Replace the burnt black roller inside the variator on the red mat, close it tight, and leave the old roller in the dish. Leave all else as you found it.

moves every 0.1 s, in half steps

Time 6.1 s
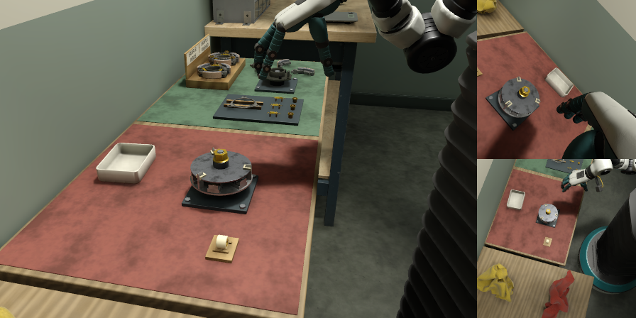C530 R524560425500600500400500494096t515488623i521606624m504606625r487607622l472604602e597559467

R501498497
Rm500498500
Ri498500500m500481499r500489501l500498501
Ri496500500m500456485r500458494l502476507
Ri495500500m502445462r502437467l506446496
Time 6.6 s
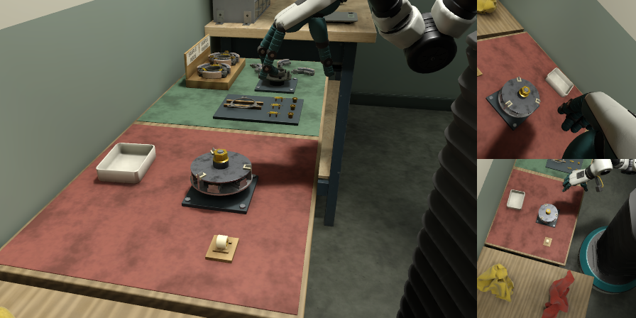C530 R524560425500600500400500494085t515488623i518605624m504571617r487576620l473588608e597559467

Rm502460457r503451448l507440468
Ri498500500m502484470l505463455
Rm501496487l501490465
Rm500499494l500500486
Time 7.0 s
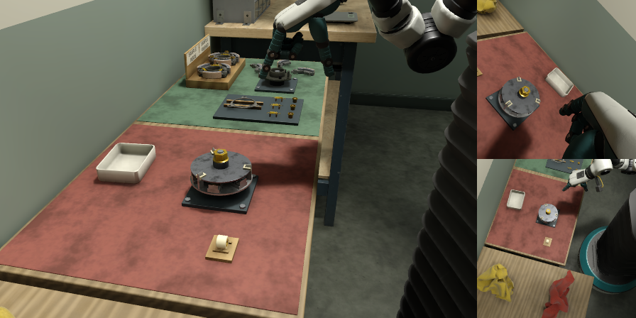C530 R524560425500600500400500494072t515488623i515605624m506544578r490540571l478538564e597559467

Rt500501500i500499500m500500496r500500495l500501494
R499496498t500512501i500489501m500500497
R496496497t500515501i500487501
R496498497t500514501i500485501
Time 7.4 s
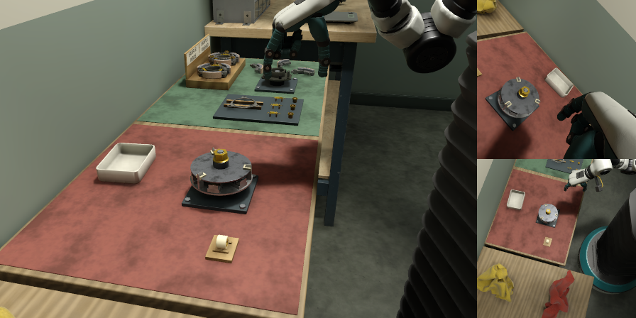C530 R523560425500600500400500493053t515501624i515593625m506543574r490540566l479539560e597558467

R498498496t500513500i500486500
Rt500514500i500487500
Rt500513500i500488500
Rt500511500i500489500
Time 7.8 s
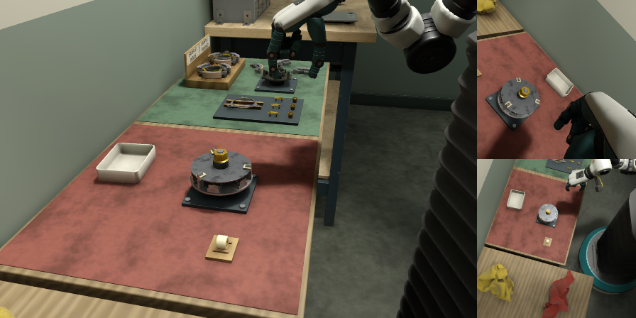C530 R523560425500600500400500493029t515516624i515576625m506543574r490540566l479539560e597559467

Rt500508500i500495500
Rt500502500i500496500
R500494496t500502500
Rt500504499i500494499m500500499r500500499
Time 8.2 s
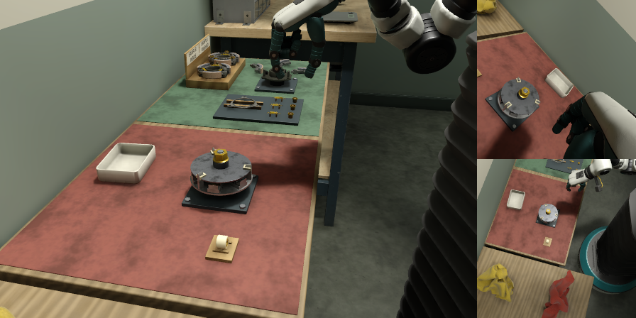C530 R523559425500600500400500493021t515521624i516571625m506543574r490540566l479539560e597559466

Rt501515497i501485497m500500497r500500497l500500498
R501498497t500506499i500495499m500500499r500500499l500500499
Rt499496501i499505501m500500501r500500501l500500501
Rt499492502 B500500501
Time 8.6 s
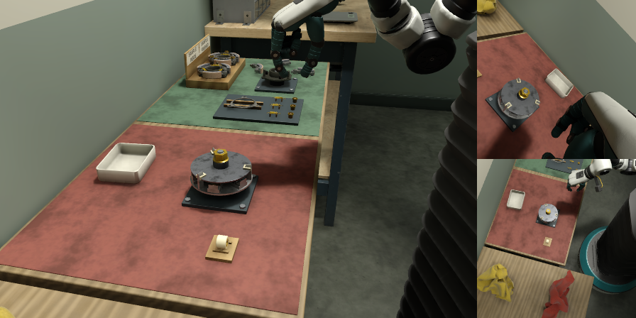C530 R523559425500600500400500493014t515526624i515567625m506543573r490540566l478539559e597559466

B499499507
B497499519
Ri500501500 B494498532
B492497544
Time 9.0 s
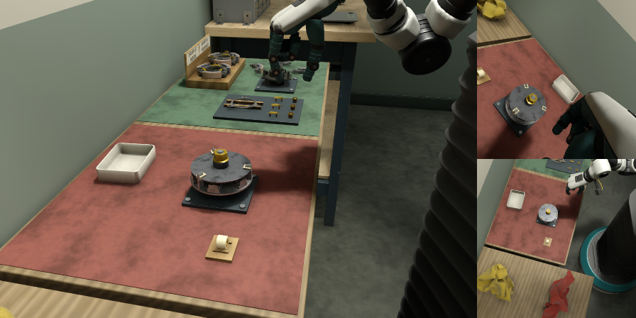C530 R522559419500600500401500487019t515523625i515570625m506543574r490540566l478539560e594559465

B490495555
B489494564
B488494571
B487494576
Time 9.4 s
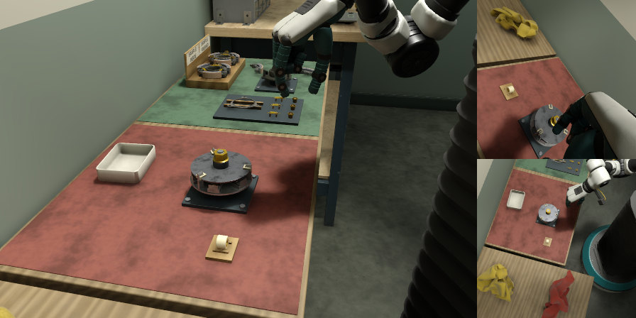C530 R523559401500600500405500468019t515523625i515571625m506543574r490540566l478539560e585559461

B487494579
B487493580
B487493579
B487494574
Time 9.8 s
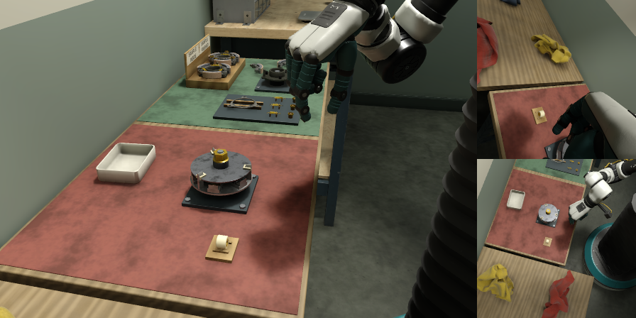C530 R528559380500600500415500447019t515523625i515571625m506543574r490540566l478539560e575559452

B488494569
B489495561
B491496551
B493497539
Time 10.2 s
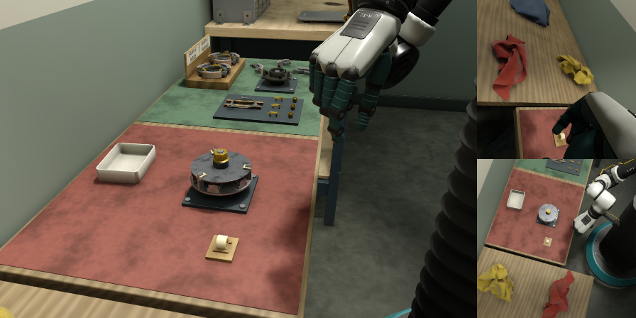C530 R535559366500600500425500434019t515523625i515571625m506543574r490540566l478539560e568559444

B496498526
B498499514
hold
hold
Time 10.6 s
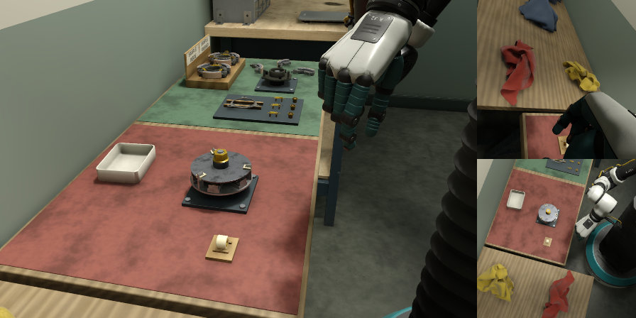C530 R536559363500600500427500431019t515523625i515571625m506543574r490540566l478539560e567559441

hold
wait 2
R504498498
R504498495498502496500
R506498494495504496500
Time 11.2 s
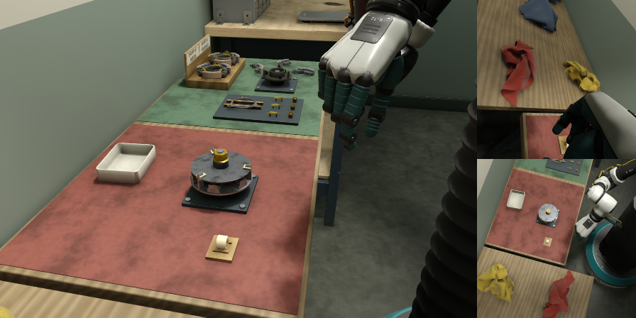C530 R537559363501600499427500432019t515523625i515571625m506543574r490540566l478539560e567559441

R507496492494504494500
R510498490491506491500
R511498487490506490500
R514498488489508488500
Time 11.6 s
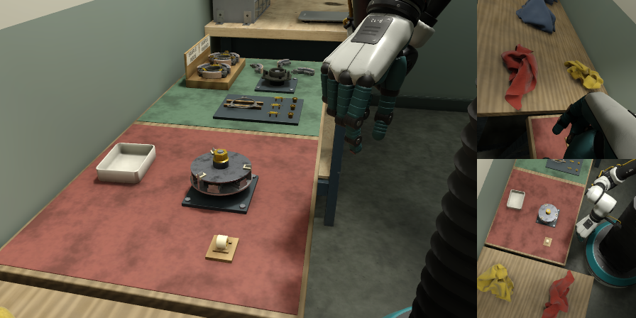C530 R538559361507600494424501435019t515523625i515571625m506543574r490540566l478539560e567559442

R515496485487510484500
R516496483486512483500
R516496483486512478500
R517494482485514476500
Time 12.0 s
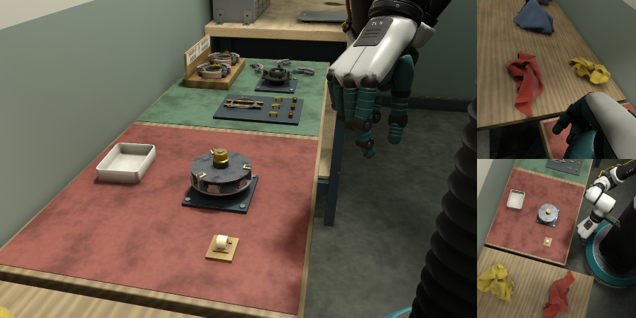C530 R542559357519597483420505440019t515523625i515571625m506543574r490540566l478539560e567559442

R519492481482516475500
R521492480480518472500
R521490480481518469500
R521488480482520467500
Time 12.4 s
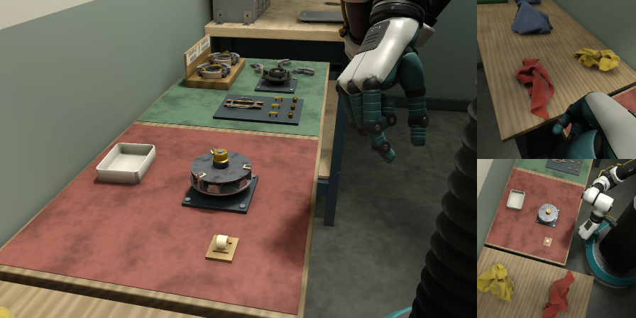C530 R546557353535588468415515450019t515523625i515571625m506543574r490540566l478539560e567559443

R523486479482522462500
R522484477480524459500
R520482478481524456500
R518480479482524453500
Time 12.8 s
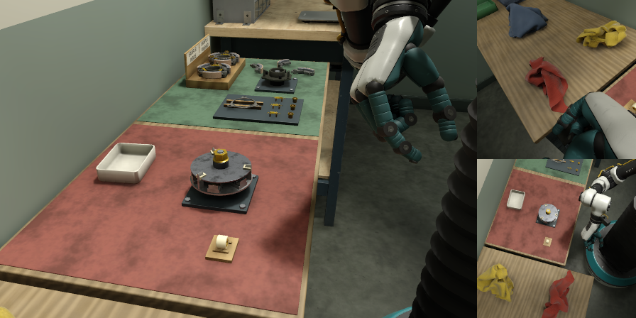C530 R551554348551570450415534461019t515523625i515571625m506543574r490540566l478539560e568559443

R517478482482526450500
R515474481483528448500
R513472482484528445500
R509470484484530441500
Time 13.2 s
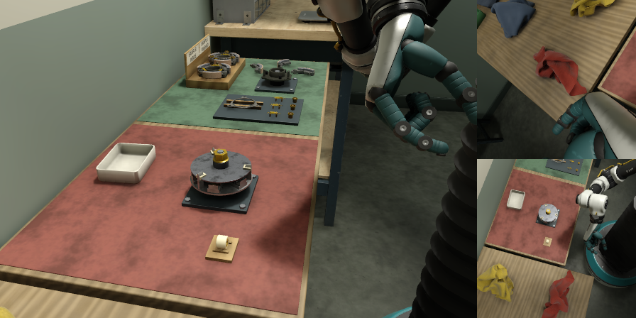C530 R554548344561541432426561471019t515523625i515571625m506543574r490540566l478539560e568559444

R506470486486530437500
R502470487489530433500
R499470489491530432500
R494470489491530428500
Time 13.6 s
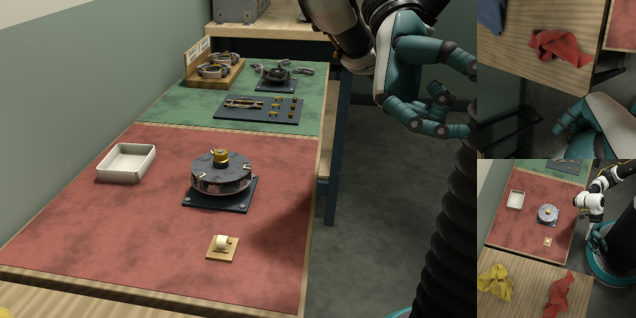C530 R554541341555507417456587478019t515523625i515571625m506543574r490540566l478539560e568559445

R491468491492528425500
R487470493494528421500
R485470497495526419500
R480470497495526414500
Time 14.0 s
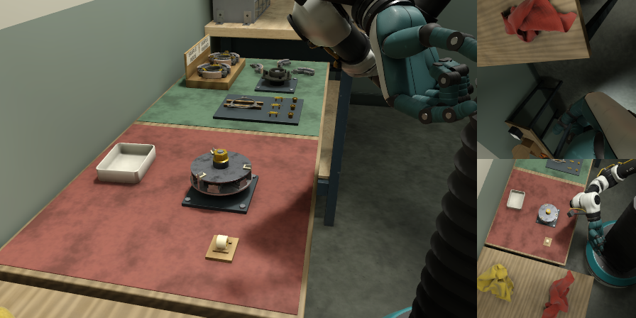C530 R550534339533478408505598479019t515523625i515571625m506543574r490540566l478539560e569559446

R475468500496524412500
R470466500494522408500
R464466501490522401500
R455464506486522394500
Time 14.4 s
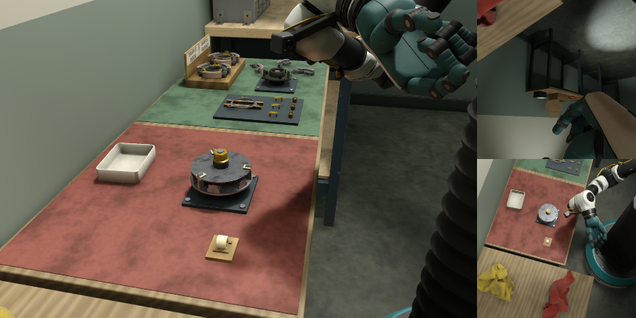C530 R542527339496464407561573470019t515523625i515571625m506543574r490540566l478539560e570560447

R442462511482520387500
R431462515476518383500
R420470520470520385500
R409484526467522388500
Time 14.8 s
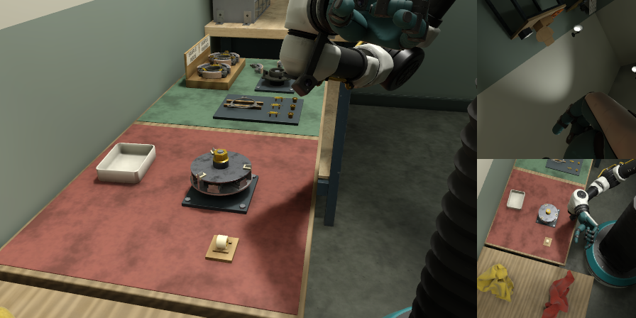C530 R526520343456472415589501454019t515523625i515571625m506543574r490540566l478539560e573561447

R403500531468522394500
R397518537467524397500
R397538542469526401500
R402556546474528405500
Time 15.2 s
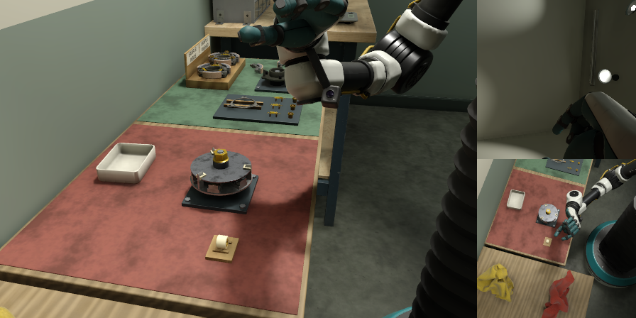C530 R504525351431499427554433449019t515523625i515571625m506543574r490540566l478539560e577563448

R412568547479528411500
R424574548485526417500
R434576547490526426500
R445574545495526432500
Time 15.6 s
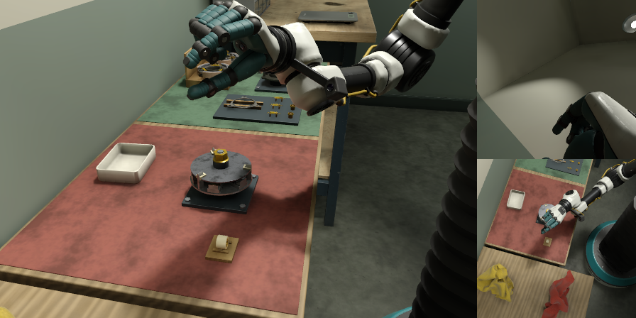C530 R486542361430535438496411454019t515523625i515571625m506543574r490540566l478539560e579563451

R457572546501524438500
R466564546505522445500
R472556545507520451500
R479548545510520456500
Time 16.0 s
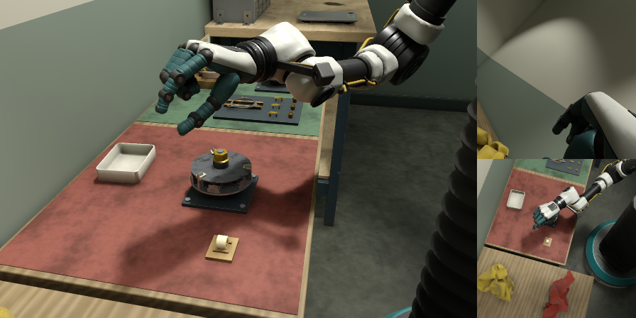C530 R479556370440560448458420456019t515523625i515571625m506543574r490540566l478539560e578560456

R486544546512518459500
R491538546514518463500
R495534546516516466500
R501530545515516469500
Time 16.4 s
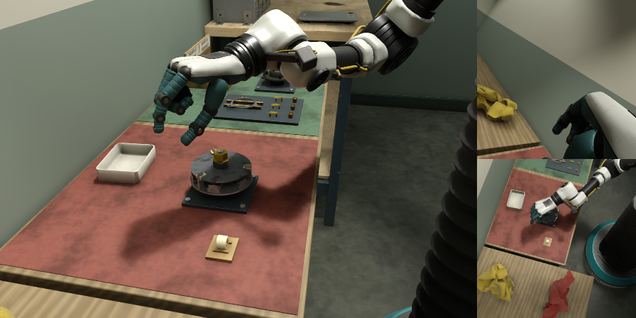C530 R476567382456582462430443457019t515523625i515571625m506543574r490540566l478539560e574557462

R505526543515514469500
R507522542516512471500
R510518540515512474500
R514516538515512476500
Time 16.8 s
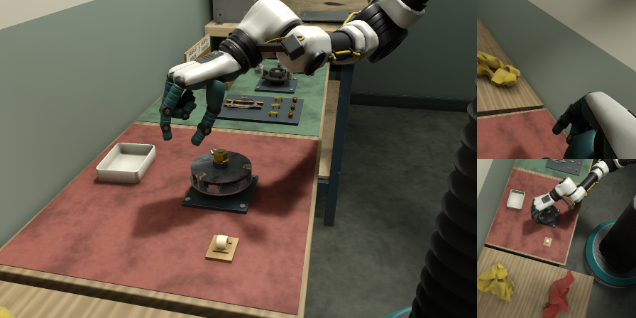C530 R478573392472593475416464460019t515523625i515571625m506543574r490540566l478539560e570552467

R514514535515510478500
R514512534516510480500
R514510531515510481500
R515506528513508482500
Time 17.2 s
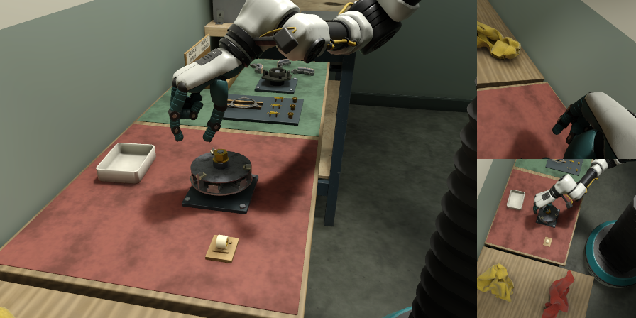C530 R481577400484598487409481464019t515523625i515571625m506543574r490540566l478539560e567549471

R514506526512506484500
R515504524510506485500
R513502520509506488500
R511500517509504491500
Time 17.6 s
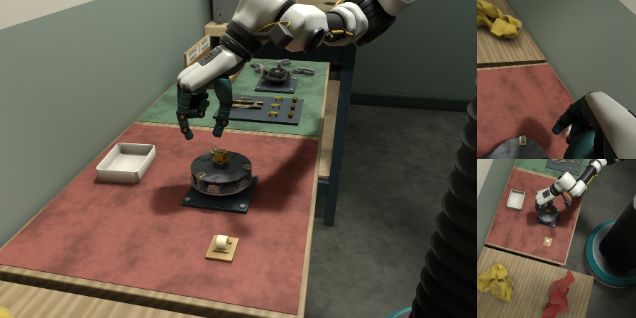C530 R484578405494600495406493467019t515523625i515571625m506543574r490540566l478539560e565545473

R511500512507504492500
R510500510505504493500
R506498508504502495500
R505498504503502496500
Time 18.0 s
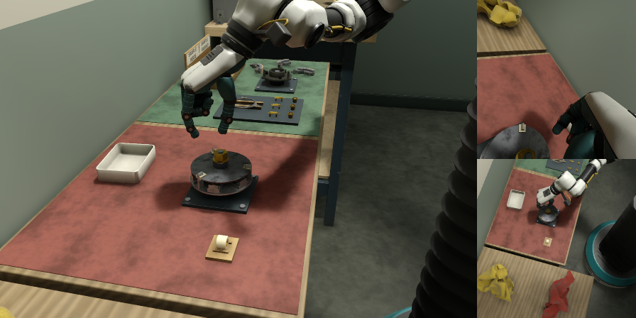C530 R486579408499600499405499469019t515523625i515571625m506543574r490540566l478539560e564544475

R503498501
R502498499502500499500
hold
hold
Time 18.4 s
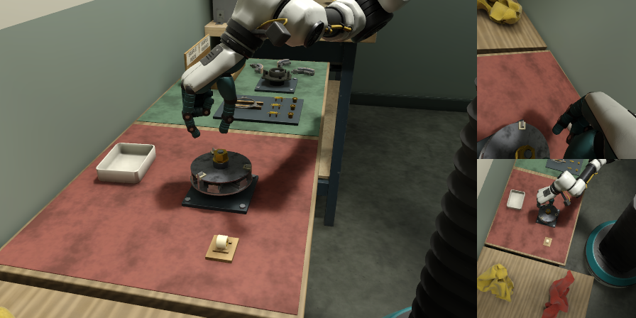C530 R486579409500600500405500469019t515523625i515571625m506543574r490540566l478539560e564544474

R514506492
R525516487
R526530486
R518536488
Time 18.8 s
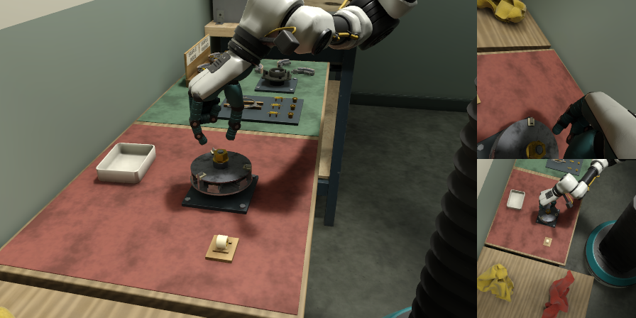C530 R490582407500600500405500469019t515523625i515571625m506543574r490540566l478539560e568548472

R510534493
R504524498t501507500i500496500
R502514499
R500506500t500506500i500495500
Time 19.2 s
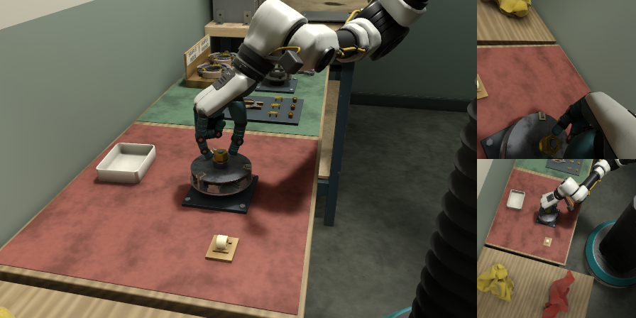C530 R491588406500600500405500469013t515528625i515568625m506543574r490540566l478539560e572552469

Rt500505500i500495500
R501498497t500505500i500495500
Rt500500499i500495500
Rt500506498i500495499l501500499
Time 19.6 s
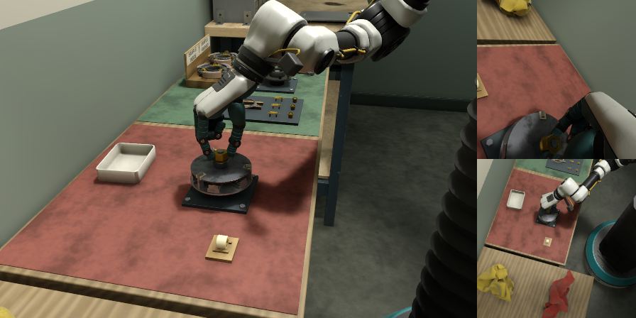C530 R491589406500600500405500469009t515530625i515564626m506543574r490540566l478539560e572552469

Rt501515495i502487495m500500498r500500498l501500497
Rt502523492i503480492m500500497r500500497
R502496499500492500500t503524492i504479492m500500497r500500497l501500497
R502496499500458500500m500500497r500500497l501500497
R501496497500422500500m500500497r500500497
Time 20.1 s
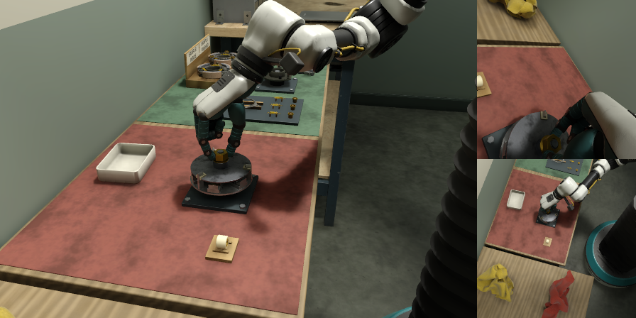C530 R491589407500600500409501459006t515532624i516563625m506543570r490540563l479539556e570549473

R501496497498410501500m500500497r500500497l500500498
R503496496498416501500m500500497r500500497l500500498
R503496496500420500500
R503496496499422498500t502522492m500500497r500501498l500501498
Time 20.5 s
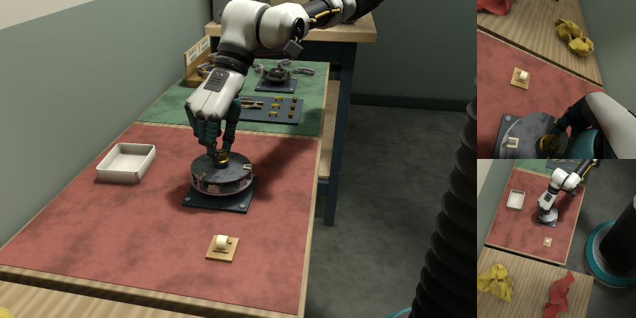C530 R490589407500600501450500413006t515532624i517563625m506544567r491539559l479539553e560534482

R501498497499424498500
R503498496500420500500
R504496498500414500500m500501498r499501499l500501499
R504496498499408498500
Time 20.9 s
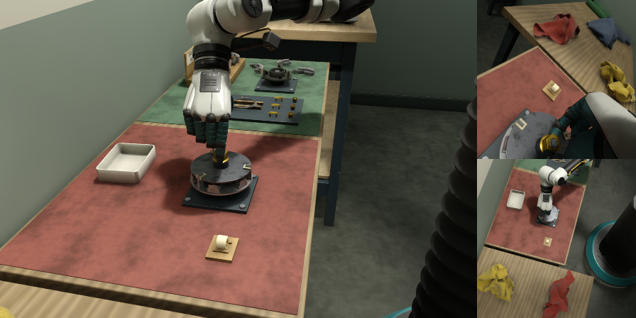C530 R490589407499600501505501400006t515532624i517563625m507544564r490541558l479541552e553535473

R503496496499402498500
R504496495500416500500t502512496i501488496
Rt500501500i500499500m500500501
R504496500500504500500t499499500i500502500
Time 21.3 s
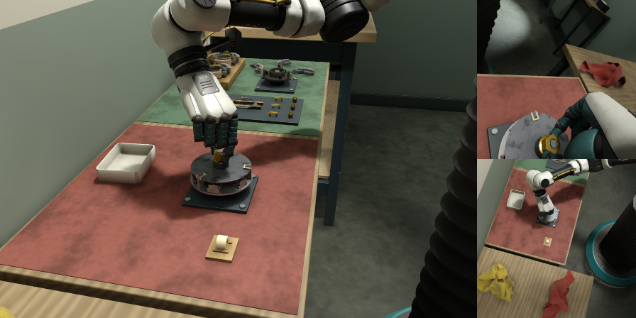C530 R490589406500600500555500416009t516530625i516563625m507545563r490541557l478541552e547539456

R504498503501544502500t499498499i500505500
R504498503503570501500t499495499i500507500m500499502r500500502l500499502
R503498501502584499500t500494499i499505500m500499505r500499504l501498503
R502498499500588500500t500496500i499501500m500499507l500498505
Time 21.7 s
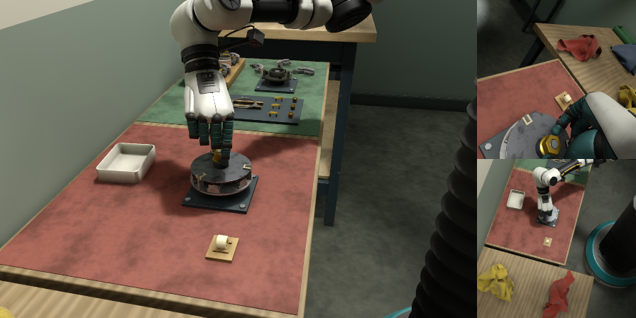C530 R490589406501600501515501401016t515525624i516570625m507544566r490541559l478540553e552536470

R502498499499586503500m500500506
R504496498499580503500m500500505r500500502l500499503
R504496498498578501500m500500502r500500502l501500502
R503496496498580501500t500501500m500500502r500500502l501500502
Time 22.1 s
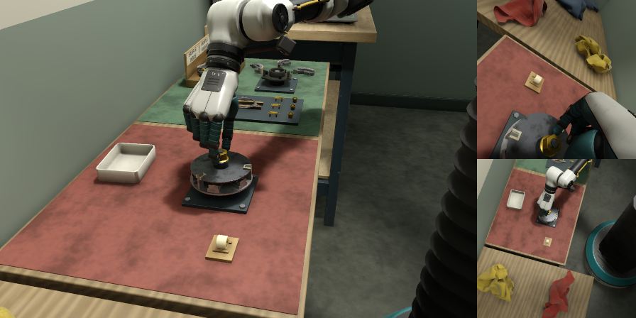C530 R491589407500600501464501407018t515524624i515569625m507543573r490540562l478538557e559533482

R503498496498580501500r500500502
R503498496500582500500r500500502l500500501
R501498497502592499500r500500502
R499498498500604500500
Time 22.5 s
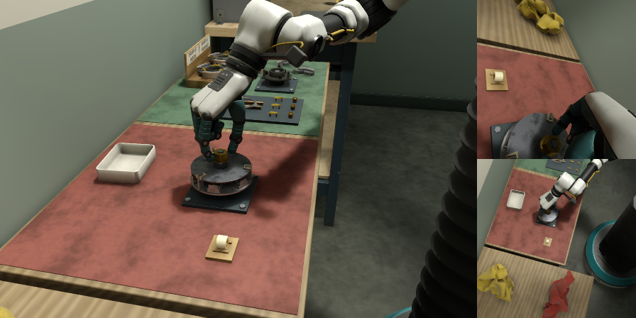C530 R491589406500600500414500449017t515524624i515569625m507543574r490540565l478539559e569546476

R499498498501612502500
R502498499502616499500
R503498496502618499500
R503500496504616498500t500502500i500497500
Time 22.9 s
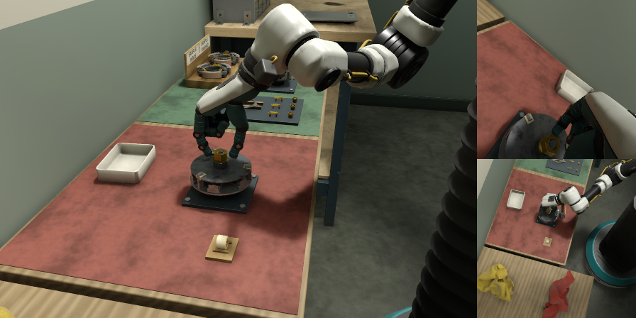C530 R490589407499600499404500528017t515524624i515569625m507543574r490540566l478539559e576562448

R503500496504616498500t500504500i500496500
R501498497501614497500i500496500
R501496497502580499500t500503500i500496500
R504496498502536499500t500503500i500496500
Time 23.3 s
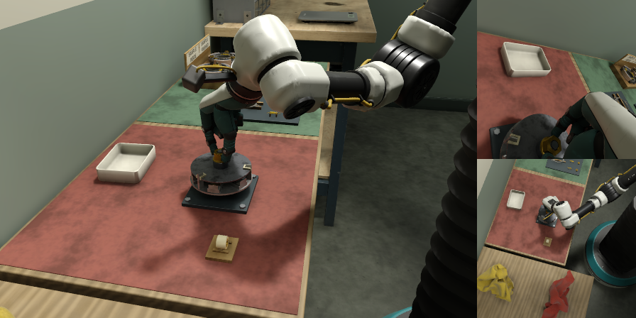C530 R490589406499600499448500585011t515528624i516565625m507543574r490540566l478539559e571561425

Rt500503500i500496500
Rt500503500i499500500
Rt501505499i501493498
Rt501513496i502484495m500500497r500501498l501501498
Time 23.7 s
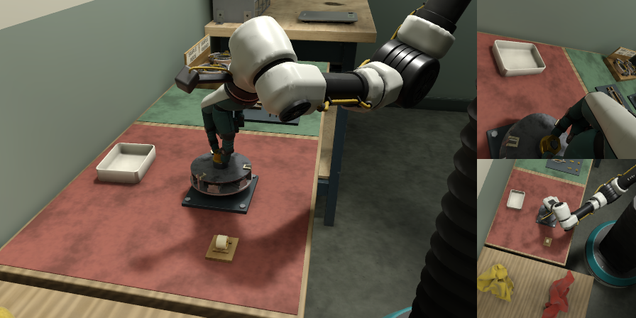C530 R490589406500600500451500587009t515530624i515564626m507543574r490540566l478539559e570561424

R502498499500484500500t502519494i504479492r500500497
R502498499500442500500t501516495i503481493m500500497r500500497l501501497
R502496499500406500500t501514495i503483494m500500497r500500497
R503496501500390500500t501514496i502484495m500500497r500500497l500500498
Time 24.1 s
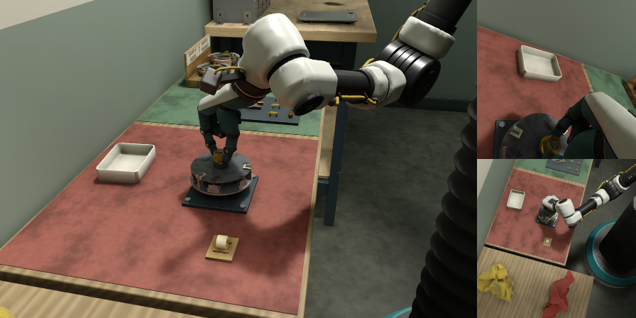C530 R490589406500600500423500564007t515531624i515562625m507543570r490540562l479540556e574563433

R502496499500390500500t501513496i503485495m500500497r500500497l500500498
R502496499500388500500t500513496m500500497r500500497l500500498
R502496499498390501500i502486495m500500497l500501498
R504496498498390501500m500500497r500501498l500501498
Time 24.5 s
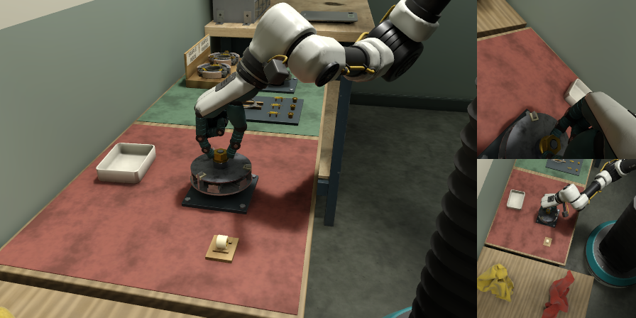C530 R490589406500600501400500490008t516530624i516562625m507544566r490540559l479540553e575558461

R504496498500392500500m500500497r500501498l500501498
R504496498499400498500t499512497m500501498
R502496499499408498500r500501499l500501499
R502496499497416499500
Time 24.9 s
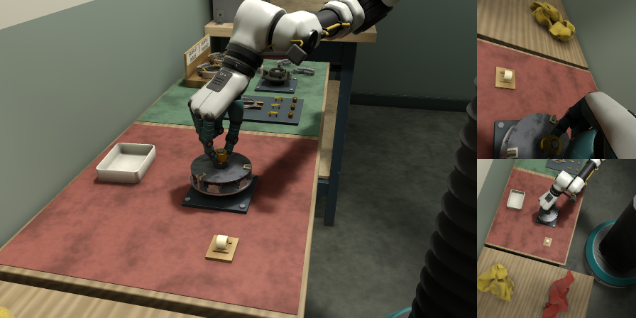C530 R491589406500600501432501427008t515531624i515563625m507544563r490541557l478541551e564539480

R500498500499420498500
R500498500499424498500m500501499r499501499
R500496500500422500500
R500496500500420500500
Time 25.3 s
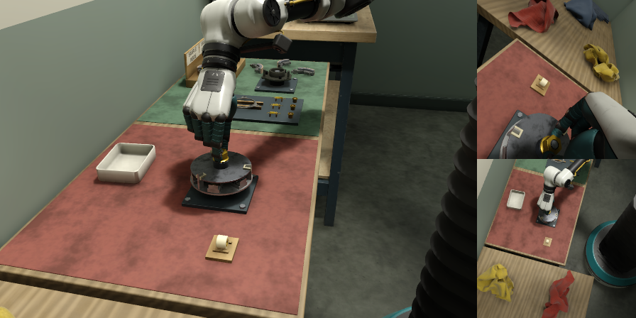C530 R491589406500600501481501402008t515531624i515563625m507545563r490542556l478542551e556533478

R500498500500414500500
R500498500500404500500
R502496499500406500500t500508498i501491498
R504496498499444498500t500501500i501498500
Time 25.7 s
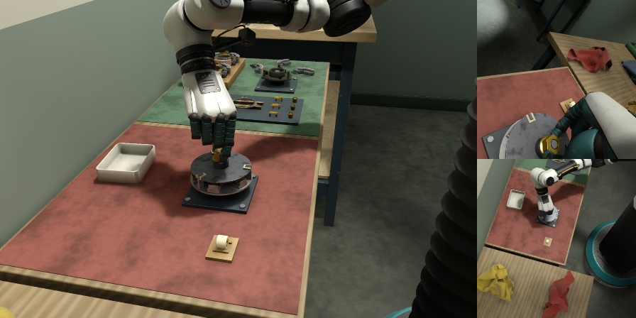C530 R490589406499600500537500407008t516531624i515563625m507545562r490542556l478542551e549539460

R502496499501492497500t499498500i500501500
R503498501502532499500t499497500i500504500
R503498501503556501500t499496500i500505500
R503496501501574502500
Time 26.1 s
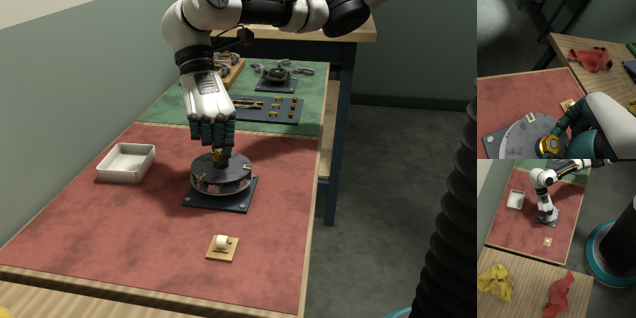C530 R490589406500600500532500405014t515527624i515567625m507545562r490542556l478542551e550538464

R503496501500586500500i500502500m500499505r500498503l500500502
R504496500500586500500m500499506r500498506l501498505
R504498498500582500500t500499500m499500506r500498506l500499503
R503498496498578501500i500501500m499500506r500500503l501498505
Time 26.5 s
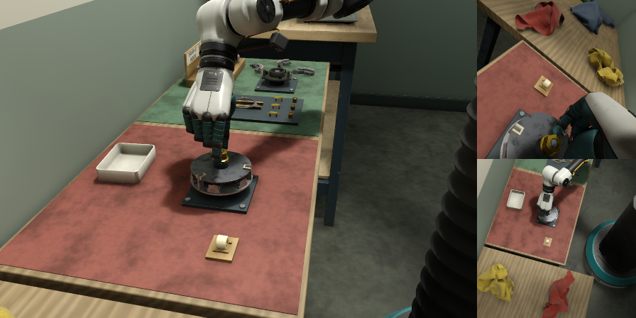C530 R491589407501600501473501404016t515525624i515569625m507544568r490540561l478540555e557533480

R503496496498578501500m500499505r500500502
R503496496498580501500m500499504r500500502
R501498497500580500500m500500502r500500502l500500502
R501500497502590499500r500500502
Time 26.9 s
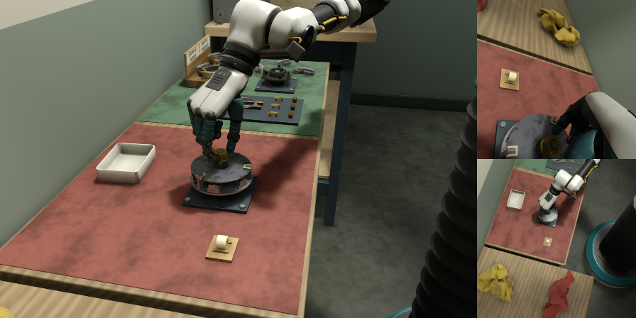C530 R491589406500600499426500433017t515525624i515570626m506543573r490540564l479539559e565540480

R499498498503602501500m500500501r500500502
R501498497501612502500
R502498499502616499500
R502500499502618499500
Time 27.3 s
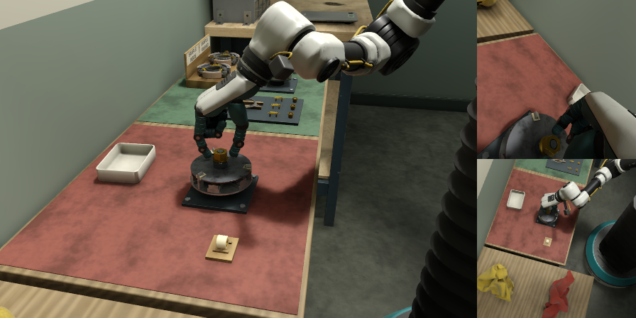C530 R490588407500600499400500503017t515525624i515570626m506543574r490540566l478539559e575559457

R501500497502618499500t500501500i499499500
R503500496502616499500t500505500i500495500
R503498496503616496500
R503498496503590496500t500505500i500494500
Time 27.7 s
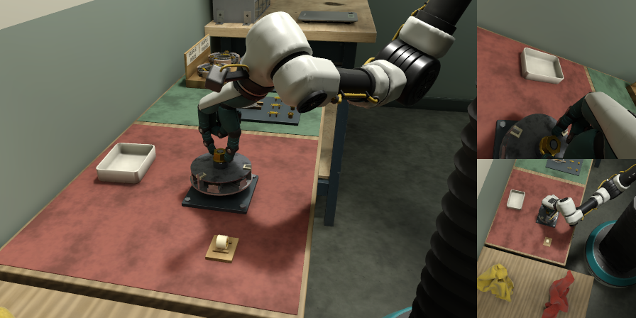C530 R490589406499600499435500576012t515528625i515566626m506543574r490540566l478539559e573562430

R503496496502544499500t500505500i500494500
R504496500502512499500t500499500i500494500
Rt501503499i501495499
Rt501510497i502491497m500500497r500501498l501500498
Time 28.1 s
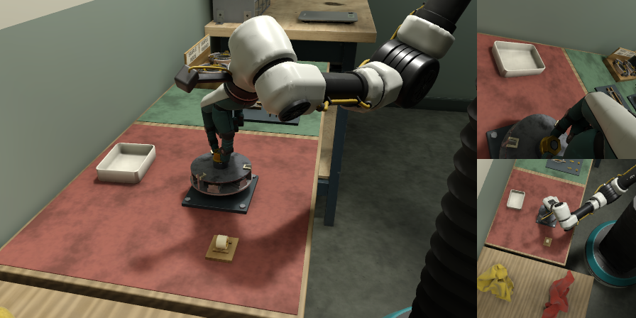C530 R490588406499600500451500587010t515529625i515563626m506543574r490540566l478539559e570561424

R504498498499472498500t501516495i502486495r500500497
R504498498499428498500m500500497r500500497l501500497
R502496499500396500500i502485495m500500497r500500497
R503496501501388502500m500500497r500500497l501500498
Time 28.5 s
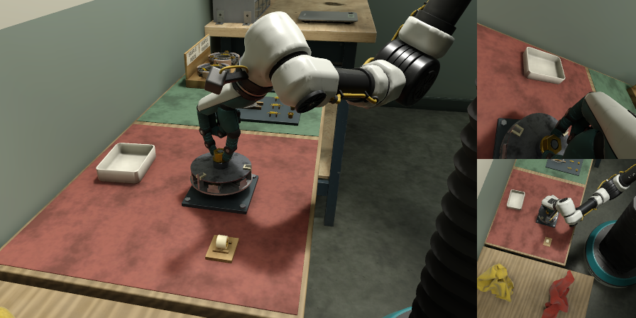C530 R490589406501600500419500559007t516531624i515563626m506544571r490540562l479539556e575563435

R503496501498386501500m500500497r500500497l501500498
R502496499498388501500m500500497r500500497l500500498
R502496499500386500500
R504496498500388500500t499514496m500500497r500501497l500500498
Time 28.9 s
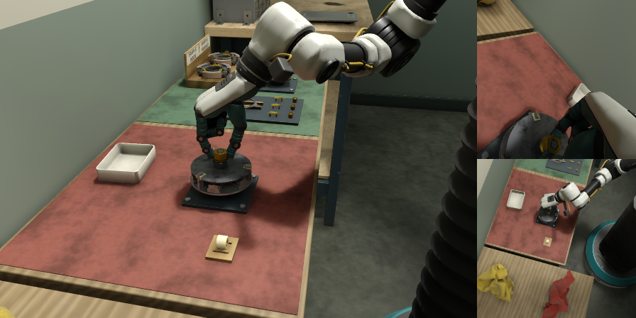C530 R490589406500600501402500482007t516531624i515562626m507544567r490540559l479539554e574556464

R504496498499394498500
R502496499497404499500t499514496i503485495m500500497l500501498
R502496499497412499500
R502496499499418498500m500501498r500501499l500501499
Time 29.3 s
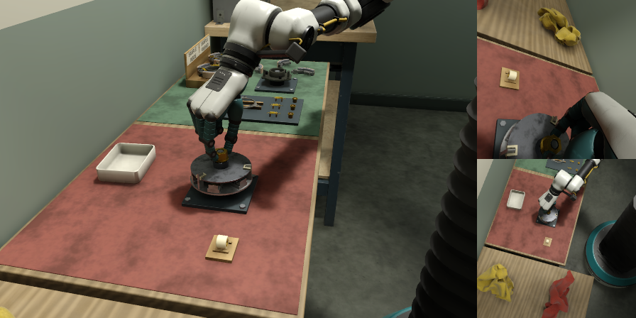C530 R491589406500600501437500422007t515531624i516563626m507544564r490541557l478540552e563537481

R500498500499422498500
R500496500499422498500
R500496500500418500500t502514496r499502499l500501499
R500498500500414500500
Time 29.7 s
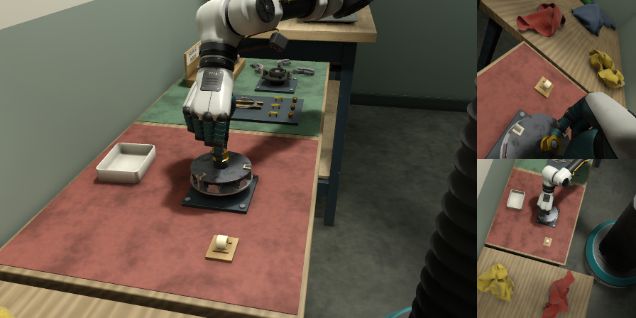C530 R491589406500600501489501401008t515531624i516563626m507545563r490542556l478541551e555533477

R500496500500408500500
R500496500500398500500
R502496499500414500500t500507498i501492498
R504496498t500499500i500499500
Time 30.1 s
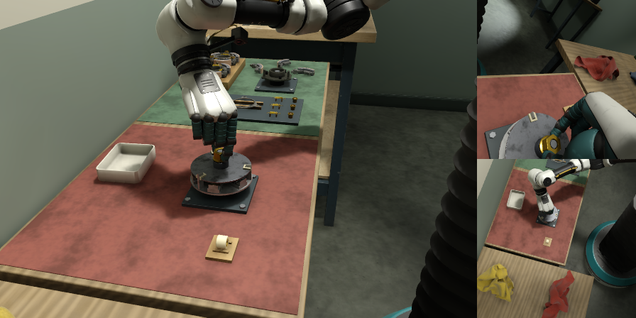C530 R490588406500600499552499414008t516531624i516563626m507545563r490543556l478542551e548539457

R504496498502508499500t499498500i500502500
R503496501502550499500t499496500i500504500
R504498503503574501500t499495500i500506500m500499503r500499502l500499501
R503498501501584502500i499505500m500499507r501497504l501498505
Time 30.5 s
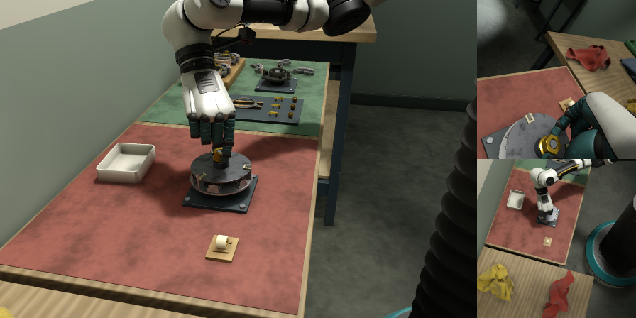C530 R490589407500600501529501404015t515526624i516567626m507544563r490543556l478541551e550537466

R502498499500588500500i499502500m500498507r500498507l501499504
R502496499498586501500m500500506r500499504l501498504
R504496498498582501500m500500502l501499504
R503496496498578501500m500500502r500500502l500499504
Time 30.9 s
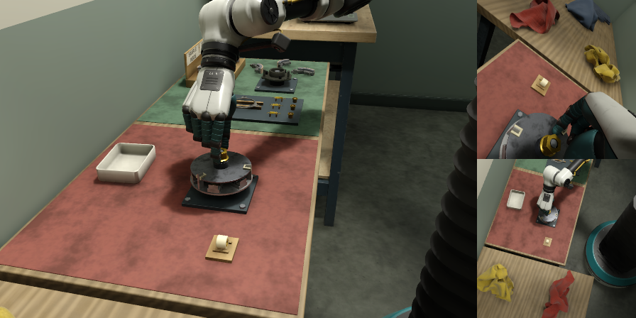C530 R490588407500600500469501405018t515524624i515569626m507543571r490541562l479539556e557532481

R503498496500578500500m500500502
R503498496500580500500r500500502
R501498497501582502500m499500502r500500502
R502498499501592502500m499501502r500500502
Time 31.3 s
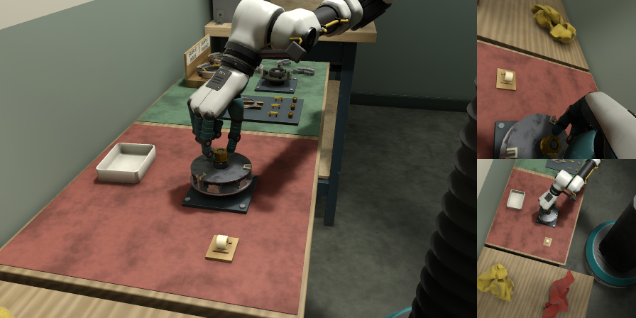C530 R491588406500600500423500437017t515524624i515569626m507543573r490541564l478539559e566541479

R501498497500604500500
R501498497500614500500
R501498497502618499500
R501500497504618498500
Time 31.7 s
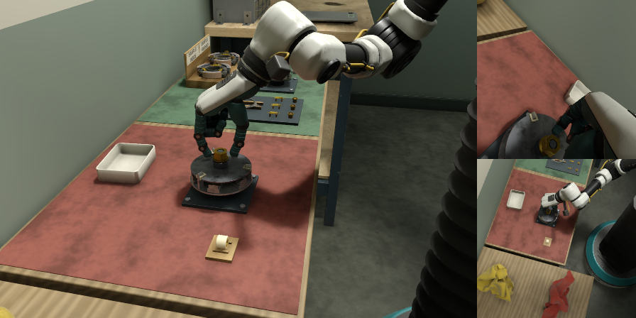C530 R490588407499600499400500509018t515524624i515569626m506544574r490541566l478539559e576560455

R501500497504618498500t500505500i500494500
R503500496502618499500
R503498496502612499500t500505500i500493500
R504496498501574497500t500505500i500493500
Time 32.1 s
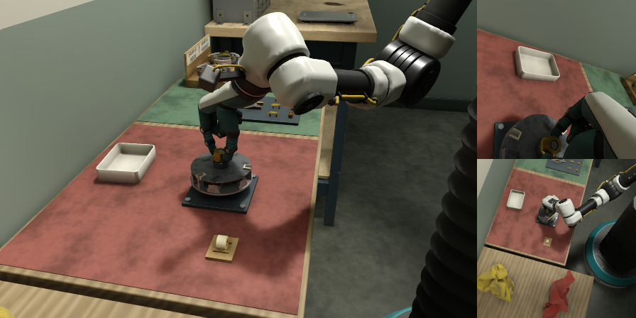C530 R490588406499600499439500579011t515528624i515564626m506544574r490541566l478539559e572562428

R504496498501532497500i500498499
Rt500504499i501493498m500500499
Rt501509497i502488496m500500497r500500498l501501498
Rt501513496i502483495r500500497l501501497
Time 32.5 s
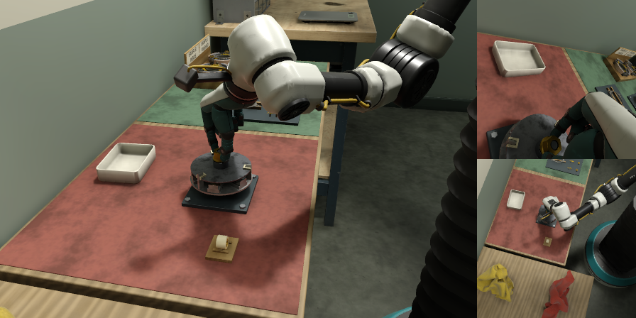C530 R490588406500600500451500587009t515530624i516562626m506544573r490541565l478539559e570561424

Rt501513496i502484495m500500497
R504496498500480500500m500500497r500500497l501501498
R504496498500438500500m500500497r500500497l501501498
R504496500500402500500m500500497l500500498
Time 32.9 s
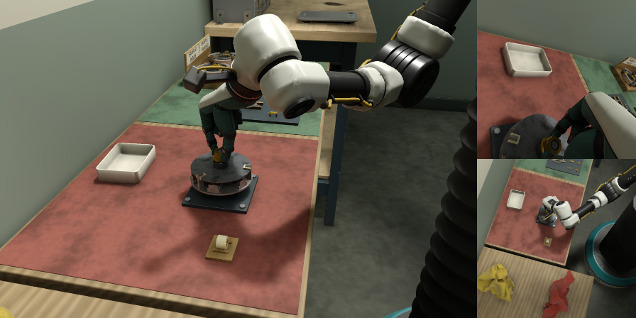C530 R490589406500600500436500576008t515530624i515562626m506544570r490541561l479540555e572562428

R504496500500390500500m500500497r500500497l500500498
R504496500500388500500
R504496498500388500500m500500497r500501497l500501498
R504496498498388501500
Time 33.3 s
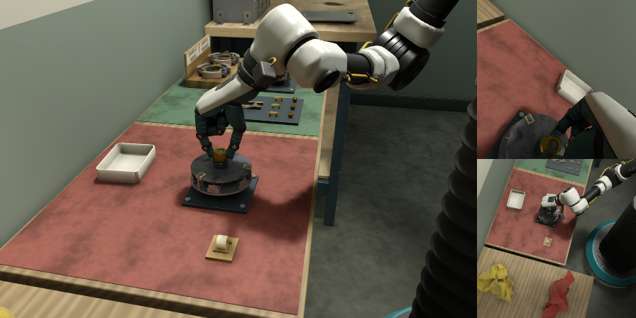C530 R490588406500600501400500508008t517530624i515562626m506545566r490541558l479541553e576561453

R504496498497386499500t499513496m500500497l500501498
R504496500499392498500m500500497r500501499
R504496500499402498500
R502496499497412499500
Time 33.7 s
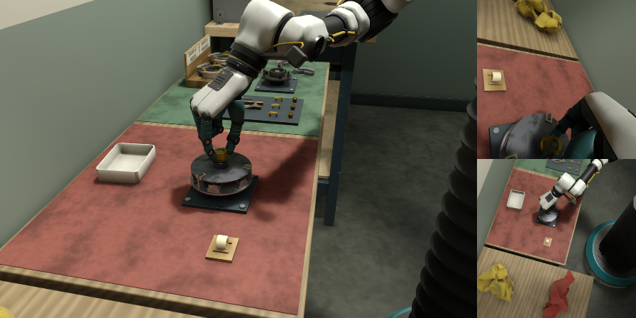C530 R491588406500600501422500437008t516531624i515562626m506545563r490542557l478542551e566542478

R502496499497416499500
R501498502500420500500
R501498502500422500500
R501496502500420500500
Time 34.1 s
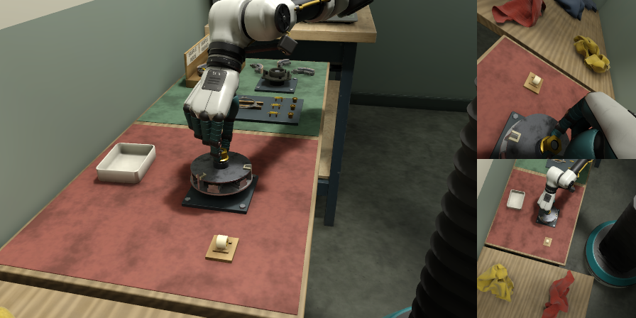C530 R491588406499600500470500405008t516530624i515562626m506545563r490542556l478542551e557532481

R500496500501420497500
R500498500501414497500
R500498500500402500500
R500496500500406500500t499508498i502490497
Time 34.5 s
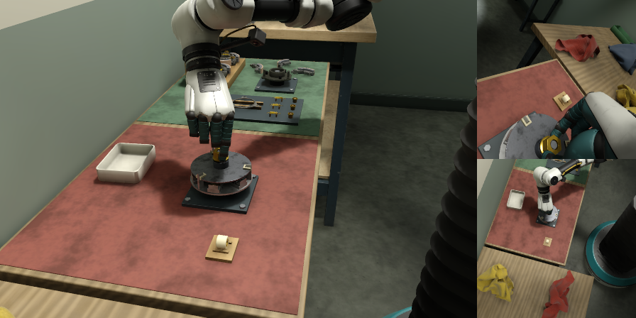C530 R491588406499600500531500405008t516531624i515562626m506545563r490542556l478542551e550537465

R502496499501446497500t499502500i500497500
R502496499502492499500t500498500i500501500
R503496501502534499500t499497500i499504500
R501496502500560500500t499494499i499508499m500500501r500500501l500500501
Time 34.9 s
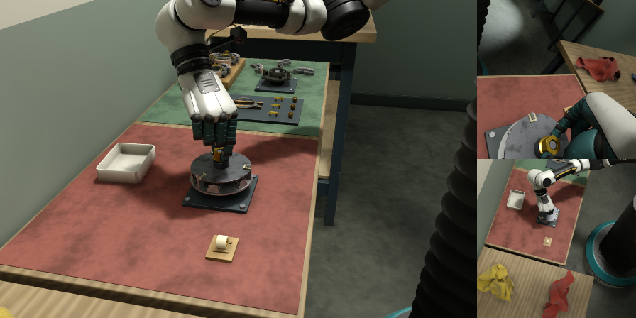C530 R490588406500600500544500410012t516528624i515564626m506545563r490542556l478542551e549539461

R501496502500578500500t499494500i500508499m500499505r500499502l500500503
R503496501500586500500t499498500i500504499m500497506r500498506l500499503
R504498500500586500500i501500500m500499507r500500504l501498505
R504498498500582500500i500499500m500500506r500500503l501498504
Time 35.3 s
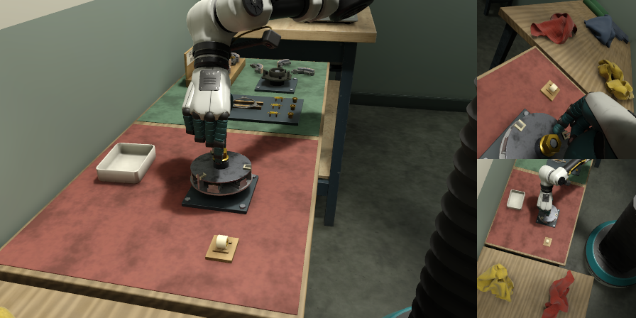C530 R490588407500600501487501401018t515524624i515571625m506542569r490541561l478540555e555533478

R503496496500578500500i500499500m500502504r500500502l500500503
R503496496498578501500m500500502l500500502
R503498496498580501500i500499500m500501502r500500502l500500502
R501498497501580502500m500500502r500500502
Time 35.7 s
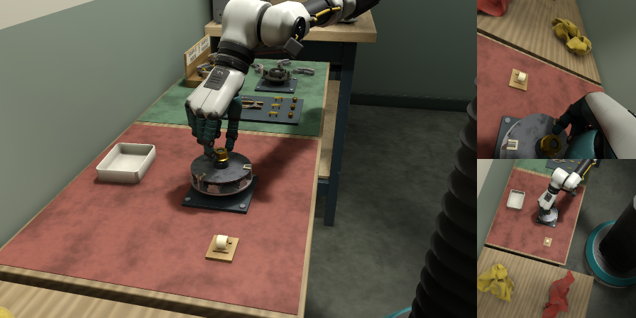C530 R491588406500600500436500423018t515524624i515570625m506543573r490541564l478540558e562536482

R501498497501590502500r500500502
R501498497500602500500
R499498498502612499500
R499498498502616499500
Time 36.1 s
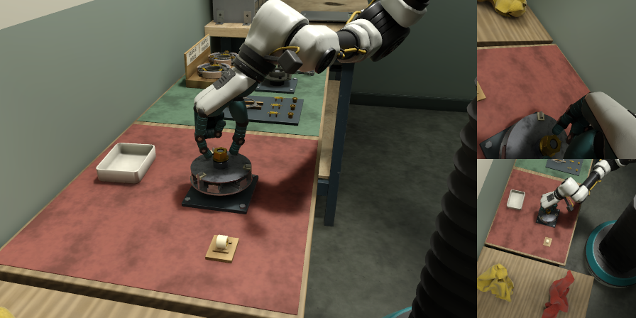C530 R490588407500600499402500482017t515524624i515570625m506543574r490541565l478539559e573555465

R501498497502618499500
R503500496502618499500
R503500496504618498500t500504500i500496500
R504500498503618496500
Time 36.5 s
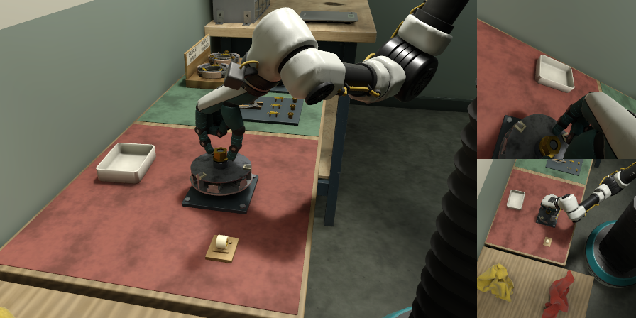C530 R490588406499600499421500561016t515525624i515569625m506543574r490541565l478539559e575563435

R504496498502588499500t500504500i500495500
R504496498502544499500t500504500i500495500
Ri500495500
Rt500503500i499500500
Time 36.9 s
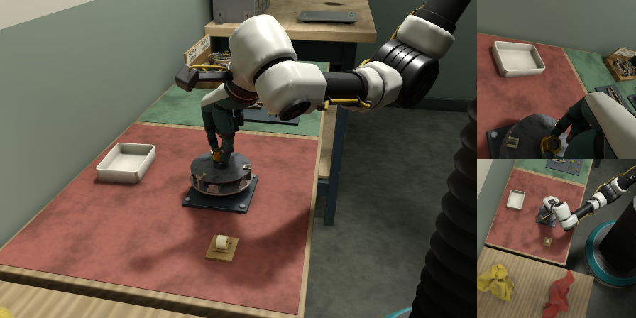C530 R490588406499600500451500587010t515529624i515564626m506543574r490541565l478539559e570561424

Ri500496499
Rt500508498i501490497m500500497r500500498l501500498
R502496499500490500500t501513496i503485495r500500497
R502496499500450500500m500500497l501500497
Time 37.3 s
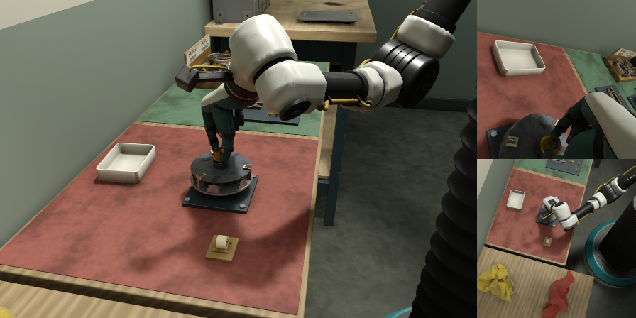C530 R491588406500600500449500586008t516531624i515563625m506543572r490541564l479539558e570561425

R502496499500410500500t500513496i502485495m500500497r500500497
R502496499500390500500t501513496m500500497l500500498
R502496499500386500500m500500497r500500497l500500498
R502496499498386501500m500500497l500500498
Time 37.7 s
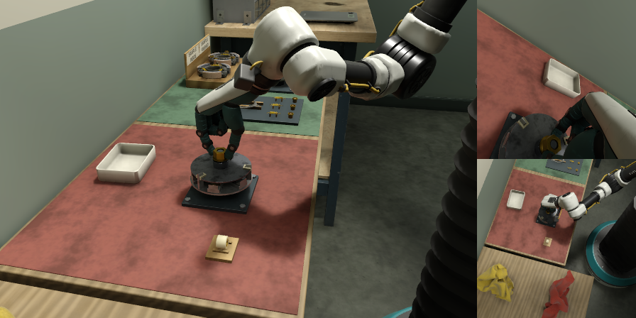C530 R490588406501600501405500532007t516531624i515563625m506544569r491541561l479540555e576563444

R502496499498384501500m500500497r499500497l500501498
R502496499498384501500
R504496498500390500500m500500497r500501498l500501498
R504496498499400498500
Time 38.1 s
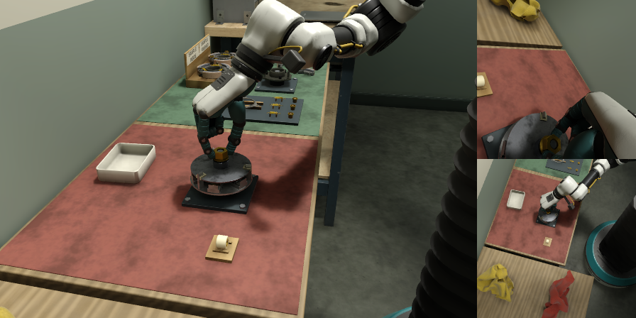C530 R490588406500600501412500453007t516531624i515563625m507544565r490541558l478541553e569548474

R502496499499410498500
R502496499497418499500t500513496m500501499r499501499l500501499
R502496499499420498500
R502496499499424498500
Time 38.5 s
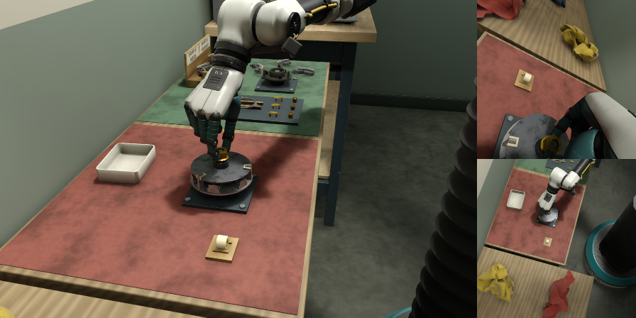C530 R491588406500600501455500410008t515531624i515563625m507544563r490542557l478542551e559533482

R500496500500422500500m500501499r500501499
R500496500500418500500
R502496499500412500500
R502496499500402500500
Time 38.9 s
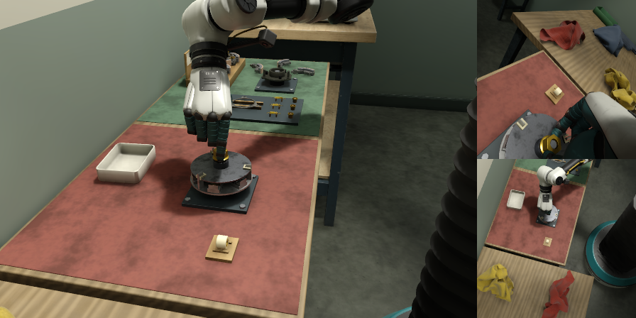C530 R490588406500600500512500401008t515531624i515563625m507545562r490543556l478542551e552535472

R502496499500396500500t500511497i502487496
R504496498500426500500t500504499i501495499
R504496498502472499500t500499500i500501500
R503496501502514499500t499498500i500503500
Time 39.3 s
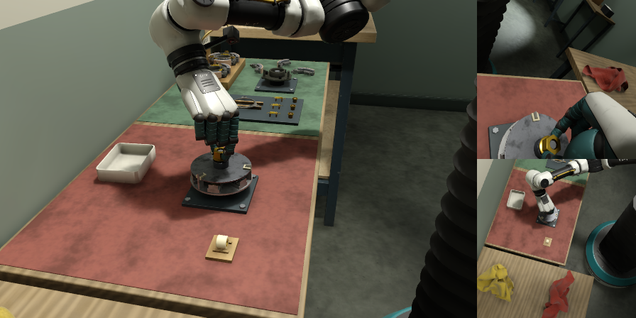C530 R490588406500600499558500419010t516530624i515563625m507545562r490543556l478542551e547539455

R503496501502542499500t499496500i500505500
R503498501502568499500
R503498501501588502500m500499503r500499502l500499501
R503496501501594502500t500498500i500501500m500498507r500497503l500500503
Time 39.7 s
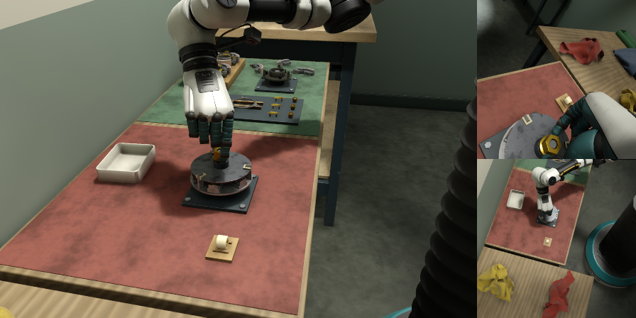C530 R490588406500600501518501402016t515526624i515568625m507545563r490542556l478542551e552536469

R504496500498588501500i500501500m500498507r500498506l500499503
R504498498498580501500m500499507r500499504l501498506
R503498496498578501500m500500502r500500503
R502496495498578501500m500500502r500500502l500500503
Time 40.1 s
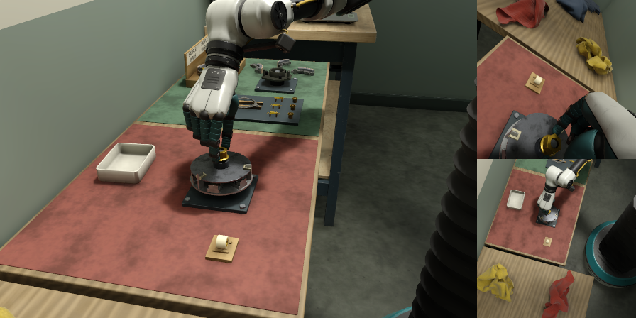C530 R491588407500600501466501406016t515525624i515569625m507543571r490540562l478540556e558532482

R503496496500580500500m500500502r500500502l500500502
R501498497500588500500r500500502
R502498499500596500500m499501502r500500502
R501498497501602502500r500500502
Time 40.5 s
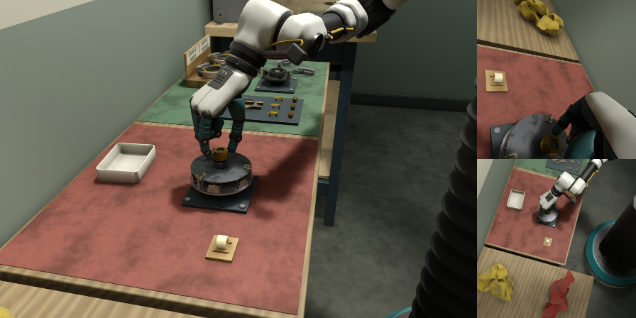C530 R491588406500600499414500449017t515525624i515569625m506543573r490540564l478539559e568545476

R499498498503604501500
R501500497502608499500
R502500499502608499500
R502500499502608499500
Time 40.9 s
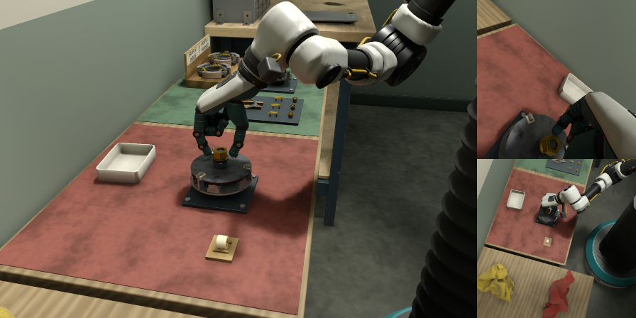C530 R491588406500600499401500512017t515525624i515569625m506544574r490540566l478539559e576562450

R501498497502606499500t500504500i500495500
R503498496501606497500
R503498496501598497500t500504500i500495500
R504498498504562498500t500504500i500495500
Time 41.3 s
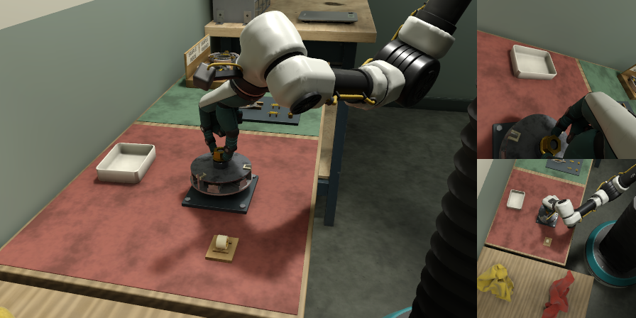C530 R490588406499600499442500582011t515528624i516565626m506544574r490540566l478539559e572562427

Rt500504500i500495500
Rt500499500i500498500
R504496500t500504499i501493498
R504496498499490498500t500510497i501488496m500500497r500500497l501500498
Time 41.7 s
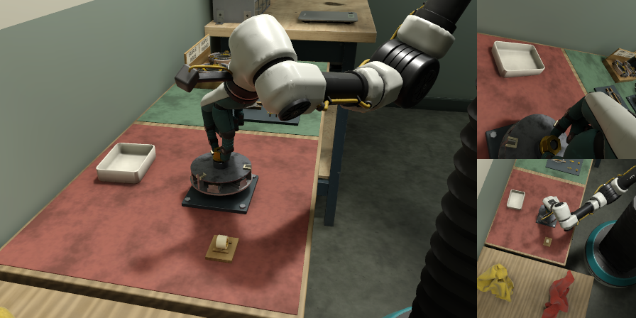C530 R490588406500600501451499587010t515529624i516563626m506544574r490540566l478539559e570561424

R502496499499452498500t501514496i502486495
R502496499500412500500i502486495m500500497r500500497l501501497
R504496500498390501500m500500497r500500497
R503496501498386501500m500500497l501500498
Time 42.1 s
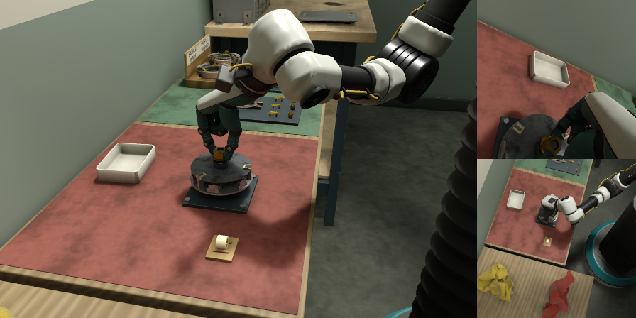C530 R490588406500600500414500551008t516531624i515562625m506544570r490540562l479540556e575563438

R502496499498388501500m500500497r500500497l500500498
R502496499500388500500t499512496m500500497l500500498
R504496498500388500500m500500497r500501497l500500498
R504496498498392501500
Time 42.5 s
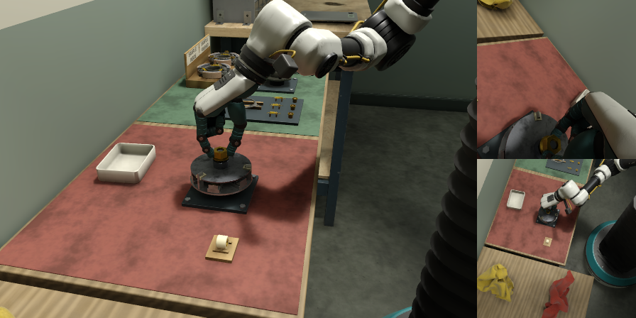C530 R490588406500600501404500473008t516531624i515562625m506544566r490540559l479540554e572553467

R504496498497400499500m500500497r500501498l500501498
R502496499499408498500
R502496499499416498500
R500496500499420498500m500501499r500501499l500501499
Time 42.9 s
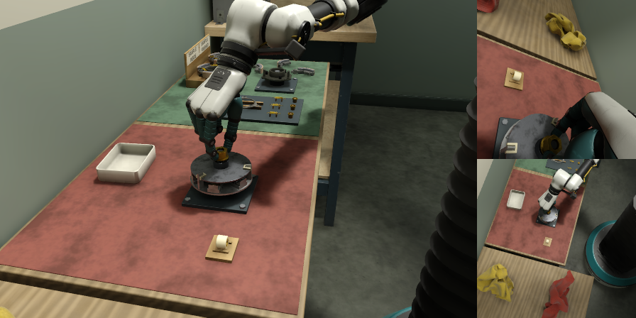C530 R491588406500600501437500423008t515531624i515563625m506544564r490541557l478541552e562535482

R500496500499424498500
R500496500500422500500
R500496500500416500500r499502499
R500496500500412500500
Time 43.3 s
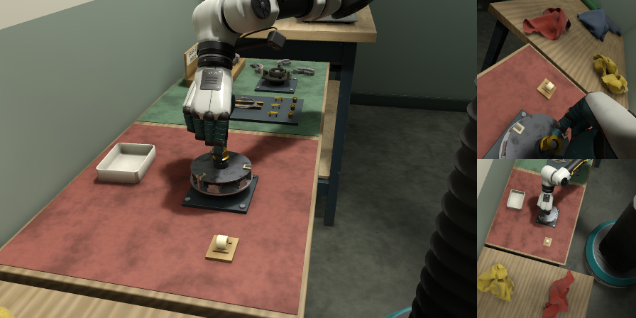C530 R490588406500600501495501400008t515531624i515563625m506545563r490542556l478542551e554534476

R500496500500404500500
R502496499500402500500t500509498i502489497
R502496499499436498500t500503499i501496499
R504496498502480499500t500499500i500501500r500499500
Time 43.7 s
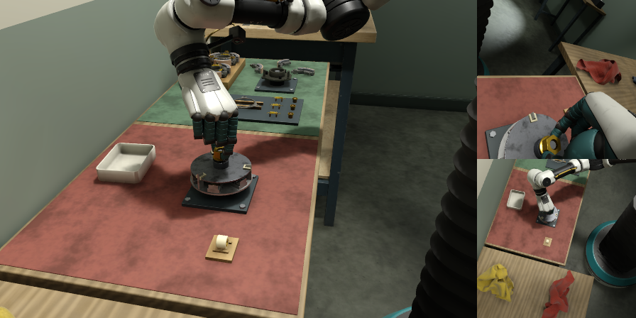C530 R490588406500600499553499415009t516530624i516562625m506545563r490543556l478542551e547539457

R503496501502528499500t499497500i499504500
R503496501503558501500t499496500i500505500
R504496503503578501500
R503496501500586500500i500503500m500498503r500498502l501498502
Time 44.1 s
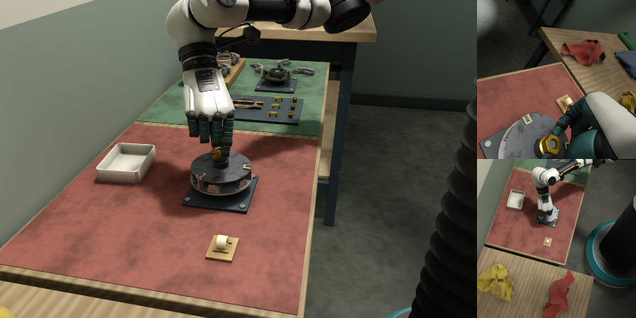C530 R490588406500600501521501402016t516526624i515568625m506545563r490542556l478542551e551536468

R502498499498588501500m500500506r500498506l500499503
R504498498498584501500m500500506l501498506
R504498498498578501500m500500506l500500504
R503496496500578500500t500499500m500499505r500500502l500500502
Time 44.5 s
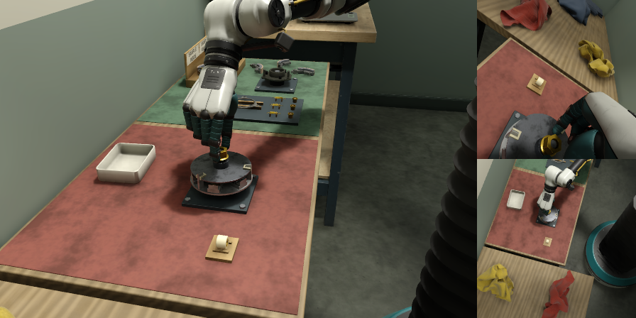C530 R491588407500600500463500407017t516525624i515569625m506544570r490540562l478540556e558531482

R503498496500580500500r500500502l500500502
R501498497500580500500m500500502r500500502
R502498499501586502500m500500502r500500502
R499498498501598502500r500500502l501500501
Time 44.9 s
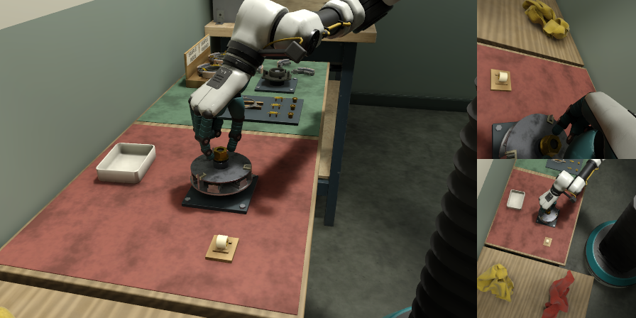C530 R491588406500600500418500443017t516525624i515569625m506543573r490540564l478540558e567543478

R499498498500610500500r500500502
R501498497502616499500l500499501
R503500496502618499500l500499501
R503500496502618499500
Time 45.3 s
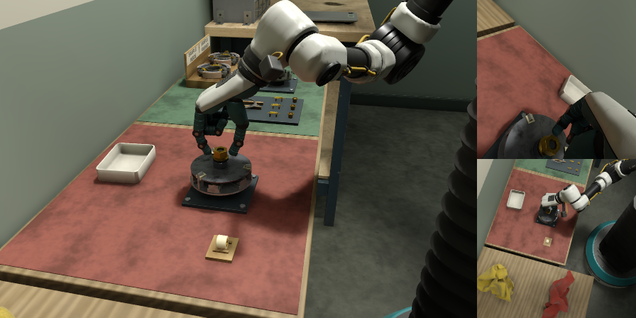C530 R490588407499600499402500520017t516525624i515569625m506543574r490540566l478539559e576561451

R503500496503618496500t500503500i500495500
R503498496503618496500
R503498496504596498500i500495500
R504498498502552499500t499503501i500495500
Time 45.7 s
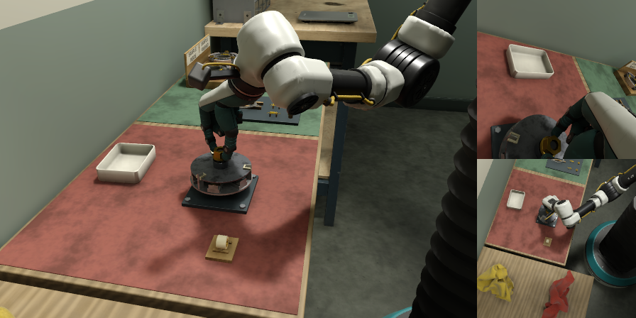C530 R490588406499600500444500583012t516527624i515565625m506543574r490540566l479539560e571561426

Ri500495500
R504496500t500504500i500500499
Rt500501500i500498500
R504496498500480500500t500506498i501492498m500500499r500500499l500500499
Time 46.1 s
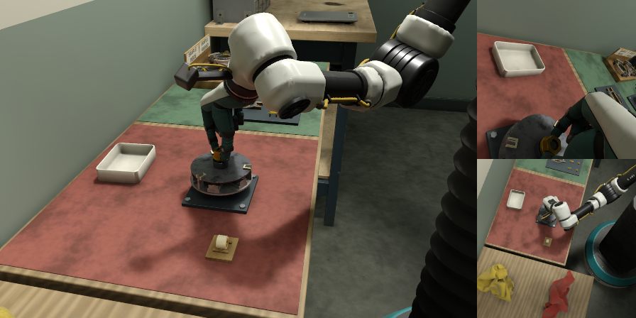C530 R490588406500600500451500587010t515529625i515564625m506543575r490540566l479539560e570561424

R502498499500438500500t501511497i502486497m500500497r500500497l501500497
R503498501500402500500t501514496i503483495
R504496500500388500500m500500497r500500497l501501497
R504496500500386500500m500500497r500500497l501501497
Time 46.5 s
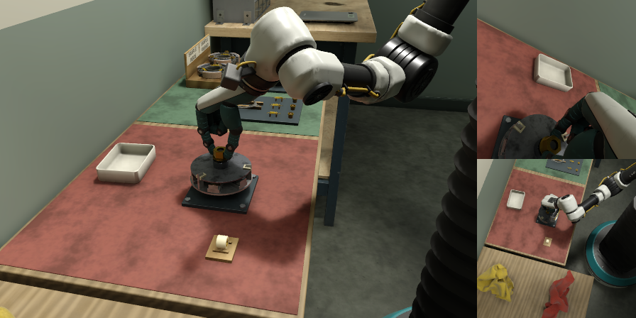C530 R490588406500600500411500545008t516530624i516562626m506543571r490540563l479539557e576563440

R502496499500386500500m500500497
R504496498500386500500m500500497r500500497l500500498
R504496498498386501500
R504498498497392499500m500500497r500501497l500500498
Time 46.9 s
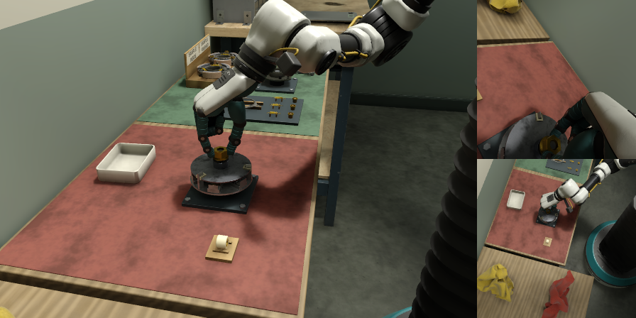C530 R490588406499600501406500466008t516530624i516562626m506544568r490540559l479540554e571551470

R504496498499404498500
R502496499499414498500m500500497r500501498l500501498
R502498499499420498500
R503498501499422498500
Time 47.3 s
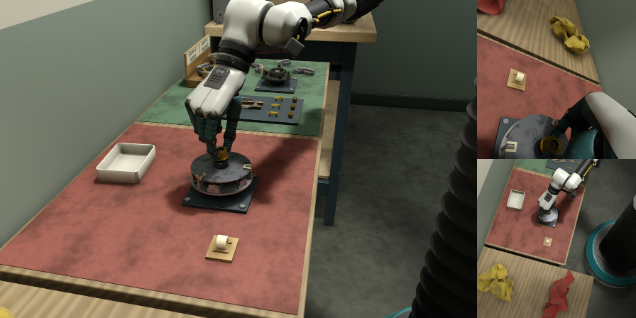C530 R491588406500600501446500416008t515530624i516562626m507544565r490541557l478541552e561534482

R501498502499424498500m500501498r500501499l500501499
R501498502500422500500
R500498500500418500500
R500498500500410500500r499502499
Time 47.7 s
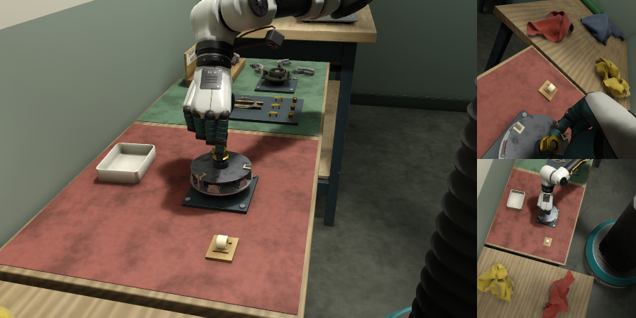C530 R490588406500600500499500400008t516531624i516562626m507545563r490542556l478542551e554534475

R500498500500400500500
R502498499502402499500t500509497i501489496r500501500
R502496499502438499500t500503499i501497499r500499500
R502496499502488499500t500499500i500501500
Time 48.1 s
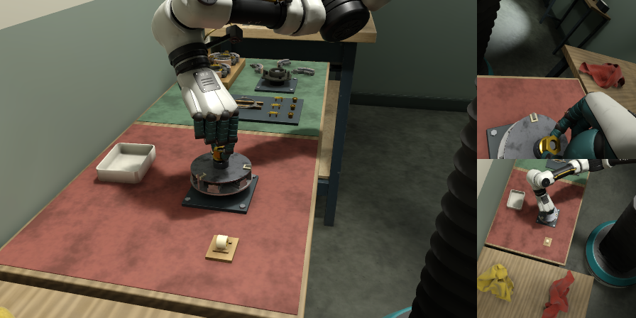C530 R491588406500600499556500417009t517529624i516562626m507545563r490543556l478542551e547539456

R503496501502536499500t499497500i500504500r500499500
R504498503502568499500t499495500i500506500m500500501r500499501l500500501
R504498503500584500500t498494500i499507500m500499505r500500503l500499501
R503496501501588502500t499497500i499504500m500499506r500499504l501498505
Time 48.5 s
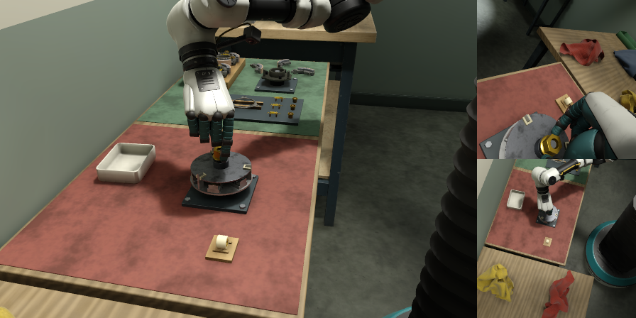C530 R490588407500600500528500404015t516526624i516567626m507544563r490542556l478542551e551536469

R502496499501588502500t499500500m500500506r500499507l501499503
R503496496498584501500i500499500m500500506l501499505
R503498496498578501500m500500502r500500504l500499504
R503496496498578501500m500500502r500500502l500499504
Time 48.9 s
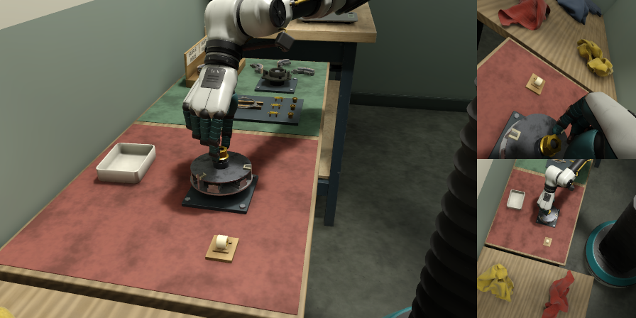C530 R490588407500600501461501408017t515524624i515570626m507543572r490541564l479539557e558531482

R503498496500580500500m500500502r500500502l500500502
R501496497500580500500
R501498497500588500500m499500502
R501498497501600502500
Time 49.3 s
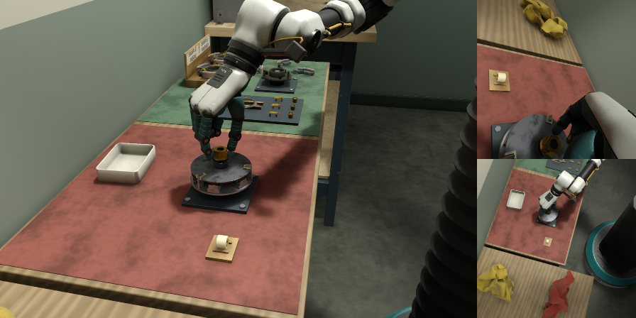C530 R491587406500600500417500445017t515524624i515569626m506543573r490541566l478539559e567543478

R500498500503610501500m500500501
R501498497502616499500
R501500497502618499500
R503500496502618499500
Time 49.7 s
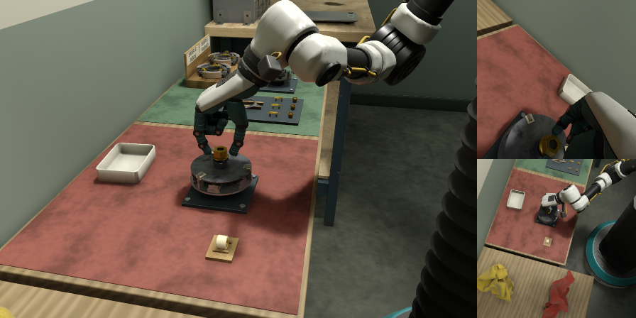C530 R490587407500600499402500522017t515524624i515569626m506543574r490541566l478539559e576562450

R503498496502616499500t500505500i500493500
R501498497502616499500
R501498497502592499500t500505500i500493500
R504496498504550498500t500502500i500498499
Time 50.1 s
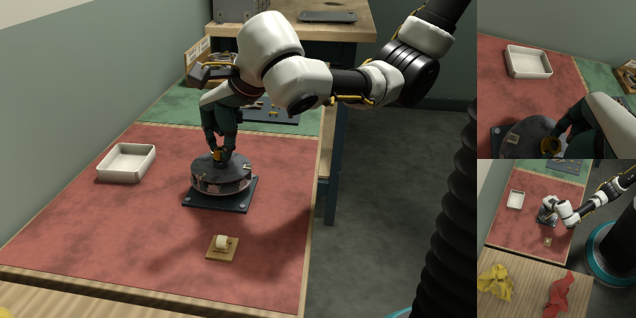C530 R490588406499600499445500584010t515529625i515564626m507543574r490541566l478539559e571561426

Rt500504499i501493498m500500499
Rt501509497i502488496m500500497r500500497l501500498
Rt501513496i502484495
R504496498m500500497r500500497l501501497
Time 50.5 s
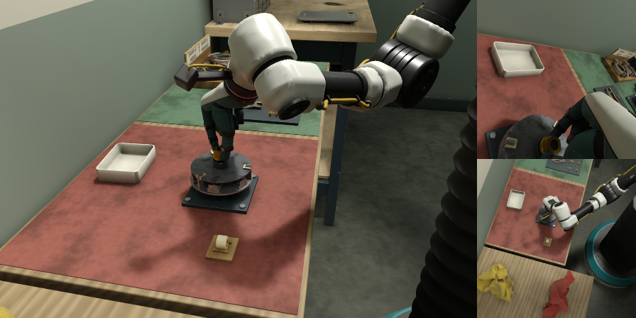C530 R490588406500600501451499587008t516530624i515562625m507543572r490541564l479539558e570561424

R504496498499492498500t500513496m500500497r500500497
R504496498497454499500m500500497l501500498
R504496498498412501500m500500497r500500497l500500498
R504496500500392500500m500500497l500500498
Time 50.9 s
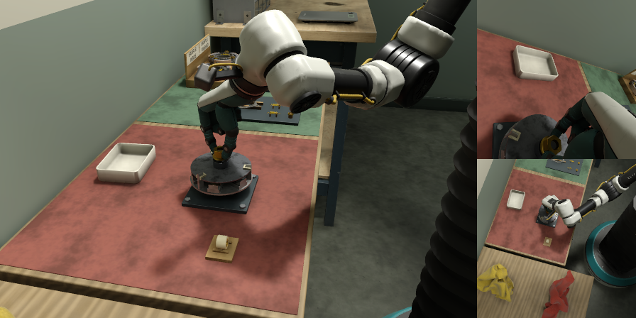C530 R490588406500600500427500568008t515531624i515562625m507544568r490540561l479540555e574563432

R503496501500388500500m500500497r500501497l500500498
R502496499500384500500
R504496498498384501500m500500497r500501498l500501498
R504496498498386501500
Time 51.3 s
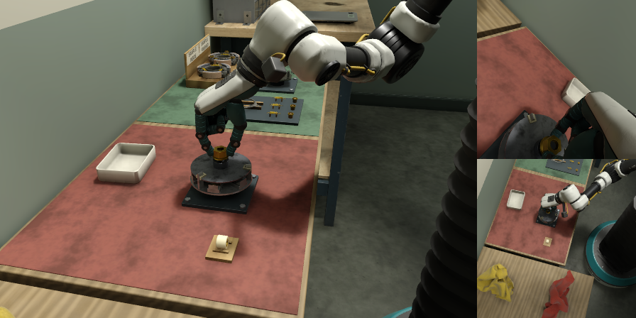C530 R490588406500600501400500494008t516530624i515562625m507544565r490541558l479540553e574558459

R504496500499386498500m500501498r499501498
R504496500499398498500
R502496499499408498500r500501499l500501499
R502496499499416498500
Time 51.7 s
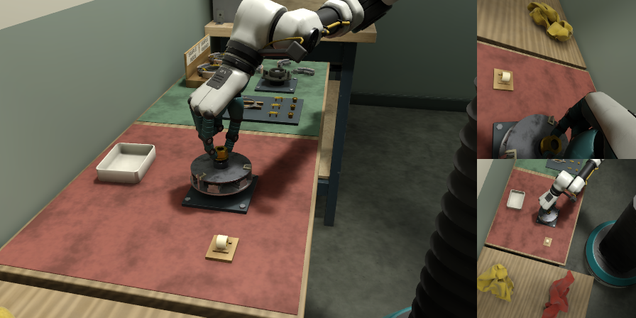C530 R491588406500600501431500428008t515531624i515562625m507545563r490542556l478541551e564538481

R503496501499420498500
R501498502499424498500
R501498502500422500500
R500496500500418500500
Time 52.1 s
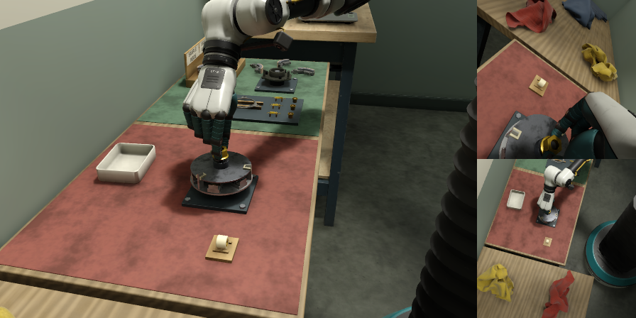C530 R491588406499600501480501402008t515531624i515562625m507545563r490543556l478542551e556532479

R500496500499414498500
R500498500499406498500
R500498500500398500500t500512497
R502496499502420499500t500505499i501493498
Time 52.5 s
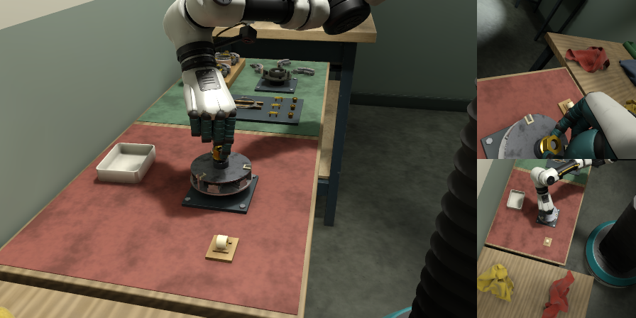C530 R491588406499600499545500411008t516531624i515562625m507545563r490543556l478542551e548538461

Rt499500500i500501500
R502496499502508499500t499498500i499503500
R503496501500538500500t499496500i500505500
R504496503500564500500t499495500i500506500m500500502r500499502l500499502
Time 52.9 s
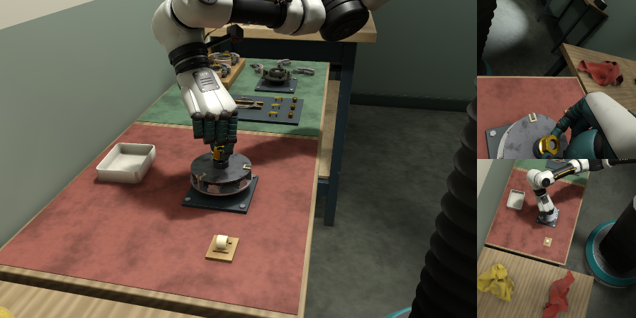C530 R490588406500600500548500412013t516527624i515565625m507545563r490543556l478542551e548539459

R502496504502584499500m500497504r500499504l500499503
R503496501500592500500t500499500i500502500m500498508r500497505l501498506
R504496498500588500500m499499507r500499506l500499504
R503498496500582500500m499501506l500500503
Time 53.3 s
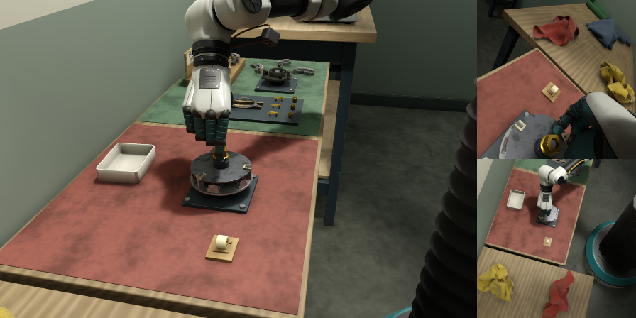C530 R491587407501600501490501401017t515524624i515570626m507542571r490540562l478540556e554532477

R503498496499578503500r500501503l500500502
R503496496499576503500r500500502
R503496496498578501500r500500502
R501498497500586500500l501500501
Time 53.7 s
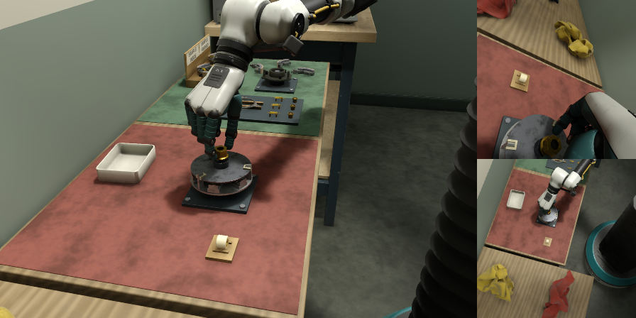C530 R491587406500600500439500421017t515525624i515570626m506543573r490540565l478540558e562535482

R500498500500592500500
R499498498500600500500
R499498498502604499500l500499501
R501498497502606499500
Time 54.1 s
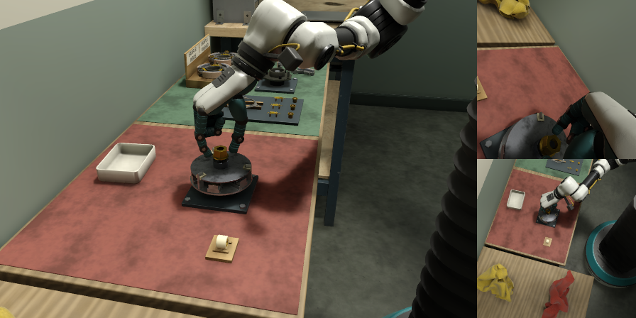C530 R490587407500600499402500478017t515525624i515570626m506543573r490541566l479539559e572554467

R501498497503606501500
R504500498502608499500
R503500496502608499500t500503500i500496500
R501498497504608498500t500504500i500494500
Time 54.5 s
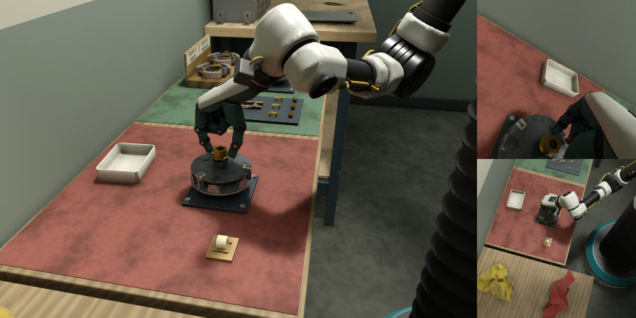C530 R490587407499600499414500552016t515525624i515569626m506543573r490541566l479539560e575563439

R501498497503604496500t500504500
R504498498502572499500t499504500i500494500
R504496498502530499500t499504500i500494500
Rt500501500i500499499
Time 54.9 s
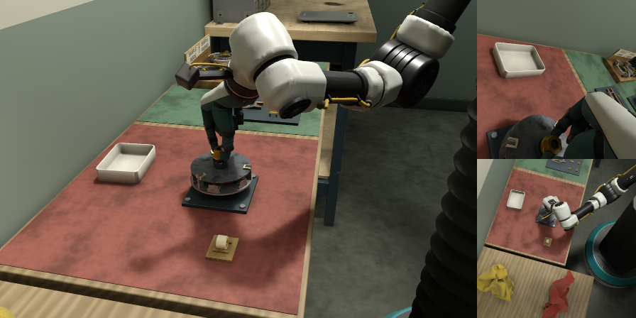C530 R490587406499600500451500587009t515529624i515564626m506543574r490541566l479539560e570561424

Rt501503499i501493498
R504498500500498500500t501509497i502488496m500500497r500500497l500500498
R504498498500464500500t501514496i502484495l501500497
R502496499500418500500i502485495m500500497r500500497
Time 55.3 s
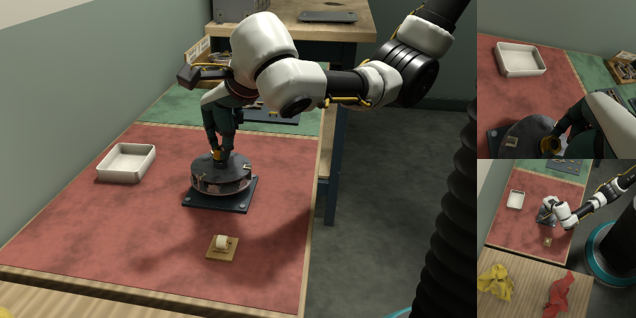C530 R490587406500600500449500586008t516530624i515563626m506543572r490541564l479539559e571561426

R503496501500390500500m500500497r500500497l501501497
R503496501500386500500m500500497
R502496499500384500500m500500497r499500497l500500498
R502496499498384501500t499513496m500500497r499500497l500500498
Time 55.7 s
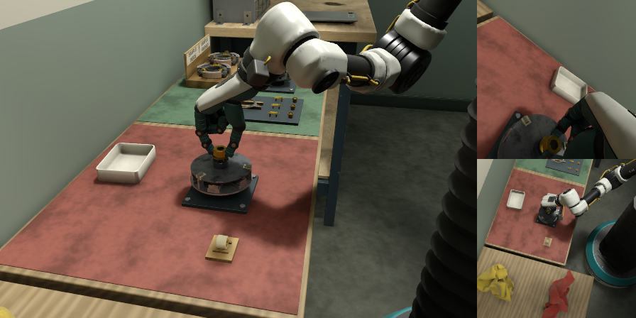C530 R490587406500600501401500516008t516530624i515562625m506544568r490540561l479540555e576561451

R504496498497384499500
R504496498499386498500m500500497r500501497l500501498
R504496498499398498500
R502496499497410499500
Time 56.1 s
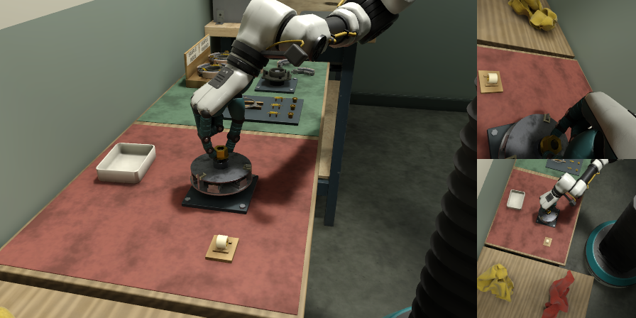C530 R491587406500600501420501440007t515531624i515562625m506544565r490541557l478540552e566543478

R502496499497422499500m500501498r500501499l500501499
R500492500498450501500
R500490500500480500500
R500490500500496500500t502512496r500501499l500501499
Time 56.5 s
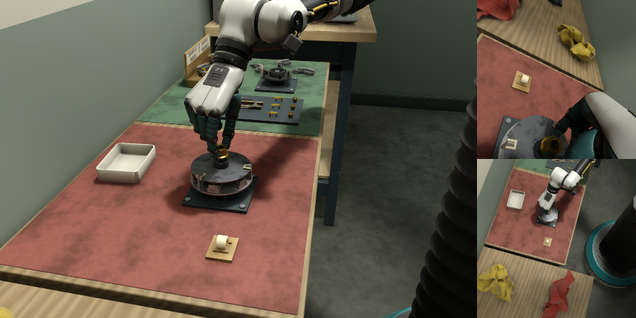C530 R491587406500600500448500415008t514531624i515562625m506545563r490542557l478541551e560532483

hold
hold
hold
R502490499
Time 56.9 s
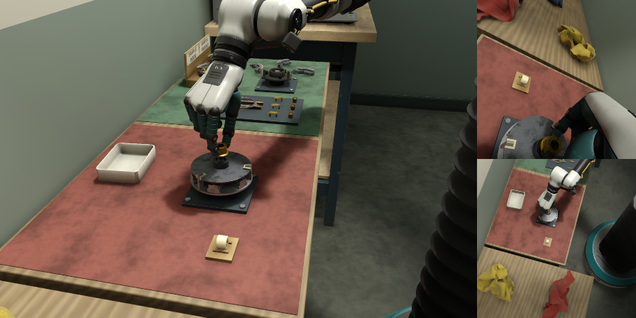C530 R491586406500600500448500415008t515530624i515562625m506545563r490543556l478542551e559531483

R498482501
R487478509
R473480521
R451488535
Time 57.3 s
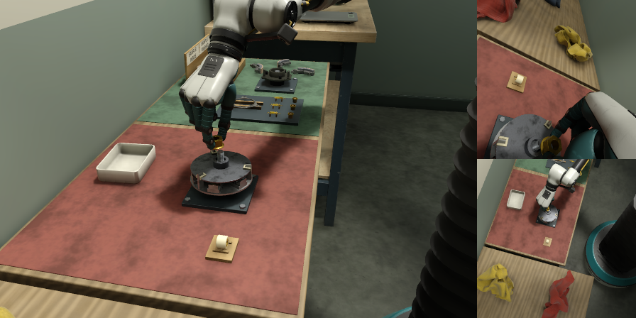C530 R488583409500600500448500415008t515530624i515562625m506545563r490543556l478542551e557526485

R433498549
R426512553t502513497i502487496
R428528552
R441548543
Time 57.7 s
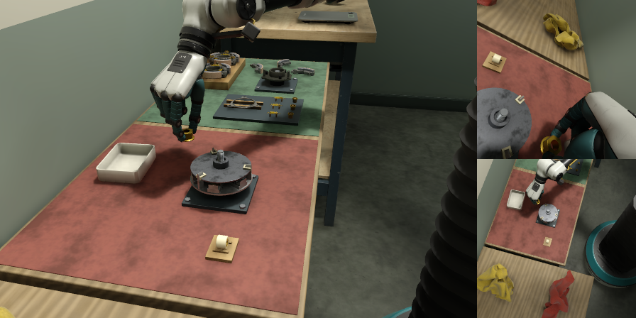C530 R473586419500600500448500415008t515530624i515562625m506545563r490543556l478542551e553527480

R458564532
R475570518
R489566508
R497552504
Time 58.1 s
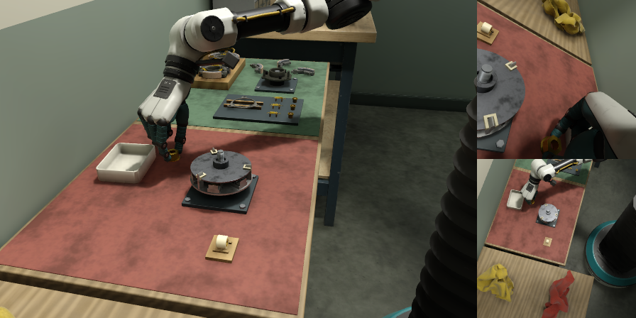C530 R466600424500600499448500415008t515530624i515562625m506545563r490543556l478542551e552537469

R501536502
R502522499
R502512499t502510497i502490497
Rt501503499i501497499
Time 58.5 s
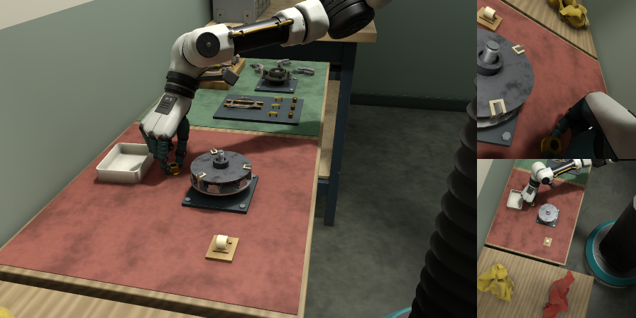C530 R466607424500600500448500415008t515530624i515562625m506545563r490543556l478542551e552540465

Rt500499500i500501500
R504496500t499497500i499503500
Rt499495500i499505500
R502496499t500490500i500511500m500499505r500500503l501498503
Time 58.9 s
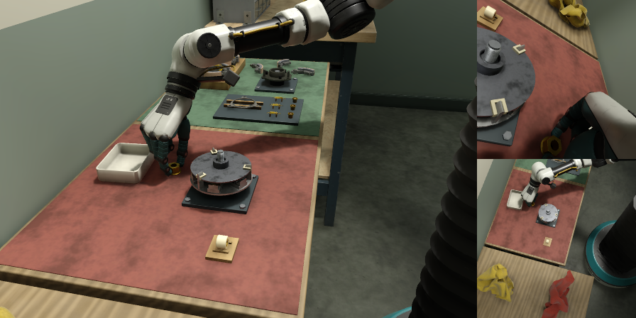C530 R466607424500600500448500415013t515526624i515565625m506545563r490543556l478542551e552540465

Rt500494500i500512500m500499504r500499504l500499504
Ri500510500m500498507r500498507l501498505
R502494499t500501500i500505500m500500506r500499504l500499502
R502480499i500498500m500500506r500500504l500500502
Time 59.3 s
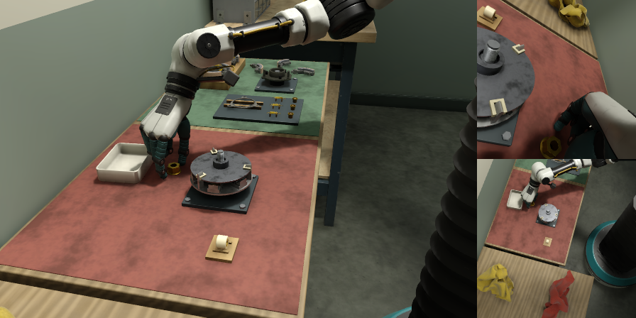C530 R466607424500600500448500415024t515520624i515577625m506543569r490541562l478540555e552540465

R504460498i500495500r500500502l500500502
R507434496r500500502
R514416492r500500502l500500502
R526414481502500499500
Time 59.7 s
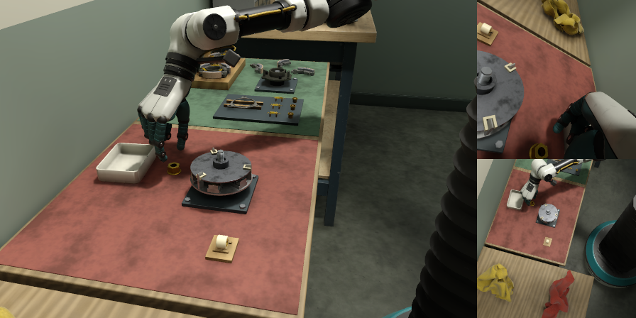C530 R467595424500600500448500415021t515522624i515573625m506543574r490541565l478540558e552534473

R542424468r500499501
R561444453501500497500
R576462443l501499501
R578480442501500497500
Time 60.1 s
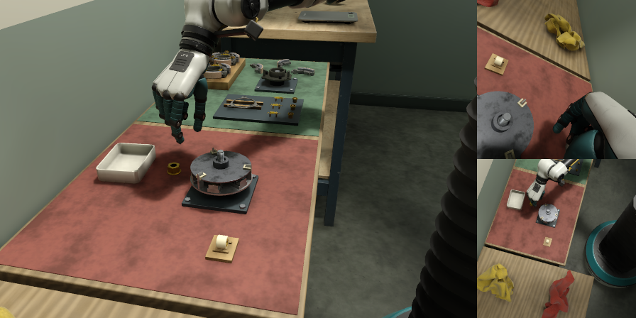C530 R478583415500600501448501415021t515522624i515573625m506543574r490540566l478540559e554526483

R569492447
R552508458
R537520471502500499500
R521532484
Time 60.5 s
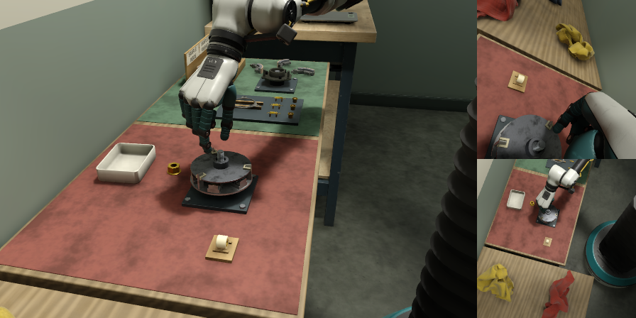C530 R489584407501600502448502415021t515522624i515573625m506543574r490540566l479539559e558531483

R508536494
R501530497
R499520498t500504500i500496500
R502510499
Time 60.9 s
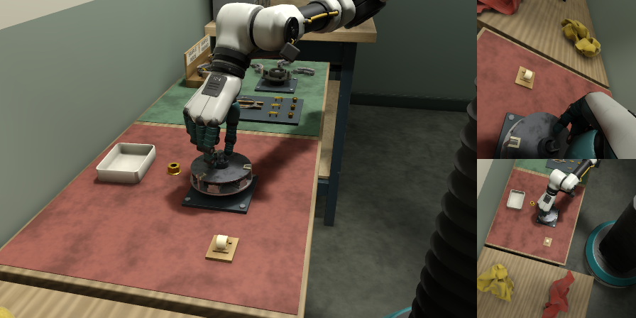C530 R490591406501600502448503415020t515522624i515572625m506543574r490540566l479539559e561538479

R502504499t500504500i500496500
R502500499t500504500i500496500
Rt500499500i500496500
Ri500495500
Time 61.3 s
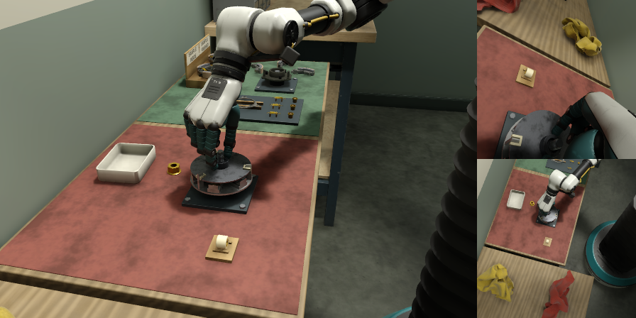C530 R490592406501600502448503415015t515526624i515567625m506543574r490540566l479539559e562539478

Rt501500500i499500500
Rt500506499i500495499
Rt501512498i501490497m500500497r500500497l500500498
Rt501515496i502487496l501500497
Rm500500497r500500497
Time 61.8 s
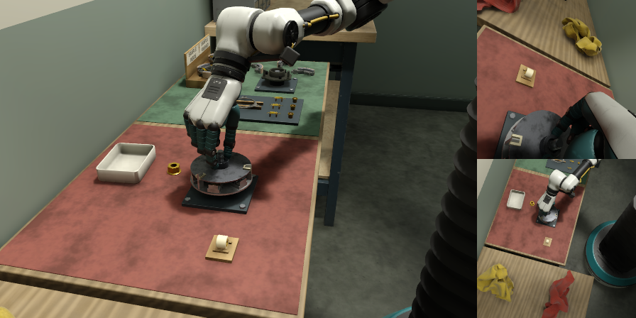C530 R490592406501600502448503415012t515527624i515565625m506543571r490540564l479539558e562539478

Rt501514496i502487496m500500497r500500497l501501497
R502488499m500500497r500500497
R502480499t501514497m500500497r500500497l500500498
R501472497m500500497r500500497l500500498
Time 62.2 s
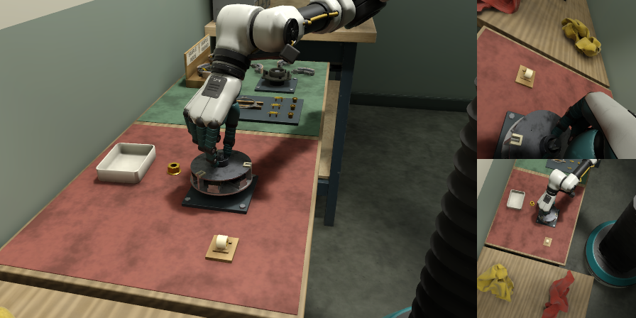C530 R490591406501600502448503415012t515527624i515565625m506543568r491540560l479540555e561537479

R501468497
R498458496m500500497r500501498l500501498
R494454494
R475462486
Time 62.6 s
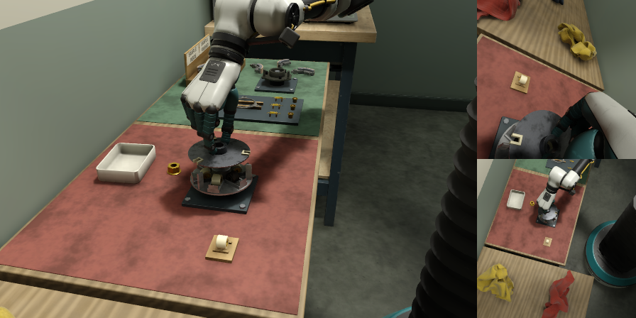C530 R490584406501600502448503415012t515527624i515565625m507543564r491540558l479541552e558532482

R454476477m500501499r499501499l500501499
R431490464
R413498456
R407510450m500501499r500501499
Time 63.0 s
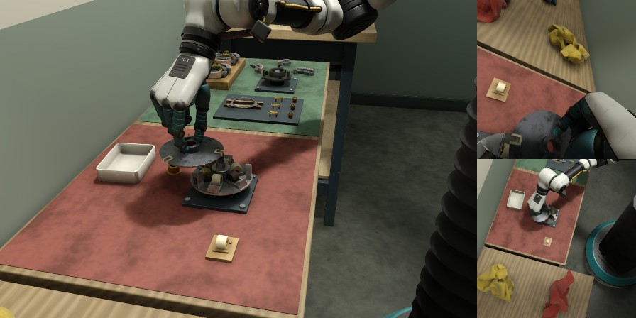C530 R476581400502600502448503415012t515527624i515565625m507544563r490541557l478542551e553542463

R413524452
R426544460
R444562471
R466570484
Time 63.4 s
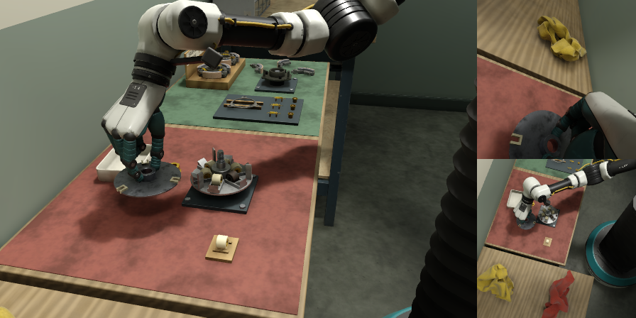C530 R460591391503600502448503415013t515527624i515565625m507545562r490542556l478542551e545542437

R485570492
R495558498
R500540500
R503524501
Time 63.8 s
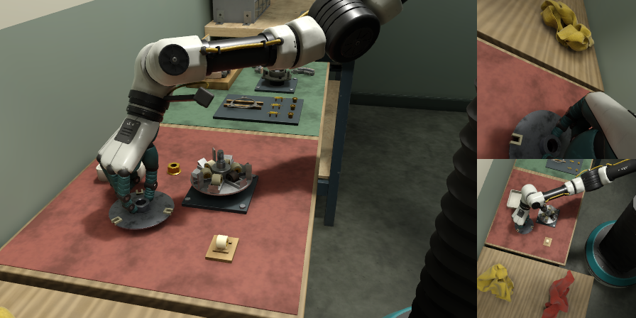C530 R457603389502600502448503415013t515527624i515565625m507545562r490542556l478542551e544541429

R504516503t501511497i502490497r500501500
Rt500504499i500497499
R503496501t500499500i500501500r500499500
Rt500497500i500503500r500499500
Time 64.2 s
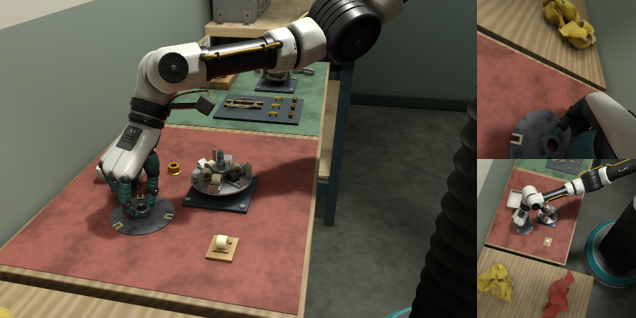C530 R457606389502600502448503415014t515526624i515566625m507545562r490542556l478542551e544540428

Rt500495500i500505500
Rt500492500i500508500m500499505r500500503l500499501
R504494500t500495500i500508500m500498507r500499504l500498505
Ri500507500m500498508r500499507l500499504
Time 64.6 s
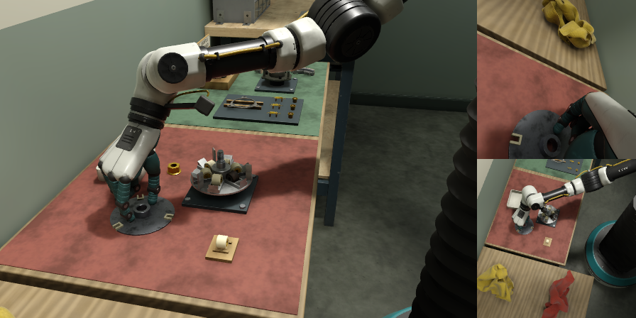C530 R457606389502600502448503415025t515519624i515574625m507544567r490541559l478540553e544540428

Ri500502500m500500506
Ri500499500m500501504r500500504l500500502
Rm500501503
Rr500500502l500500502
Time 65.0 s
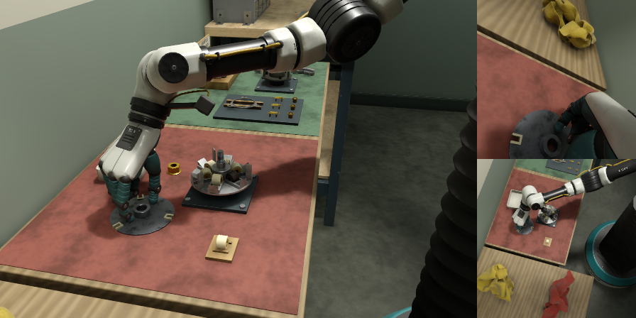C530 R457606390502600502448503415026t515519624i515575625m507544574r490540565l478540557e544540428

R504494500
Rl500500502
Rl501499502
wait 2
R503478501
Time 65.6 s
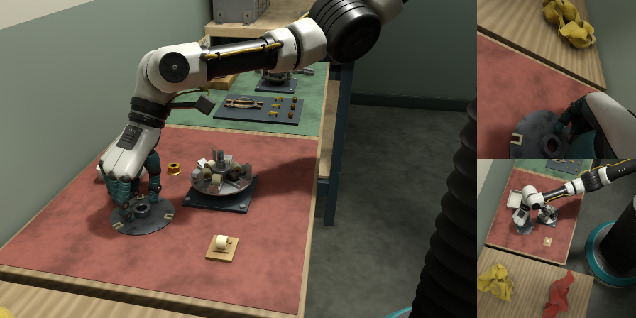C530 R458606390502600502448503415026t515519624i515575625m507544574r490540566l479539560e544541428

R505460502
R511434503501502502500
R518418504502504504500t500506500i500495500
R534416509503506505500t500502500i500499500
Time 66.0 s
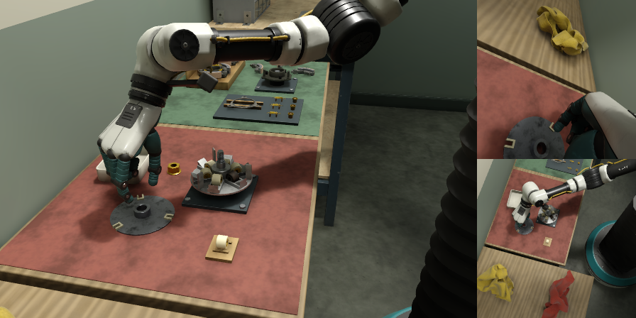C530 R459594390500600503446503416024t515520624i515574625m507544574r490540566l479539560e546543435

R551426515503510505500t500506499i500495499m500500499r500500499l500500499
R578448522503510505500t500504500i500496500m499500500r499500500l501500500
R594466527504510507500l500500501
R606484529504510507500t500502501i500497501m500500501r500500501l500500501
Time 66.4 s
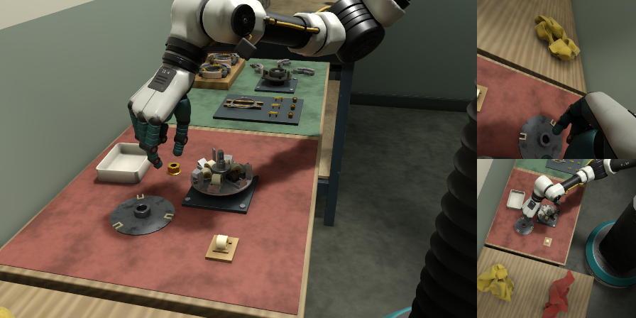C530 R473583395495600506441502420016t515526624i515569625m506544574r490540566l479539560e555548454

R608492528503512505500t500503500i500496500
R597498525503510505500t500504500i500495500
R580504518503510505500t500504499i500496499r500500499l500500499
R554518512502508504500t500509498i501492498m500500497r500500497l500500498
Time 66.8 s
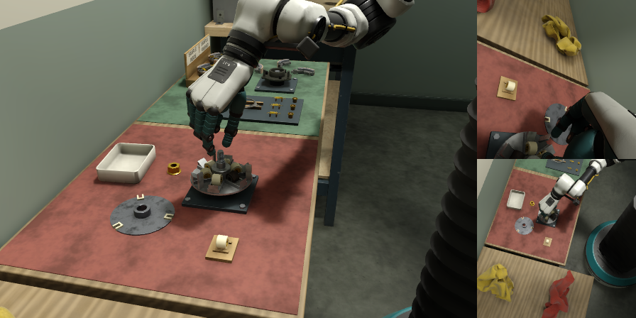C530 R490582400491599508435500424011t515529624i515565625m506544574r490540566l479539560e566547472

R531530506502504504500t500502500i500498500m500500499r500500499l500500499
R514532501501502502500t500505499i500495499m500500498r500500499l500500499
R506526499t499496501i499504501m500500502r500500502l500500501
R502514499t500496501
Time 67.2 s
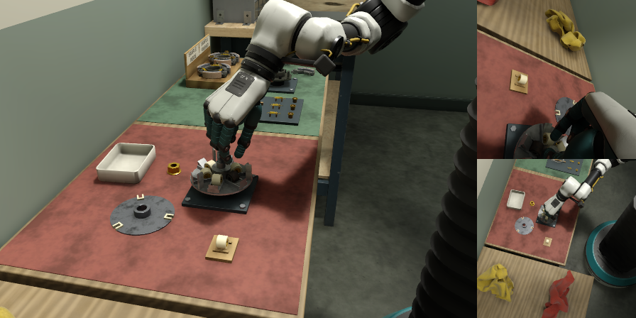C530 R496588402489599509433499426003t515534623i516560624m507544573r490540565l478539559e572550473

Rr500500501
hold
R501498497
R501500497
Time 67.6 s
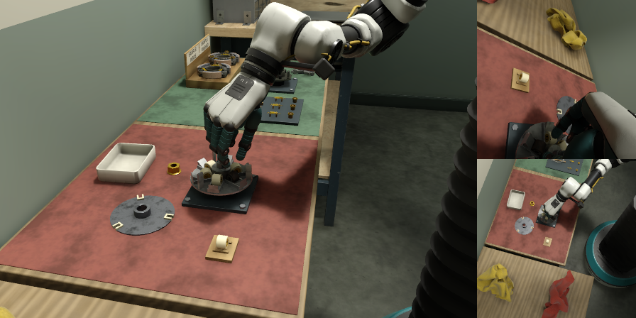C530 R496589402489599509433500426010t515530625i515564625m507544574r490540566l478539559e572550473

R499508498
R499516498
R499520498
R499520498
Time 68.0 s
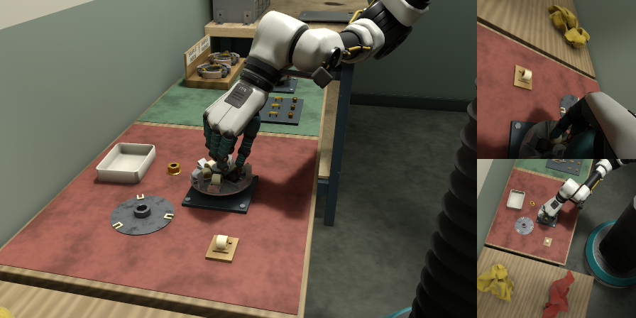C530 R496593402490599509433500426010t515530625i515564625m507544574r490540566l478539559e574552471

R501516497
R502512499t500506500i501496500
R502508499
R502504499t499506500i500496500
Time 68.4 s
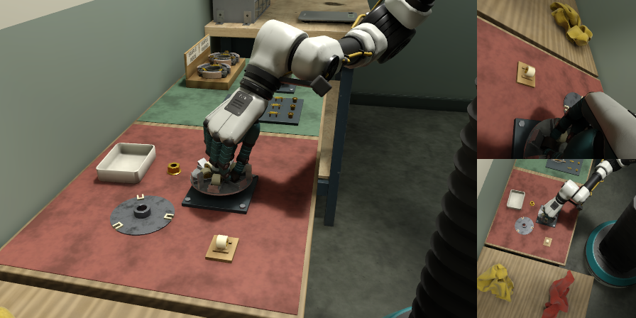C530 R496596402490599509433500426004t515534625i516562625m507544574r490540566l478539559e575554469

R501500497t500501500i500499500
Rt500505498i500496499m500500499
Rt501509497i501492497m500500497r500500497l501500498
Rt502512496i502489496
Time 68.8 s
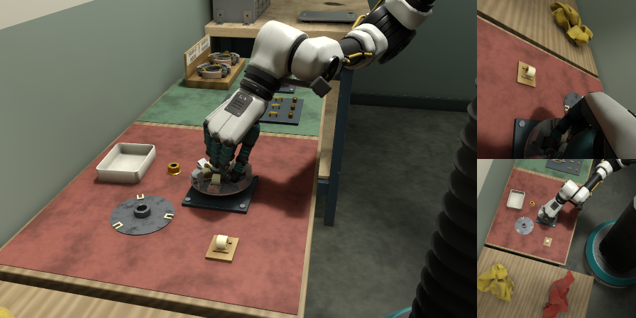C530 R496596402489599509433500426002t515535624i516560625m507544573r490540564l479539558e575554469

Rm500500497r500500497l501501497
Rm500500497r500500497
Ri501490497m500500497r500500497l501500498
Rt501511497m500500497r500500497l500500498
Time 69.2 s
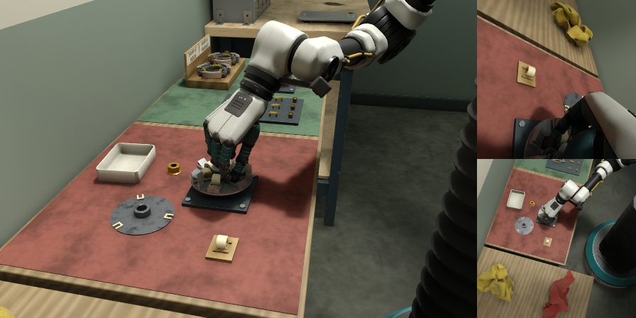C530 R496596402490599509433500426002t515535624i516560625m507544569r490540561l479540555e575554469

R501498497
R498500496m500500497r500500497l500500498
hold
Rm500500497r500501498l500501498
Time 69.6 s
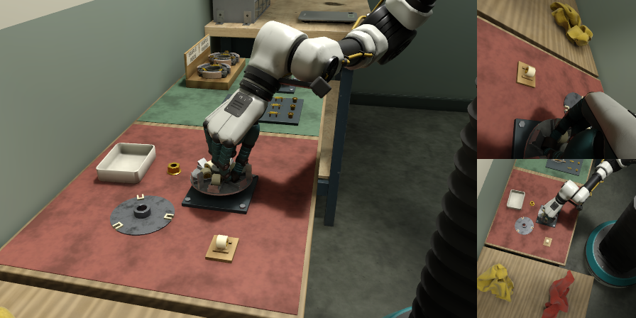C530 R496596402489599509433500426003t515534625i516559625m507544565r491540558l479540553e575554469

hold
Rt501512496m500501497l500501498
R501494497r499501499l500501499
R501484497
R501470497
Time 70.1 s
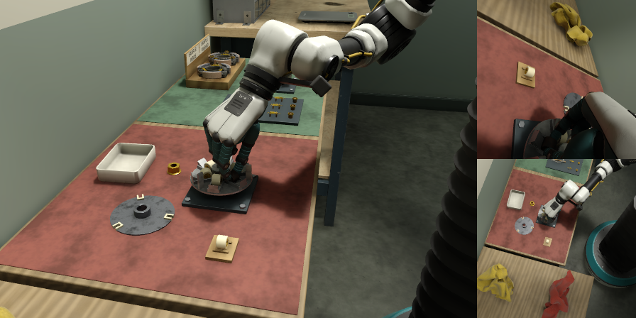C530 R496595401490599509433500426003t515535624i516560625m507545563r490541557l478542551e575554469

R501460497r500502499
R500454500
R496446502500504500500
R483448507499508498500
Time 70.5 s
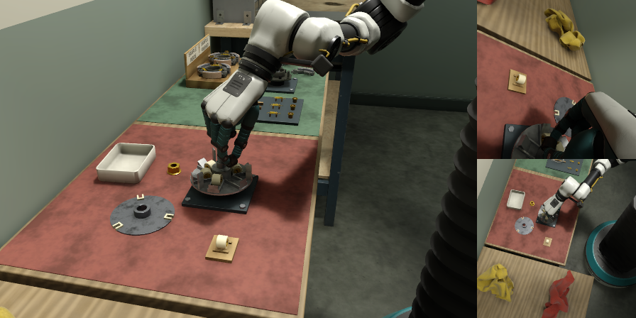C530 R495586402489599509432499427003t515535624i516560625m507545563r490543556l478542551e570549473

R466462514498512496500
R445476525496516497500
R423488534496520497500
R409494542496524497500
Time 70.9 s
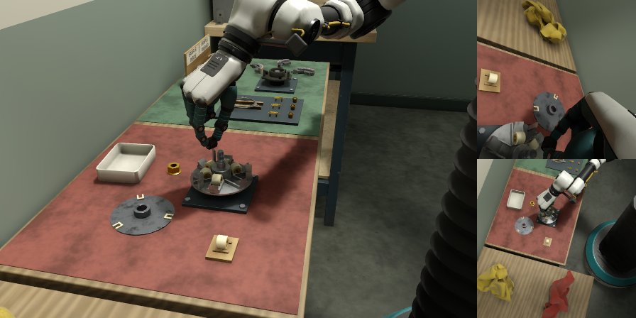C530 R484581407493599508424500435003t515535624i516560625m507545563r490543556l478542551e562542475

R402498546495524498500
R402498546495524498500
R404496545495526498500
R404498545496526497500
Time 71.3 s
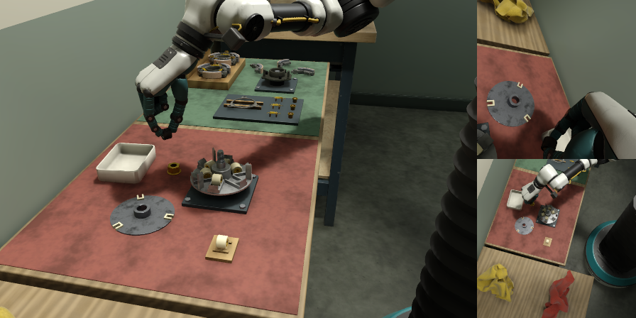C530 R464581416496600505414499449003t515535624i516560625m507545563r490543556l478542551e554540468

R406500544497524499500
R416512538496524500500
R429526533496524500500
R451542524497522499500
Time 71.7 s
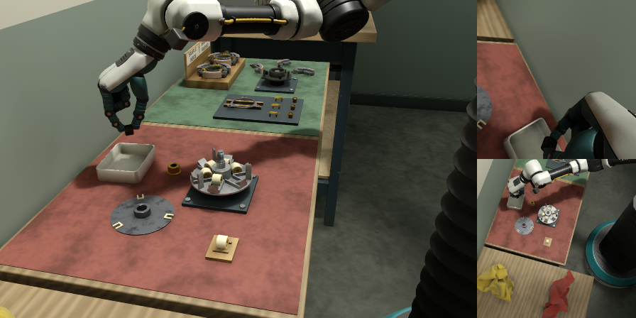C530 R445584424499600502406500465003t515535624i516560625m507545563r490543556l478542551e546539454

R473552512497518499500
R489550506500514500500
R496536502500510500500
R502520499
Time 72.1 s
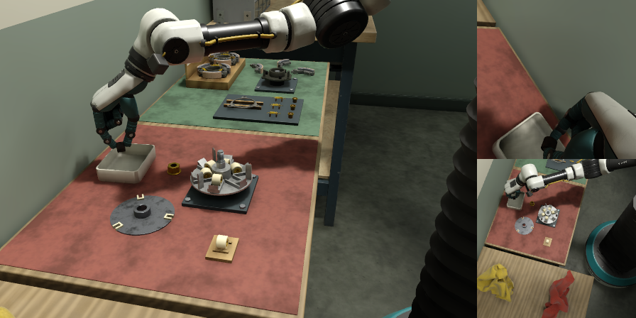C530 R441594426501600500403501475003t515535624i516560625m507545563r490543556l478542551e543539445

R504506498501502502500
hold
hold
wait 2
R504494500
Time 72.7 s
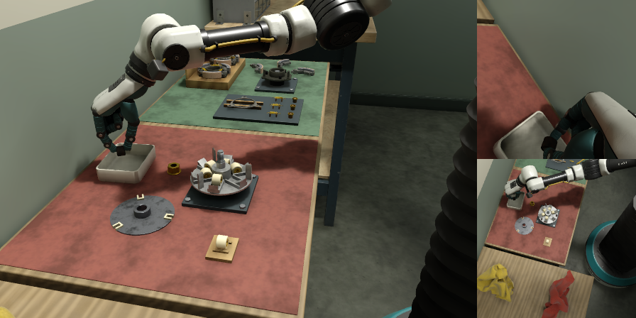C530 R441596426500600500403500477003t515535624i516560625m507545563r490543556l478542551e544539444

R505494502
R505494504
R504494503
hold
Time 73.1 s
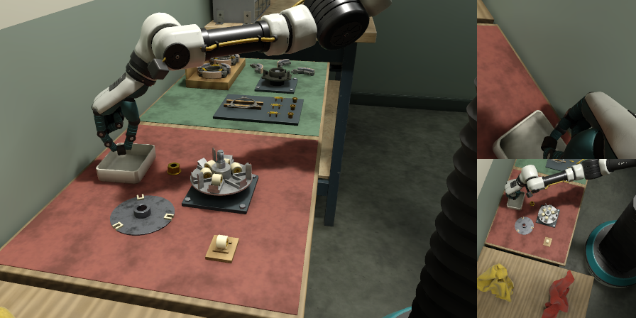C530 R441596427500600500403500477003t515535624i516560625m507545563r490543556l478542551e544539445

hold
R506508499
R507522501
R507530501
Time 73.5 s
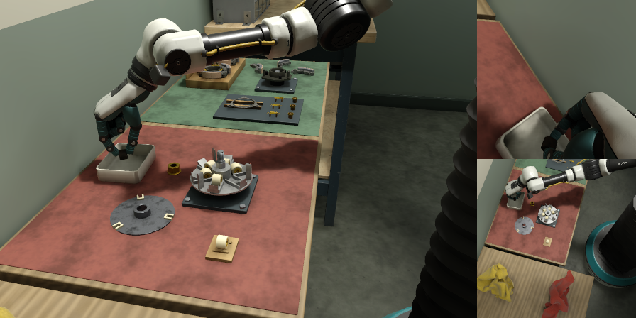C530 R441599427500600500403500477003t515535624i516560625m507545563r490543556l478542551e544540444

R504528500
R504522500
R504514500t501508498i501492498
Rt500503499i500497499
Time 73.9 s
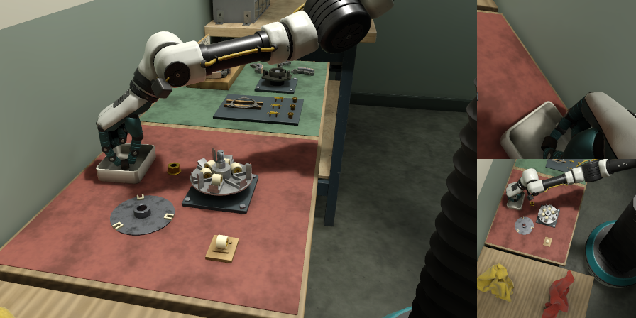C530 R441604427500600500403500476003t515535624i516560625m507545563r490543556l478542551e544540441

R504494500t500499500i500501500
Rt500497500i500503500
Rt500496500i500504500
hold
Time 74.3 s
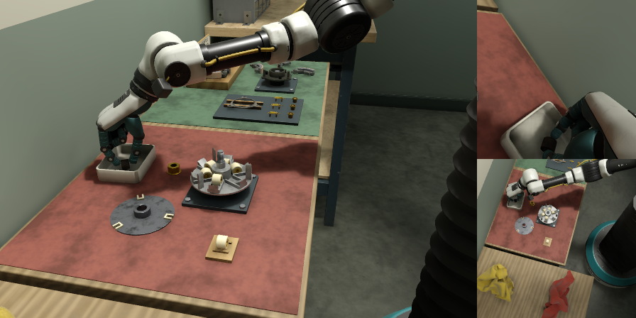C530 R441604427500600500403500477009t515531624i516564625m507545563r490543556l478542551e544540441

Rt500497500i499501500m500500502r500499502l500499501
Rm500499506r500500504l500500503
Ri500501500m500499505r500499503l500499504
Rt500499500m500497505r500498506
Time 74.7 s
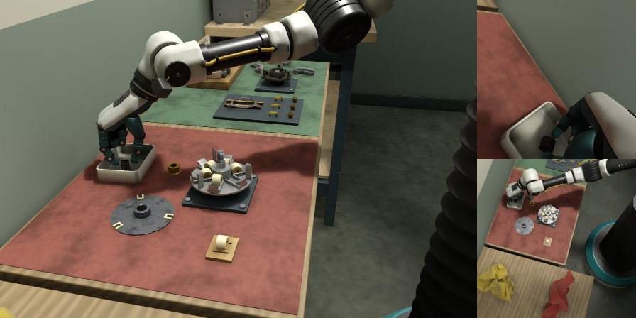C530 R441604427500600500403500477011t515529624i515565625m507544568r490542560l478541555e544540441

R503490501m499498504r500498505l501497504
R503476501m499499504r500500503l501499504
R505454497r500500502l501499503
R508428494498504501500m500501502r500500502
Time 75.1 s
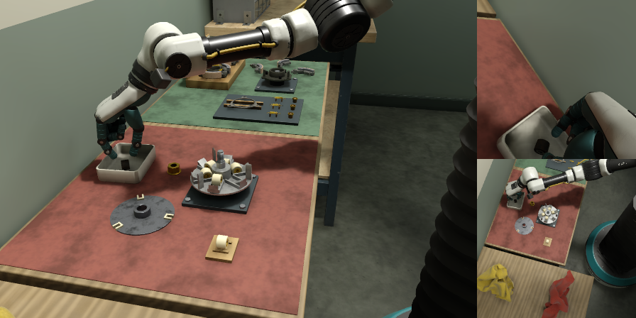C530 R442598426500600500403500477011t515529624i515566625m506542572r490541565l479539559e544540444

R516416487500506500500t501499500l500500501
R528420471500508500500m500501502
R541436453500512500500t500499500
R556460436499514498500
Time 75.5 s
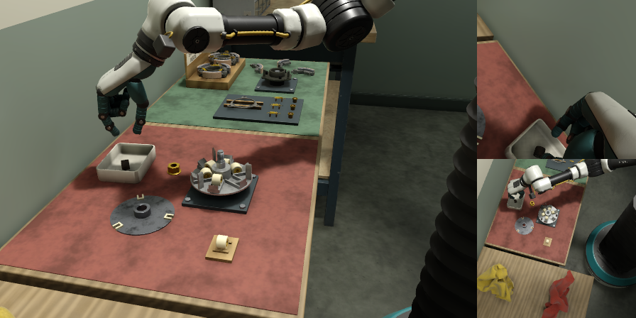C530 R448583420499600500401500484012t515528624i515566625m506543574r490541566l478539559e547542450

R568478420499514498500
R575492412500514500500
R576496409500514500500
R576498409500516500500
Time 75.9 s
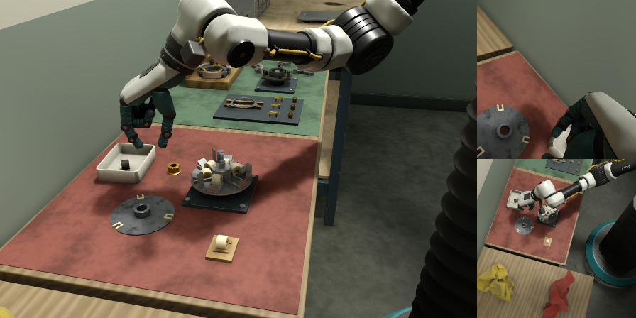C530 R463582402499600500400499495012t515528624i515566625m506543574r490541566l478539559e556551443

R575496412500516500500
R576496409499516498500
R575496412499516498500
R575498412502516499500
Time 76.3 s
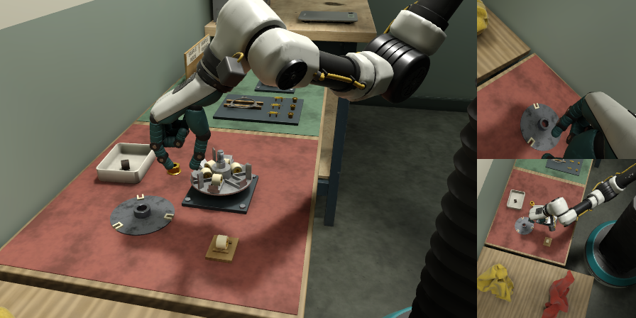C530 R479582383500600499400500507012t515528624i515566625m506543574r490541566l479539559e566559426

R573506416502514499500
R562518426500514500500
R548534442500514500500
R534550461500512500500
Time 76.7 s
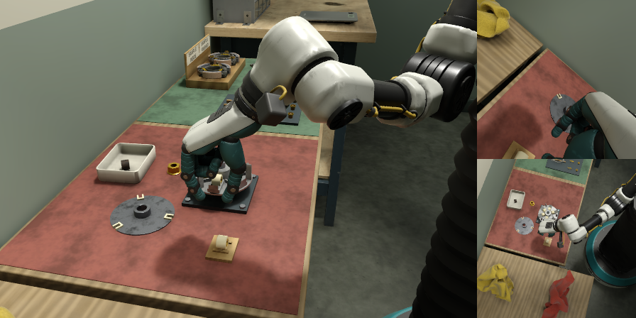C530 R490586370500600500401500516012t515528624i515566625m506543574r490541566l479539559e578561409

R521556480500510500500
R511544492500506500500
R505528497500504500500
hold
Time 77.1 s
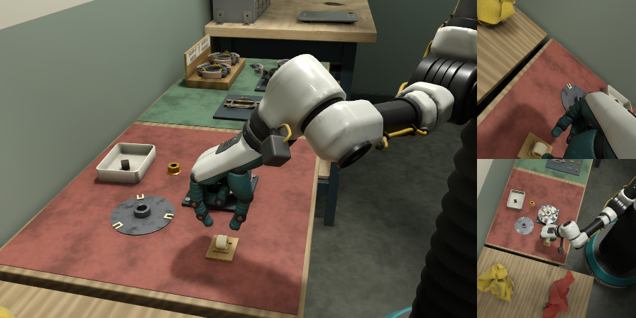C530 R492596368500600500402500522012t515528624i515566625m506543574r490541566l479539559e582562407

hold
R502496499
hold
R503500501
R503508501
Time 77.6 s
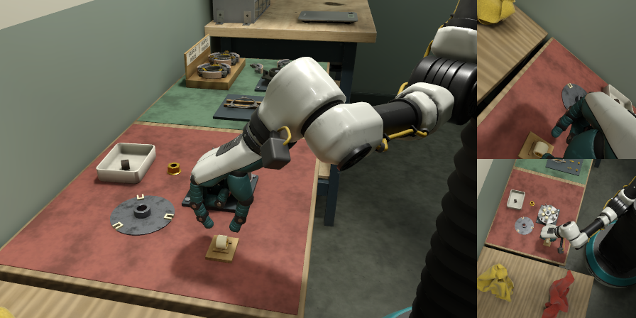C530 R492597367500600500402500521012t515528624i515566625m506543574r490541566l479539559e582562407

R503516501
R503520501
R503520501
R502516499
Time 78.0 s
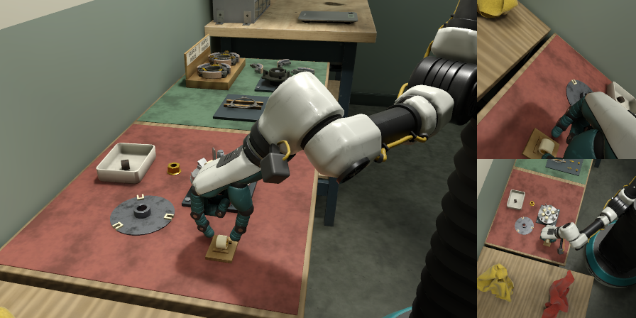C530 R492602368500600500402500521012t515528624i515566625m506543574r490541566l479539559e583562408

R502512499t500505500i500496500
R502506499
Rt500505500i500496500
R503498501t500504500i500495500
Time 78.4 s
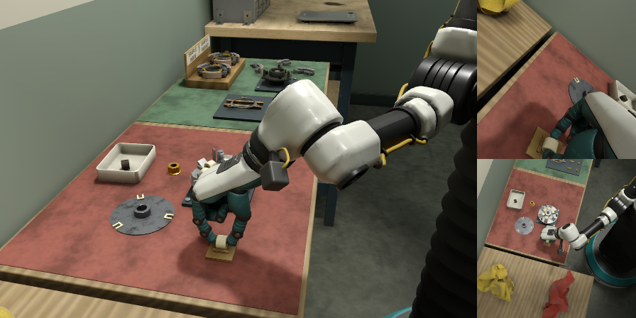C530 R492603367500600500402500521006t515532624i516562625m506543574r490541566l479539559e583562408

Rt500504500i500495500
Rt500501500i500499500
Rt501504498i501496498
Rt501509497i502492497m500500497r500500497l501500498
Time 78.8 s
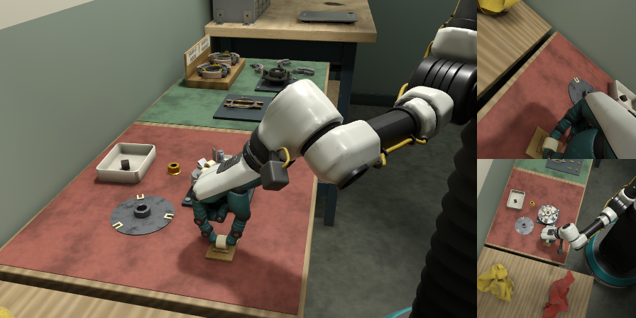C530 R492603368500600500402500521003t515534624i516560625m506543574r490541566l479539559e583562408

Rt501512496i502489496
R502492499m500500497r500500497l501500497
R502476499500498500500t501510497m500500497r500500497
R503456501500492500500m500500497l501500497
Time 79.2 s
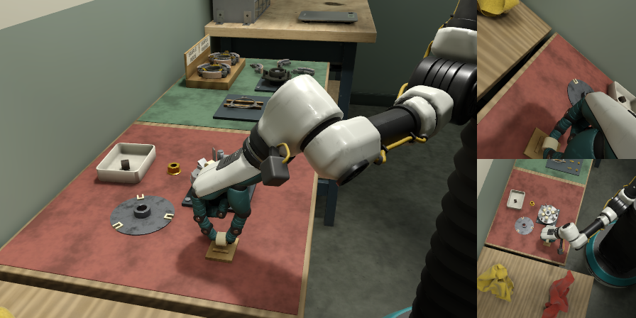C530 R492601367500600500402500520002t515534624i516560625m506543570r490541562l479539556e583562408

R503432510503478501500m500500497r500500497
R505418522505462502500
R508420541506450503500m500500497r500501497l500500498
R510434561508442502500
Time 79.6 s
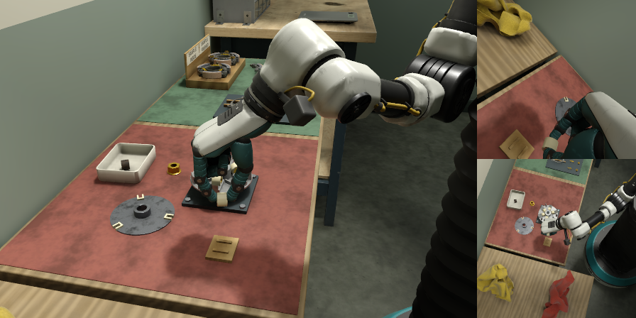C530 R493587372498600503400498497002t515534624i516560625m506544567r490541559l479539554e582564414

R513454584508438502500m500500497r500501498l500501498
R513470595508436502500
R514486590508440502500m500501498r499501498l500501499
R513494579508444502500
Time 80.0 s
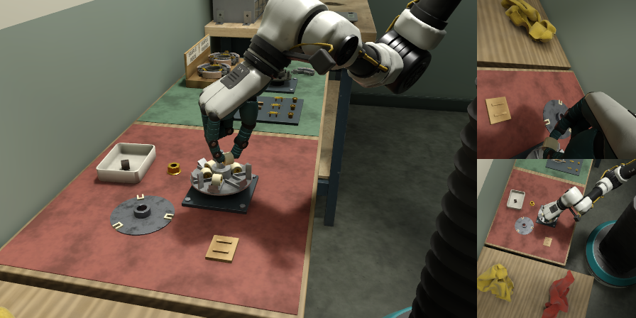C530 R495581393493599508414498450003t515534624i516560625m506544564r490542557l479540552e576562446

R513508561507450501500
R511520546504454500500m500501499r500501499l500501499
R507536526502468499500
R504546512502482499500
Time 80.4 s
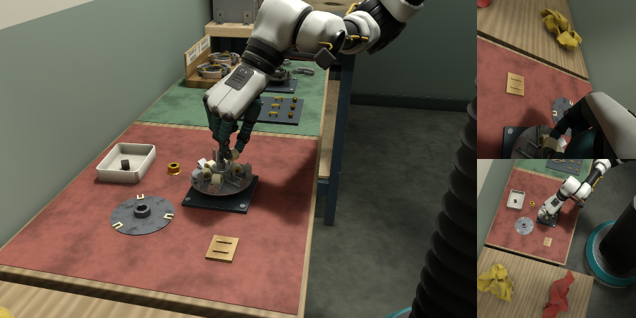C530 R496587401490599509431500427003t515534624i516560625m506545563r490543556l478541551e571550472

R501544502
R501530497500498500500
R501514497
R500504500
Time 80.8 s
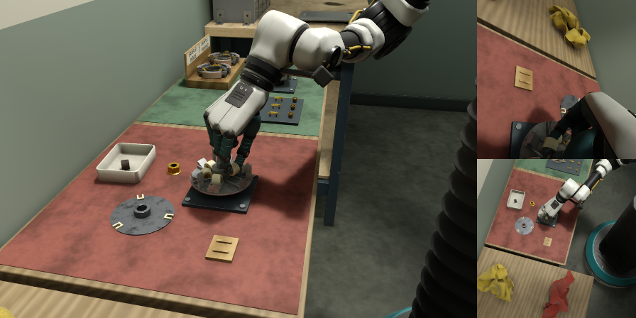C530 R496592401490599509433500426003t515534624i516560625m506545563r490543556l478541551e574552471

hold
hold
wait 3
R500498496
hold
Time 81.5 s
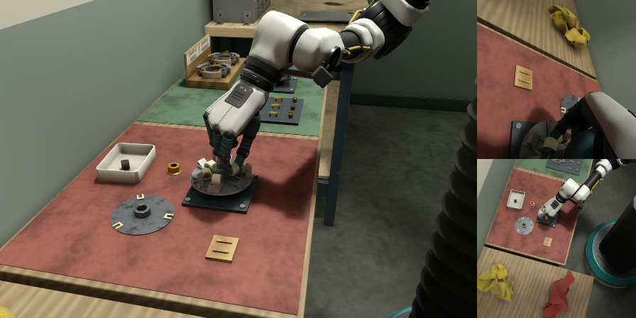C530 R496593401490599509433500426003t515534624i516560625m506545563r490543556l478541551e574552471

hold
hold
R502498499501502502500
R502502499499504503500
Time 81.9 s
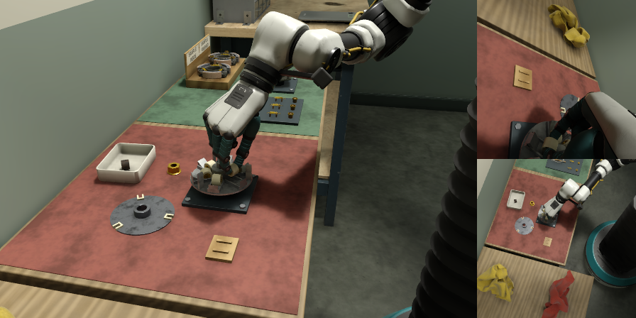C530 R496593401490599509432500427003t515534624i516560625m506545563r490543556l478541551e574553470

R503504501
R503506501498502501500
R502506499
R501508497
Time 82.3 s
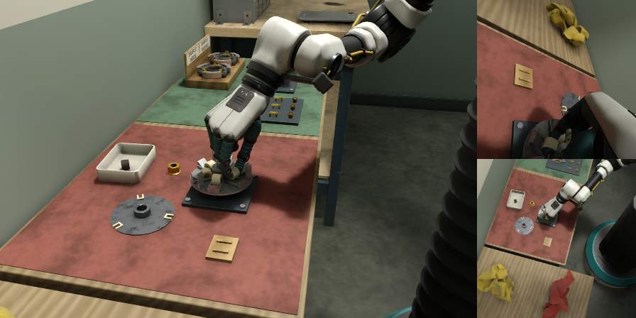C530 R496595402489599508431498428003t515534624i516560625m506545563r490543556l478541551e575553470

R501506497
R502508499t502510497
R502506499
hold
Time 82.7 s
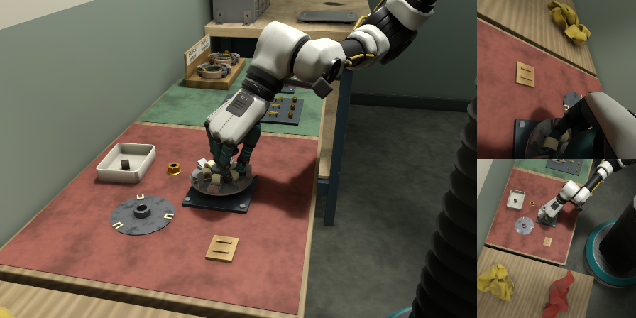C530 R496596402489599508431498428003t515534624i516560625m506545563r490543556l478541551e576554469

hold
R502496499t502508498i501492498
R501494497t501503499i500497499
Rt500499500i500501500
Rt500497500i500503500
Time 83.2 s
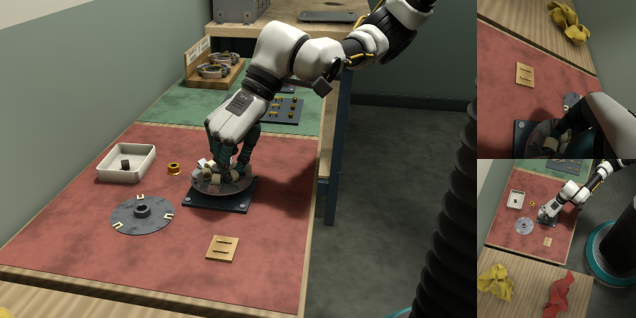C530 R496596401489599508431499428005t515533624i516561625m506545563r490543556l478541551e576554469

Ri500502500
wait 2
Ri500499500
R502496499
R502484499
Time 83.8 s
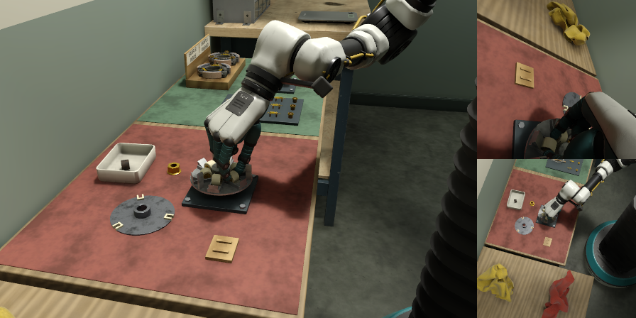C530 R496596401489599508431499428007t515532624i516562625m506545562r490543556l478541551e576554469

R502468499
R502450499t500499500m500500501
R499442498t500494500i500506500m500500502r500499502l501498503
R488448495t499491500i499510500m500498507r500498506l500498505
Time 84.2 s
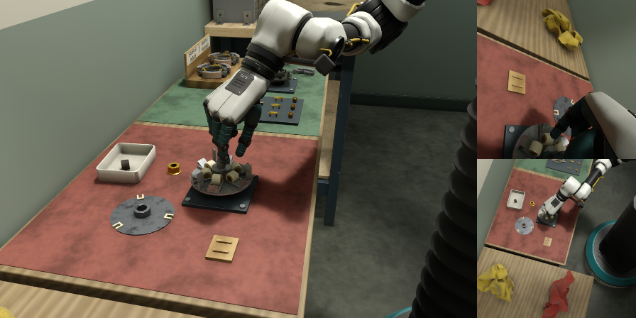C530 R496587402489599508431498428010t515530624i516563625m506545563r490542556l478541551e572550473

R472462490501498497500t500492500m500497506r500499504l500499504
R448478483499496494500m500499508r500499506l500500502
R426488476497494495500r500499505l501500502
R410494471497494495500m500501504r500499505
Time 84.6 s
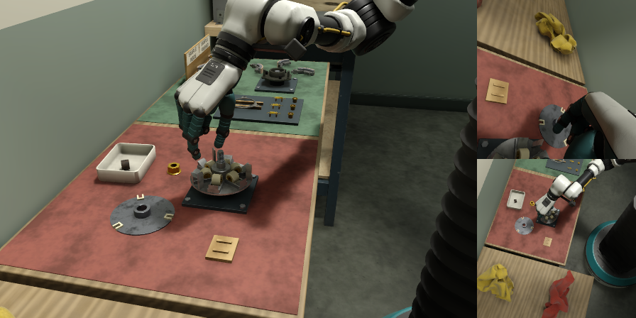C530 R484582398492599507433500426021t515522624i515572625m506543573r490540564l479539556e564549466

R404498470497494495500r500500502l500500502
R404502470496494493500r500500501l500500502
R411512473496494493500
R427528478497494495500l500500502
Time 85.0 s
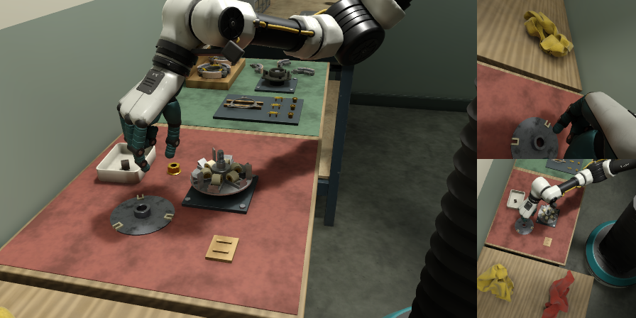C530 R466584392498600504436502423021t515522624i515572625m507544574r490540566l478539558e552547446

R445546482498494496500
R467554488498494496500
R482552496498496496500
R496540500497498499500
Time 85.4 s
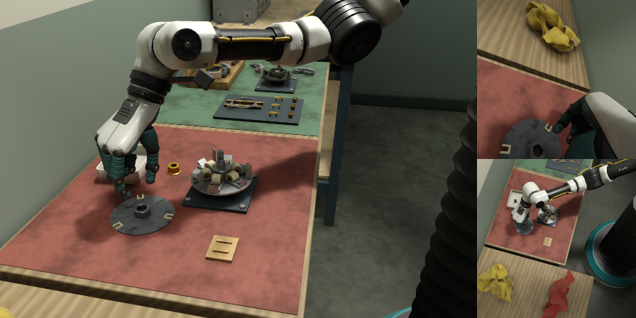C530 R457596389502600502440503420021t515522624i515572625m507544574r490540566l478539560e546543433

R500526500498498501500
R504514500
hold
hold
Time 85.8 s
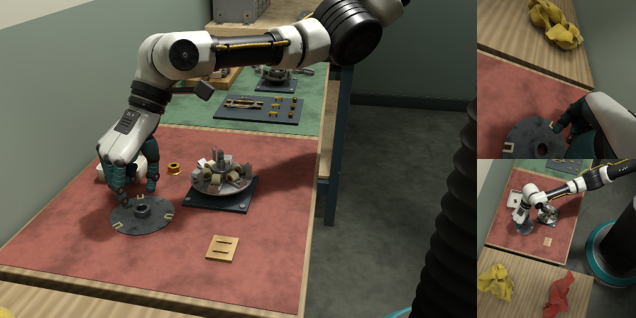C530 R457599389501600502441502420021t515522624i515572625m507544574r490540566l478539560e546543431

hold
R503496501
hold
R503504501
R503514501
R503520501
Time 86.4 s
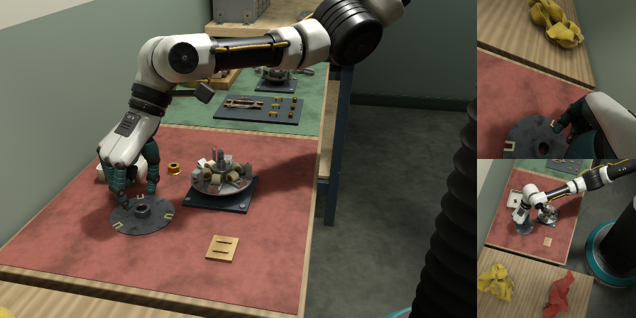C530 R457601389502600502440502420021t515522624i515572625m507544574r490540566l478539560e546543431

R503520501
R502514499
R502510499t500504500i500495500
R503506501
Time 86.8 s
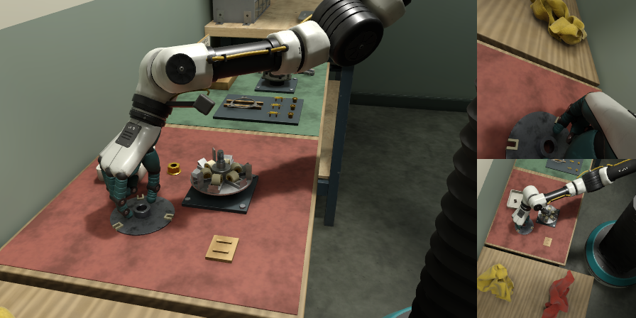C530 R457605389501600502440502420020t515523624i515571625m507544574r490540566l478539560e545542429

R504502500i500495500
Rt500498500i500495500
Ri500495500
Ri500495500
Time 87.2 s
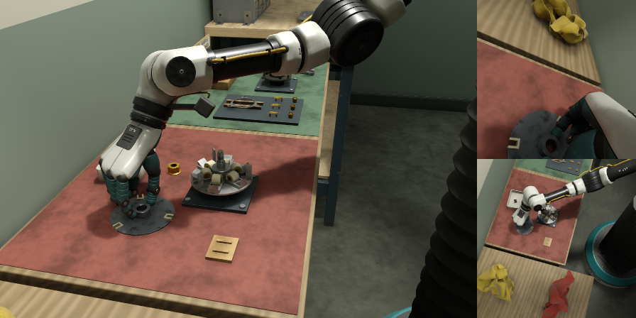C530 R457605389501600502440502420016t515523624i515565626m507544574r490540566l478539560e545542429

Rt500503500i500497499l501500500
Rt500509499i501493498m500500498r500501498l501500498
Rm500500497r500500497
Rt501509499i501492498m500500497r500500497l501500497
Rm500500497r500500497
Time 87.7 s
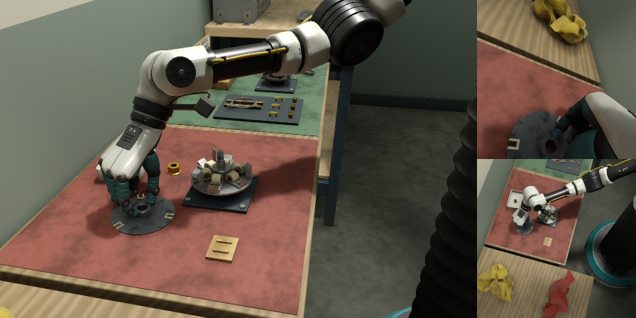C530 R457605389501600502440502420014t515525624i515563625m507544571r490540563l479539557e545542429

Rm500500497r500500497l500500498
Rt501509498i502491497m500500497r500500497l500500498
R504496500m500500497r500500497l500500498
R505496502m500500497r500500497l500501498
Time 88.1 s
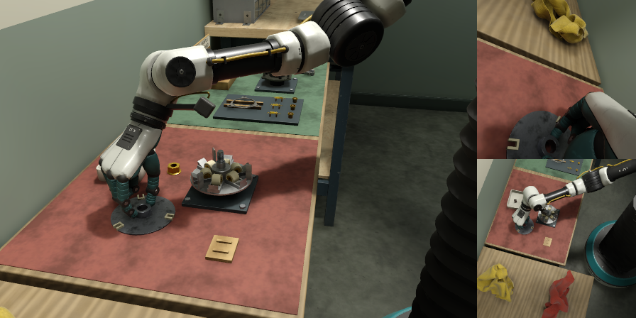C530 R457605389501600502440502420014t515525624i516563625m507544568r490540560l479540555e545542429

Rm500500497l500501498
Rt501509498i501490497m500500497r500501498l500501498
Rl500501498
Rt501510498i501489497m500501498
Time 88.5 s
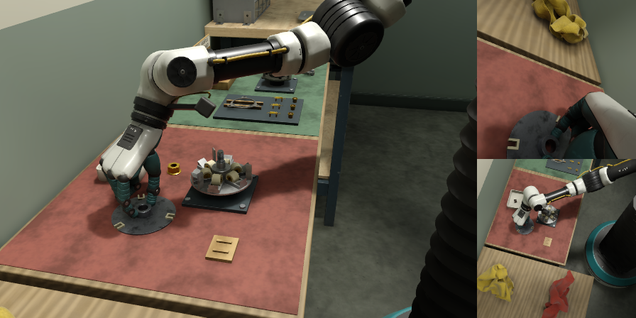C530 R457605390502600502440502420014t515525624i515563625m507544564r491541557l478541552e546543429

R504488500r499501499l500501499
R504476500
R504456500t501511498i502488497r499501499
R508434502t501512497r500502499
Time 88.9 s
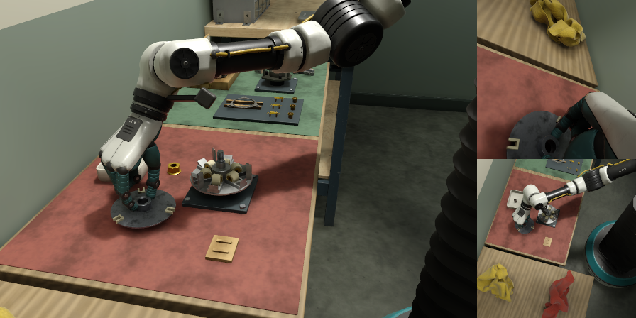C530 R458600390501600502440502420014t515525624i515563625m507545563r490542556l478542551e546543431

R519418510t501513497i502487496
R536414517500498500500t501514496i502486495
R554422525
R573438534
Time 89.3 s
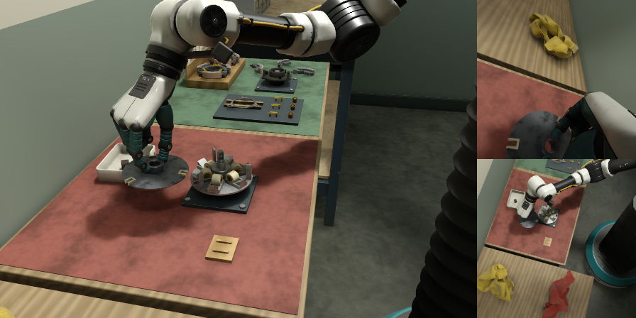C530 R466584394501600502441502419014t515525624i515563625m507545563r490543556l478542551e549545445

R585460540499498498500
R594480545
R590492540
R577496534501498497500
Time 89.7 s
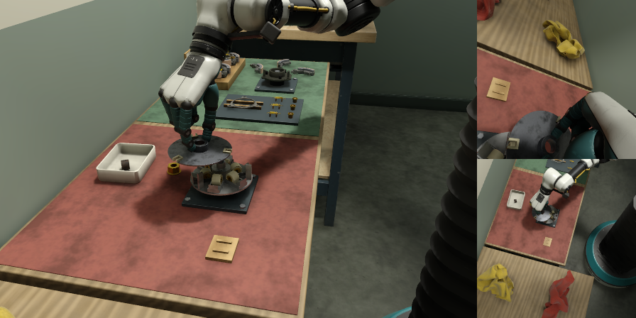C530 R483581403501600502442502419014t515525624i515563625m507545563r490543556l478542551e556540471

R558500523
R537506514
R519506506
hold
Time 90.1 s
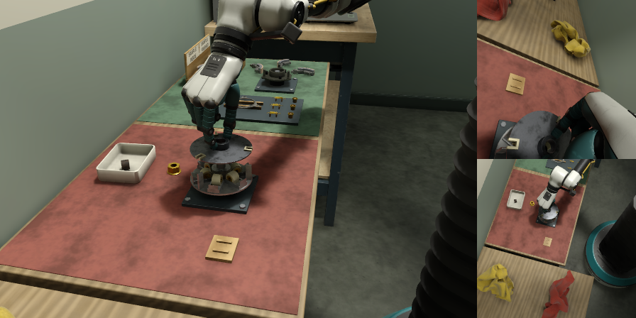C530 R490582406502600502442503418014t515525624i515563625m507545563r490543556l478542551e558532482

R502498499
hold
hold
hold
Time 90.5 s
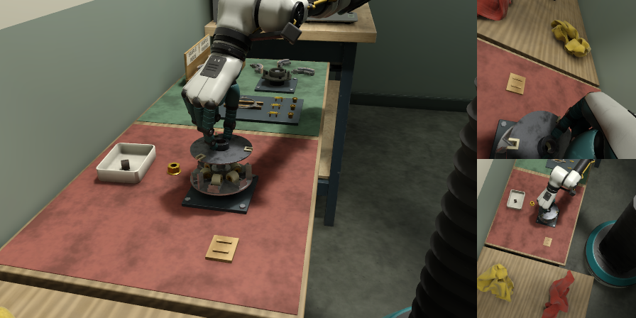C530 R490583406502600502442503418014t515525624i515563625m507545563r490543556l478542551e558531483

hold
hold
hold
R499498498
R498500501
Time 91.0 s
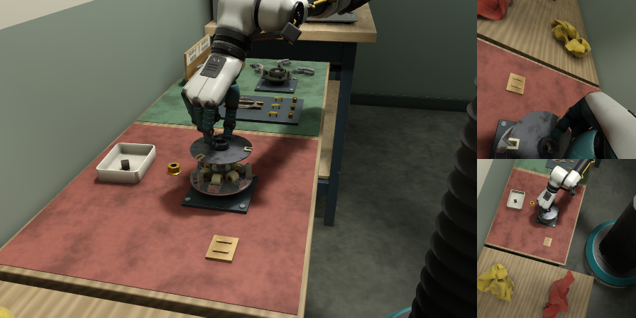C530 R490583406502600502442503418014t515525624i515563625m507545563r490543556l478542551e559532482

R498504501500498500500
R500506500
R502508499
R502508499
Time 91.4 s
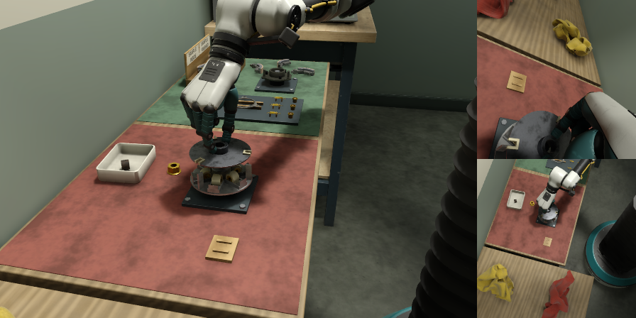C530 R490585406502600502443503418014t515525624i515563625m507545563r490543556l478542551e559533481

R502508499
R501508497
R502508499
R502506499
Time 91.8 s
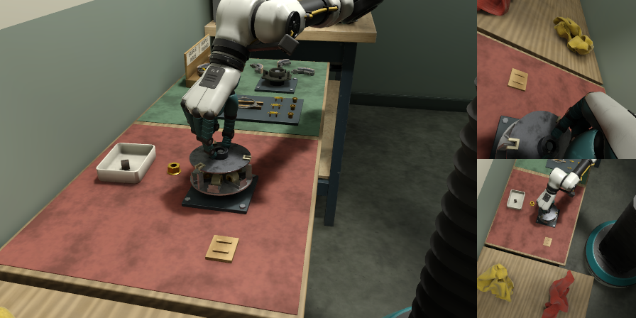C530 R489587406502600502443503418014t515525624i515563625m507545563r490543556l478542551e560536480

R502508499
R501508497
R502508499
R502508499
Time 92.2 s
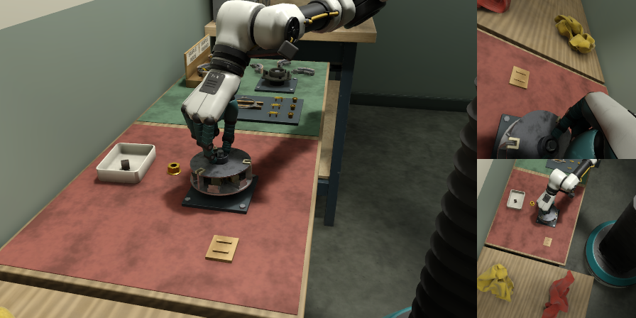C530 R489590406502600502443503418014t515525624i515563625m507545563r490543556l478542551e561538479

R502508499
R502506499
R502502499
hold
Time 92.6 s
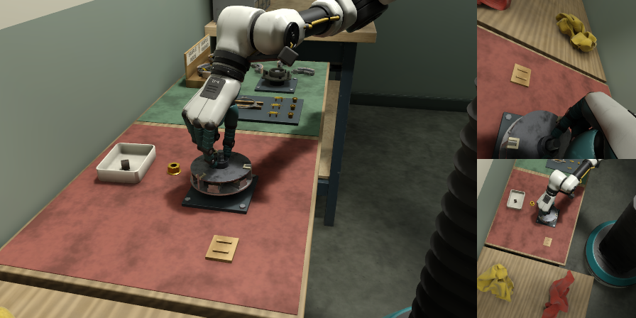C530 R490592406502600502443503418014t516525624i515563625m507545563r490543556l478542551e562540478

hold
Rt500511498i501490498
R502496499t500504499i500497499
R502494499t500499500i500501500
Rt500497500i500503500
Rt500495500i500504500
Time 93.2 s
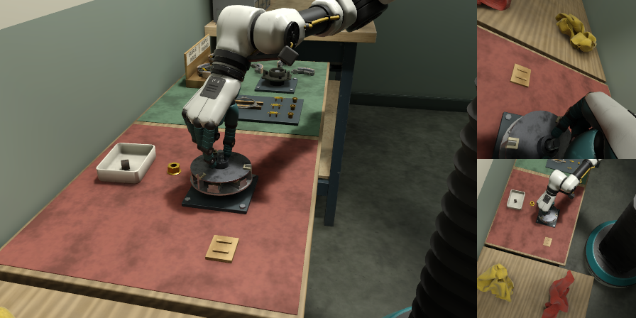C530 R489592406502600502443503418017t515524624i515565625m507545563r490543556l478542551e562539478

Rt500493500i500510500m500499505r500498504l501498502
Rt500497500i500508500m500499506l500499503
Rm500500506r500498507l500498506
R502496499m499500506r500500504l500500504
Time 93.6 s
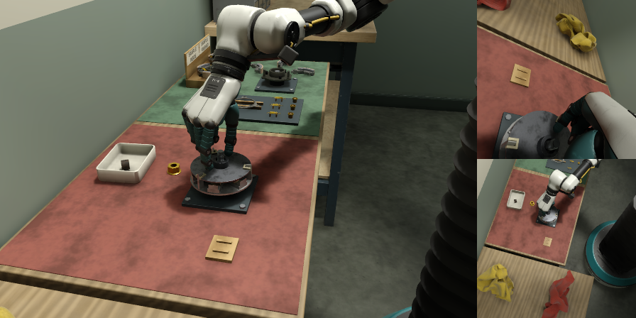C530 R490591406502600502443503418025t515519624i515574625m507544569r490541560l478540554e562539478

R502482499m499500505r500500502l500500502
R502464499r500500502l500500502
R496452502m500500502
R489454506t500505500i500495500r500499503l501499503
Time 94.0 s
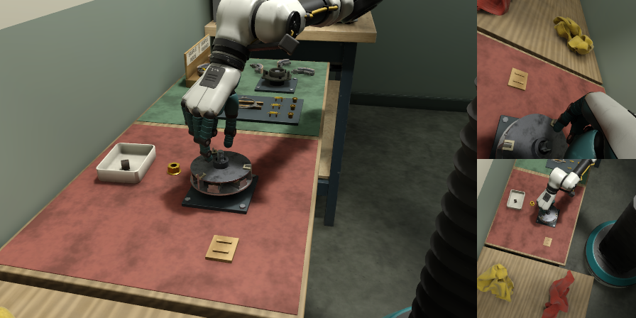C530 R489586407502600502443503418025t515519624i515575625m506544573r490541564l478540558e559534481

R470466521498498501500t500504500l501499501
R452482537t500504500l501500501
R433498552498498501500t500504499i500496499
R423508560498496501500t500499500i500499500
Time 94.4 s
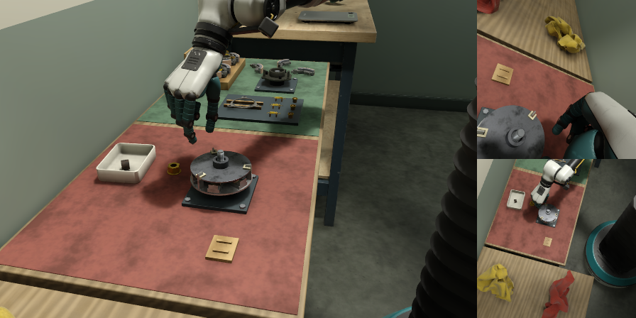C530 R480582414501600501444502417018t516524624i515569625m506544574r490540566l479539559e554526483

R427528555499496503500t500504499i500495499m500500499r500500499l500500499
R444546544499496503500t500508498i501490498m500500497r500500497l500500497
R465560528498496501500t500499500i500501500m500500501r500500501l500499500
R481562515t499496501i499505501m500500502r500500501l500500501
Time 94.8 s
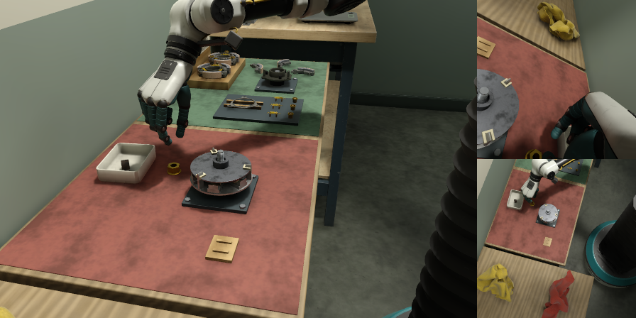C530 R468589423501600500446500416009t516529623i516563624m506544572r490540564l479539558e552532474

R494550506501498502500
R499532503501498502500
R501514502
hold
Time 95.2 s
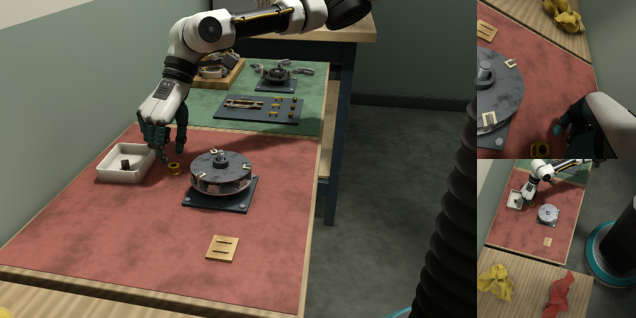C530 R466599424501600500448500415018t515524624i515569625m506544575r490540566l479539559e552537469

hold
hold
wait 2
R504494498
hold
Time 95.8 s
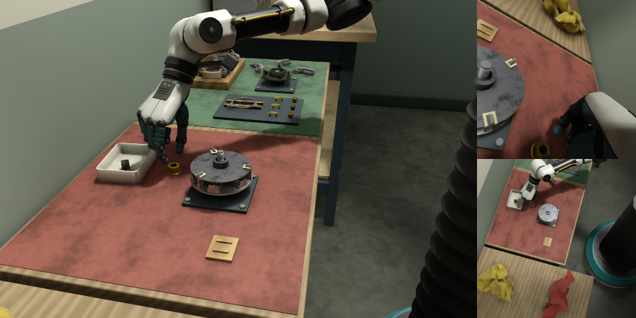C530 R466599424500600500448500415018t515524624i515569625m506544575r490540566l479539559e552537469

hold
hold
R503506501
R503516501
R503522501
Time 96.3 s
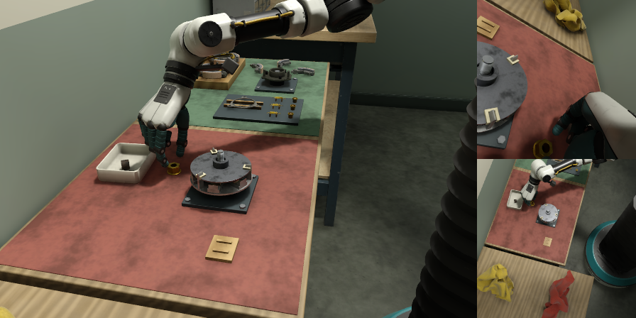C530 R466602424500600500448500415018t515524624i515569625m506544575r490540566l479539559e552537468

R503520501
R502516499
R502512499t500505500i500495500
R502506499
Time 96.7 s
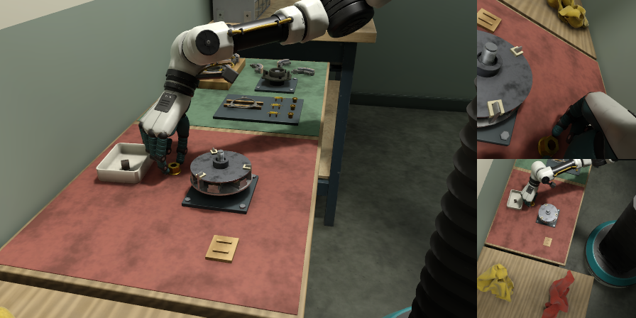C530 R466606425500600500448500415014t515526624i515567625m506544574r490540566l479539559e552539466

R504502498t500505500i500495500
R502498499t500504500i500495500
Rt500504500i500495500
Rt500501500i500498500
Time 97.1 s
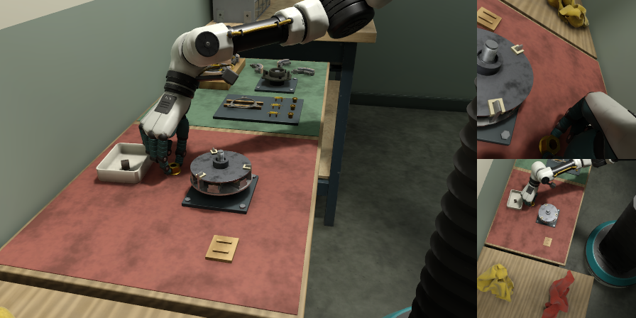C530 R465606425500600500448500415009t515529625i515563626m506544574r490540566l479539559e552540465

Rt501506498i501493497m500500498r500501499l500500499
Rt501512497i502488496m500500497r500500497l501500497
Rt501514496i502487496m500500497
R504494498t501515496i502487496m500500497r500500497l501501497
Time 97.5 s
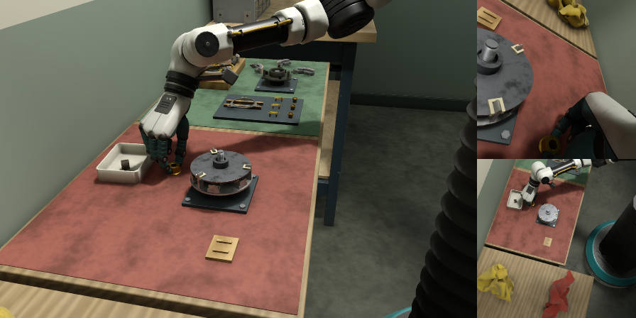C530 R465606425500600500448500415008t515530624i515562625m506544572r490540563l479539557e552540465

R504484498m500500497r500500497
R504472498m500500497r500500497l500500498
R505452497500498500500m500500497r500500497l500500498
R509436495500494500500
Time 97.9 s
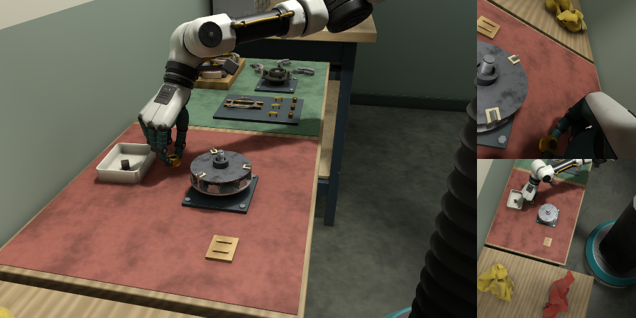C530 R466600424500600500449500414008t515530624i515562625m506544568r490540559l479540554e552537468

R518424488500492500500m500500497r500501497l500501498
R531420477500492500500
R547428465500492500500m500500497l500501498
R559444454500490500500m500500497r499501499
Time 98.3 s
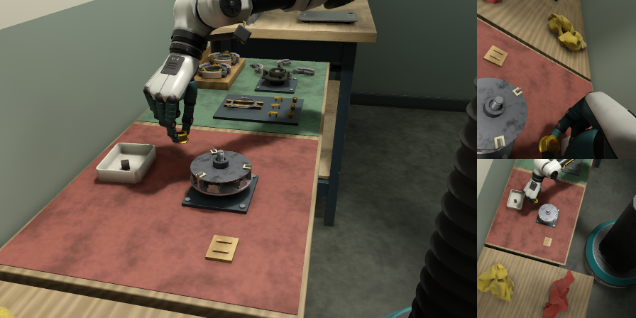C530 R473585419500600500454500411008t515530624i515562625m507544565r491541557l478541552e552528479

R569466447500490500500
R573480445499492498500
R564490450499492498500t502514496m500501499r500502499
R552498461500492500500
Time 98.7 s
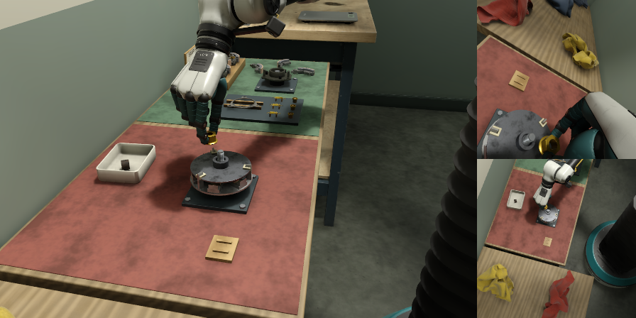C530 R487582409500600500460500408008t515530624i515562625m507545563r490542556l478541551e554524484

R535506472500494500500
R521508484
R509504491
hold
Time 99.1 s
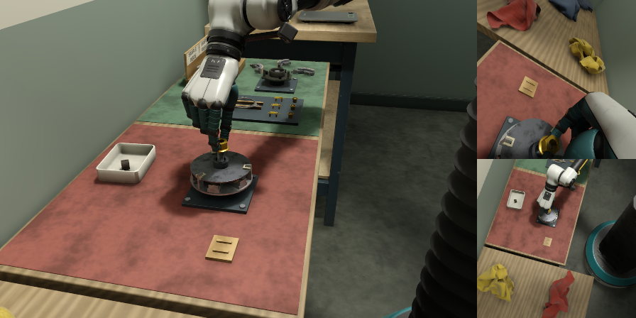C530 R490583406500600500461500408009t515530624i515562625m507545562r490543556l478541551e556528484

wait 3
R502498499
hold
hold
R500500500
R499500503
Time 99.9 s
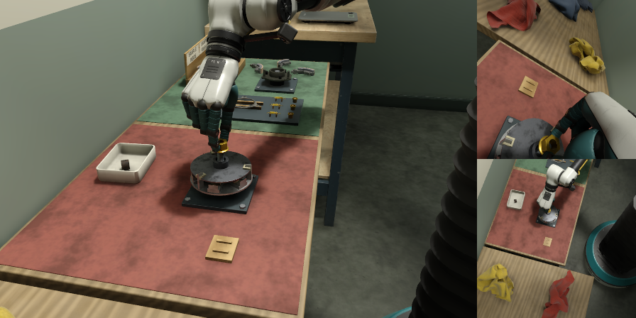C530 R490584406500600500461500408009t515530624i515562625m507545562r490543556l478541551e556528483

R499502503
R501506502
R504508498
R502508499
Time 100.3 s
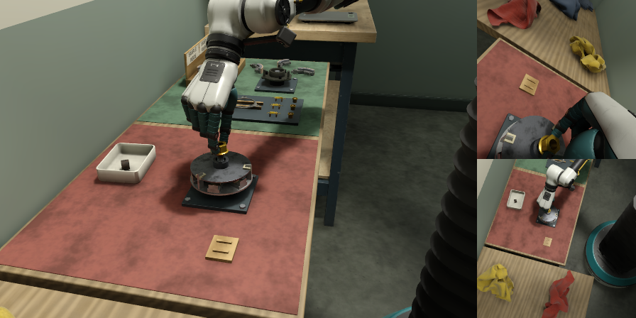C530 R490585407500600500461500408008t515530624i515562625m507545562r490543556l478541551e557529483

R502508499
R502508499
R502506499
hold
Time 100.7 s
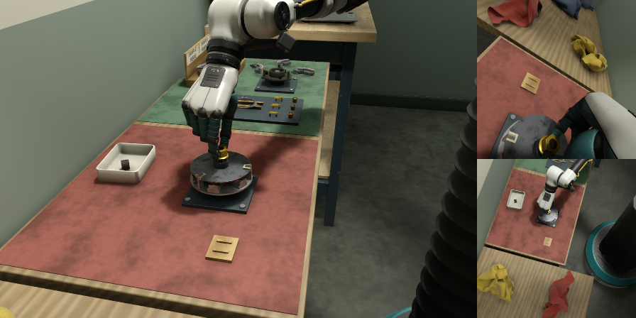C530 R490587406500600500461500408008t515531624i515562625m507545562r490543556l478541551e558531482

hold
R502502499500530500500
R502502499500562500500
R502500499500580500500
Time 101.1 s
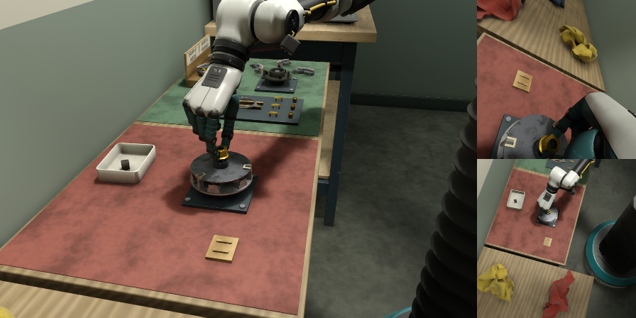C530 R490587407500600500444500417008t515531624i515562625m507545562r490543556l478541551e561533483

R502502499500590500500
R502502499500596500500
R501500497500600500500
R501500497502602499500
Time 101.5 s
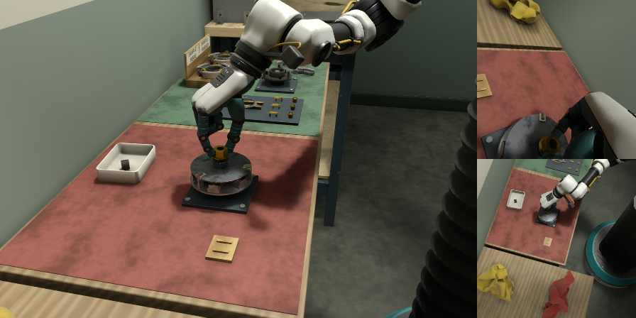C530 R490587407500600499405500469008t515530624i515562625m507545562r490543556l478541551e571551470

R501502497502604499500
R501502497503604501500
R503500496503602501500
R503500496502602499500
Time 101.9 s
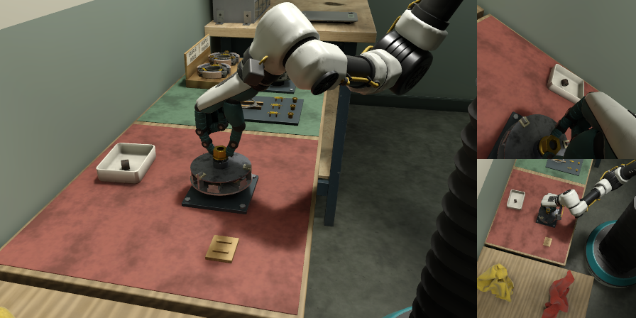C530 R490587407500600500409500540008t514530624i515562625m507545562r490543556l478541551e576563442

R501502497500604500500
R503500496500586500500t502509498i501492498
R503500496502548499500t501502500i500499500
R502500499502502499500t501498500i500501500
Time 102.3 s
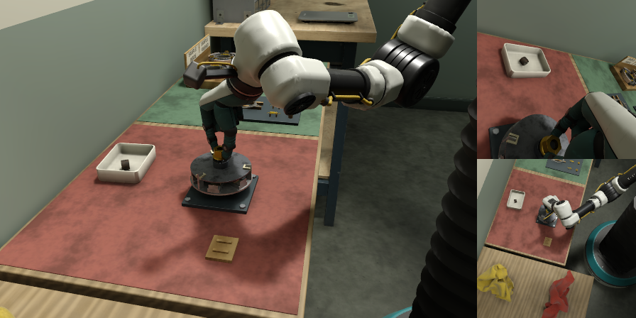C530 R490587406500600500444500583009t513530624i515563625m507545562r490543556l478541551e571561426

R502500499500460500500t501496500i500503500
R503498501500428500500t501495500i500504500
R503496501500404500500
R503496501500390500500i500502500m500500501
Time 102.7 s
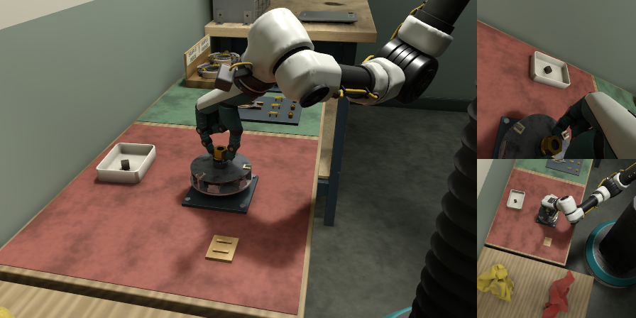C530 R490588406501600500419500559015t514526624i515567626m507545562r490543556l478541551e575563438

R502496499498384501500i500502500m500499505r500499502l501498503
R504496498498384501500t501500500m500499506r500498506l500498505
R504494498498382501500m500500506r500499504
R503494496497388499500t501500500m500500502r500497504
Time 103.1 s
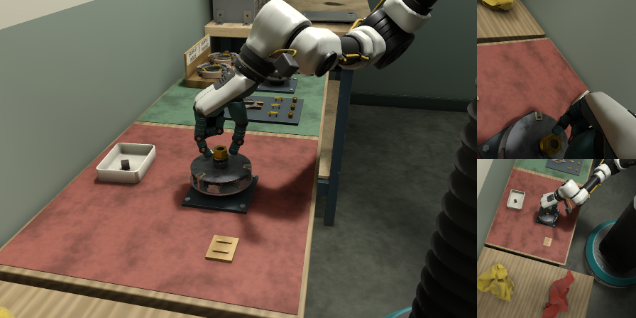C530 R490588407500600501405500470017t515525624i515569626m507544568r490541561l478539555e572552468

R503494496497400499500m500500502r500498504l501500502
R501496497497410499500m500500502
R499496498497416499500l501500502
R499496498499420498500m500500502r500501502l500500502
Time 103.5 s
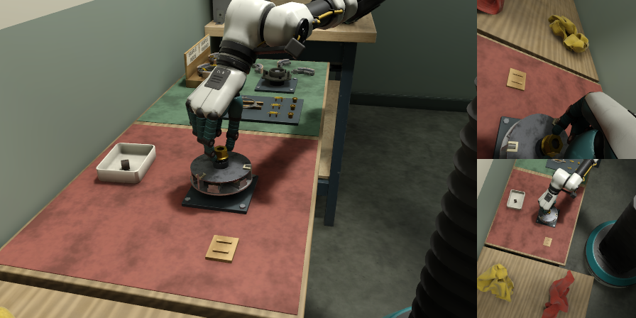C530 R491588406500600501445501417017t515525624i515569626m507544571r490539564l479539558e561534482

R499496498500424500500m500500502
R499494498500420500500m500500502
R500496500500416500500m499500502l500500501
R501496497497412499500t500504500i500495500
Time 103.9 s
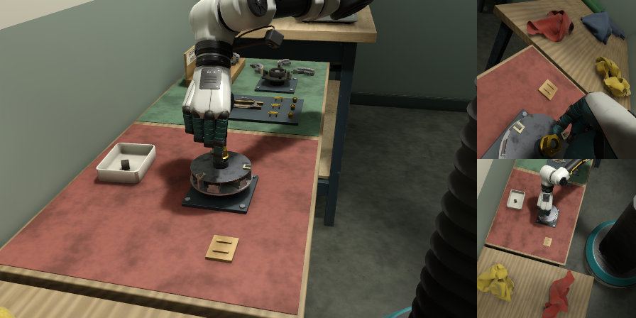C530 R490588407500600501498501400017t515525624i515569626m506544573r490540566l478539559e554534475

R501496497499404498500i500494500
R501496497500398500500t500504500i500494500m500500501
R504496498500426500500t500504500i500499499
R504496498500466500500t500504500
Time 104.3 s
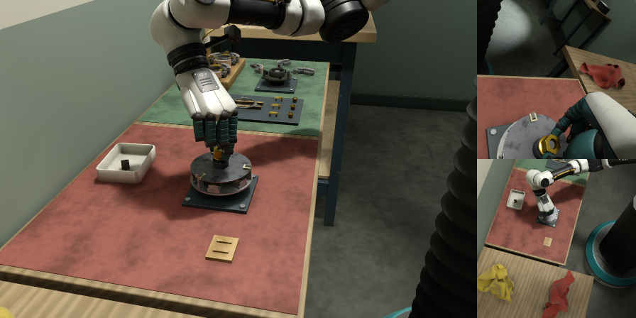C530 R490588406500600499555499416011t515529624i515565626m506544574r490540566l478539560e546539454

Rt500502499i500496499
Rt500507498i501490498m500500498r500500498l501500498
Rt501512496i502485496m500500497r500500497
R503496501t501513496i502485496m500500497r500500497l501500497
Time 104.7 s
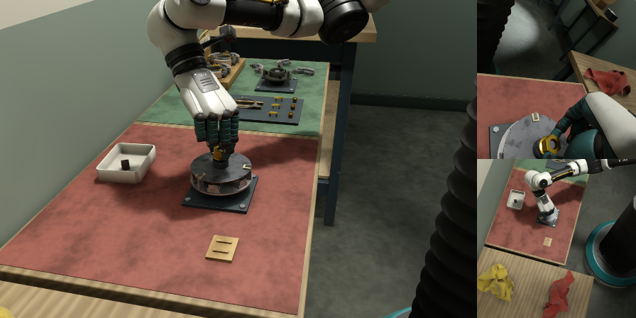C530 R490588406500600499561499421008t515530624i515562625m506544572r490540564l479539558e546539453

R503496501503516501500m500500497r500500497
R501496502503556501500m500500497r500500497l501500497
R502498504501590502500i502487496m500500497r500500497
R502496504498598501500m500500497r500500497l500500498
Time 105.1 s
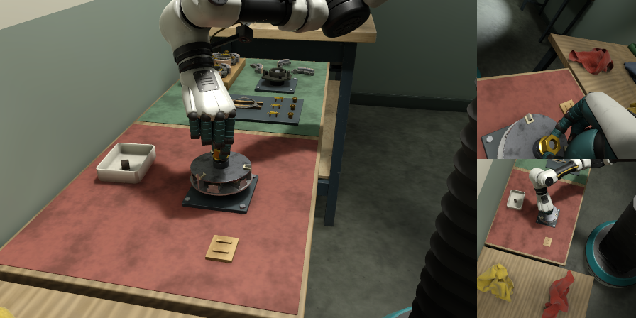C530 R490588406500600501531501405008t515530624i515562625m506544569r490540561l479539555e550537465

R504496503500594500500t502513497m500500497r500500497l500500498
R503498501500588500500
R502498499500582500500t503512497i502486495m500500497r500501498l500501498
R504498498498578501500
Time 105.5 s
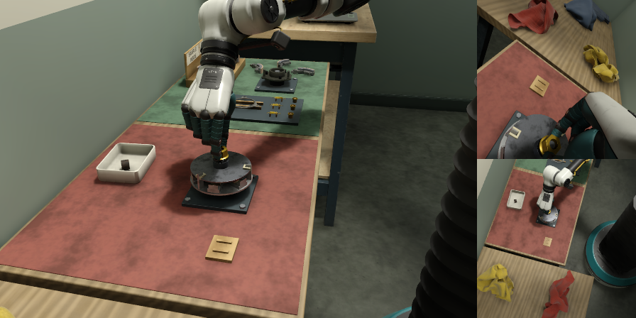C530 R490588406501600501475501403008t514530624i515562625m506544566r491540558l479539553e557532481

R504498498499578503500
R504496498501580502500m500501498r499501499l500501499
R504496498500584500500
R504498498500594500500
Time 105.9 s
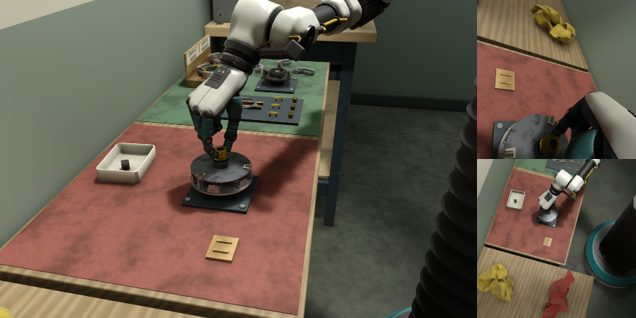C530 R490588406501600500423500437008t514530624i515562625m506545563r490541557l478541551e565540480

R504498498501608502500r500502499l500501500
R504496498501616502500
R503498496502616499500
R501498497502616499500
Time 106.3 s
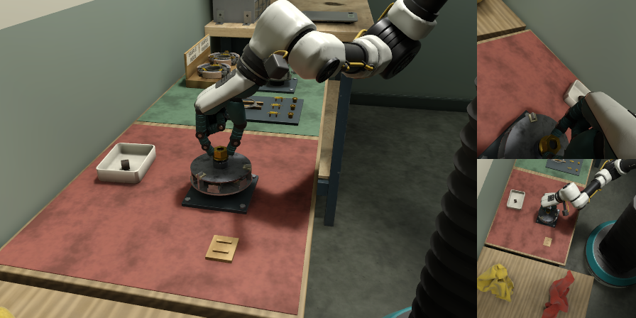C530 R490588407500600499400500510008t514530624i515562625m506545562r490543556l478542551e575560454

R503496496502616499500
R503496496503616501500
R503498496502614499500t503511497i502488497
R503496496502578499500t502505499i501495499
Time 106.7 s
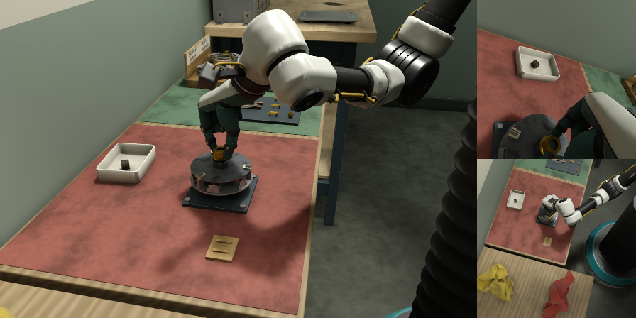C530 R490588407500600499439501579009t514530624i515562625m506545562r490543556l478542551e572562428

R501496497502528499500t500499500i500501500
R501496497502486499500t501497500i500502500
R502496499500458500500t501495500i500504500
R504498500500430500500
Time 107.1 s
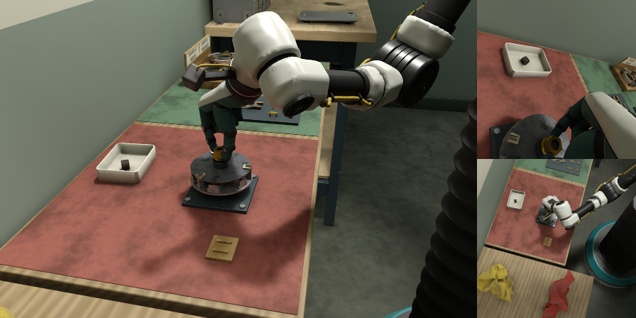C530 R490588406500600500439500579013t514527624i515565626m506545562r490543556l478542551e572562427

R504498500500408500500i500503500m500500501r500499501l500500501
R503496501501396502500m500499505r500498504l501498503
R503494501499394503500m500498507l501497504
R502496499498394501500i500501500m500498508r500499506l500499504
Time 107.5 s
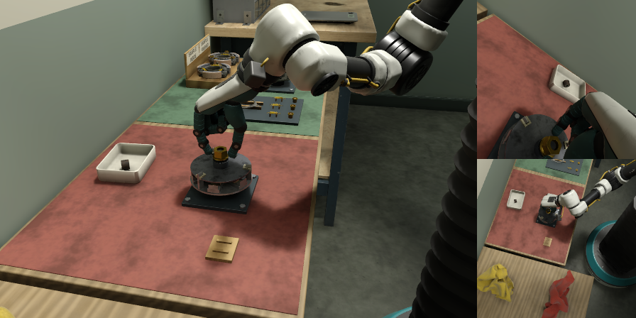C530 R490588406500600501405500530016t514525624i515568626m506544566r490541558l478541553e576562449

R502496499499392498500m500500505r500499505l500500503
R504496498499392498500m500501504r500499504l500500503
R503496496497394499500m500500502r500500502
R503498496497402499500m500500502r500500502l500500502
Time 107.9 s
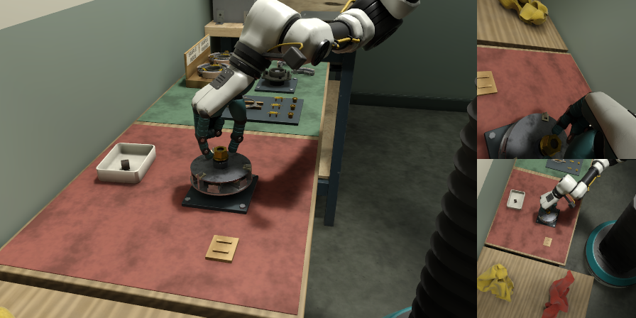C530 R491588407500600501411501455017t514525624i515569626m506543572r490540564l478540557e568545476

R499496498498414501500
R499496498498420501500l501500501
R500496500499424498500
R498496501499424498500
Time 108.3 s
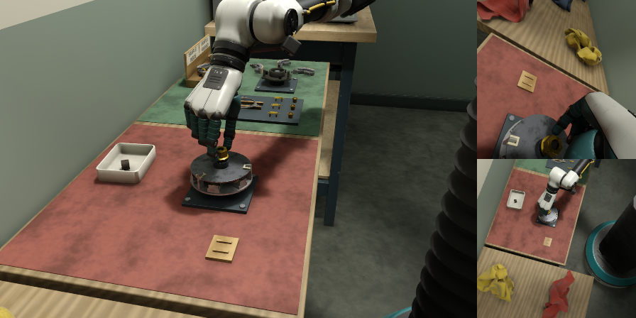C530 R491588406500600501460500409017t514525624i515569626m506543574r490540566l479540559e558532482

R498496501500422500500
R499496498500414500500
R503496496500408500500t501504500i500494500
R503496496499400498500
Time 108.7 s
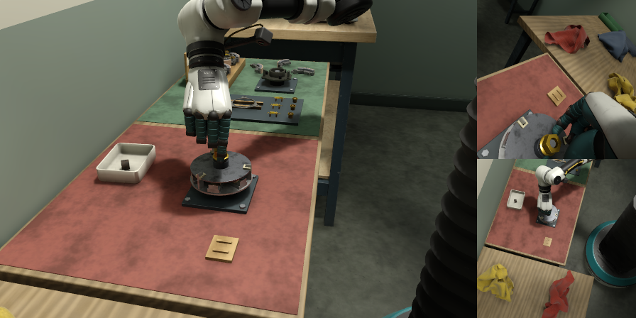C530 R490588407500600500518500402015t515525624i515568626m506543574r490540566l479540559e552536470

R504496498499402498500t500504500i500494500
R503496496500434500500t500504500i500499499
hold
Ri500495499
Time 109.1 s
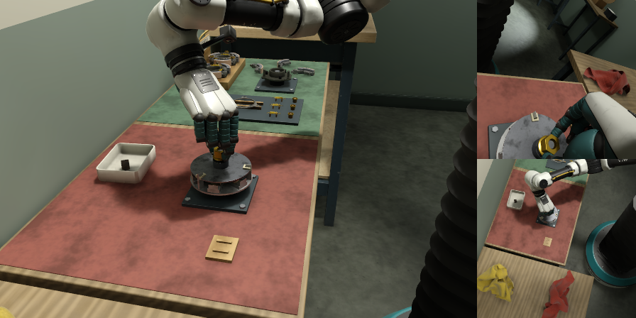C530 R490588406500600499561500421010t515529625i515564625m506543574r490540566l479540559e546539453

R505496502502500499500t500507498i501489498m500500498r500500498l500500499
Rt501512496i502484496m500500497r500500497l500500497
Rt502514496m500500497
R501496502501508502500t502515496i502486496m500500497r500500497l501500498
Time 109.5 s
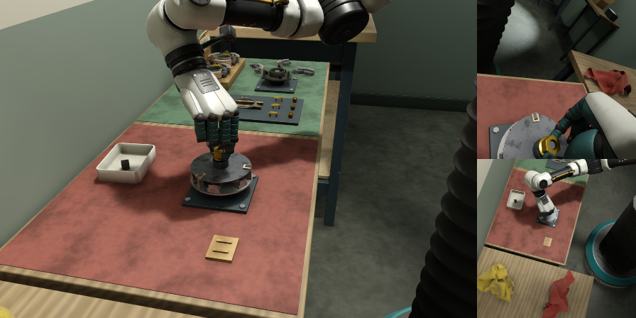C530 R490588406501600500561500421008t515529624i515561625m507543571r490540563l479540557e546539453

R502498504501546502500m500500497r500500497l501501498
R502498504501586502500m500500497l500501498
R502498504500598500500m500500497r500500497l500500498
R503498501500592500500i503485495m500500497l500500498
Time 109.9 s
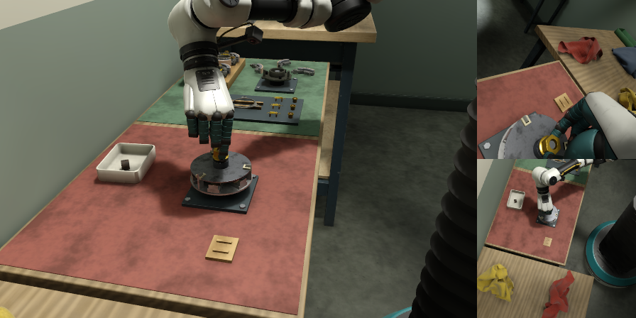C530 R490588406500600501517501402007t514531624i515562626m507544568r490540560l479540554e552536469

R503498501500588500500t503513496m500500497r500501497l500501498
R503498501498584501500
R504498500498580501500m500501498l500501498
R504498498500580500500m500501498r499501499
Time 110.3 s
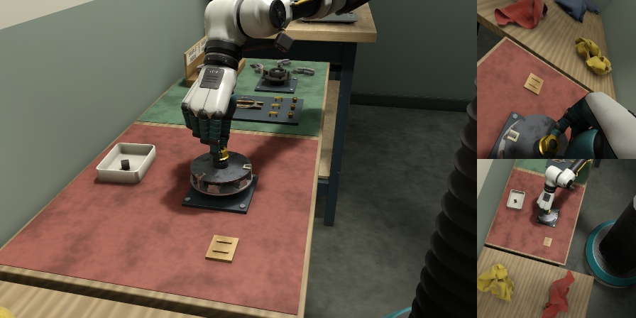C530 R490588406501600500466500406007t514531624i516562626m507544565r490541557l479541552e558532482

R504498498500580500500
R504498498501582502500
R505498497501592502500t504513496i501485495r500501499
R504498498501604502500
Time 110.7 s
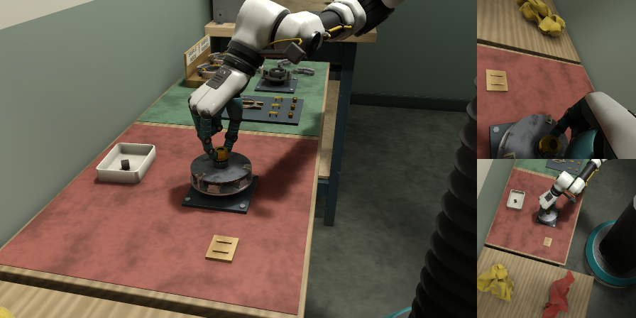C530 R490588407500600500420500440008t514530624i516562626m507545563r490542557l478542551e567544477

R504498498500612500500
R504498498502616499500
R503498496502616499500
R503498496502614499500
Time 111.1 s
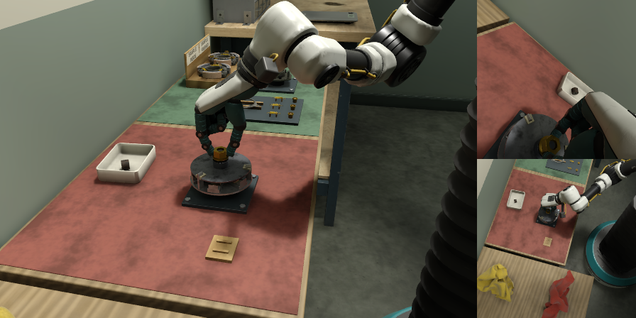C530 R490588407500600499401500514008t515530624i515562626m507545563r490542556l478542551e576562449

R503498496502616499500
R503498496502614499500t504513497i502487496r500501500
R503496496503578501500t502506499i501494499
Rt500499500i500501500r500499500
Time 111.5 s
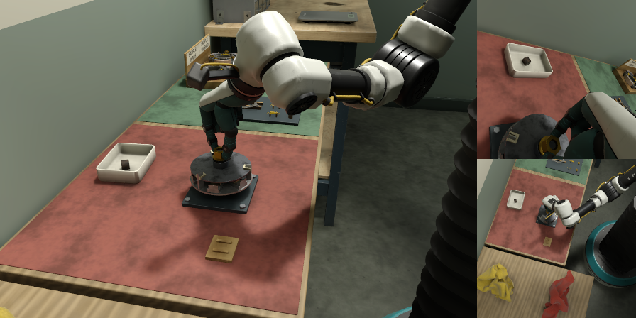C530 R490588407500600500443500582009t514530624i515562626m507545563r490543556l478542551e571561427

R503498496500482500500t500497500i500502500r500499500
R501498497500444500500t500495500i499504500
R503498501500416500500t501495500i500506499m500499503r500499502l500499501
R503496501500396500500t501498500i500506499m500499507r500499506l501498505
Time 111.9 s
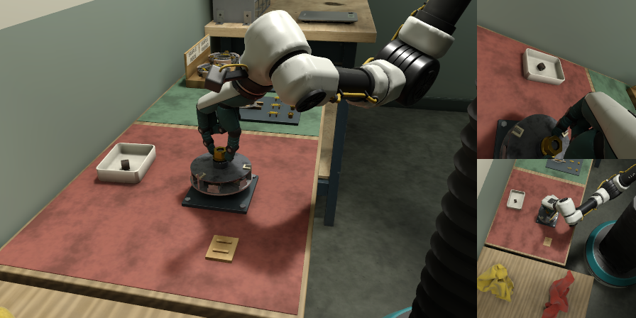C530 R490588406500600500420500561016t514525624i515567626m507544564r490541557l478541551e574563434

R503496501500386500500i500503500m500500505l500499504
R503496501500382500500m499500506l500499503
R504496498498382501500i500499500m499500505r500500502l500500502
R503496496498384501500m500499504r500500502
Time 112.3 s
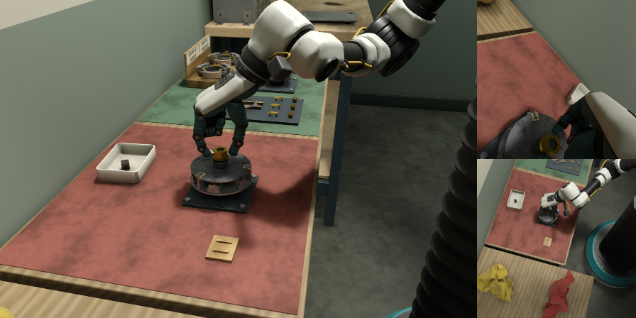C530 R490588407500600501402500483017t515525624i515570626m506543572r490541562l478540556e573556464

R503496496497392499500m500500502r500500502l500500502
R503494496499404498500m500501501r500500502
R502496499499412498500m500501501r500500502l500500502
R500496500497418499500
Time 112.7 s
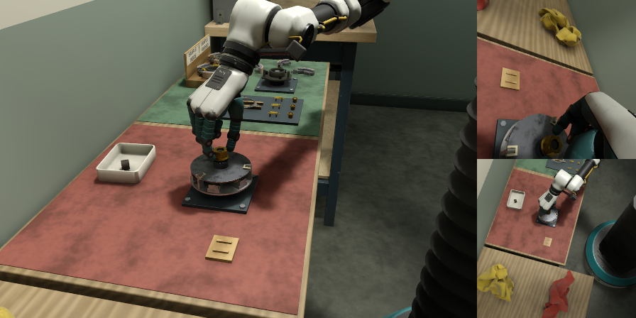C530 R491588406500600501432501427017t515525624i515570625m506543573r490541565l478540558e562536481

R498496501497422499500l501500501
R497496499500422500500
R499496498500420500500l501499501
R501496497500416500500
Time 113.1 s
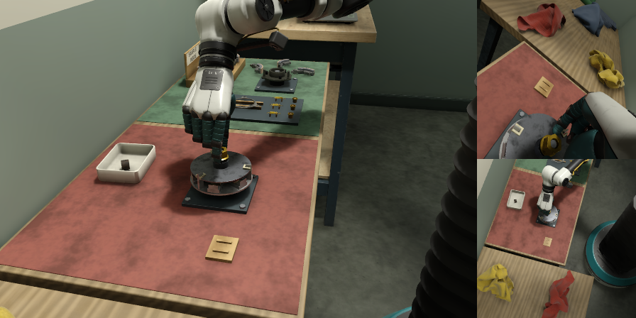C530 R490588407500600501489501401017t515525624i515570625m506544574r490541566l479539559e555533477

R502496499500410500500t500504500i500495500
R501496497500400500500
R503496496499404498500t500504500i500495500
R503496496499442498500t500504500i500500499
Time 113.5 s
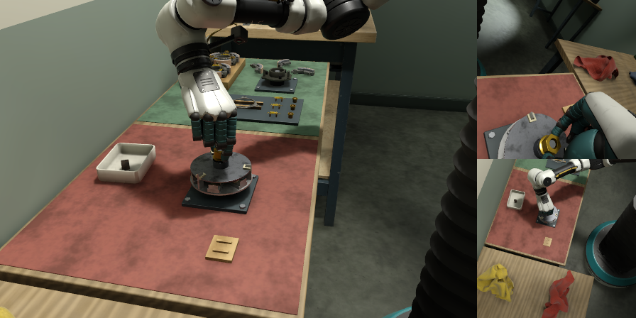C530 R490588406500600499553499415011t515528624i515565625m506544574r490541566l479539560e547539456

R504496500502480499500t500504500i500502500
R504496503503496501500t500503499i500496499
Rt501508498i501490498m500500498r500500498l500500498
Rt502513496i502485496m500500497r500500497l500500497
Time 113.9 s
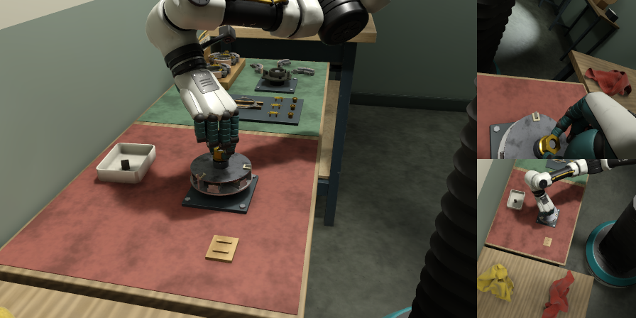C530 R490588406500600500561500421009t515530624i515563625m506544574r490541565l479539559e546539453

R503498501501514502500m500500497l501500497
R501498502501556502500t502513496m500500497r500500497l501501497
R502498504500592500500m500500497r500500497
R504498503500598500500t501513496m500500497l500500498
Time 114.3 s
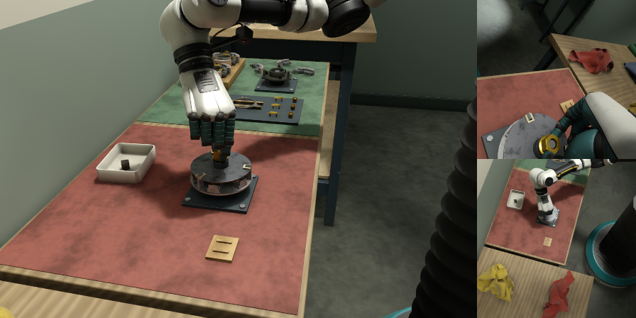C530 R490588406500600501531501405008t515531624i516563625m507544569r490541561l479540555e550537465

R503498501500592500500m500500497r500500497l500500498
R502498499500588500500
R504498498498582501500i502487496m500500497r500501497l500501498
R504498498498580501500
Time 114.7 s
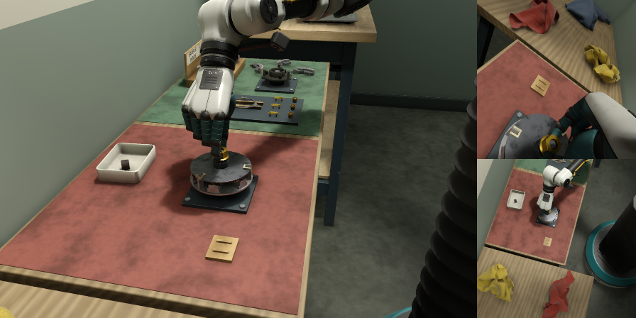C530 R490588406501600500469501405008t514531624i516563625m507544566r491541558l479540553e557532480

R504496498500578500500m500500497l500501498
R504496498501580502500t504512496m500501498r499501499
R504498498501584502500
R504498498501596502500
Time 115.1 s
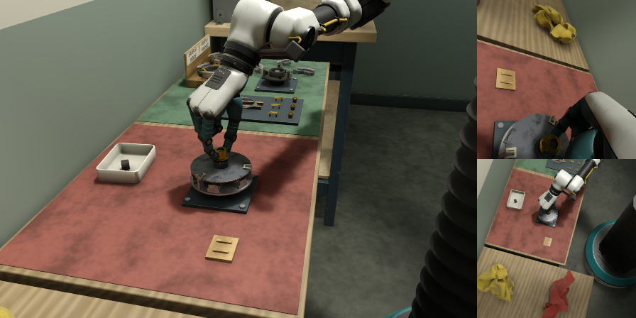C530 R490588407500600500423500436008t514531624i516563625m507545563r490542557l479541551e565541480

R501498497500606500500t504512497r500501499l500501500
R501496497500612500500
R501496497503616501500
R503498496503616501500
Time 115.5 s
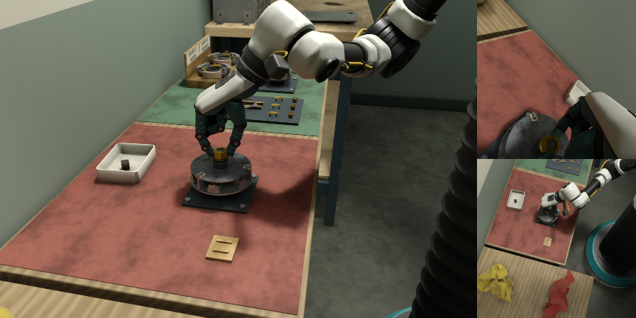C530 R490588407500600499400500509009t514530624i516562625m507545563r490543556l478542551e575560455

R503498496502616499500
R501498497502616499500
R501496497502610499500t503511497i501491497
R503496496503570501500t501504499i500497499
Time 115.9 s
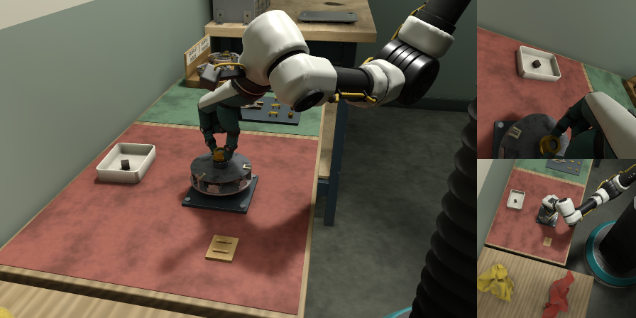C530 R491588407500600499437501578009t514530624i516562625m507545563r490543556l478542551e572562429

R501496497503522501500t500499500i500501500
R502496499502472499500t500497500i500502500
R502496499500436500500t501496500i501503500
R503498501500410500500
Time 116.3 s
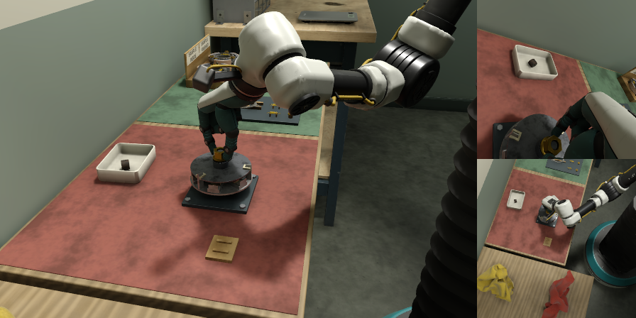C530 R490588406500600500429500571013t514528624i516565625m507545563r490543556l478542551e573563430

R503496501500394500500i500502500
R503496501500384500500t500498500m500499504r500500503l501498502
R502496499498382501500t500499500i499501500m500499505l501498503
R504496498498384501500m500499506r500499504l501498503
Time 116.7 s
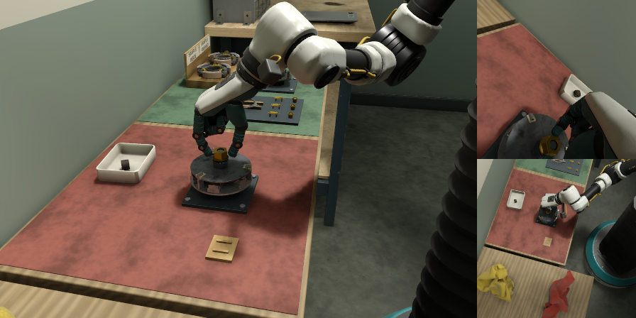C530 R490588407500600501400500499016t514525624i515567625m507544566r490542558l479540553e575559457

R504496498498386501500i500501500m500500502r500500503l500499505
R504496498497394499500i500501500m500500502r500498505
R501496497499406498500t501499500m500500502l500500503
R501496497499414498500r500498503l500500502
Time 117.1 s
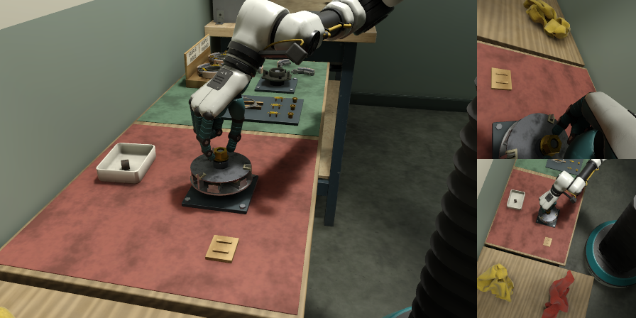C530 R491588406500600501429500430016t514525624i515569625m507544570r490540564l478539558e564539480

R499498498499420498500m500500502r500500502
R498498501499422498500m499500502
R498496501500422500500m499500502
R500494500498418501500m500500502l501500501
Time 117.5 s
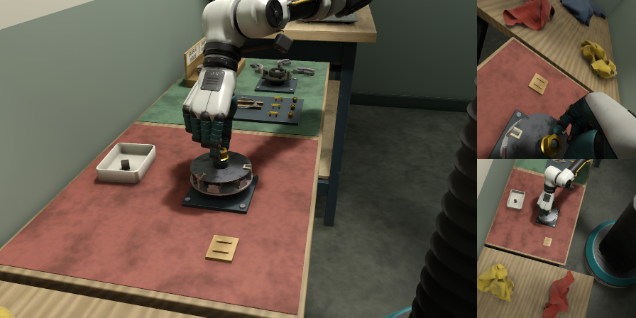C530 R490588407500600501478501403017t515524624i515569625m506543572r490540566l478539559e556533479

R501496497497416499500m500500502
R501496497500408500500t500504500i500497500
R501496497500398500500
R503496496500410500500i500497500
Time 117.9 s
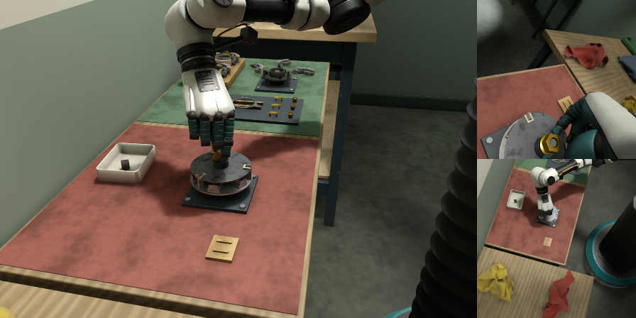C530 R490588407499600500533500406015t515526624i515568625m506543574r490540566l479539560e549538461

R504496495502450499500t500503500i500496500
hold
Rt500498500i500496500
R504496503500500500500i500496500
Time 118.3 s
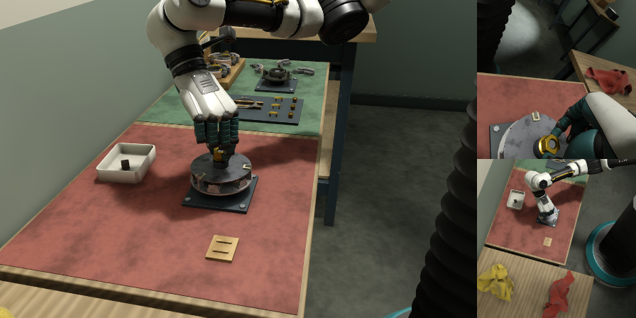C530 R490588406500600500561500421011t515528624i516564625m506543574r490540566l479539560e546539453

Rt500501500i500499500
Rt501507499i501494498m500500499r500500499l500500499
Rt501513497i502489496m500500497r500500497l500500497
Rt501513497i502487496
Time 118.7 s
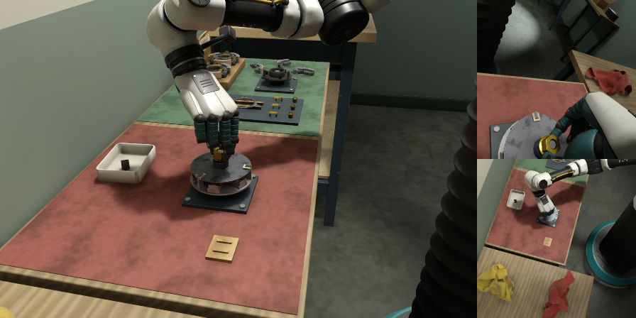C530 R490588406500600500561500421008t516530624i516563625m506543573r490540565l479539558e546539452

R503498501501522502500m500500497r500500497l501500497
R501498502501564502500m500500497r500500497l501501497
R502498504500594500500m500500497
R504498503500598500500m500500497r500500497l500500498
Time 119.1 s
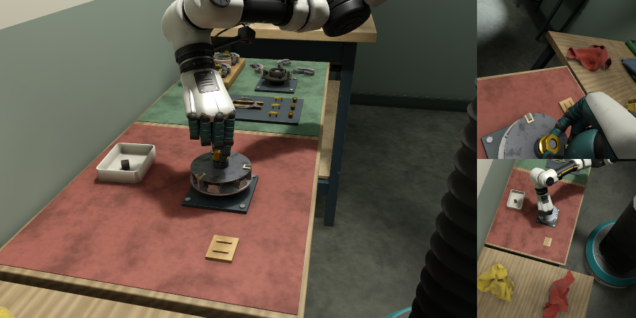C530 R490588406500600501527501404007t515531624i516563625m506544569r490540561l479540555e550537466

R503498501498592501500m500500497l500500498
R502498499498586501500m500500497r500501497l500500498
R504498498500582500500
R504498498500578500500m500500497l500501499
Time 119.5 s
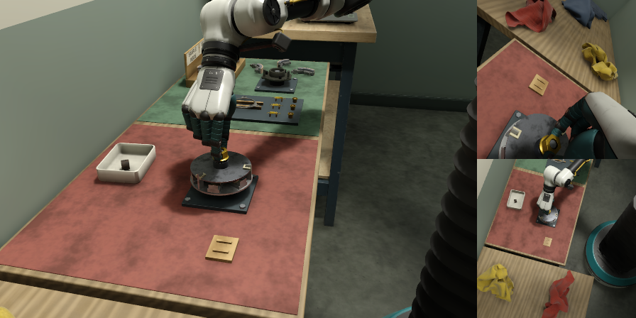C530 R490588406501600501466501406007t514531624i516563625m506544565r490541558l479540552e557532481

R504498498498578501500t503511497m500501498r499501498l500501499
R504498498499582503500
R504498498501586502500
R501498497500596500500i501487496m500501499r500501499l500501499
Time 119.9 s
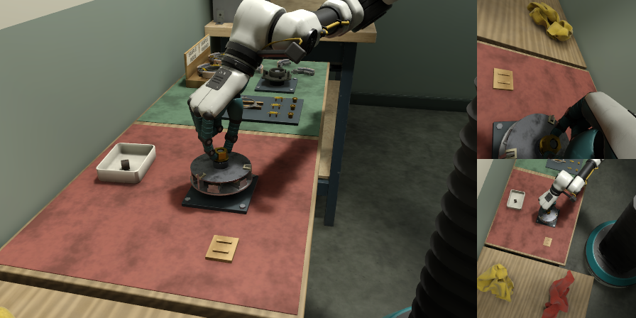C530 R490588407500600500421500439008t514531624i516563625m506544563r490542556l478541551e566542479

R501498497500608500500
R501498497501616502500
R501498497503616501500
R501498497502614499500
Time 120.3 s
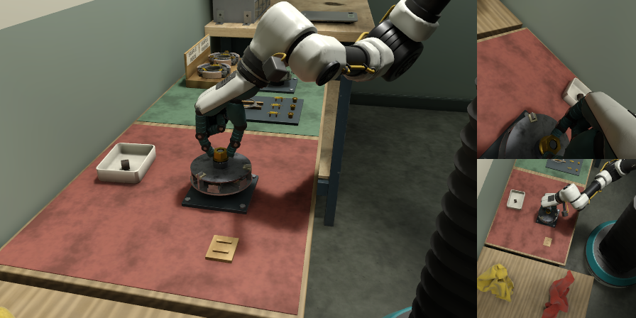C530 R490588407500600499401500513009t515530624i515562625m506545562r490543556l478542551e576561453

R501498497502616499500
R501498497502616499500
R503498496502604499500t502509498i501492498
R503496496502562499500t501503499i500498499
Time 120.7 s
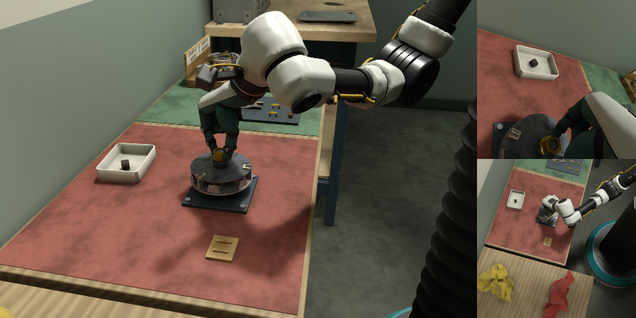C530 R490588406500600499440501580009t514530624i515562625m506545562r490543556l478542551e572562428

R503496496502514499500t501499500i500501500
R502496499502476499500t501496500i500503500
R502498499500450500500t501495500i500504500
R503498501500424500500
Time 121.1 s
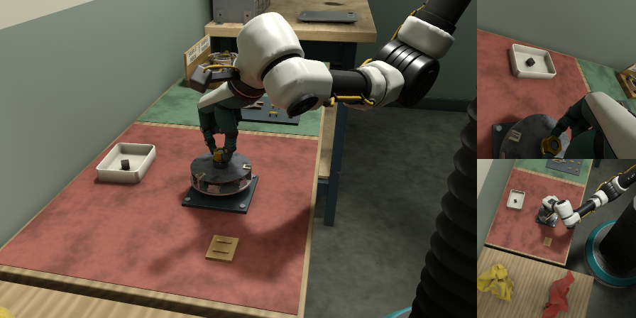C530 R490588406500600500433500574014t515527624i515566625m506545562r490543556l478542551e573562429

R504496500500406500500i500503500m500499505r500498503l500499501
R503496501501396502500m500499506r500498506l501498505
R503496501498394501500m500500506r500499505l500498504
R502496499498394501500m500501504r500500503l501498504
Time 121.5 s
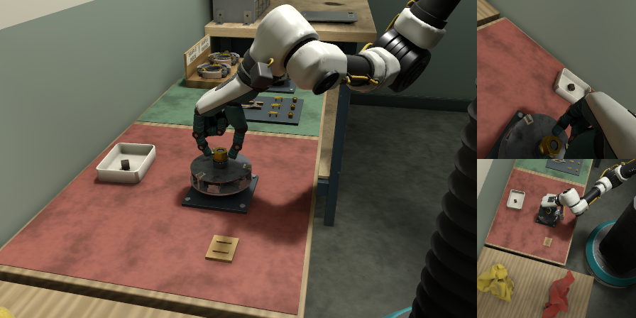C530 R490588407500600501401500512017t515525624i515569625m506544568r490541561l478540554e576561452

R504496498498394501500m500501503r500500502l501499504
R503496496499394498500m500500502r500500502
R503496496499396498500m500500502r500500502l500500503
R501496497497406499500r500500502
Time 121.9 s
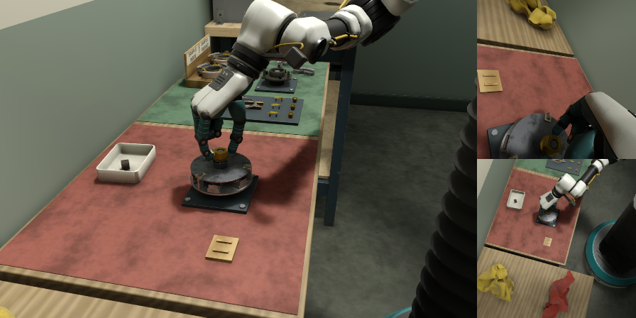C530 R491588406500600501419501441018t515525624i515569625m507545571r490541563l479539558e567544477

R500496500497418499500m500500502r500500502
R500496500500422500500r500500502
R500498500500422500500
R499496498499422498500m500499501
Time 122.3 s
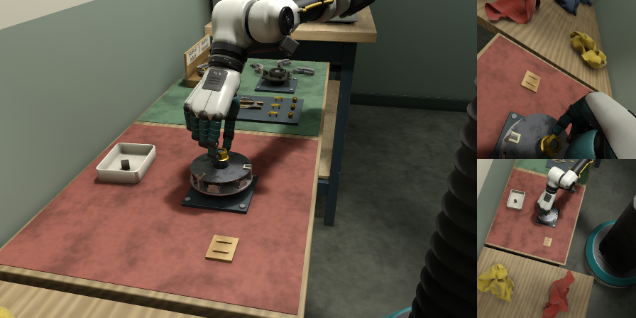C530 R491589407500600501465501406017t515525624i515569625m507545573r490541566l479539559e558533481

R499496498499418498500
R501496497500412500500
R503496496498406501500t500504500i500496500m500500501
R501496497500400500500
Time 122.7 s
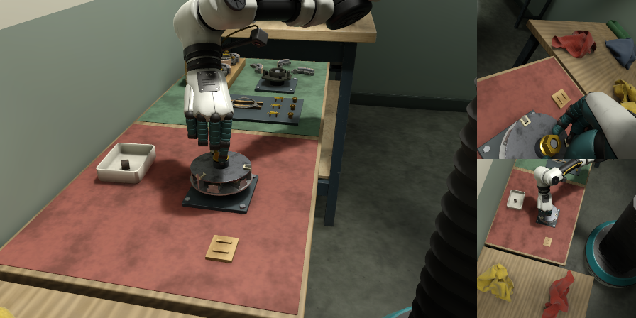C530 R490588407500600500526500403016t515525624i515568625m507544574r490541566l479539559e551537467

R504496498499414498500i500495500
R505496497499452498500t500503500i500495500
Rt500503500i500495500
R504496503503498501500t500498500i500495500
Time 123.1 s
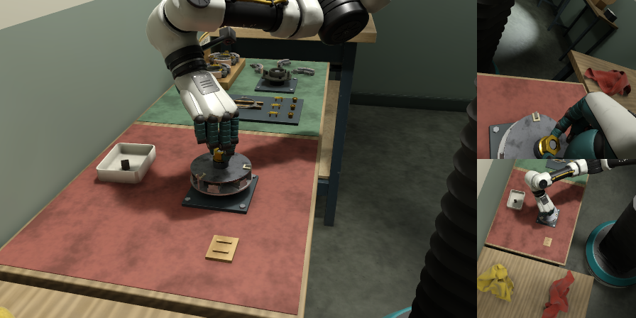C530 R490588406501600499561499421010t515528624i515563626m507544574r490541566l479539559e546539453

R503496501t500502500i500497499
Rt501508498i501491497m500500498r500500498l500501498
Rt501514496i502487495m500500497r500500497l501500497
Ri502486495m500500497r500500497l501501497
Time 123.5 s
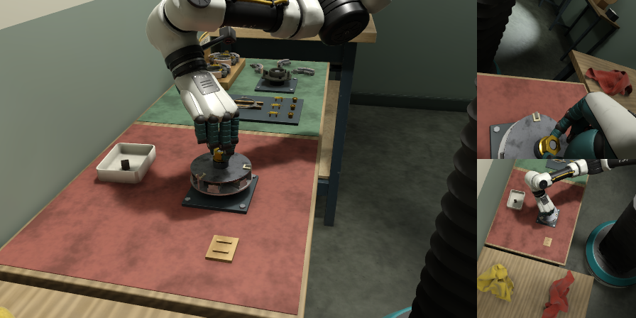C530 R490588406500600500561500421009t515529624i515562625m507544573r490541565l478539558e546539452

Rt501513496i502485495m500500497r500500497l501501497
R502496504m500500497r500500497
Rt501513497m500500497r500500497l500500498
Rm500500497r500500497l500500498
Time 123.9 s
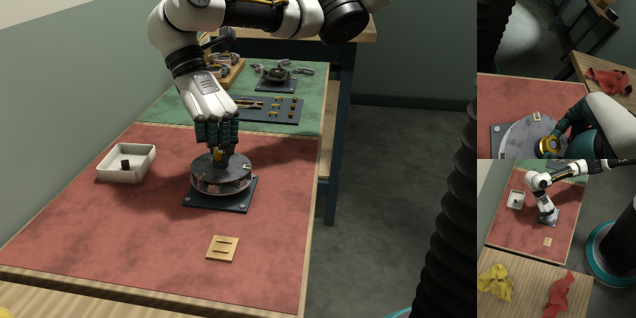C530 R490588406500600500561500421008t515530624i515562625m507544569r490541560l479540555e546539452

hold
Ri502485495m500500497r500501497l500501498
R502496504501506502500
R502498504501542502500m500500497l500501498
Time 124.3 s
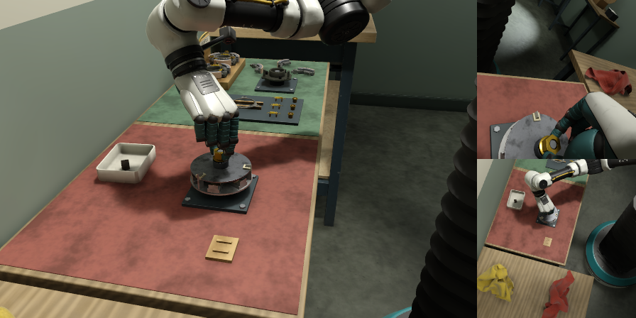C530 R490588406500600500561500421008t515530624i515562625m507544566r490541557l479541552e546539453

R502498504501582502500
R502496504500598500500m500501498r499501499l500501499
R502498504500596500500
R501498502500590500500
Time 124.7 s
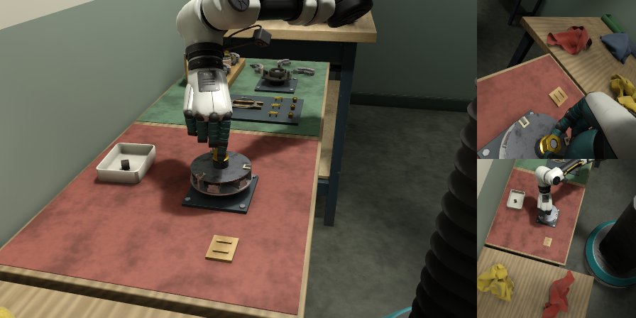C530 R490588406500600501504501400008t514531624i515563626m507545563r490542556l478542551e553535473

R503498501500584500500
R503498501498580501500
R503496501499578503500
R504496500501580502500
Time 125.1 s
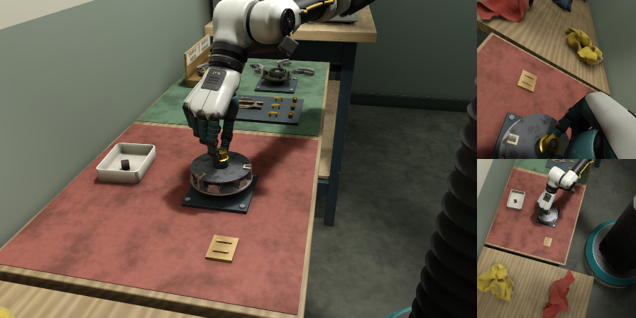C530 R490588407500600500448500414008t515531624i515563626m507545563r490542556l478542551e560533482

R504498498500582500500
R502498499500590500500
R502496499501602502500
R502496499501612502500
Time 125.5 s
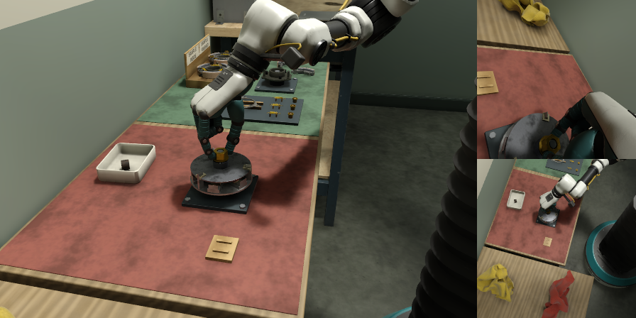C530 R490588407500600500407500462008t515531624i515562625m507545563r490542556l478542551e570550472

R502498499501614502500
R502498499502614499500
R502498499502614499500
R502498499502614499500
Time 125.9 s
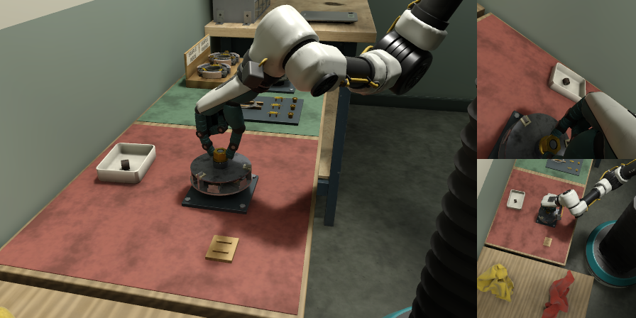C530 R490589407500600499409501541009t515530624i515562625m507545563r490542556l478542551e576563442

R502498499502614499500r500501500
R502496499503584501500t501506498i501493498
Rt501500500i500501500r500499500
R502496499502484499500t501498500i500502500r500499500
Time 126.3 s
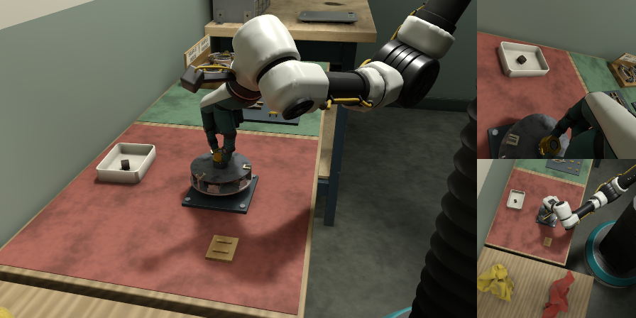C530 R490589407500600500446500584010t513529624i515562625m507545563r490542556l478542551e571561426

R502496499500446500500t501496500i500504500
R503498501500418500500t501494500i500506500m500499503r500499502l500499502
R503498501500398500500t501497500r500499503l500499503
R503496501500386500500m499500506r500499507l501498506
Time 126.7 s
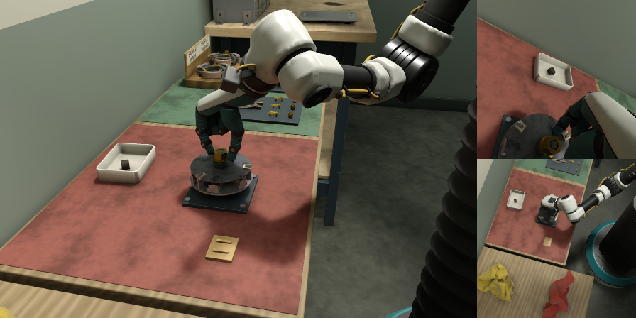C530 R490589407500600500411500546018t515524624i515569626m507544565r490541558l478541552e576563440

R503496501498382501500m499500506l500499504
R502496499498382501500m500500504r500500504l500500502
R503496496499384498500i500499500m500500502r500500502l500500502
R503496496499392498500m500500502r500500502
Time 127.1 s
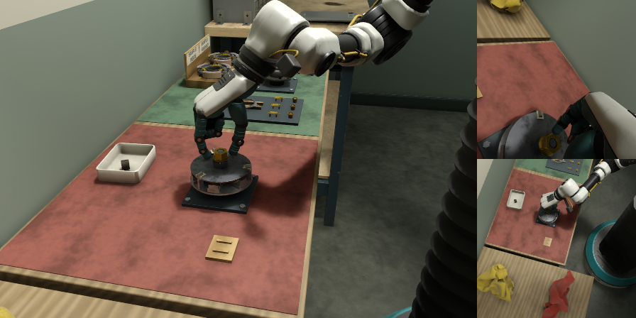C530 R490589407500600501406500465018t515524624i515570626m506544571r490540564l478540557e571551470

R503496496497404499500m500500502r500500502
R501496497497414499500m500500502l501500501
R499496498497418499500m500500502r500500501
R500496500499420498500
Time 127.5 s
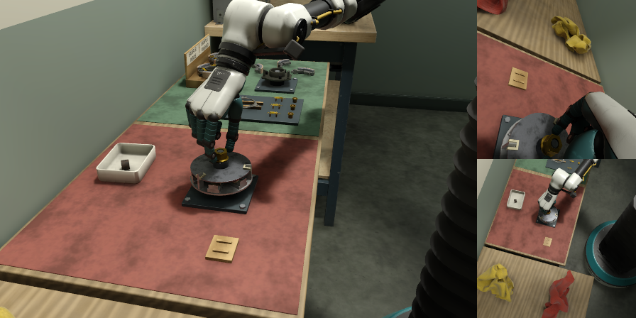C530 R491589407500600501447501415017t515524624i515569626m506544573r490540566l479540558e561534482

R500496500500422500500l500499501
R499496498500420500500
R499496498499418498500
R499496498499412498500t500504500i500494500
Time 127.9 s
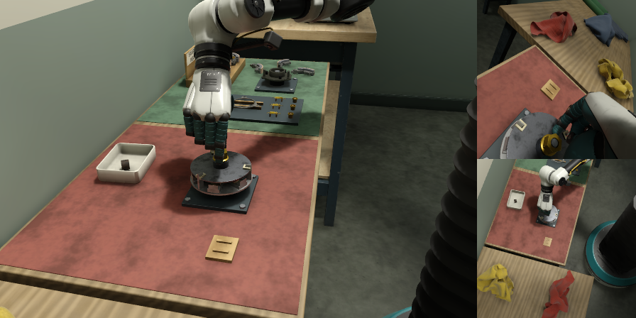C530 R490589407500600501501501400017t515524624i515569626m506544574r490540566l478539559e554535474

R502496499500402500500
R504496498500400500500t500504500i500499499
R504496498500434500500t500504500i500500499
R502496499500472500500
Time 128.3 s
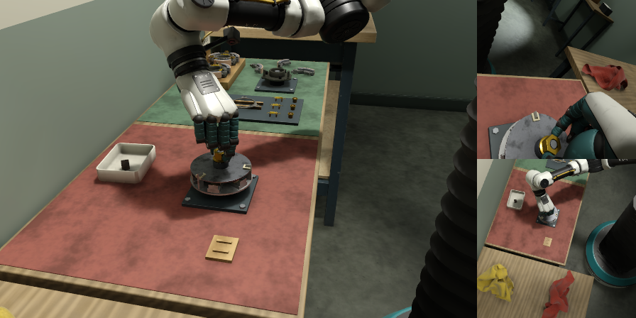C530 R490589406500600499559499419012t516529624i515566625m506544574r490540566l478539559e546539454

Rt500501500i500498500
Rt500505499i501493499m500499499r500500499l501500499
R504496500t500509497i501489497m500500497r500500497l501500497
R502496499500508500500t501513496i502486496m500500497
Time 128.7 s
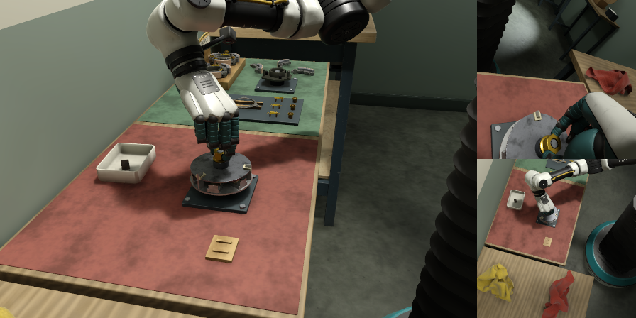C530 R490589406500600500561500421008t515531624i516564625m506544573r490540565l479539558e546539453

R501498502501546502500m500500497r500500497l501500497
R501496502503586501500m500500497r500500497
R504496503500600500500m500500497l501501498
R503496501498594501500m500500497r500500497l500500498
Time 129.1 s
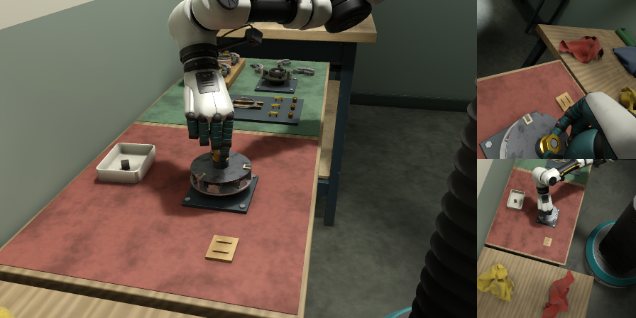C530 R490589407500600501517501402007t515532624i516564625m507544569r490540561l479539555e552536469

R503496501500588500500m500500497l500500498
R502498499500582500500m500500497r500501497l500500498
R502496499498580501500
R502496499499580503500m500500497r500501498l500501499
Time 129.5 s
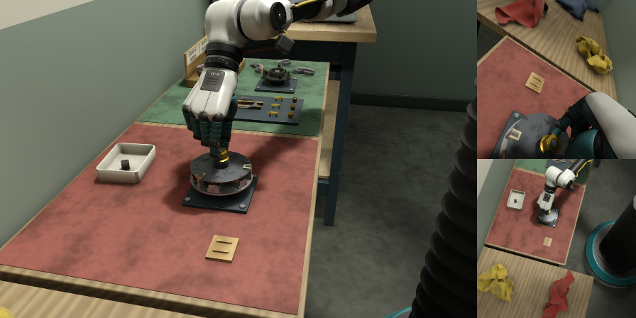C530 R490589407501600500465501406007t515532624i516563625m507544565r490540558l479540553e559532482

R502496499501580502500
R502496499501582502500
R502498499500592500500m500501499r499501499l500501499
R502496499500604500500
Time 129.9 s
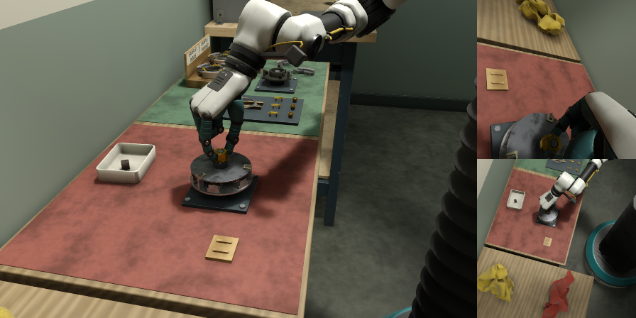C530 R491589407501600500415500448007t515532624i516564625m507544563r490541557l479541552e568545477

R500496500501612502500
R500496500503614501500t502512496r500501499
R500496500503614501500
R500496500502614499500
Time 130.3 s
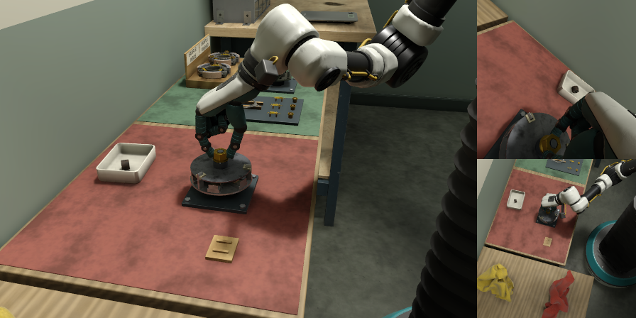C530 R491589407500600499403500526008t516531624i516563625m507545562r490542556l478541551e576562448

R500496500502614499500
R500496500502612499500t502512497i501490497
R502496499503578501500t501506499i500496499
R502496499503532501500t501500500i500501500
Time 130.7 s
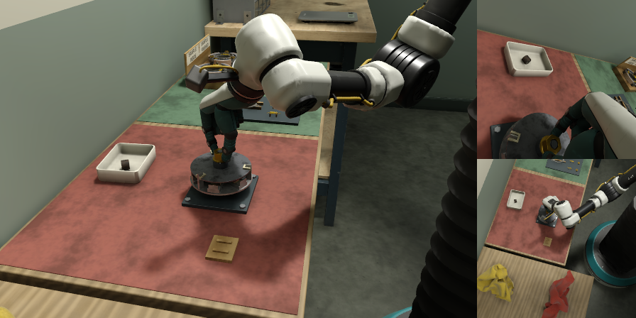C530 R490589406500600499445501583009t515531624i516563625m507545562r490542556l478541551e571561426

R501496502502488499500t501497500i501503500
R501496502500460500500t501496500i501503500
R501496502500434500500i500502500
R503498501500410500500
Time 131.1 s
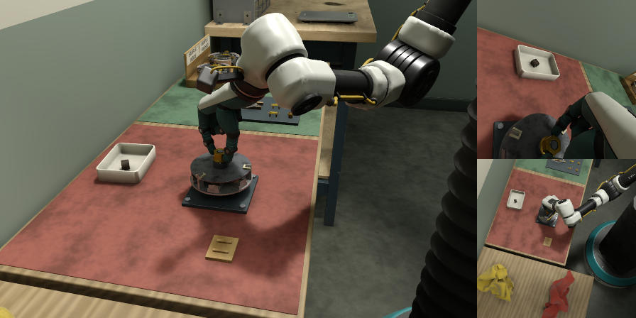C530 R490589406500600500427500569014t516527624i517566625m507545562r490542556l478541551e574563432

R503496501500398500500t500498500i499501500m500499505r500500503l500500503
R503496501500394500500i499502500m500499506r500499503l500499503
R502496499498394501500m500499506
R504496498498392501500m500500505r500500502l500500502
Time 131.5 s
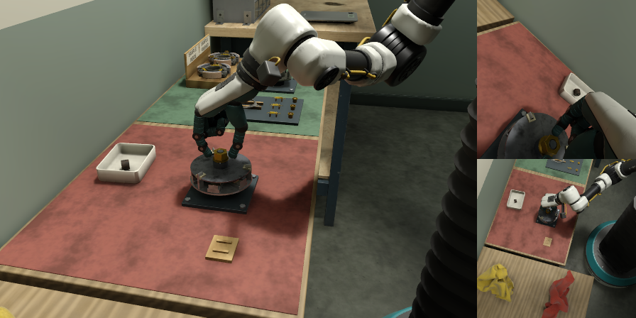C530 R490589407500600501400500501016t516525624i515568625m507544568r490542559l478540554e575559457

R504496498498394501500m500500505r500500502l500500502
R503496496497394499500m500499503
R503496496497402499500m500500502r500500502l501498503
R501496497497412499500m499500502r500500502l501498503
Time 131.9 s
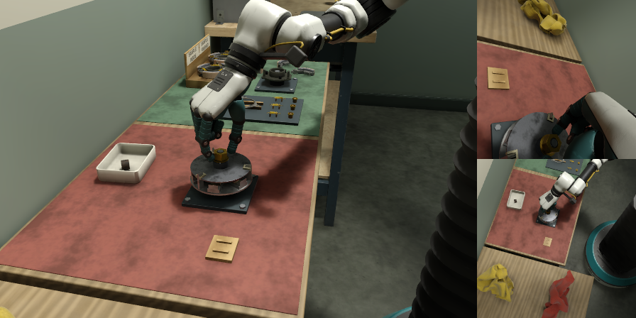C530 R491589407500600501426500433016t516525624i515569625m507543573r490542561l478540556e565540480

R501496497499420498500r500500502l501499503
R499496498500424500500r500500502
R500496500500424500500r500500502
R500496500499422498500l500500501
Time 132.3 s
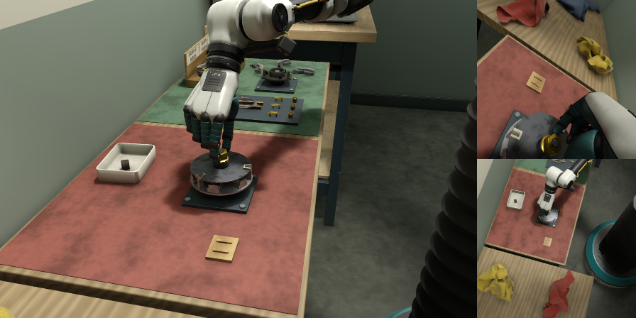C530 R491589407500600501472501404016t516525624i515569625m506543574r490542564l479539559e557532480

R499496498499416498500r500499501
R501496497498410501500t500504500i500497500r500499502
R501496497498404501500r500499501
R502496499500402500500i500496500
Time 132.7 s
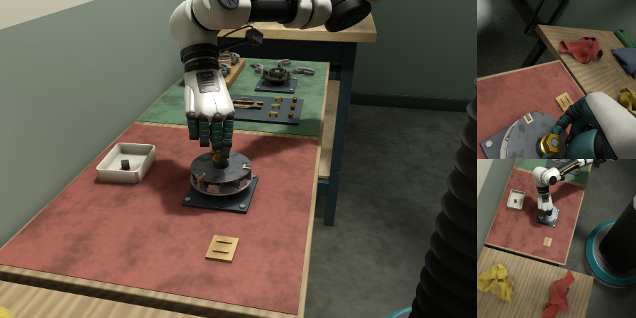C530 R490589407500600500534500406013t516528624i515568625m506543574r490540566l478539560e550538464

R504496495502432499500t499503500i499501500
R504496498502470499500t499503500
Rt499500500i500499500
Rt500504499i501493499m500500499r500500499l501500499
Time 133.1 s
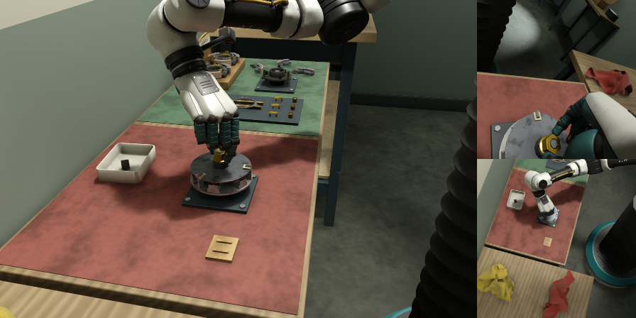C530 R490589406501600500561499421011t515529624i515568625m506543574r490540566l478539560e546539453

Rt501509497i502489497m501500497r500500497l501500497
Rt502513496i502486496
R502496499500506500500m500500497r500500497l501500497
R503498501501542502500t501511497m500500497r500500497l501501497
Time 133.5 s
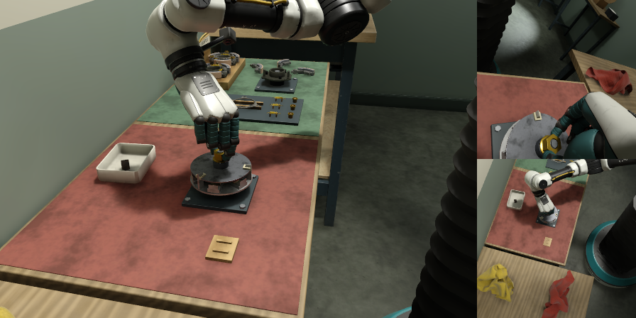C530 R490589406501600500560499420007t515531624i516563625m507543571r490540563l479539557e546539453

R501498502501582502500i501489497m500500497
R504496503501600502500m500500497r500500497l500500498
R503496501500598500500m500500497l500500498
R502498499498590501500m500500497r500501497l500500498
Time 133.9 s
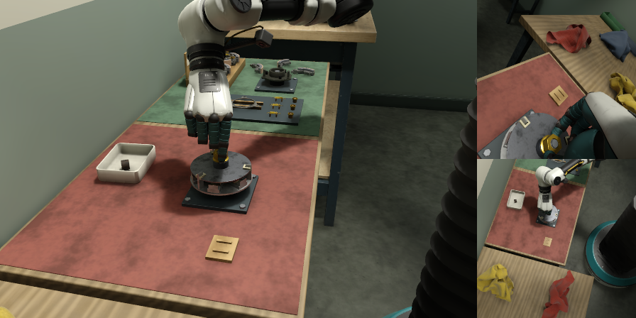C530 R491589407500600501502501400007t514532623i516564625m507543567r490540559l479539554e554535474

R502498499498582501500
R502498499498578501500m500500497l500501499
R502496499500578500500m500501498r499501498l500501499
R502496499500580500500
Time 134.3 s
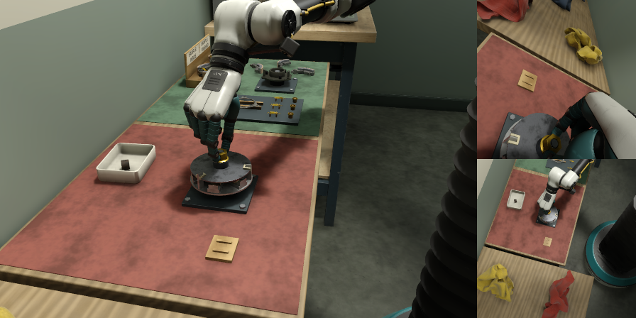C530 R491589407501600500447500415007t515532624i516564625m507544564r490541557l479540552e560534482

R501498497501582502500
R502498499501590502500m500501499r500502499l500501499
R500496500501602502500
R500498500501610502500
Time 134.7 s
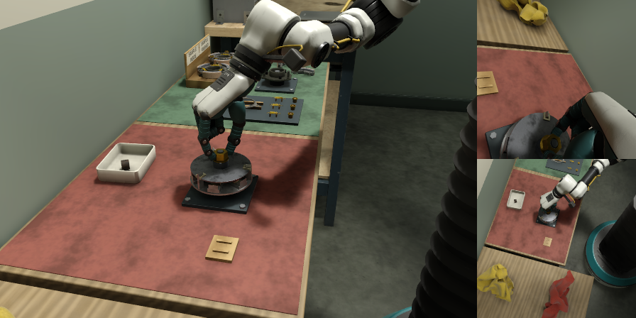C530 R491589407500600499407500464008t515532624i516564625m507545563r490543556l478541551e571550472

R500498500502614499500
R500496500502614499500
R500498500503612501500
R500498500503612501500
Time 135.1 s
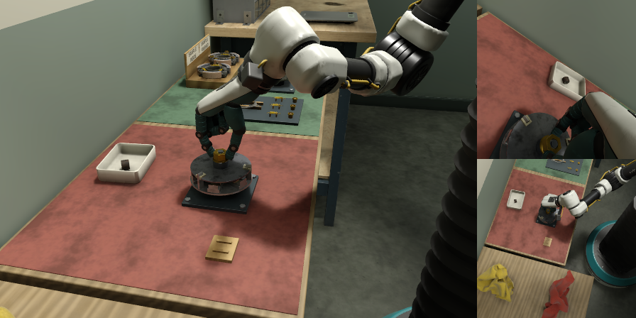C530 R491589406500600499410501543008t515531624i516563625m507545563r490543556l478541551e576563442

R500496500502610499500i501490497
R501496502502578499500t501505499i501496499
R501496502503530501500t500499500i500501500
R503496501502480499500t501498500i500503500
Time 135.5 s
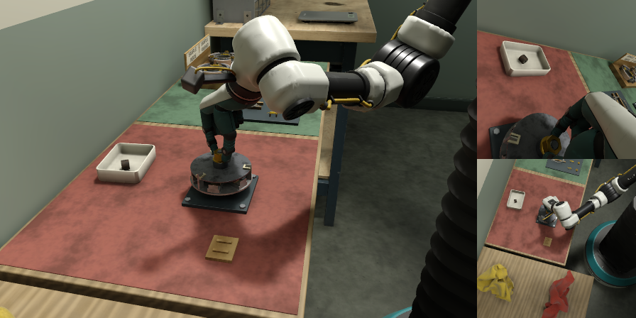C530 R490589406500600500445500583010t514530624i516563625m507545563r490543556l478541551e571561426

R503496501500446500500t501497500i500504500
R501498502500418500500
R503498501500398500500i500501500
R503496501500386500500
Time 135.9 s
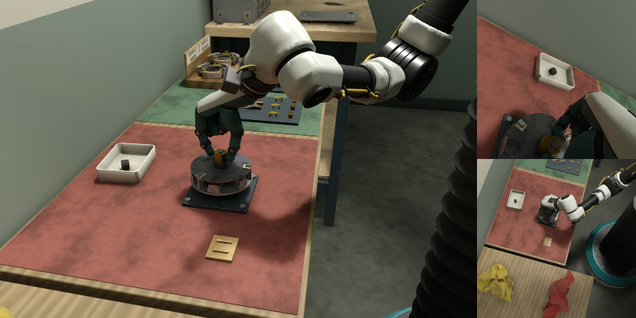C530 R490589407501600500415500553015t515527624i516567625m507545563r490543556l478541551e576563440

R502494499498382501500
R504494498498382501500m500500501r500499501l500500501
R503496496498382501500t500499500i500501500m500499505r500498504l500499503
R503496496497390499500t500498500m500498507r500499503l501497504
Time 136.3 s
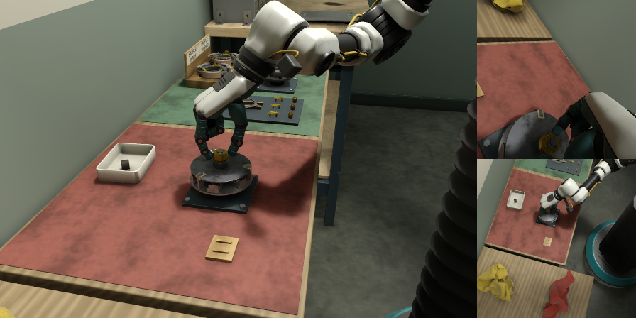C530 R490589407500600501407500463015t515526624i516567625m507545564r490542557l478541552e571551471

R503494496497404499500i499502500m500498508r500498506l501498505
R503496496497414499500m500500506r500499504l501499503
R501496497497418499500m500500502r500500504
R499496498499422498500m500501502r500500502l500500502
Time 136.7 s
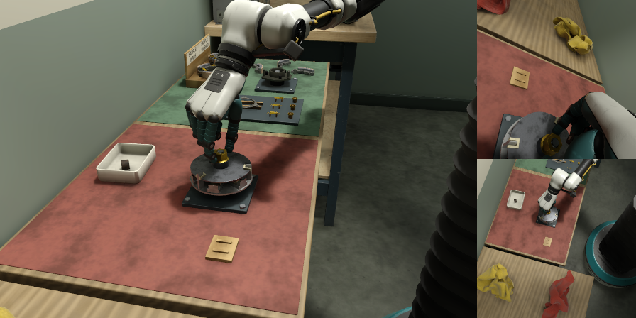C530 R491589407500600501448501414017t515525624i515569625m507543572r490541563l479539556e561534482

R499496498500422500500r500500502
R501496497500420500500r500500502
R501496497497416499500m499500501r500500502l501500502
R501496497499410498500t500504500i500497500
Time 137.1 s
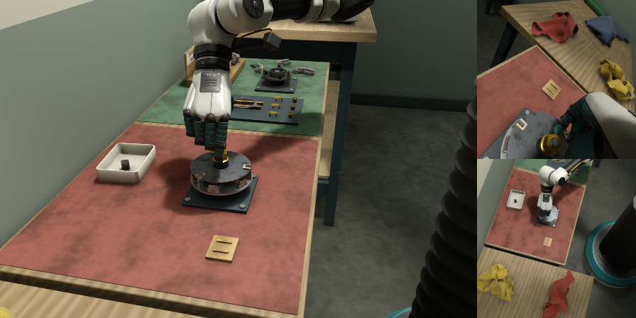C530 R490589407500600501502501400017t515525624i515569625m507544573r490541565l479539559e554535474

R502496499500400500500
R503496496500402500500i500497500
R503496496500436500500t500503500i500496500
R504496498t500503500
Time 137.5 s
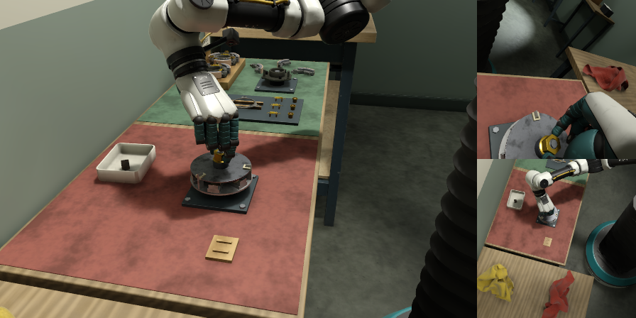C530 R490589406500600499560499420012t515528624i515566625m506543574r490541566l479539560e546539453

Rt500498500i500496500
Ri500496500
Ri500498500
Rt501506499i501496499r500500499l500500499
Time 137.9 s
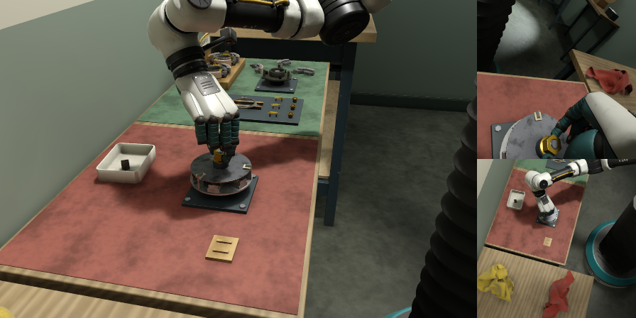C530 R491589406500600500561500421012t515527624i515564626m506543574r490541566l479539560e546540453

Rt501512498i502491497m500500497r500500497l500500498
Rt501515496i502487495l501500497
Rt501514496i502486495m500500497r500500497
R503496501500516500500t502526490i504474489m500500497r500500497l501500497
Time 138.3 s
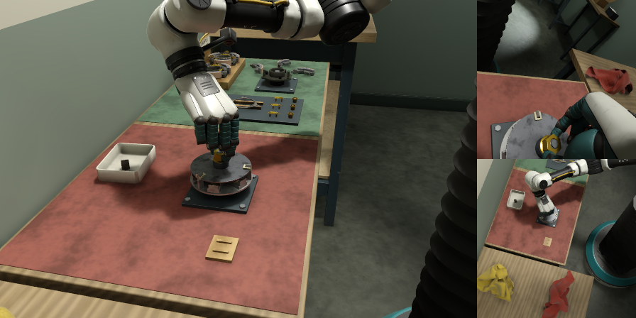C530 R490589406500600500561500420007t516531624i516563625m506544571r490541563l479539557e546540453

R503496501500540500500t505539480i508461478m500500497r500500497
R503496501500554500500t506542477i508459475m500500497r500500497l500500498
R503496501500558500500t507542477i507459475m500500497r500500497l500501498
R502496499500560500500m500500497l500501498
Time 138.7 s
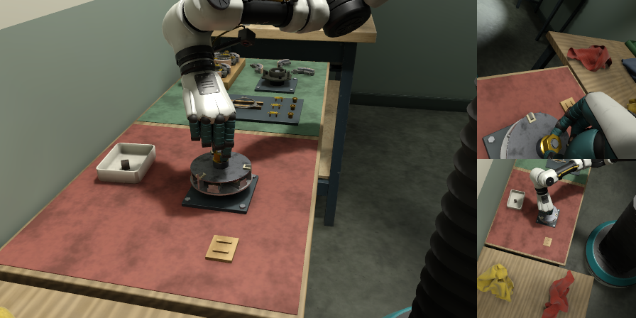C530 R490589407500600500531500405005t514533623i516563625m506544567r490541559l479539554e550538465

R502496499498560501500m500500497r500501498l500501498
R502496499498558501500r500501498
R502496499501558502500t508541477m500501498l500501499
R502496499501558502500
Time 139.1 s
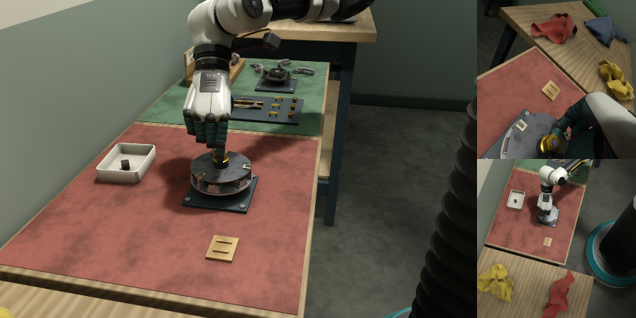C530 R490589407500600500494500400005t514533623i516563625m506544564r490541557l479540552e555533477

R502496499500558500500r499501499l500501499
R502496499500552500500
R501496497500544500500
R501496497500538500500
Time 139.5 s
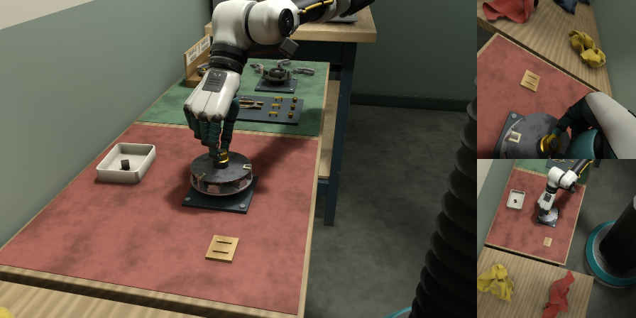C530 R491589407500600500457500410006t514533623i516563625m506545563r490542556l478541551e560533482

R502496499500536500500
R502496499500534500500
R500496500500534500500
R500496500501534502500
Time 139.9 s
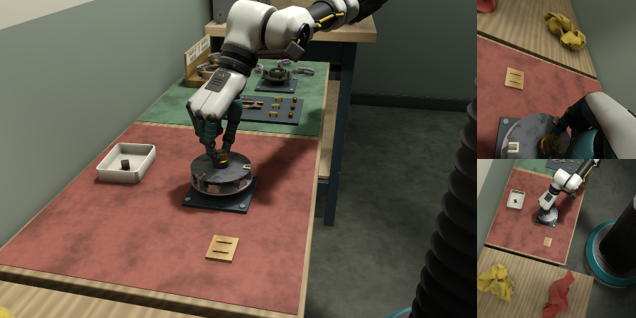C530 R491589407500600499434500425006t512533623i517563625m506545563r490542556l478541551e563537482

R500496500501536502500
R500496500502536499500t512541477i508458475r500501499
R498496501502536499500
R498496501502536499500
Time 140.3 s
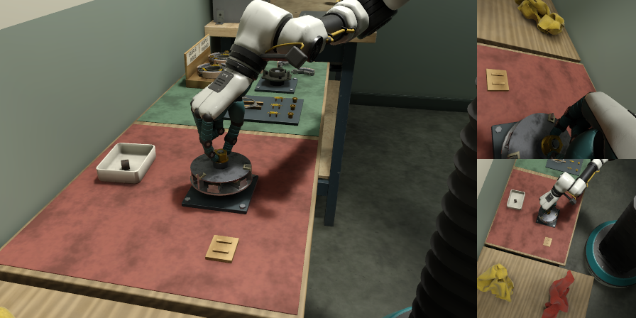C530 R491589406500600499417500444005t510533623i517562625m506545563r490543556l478541551e568544478

R498496501503534501500
R498496501503528501500t516541476i508459475
R499496503503520501500
R499496503502516499500
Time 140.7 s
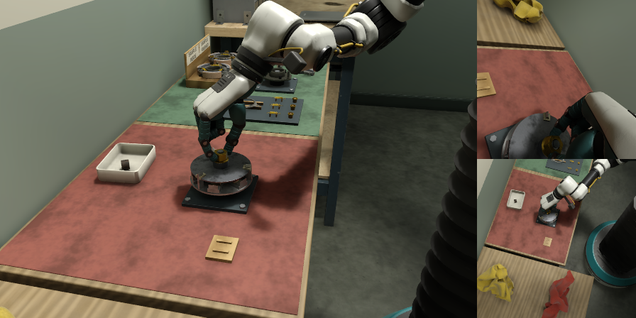C530 R491589406500600499408500461005t508533623i517562624m506545563r490543556l478541551e571550472

R499496503502514499500t518541476i507460476
R499496503502512499500
R499496503503512501500t519542475
R499496503503514501500
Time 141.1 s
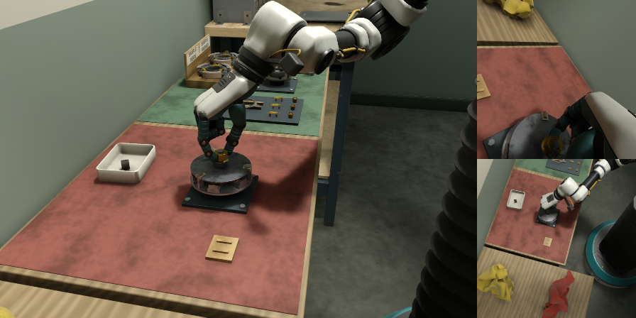C530 R491589406500600499405500468005t508533623i518562624m506545563r490543556l478541551e572552469

R499496503502514499500t520542475i507460477
R499496503502514499500
R499496503502514499500
R499496503502514499500t521542474
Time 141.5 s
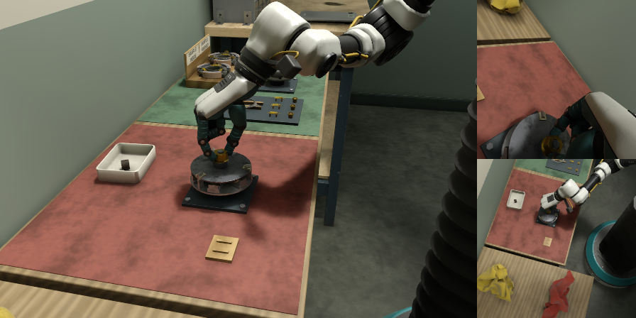C530 R491589406500600499403500477005t508533623i518562625m506545563r490543556l478541551e573554466

R500496504502512499500
R500496504503512501500
R502496499500498500500
hold
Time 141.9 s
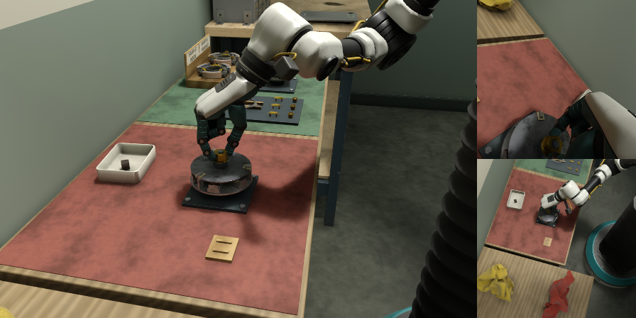C530 R491589406500600499402500481005t508533623i517562625m506545563r490543556l478541551e574555465

hold
hold
hold
Rt516530487i504471486
Rt504507498i500493498
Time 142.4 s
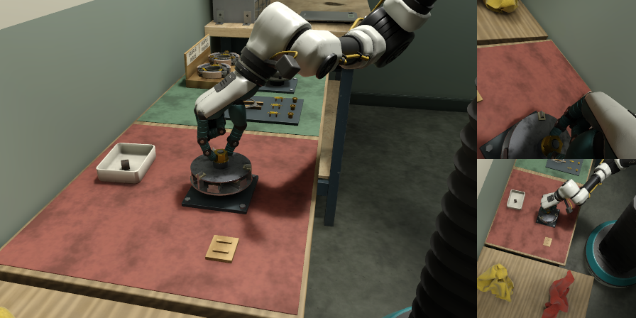C530 R491589406500600499402500479006t509533623i517562625m506545563r490543556l478541551e574555466

Rt500499500i500502500
Rt500497499i500504500
Rt502492500i500507500m500500501r500500501l500500501
R502498499t505488501i499511501m500499505r500498504l500499503
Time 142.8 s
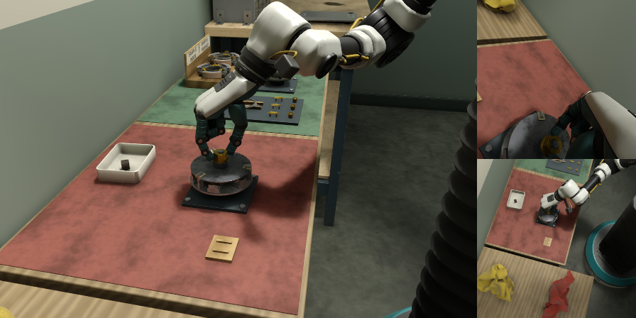C530 R491589406500600499402500479012t508529623i517567625m506545563r490543556l478541551e573555466

Rt505491502m500500506r500499503l501497504
Rt504497501i498502500m500500506r500498506l501498505
R501492497m500500506
R501476497t502501500i499497500r500500504l500500503
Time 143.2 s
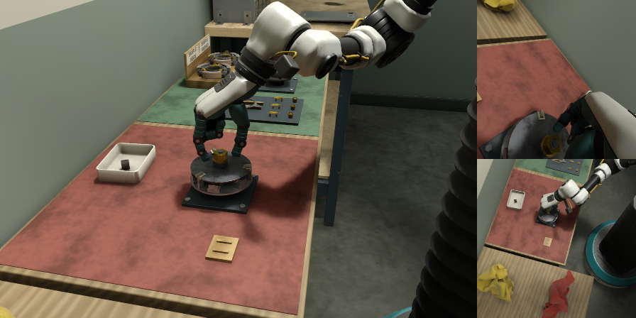C530 R491589406500600499402500480023t514521624i515574625m506544571r490540562l479539556e573555465

R502456499t501491500i500508500r500500502
R502430499t501483500i500516500m500500501r500500502l500500502
R502412499m500500501r500500502
R501412497r500500502
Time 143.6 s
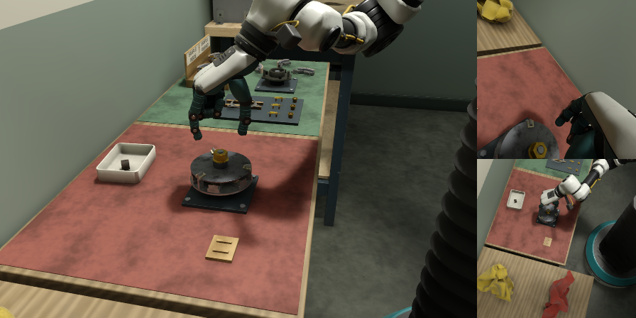C530 R491576406500600499402500480043t515507624i515587626m506544574r490540565l478539559e567549470

R501424497l501500501
R503446496
R503466496
R501482497
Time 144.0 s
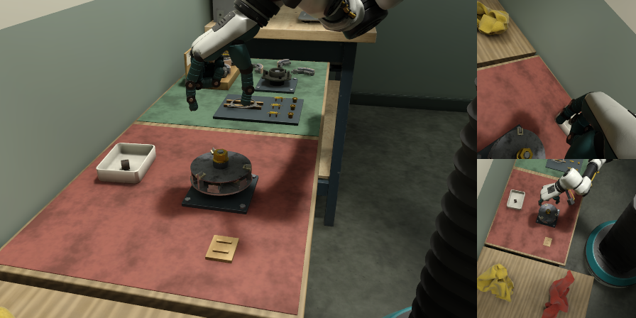C530 R491565406500600499402500480048t515504624i515589625m506544574r490540566l479539560e561542474

hold
hold
hold
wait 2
R502498495
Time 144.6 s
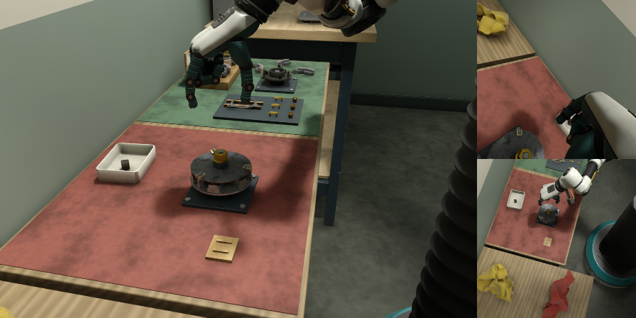C530 R491564406500600499402500480048t515504624i515589625m506544574r490540566l479539560e560541474

hold
hold
hold
hold
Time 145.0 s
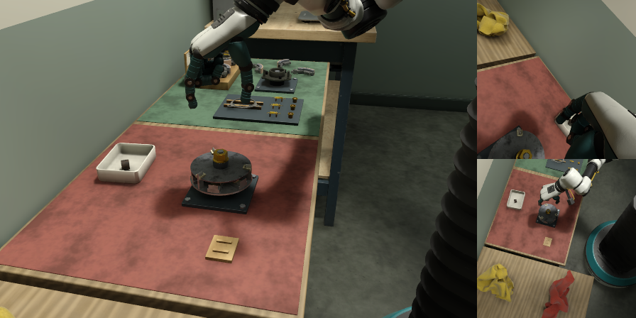C530 R491564406500600499402500480048t515504624i515589625m506544574r490540566l479539560e560542473

hold
hold
hold
hold
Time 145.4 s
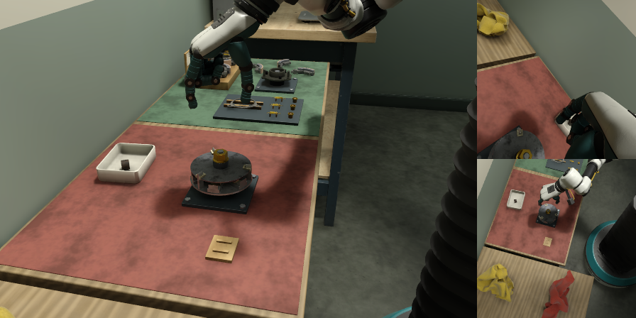C530 R491564406500600499402500480048t515504624i515589625m506544574r490540566l479539560e560542473

done
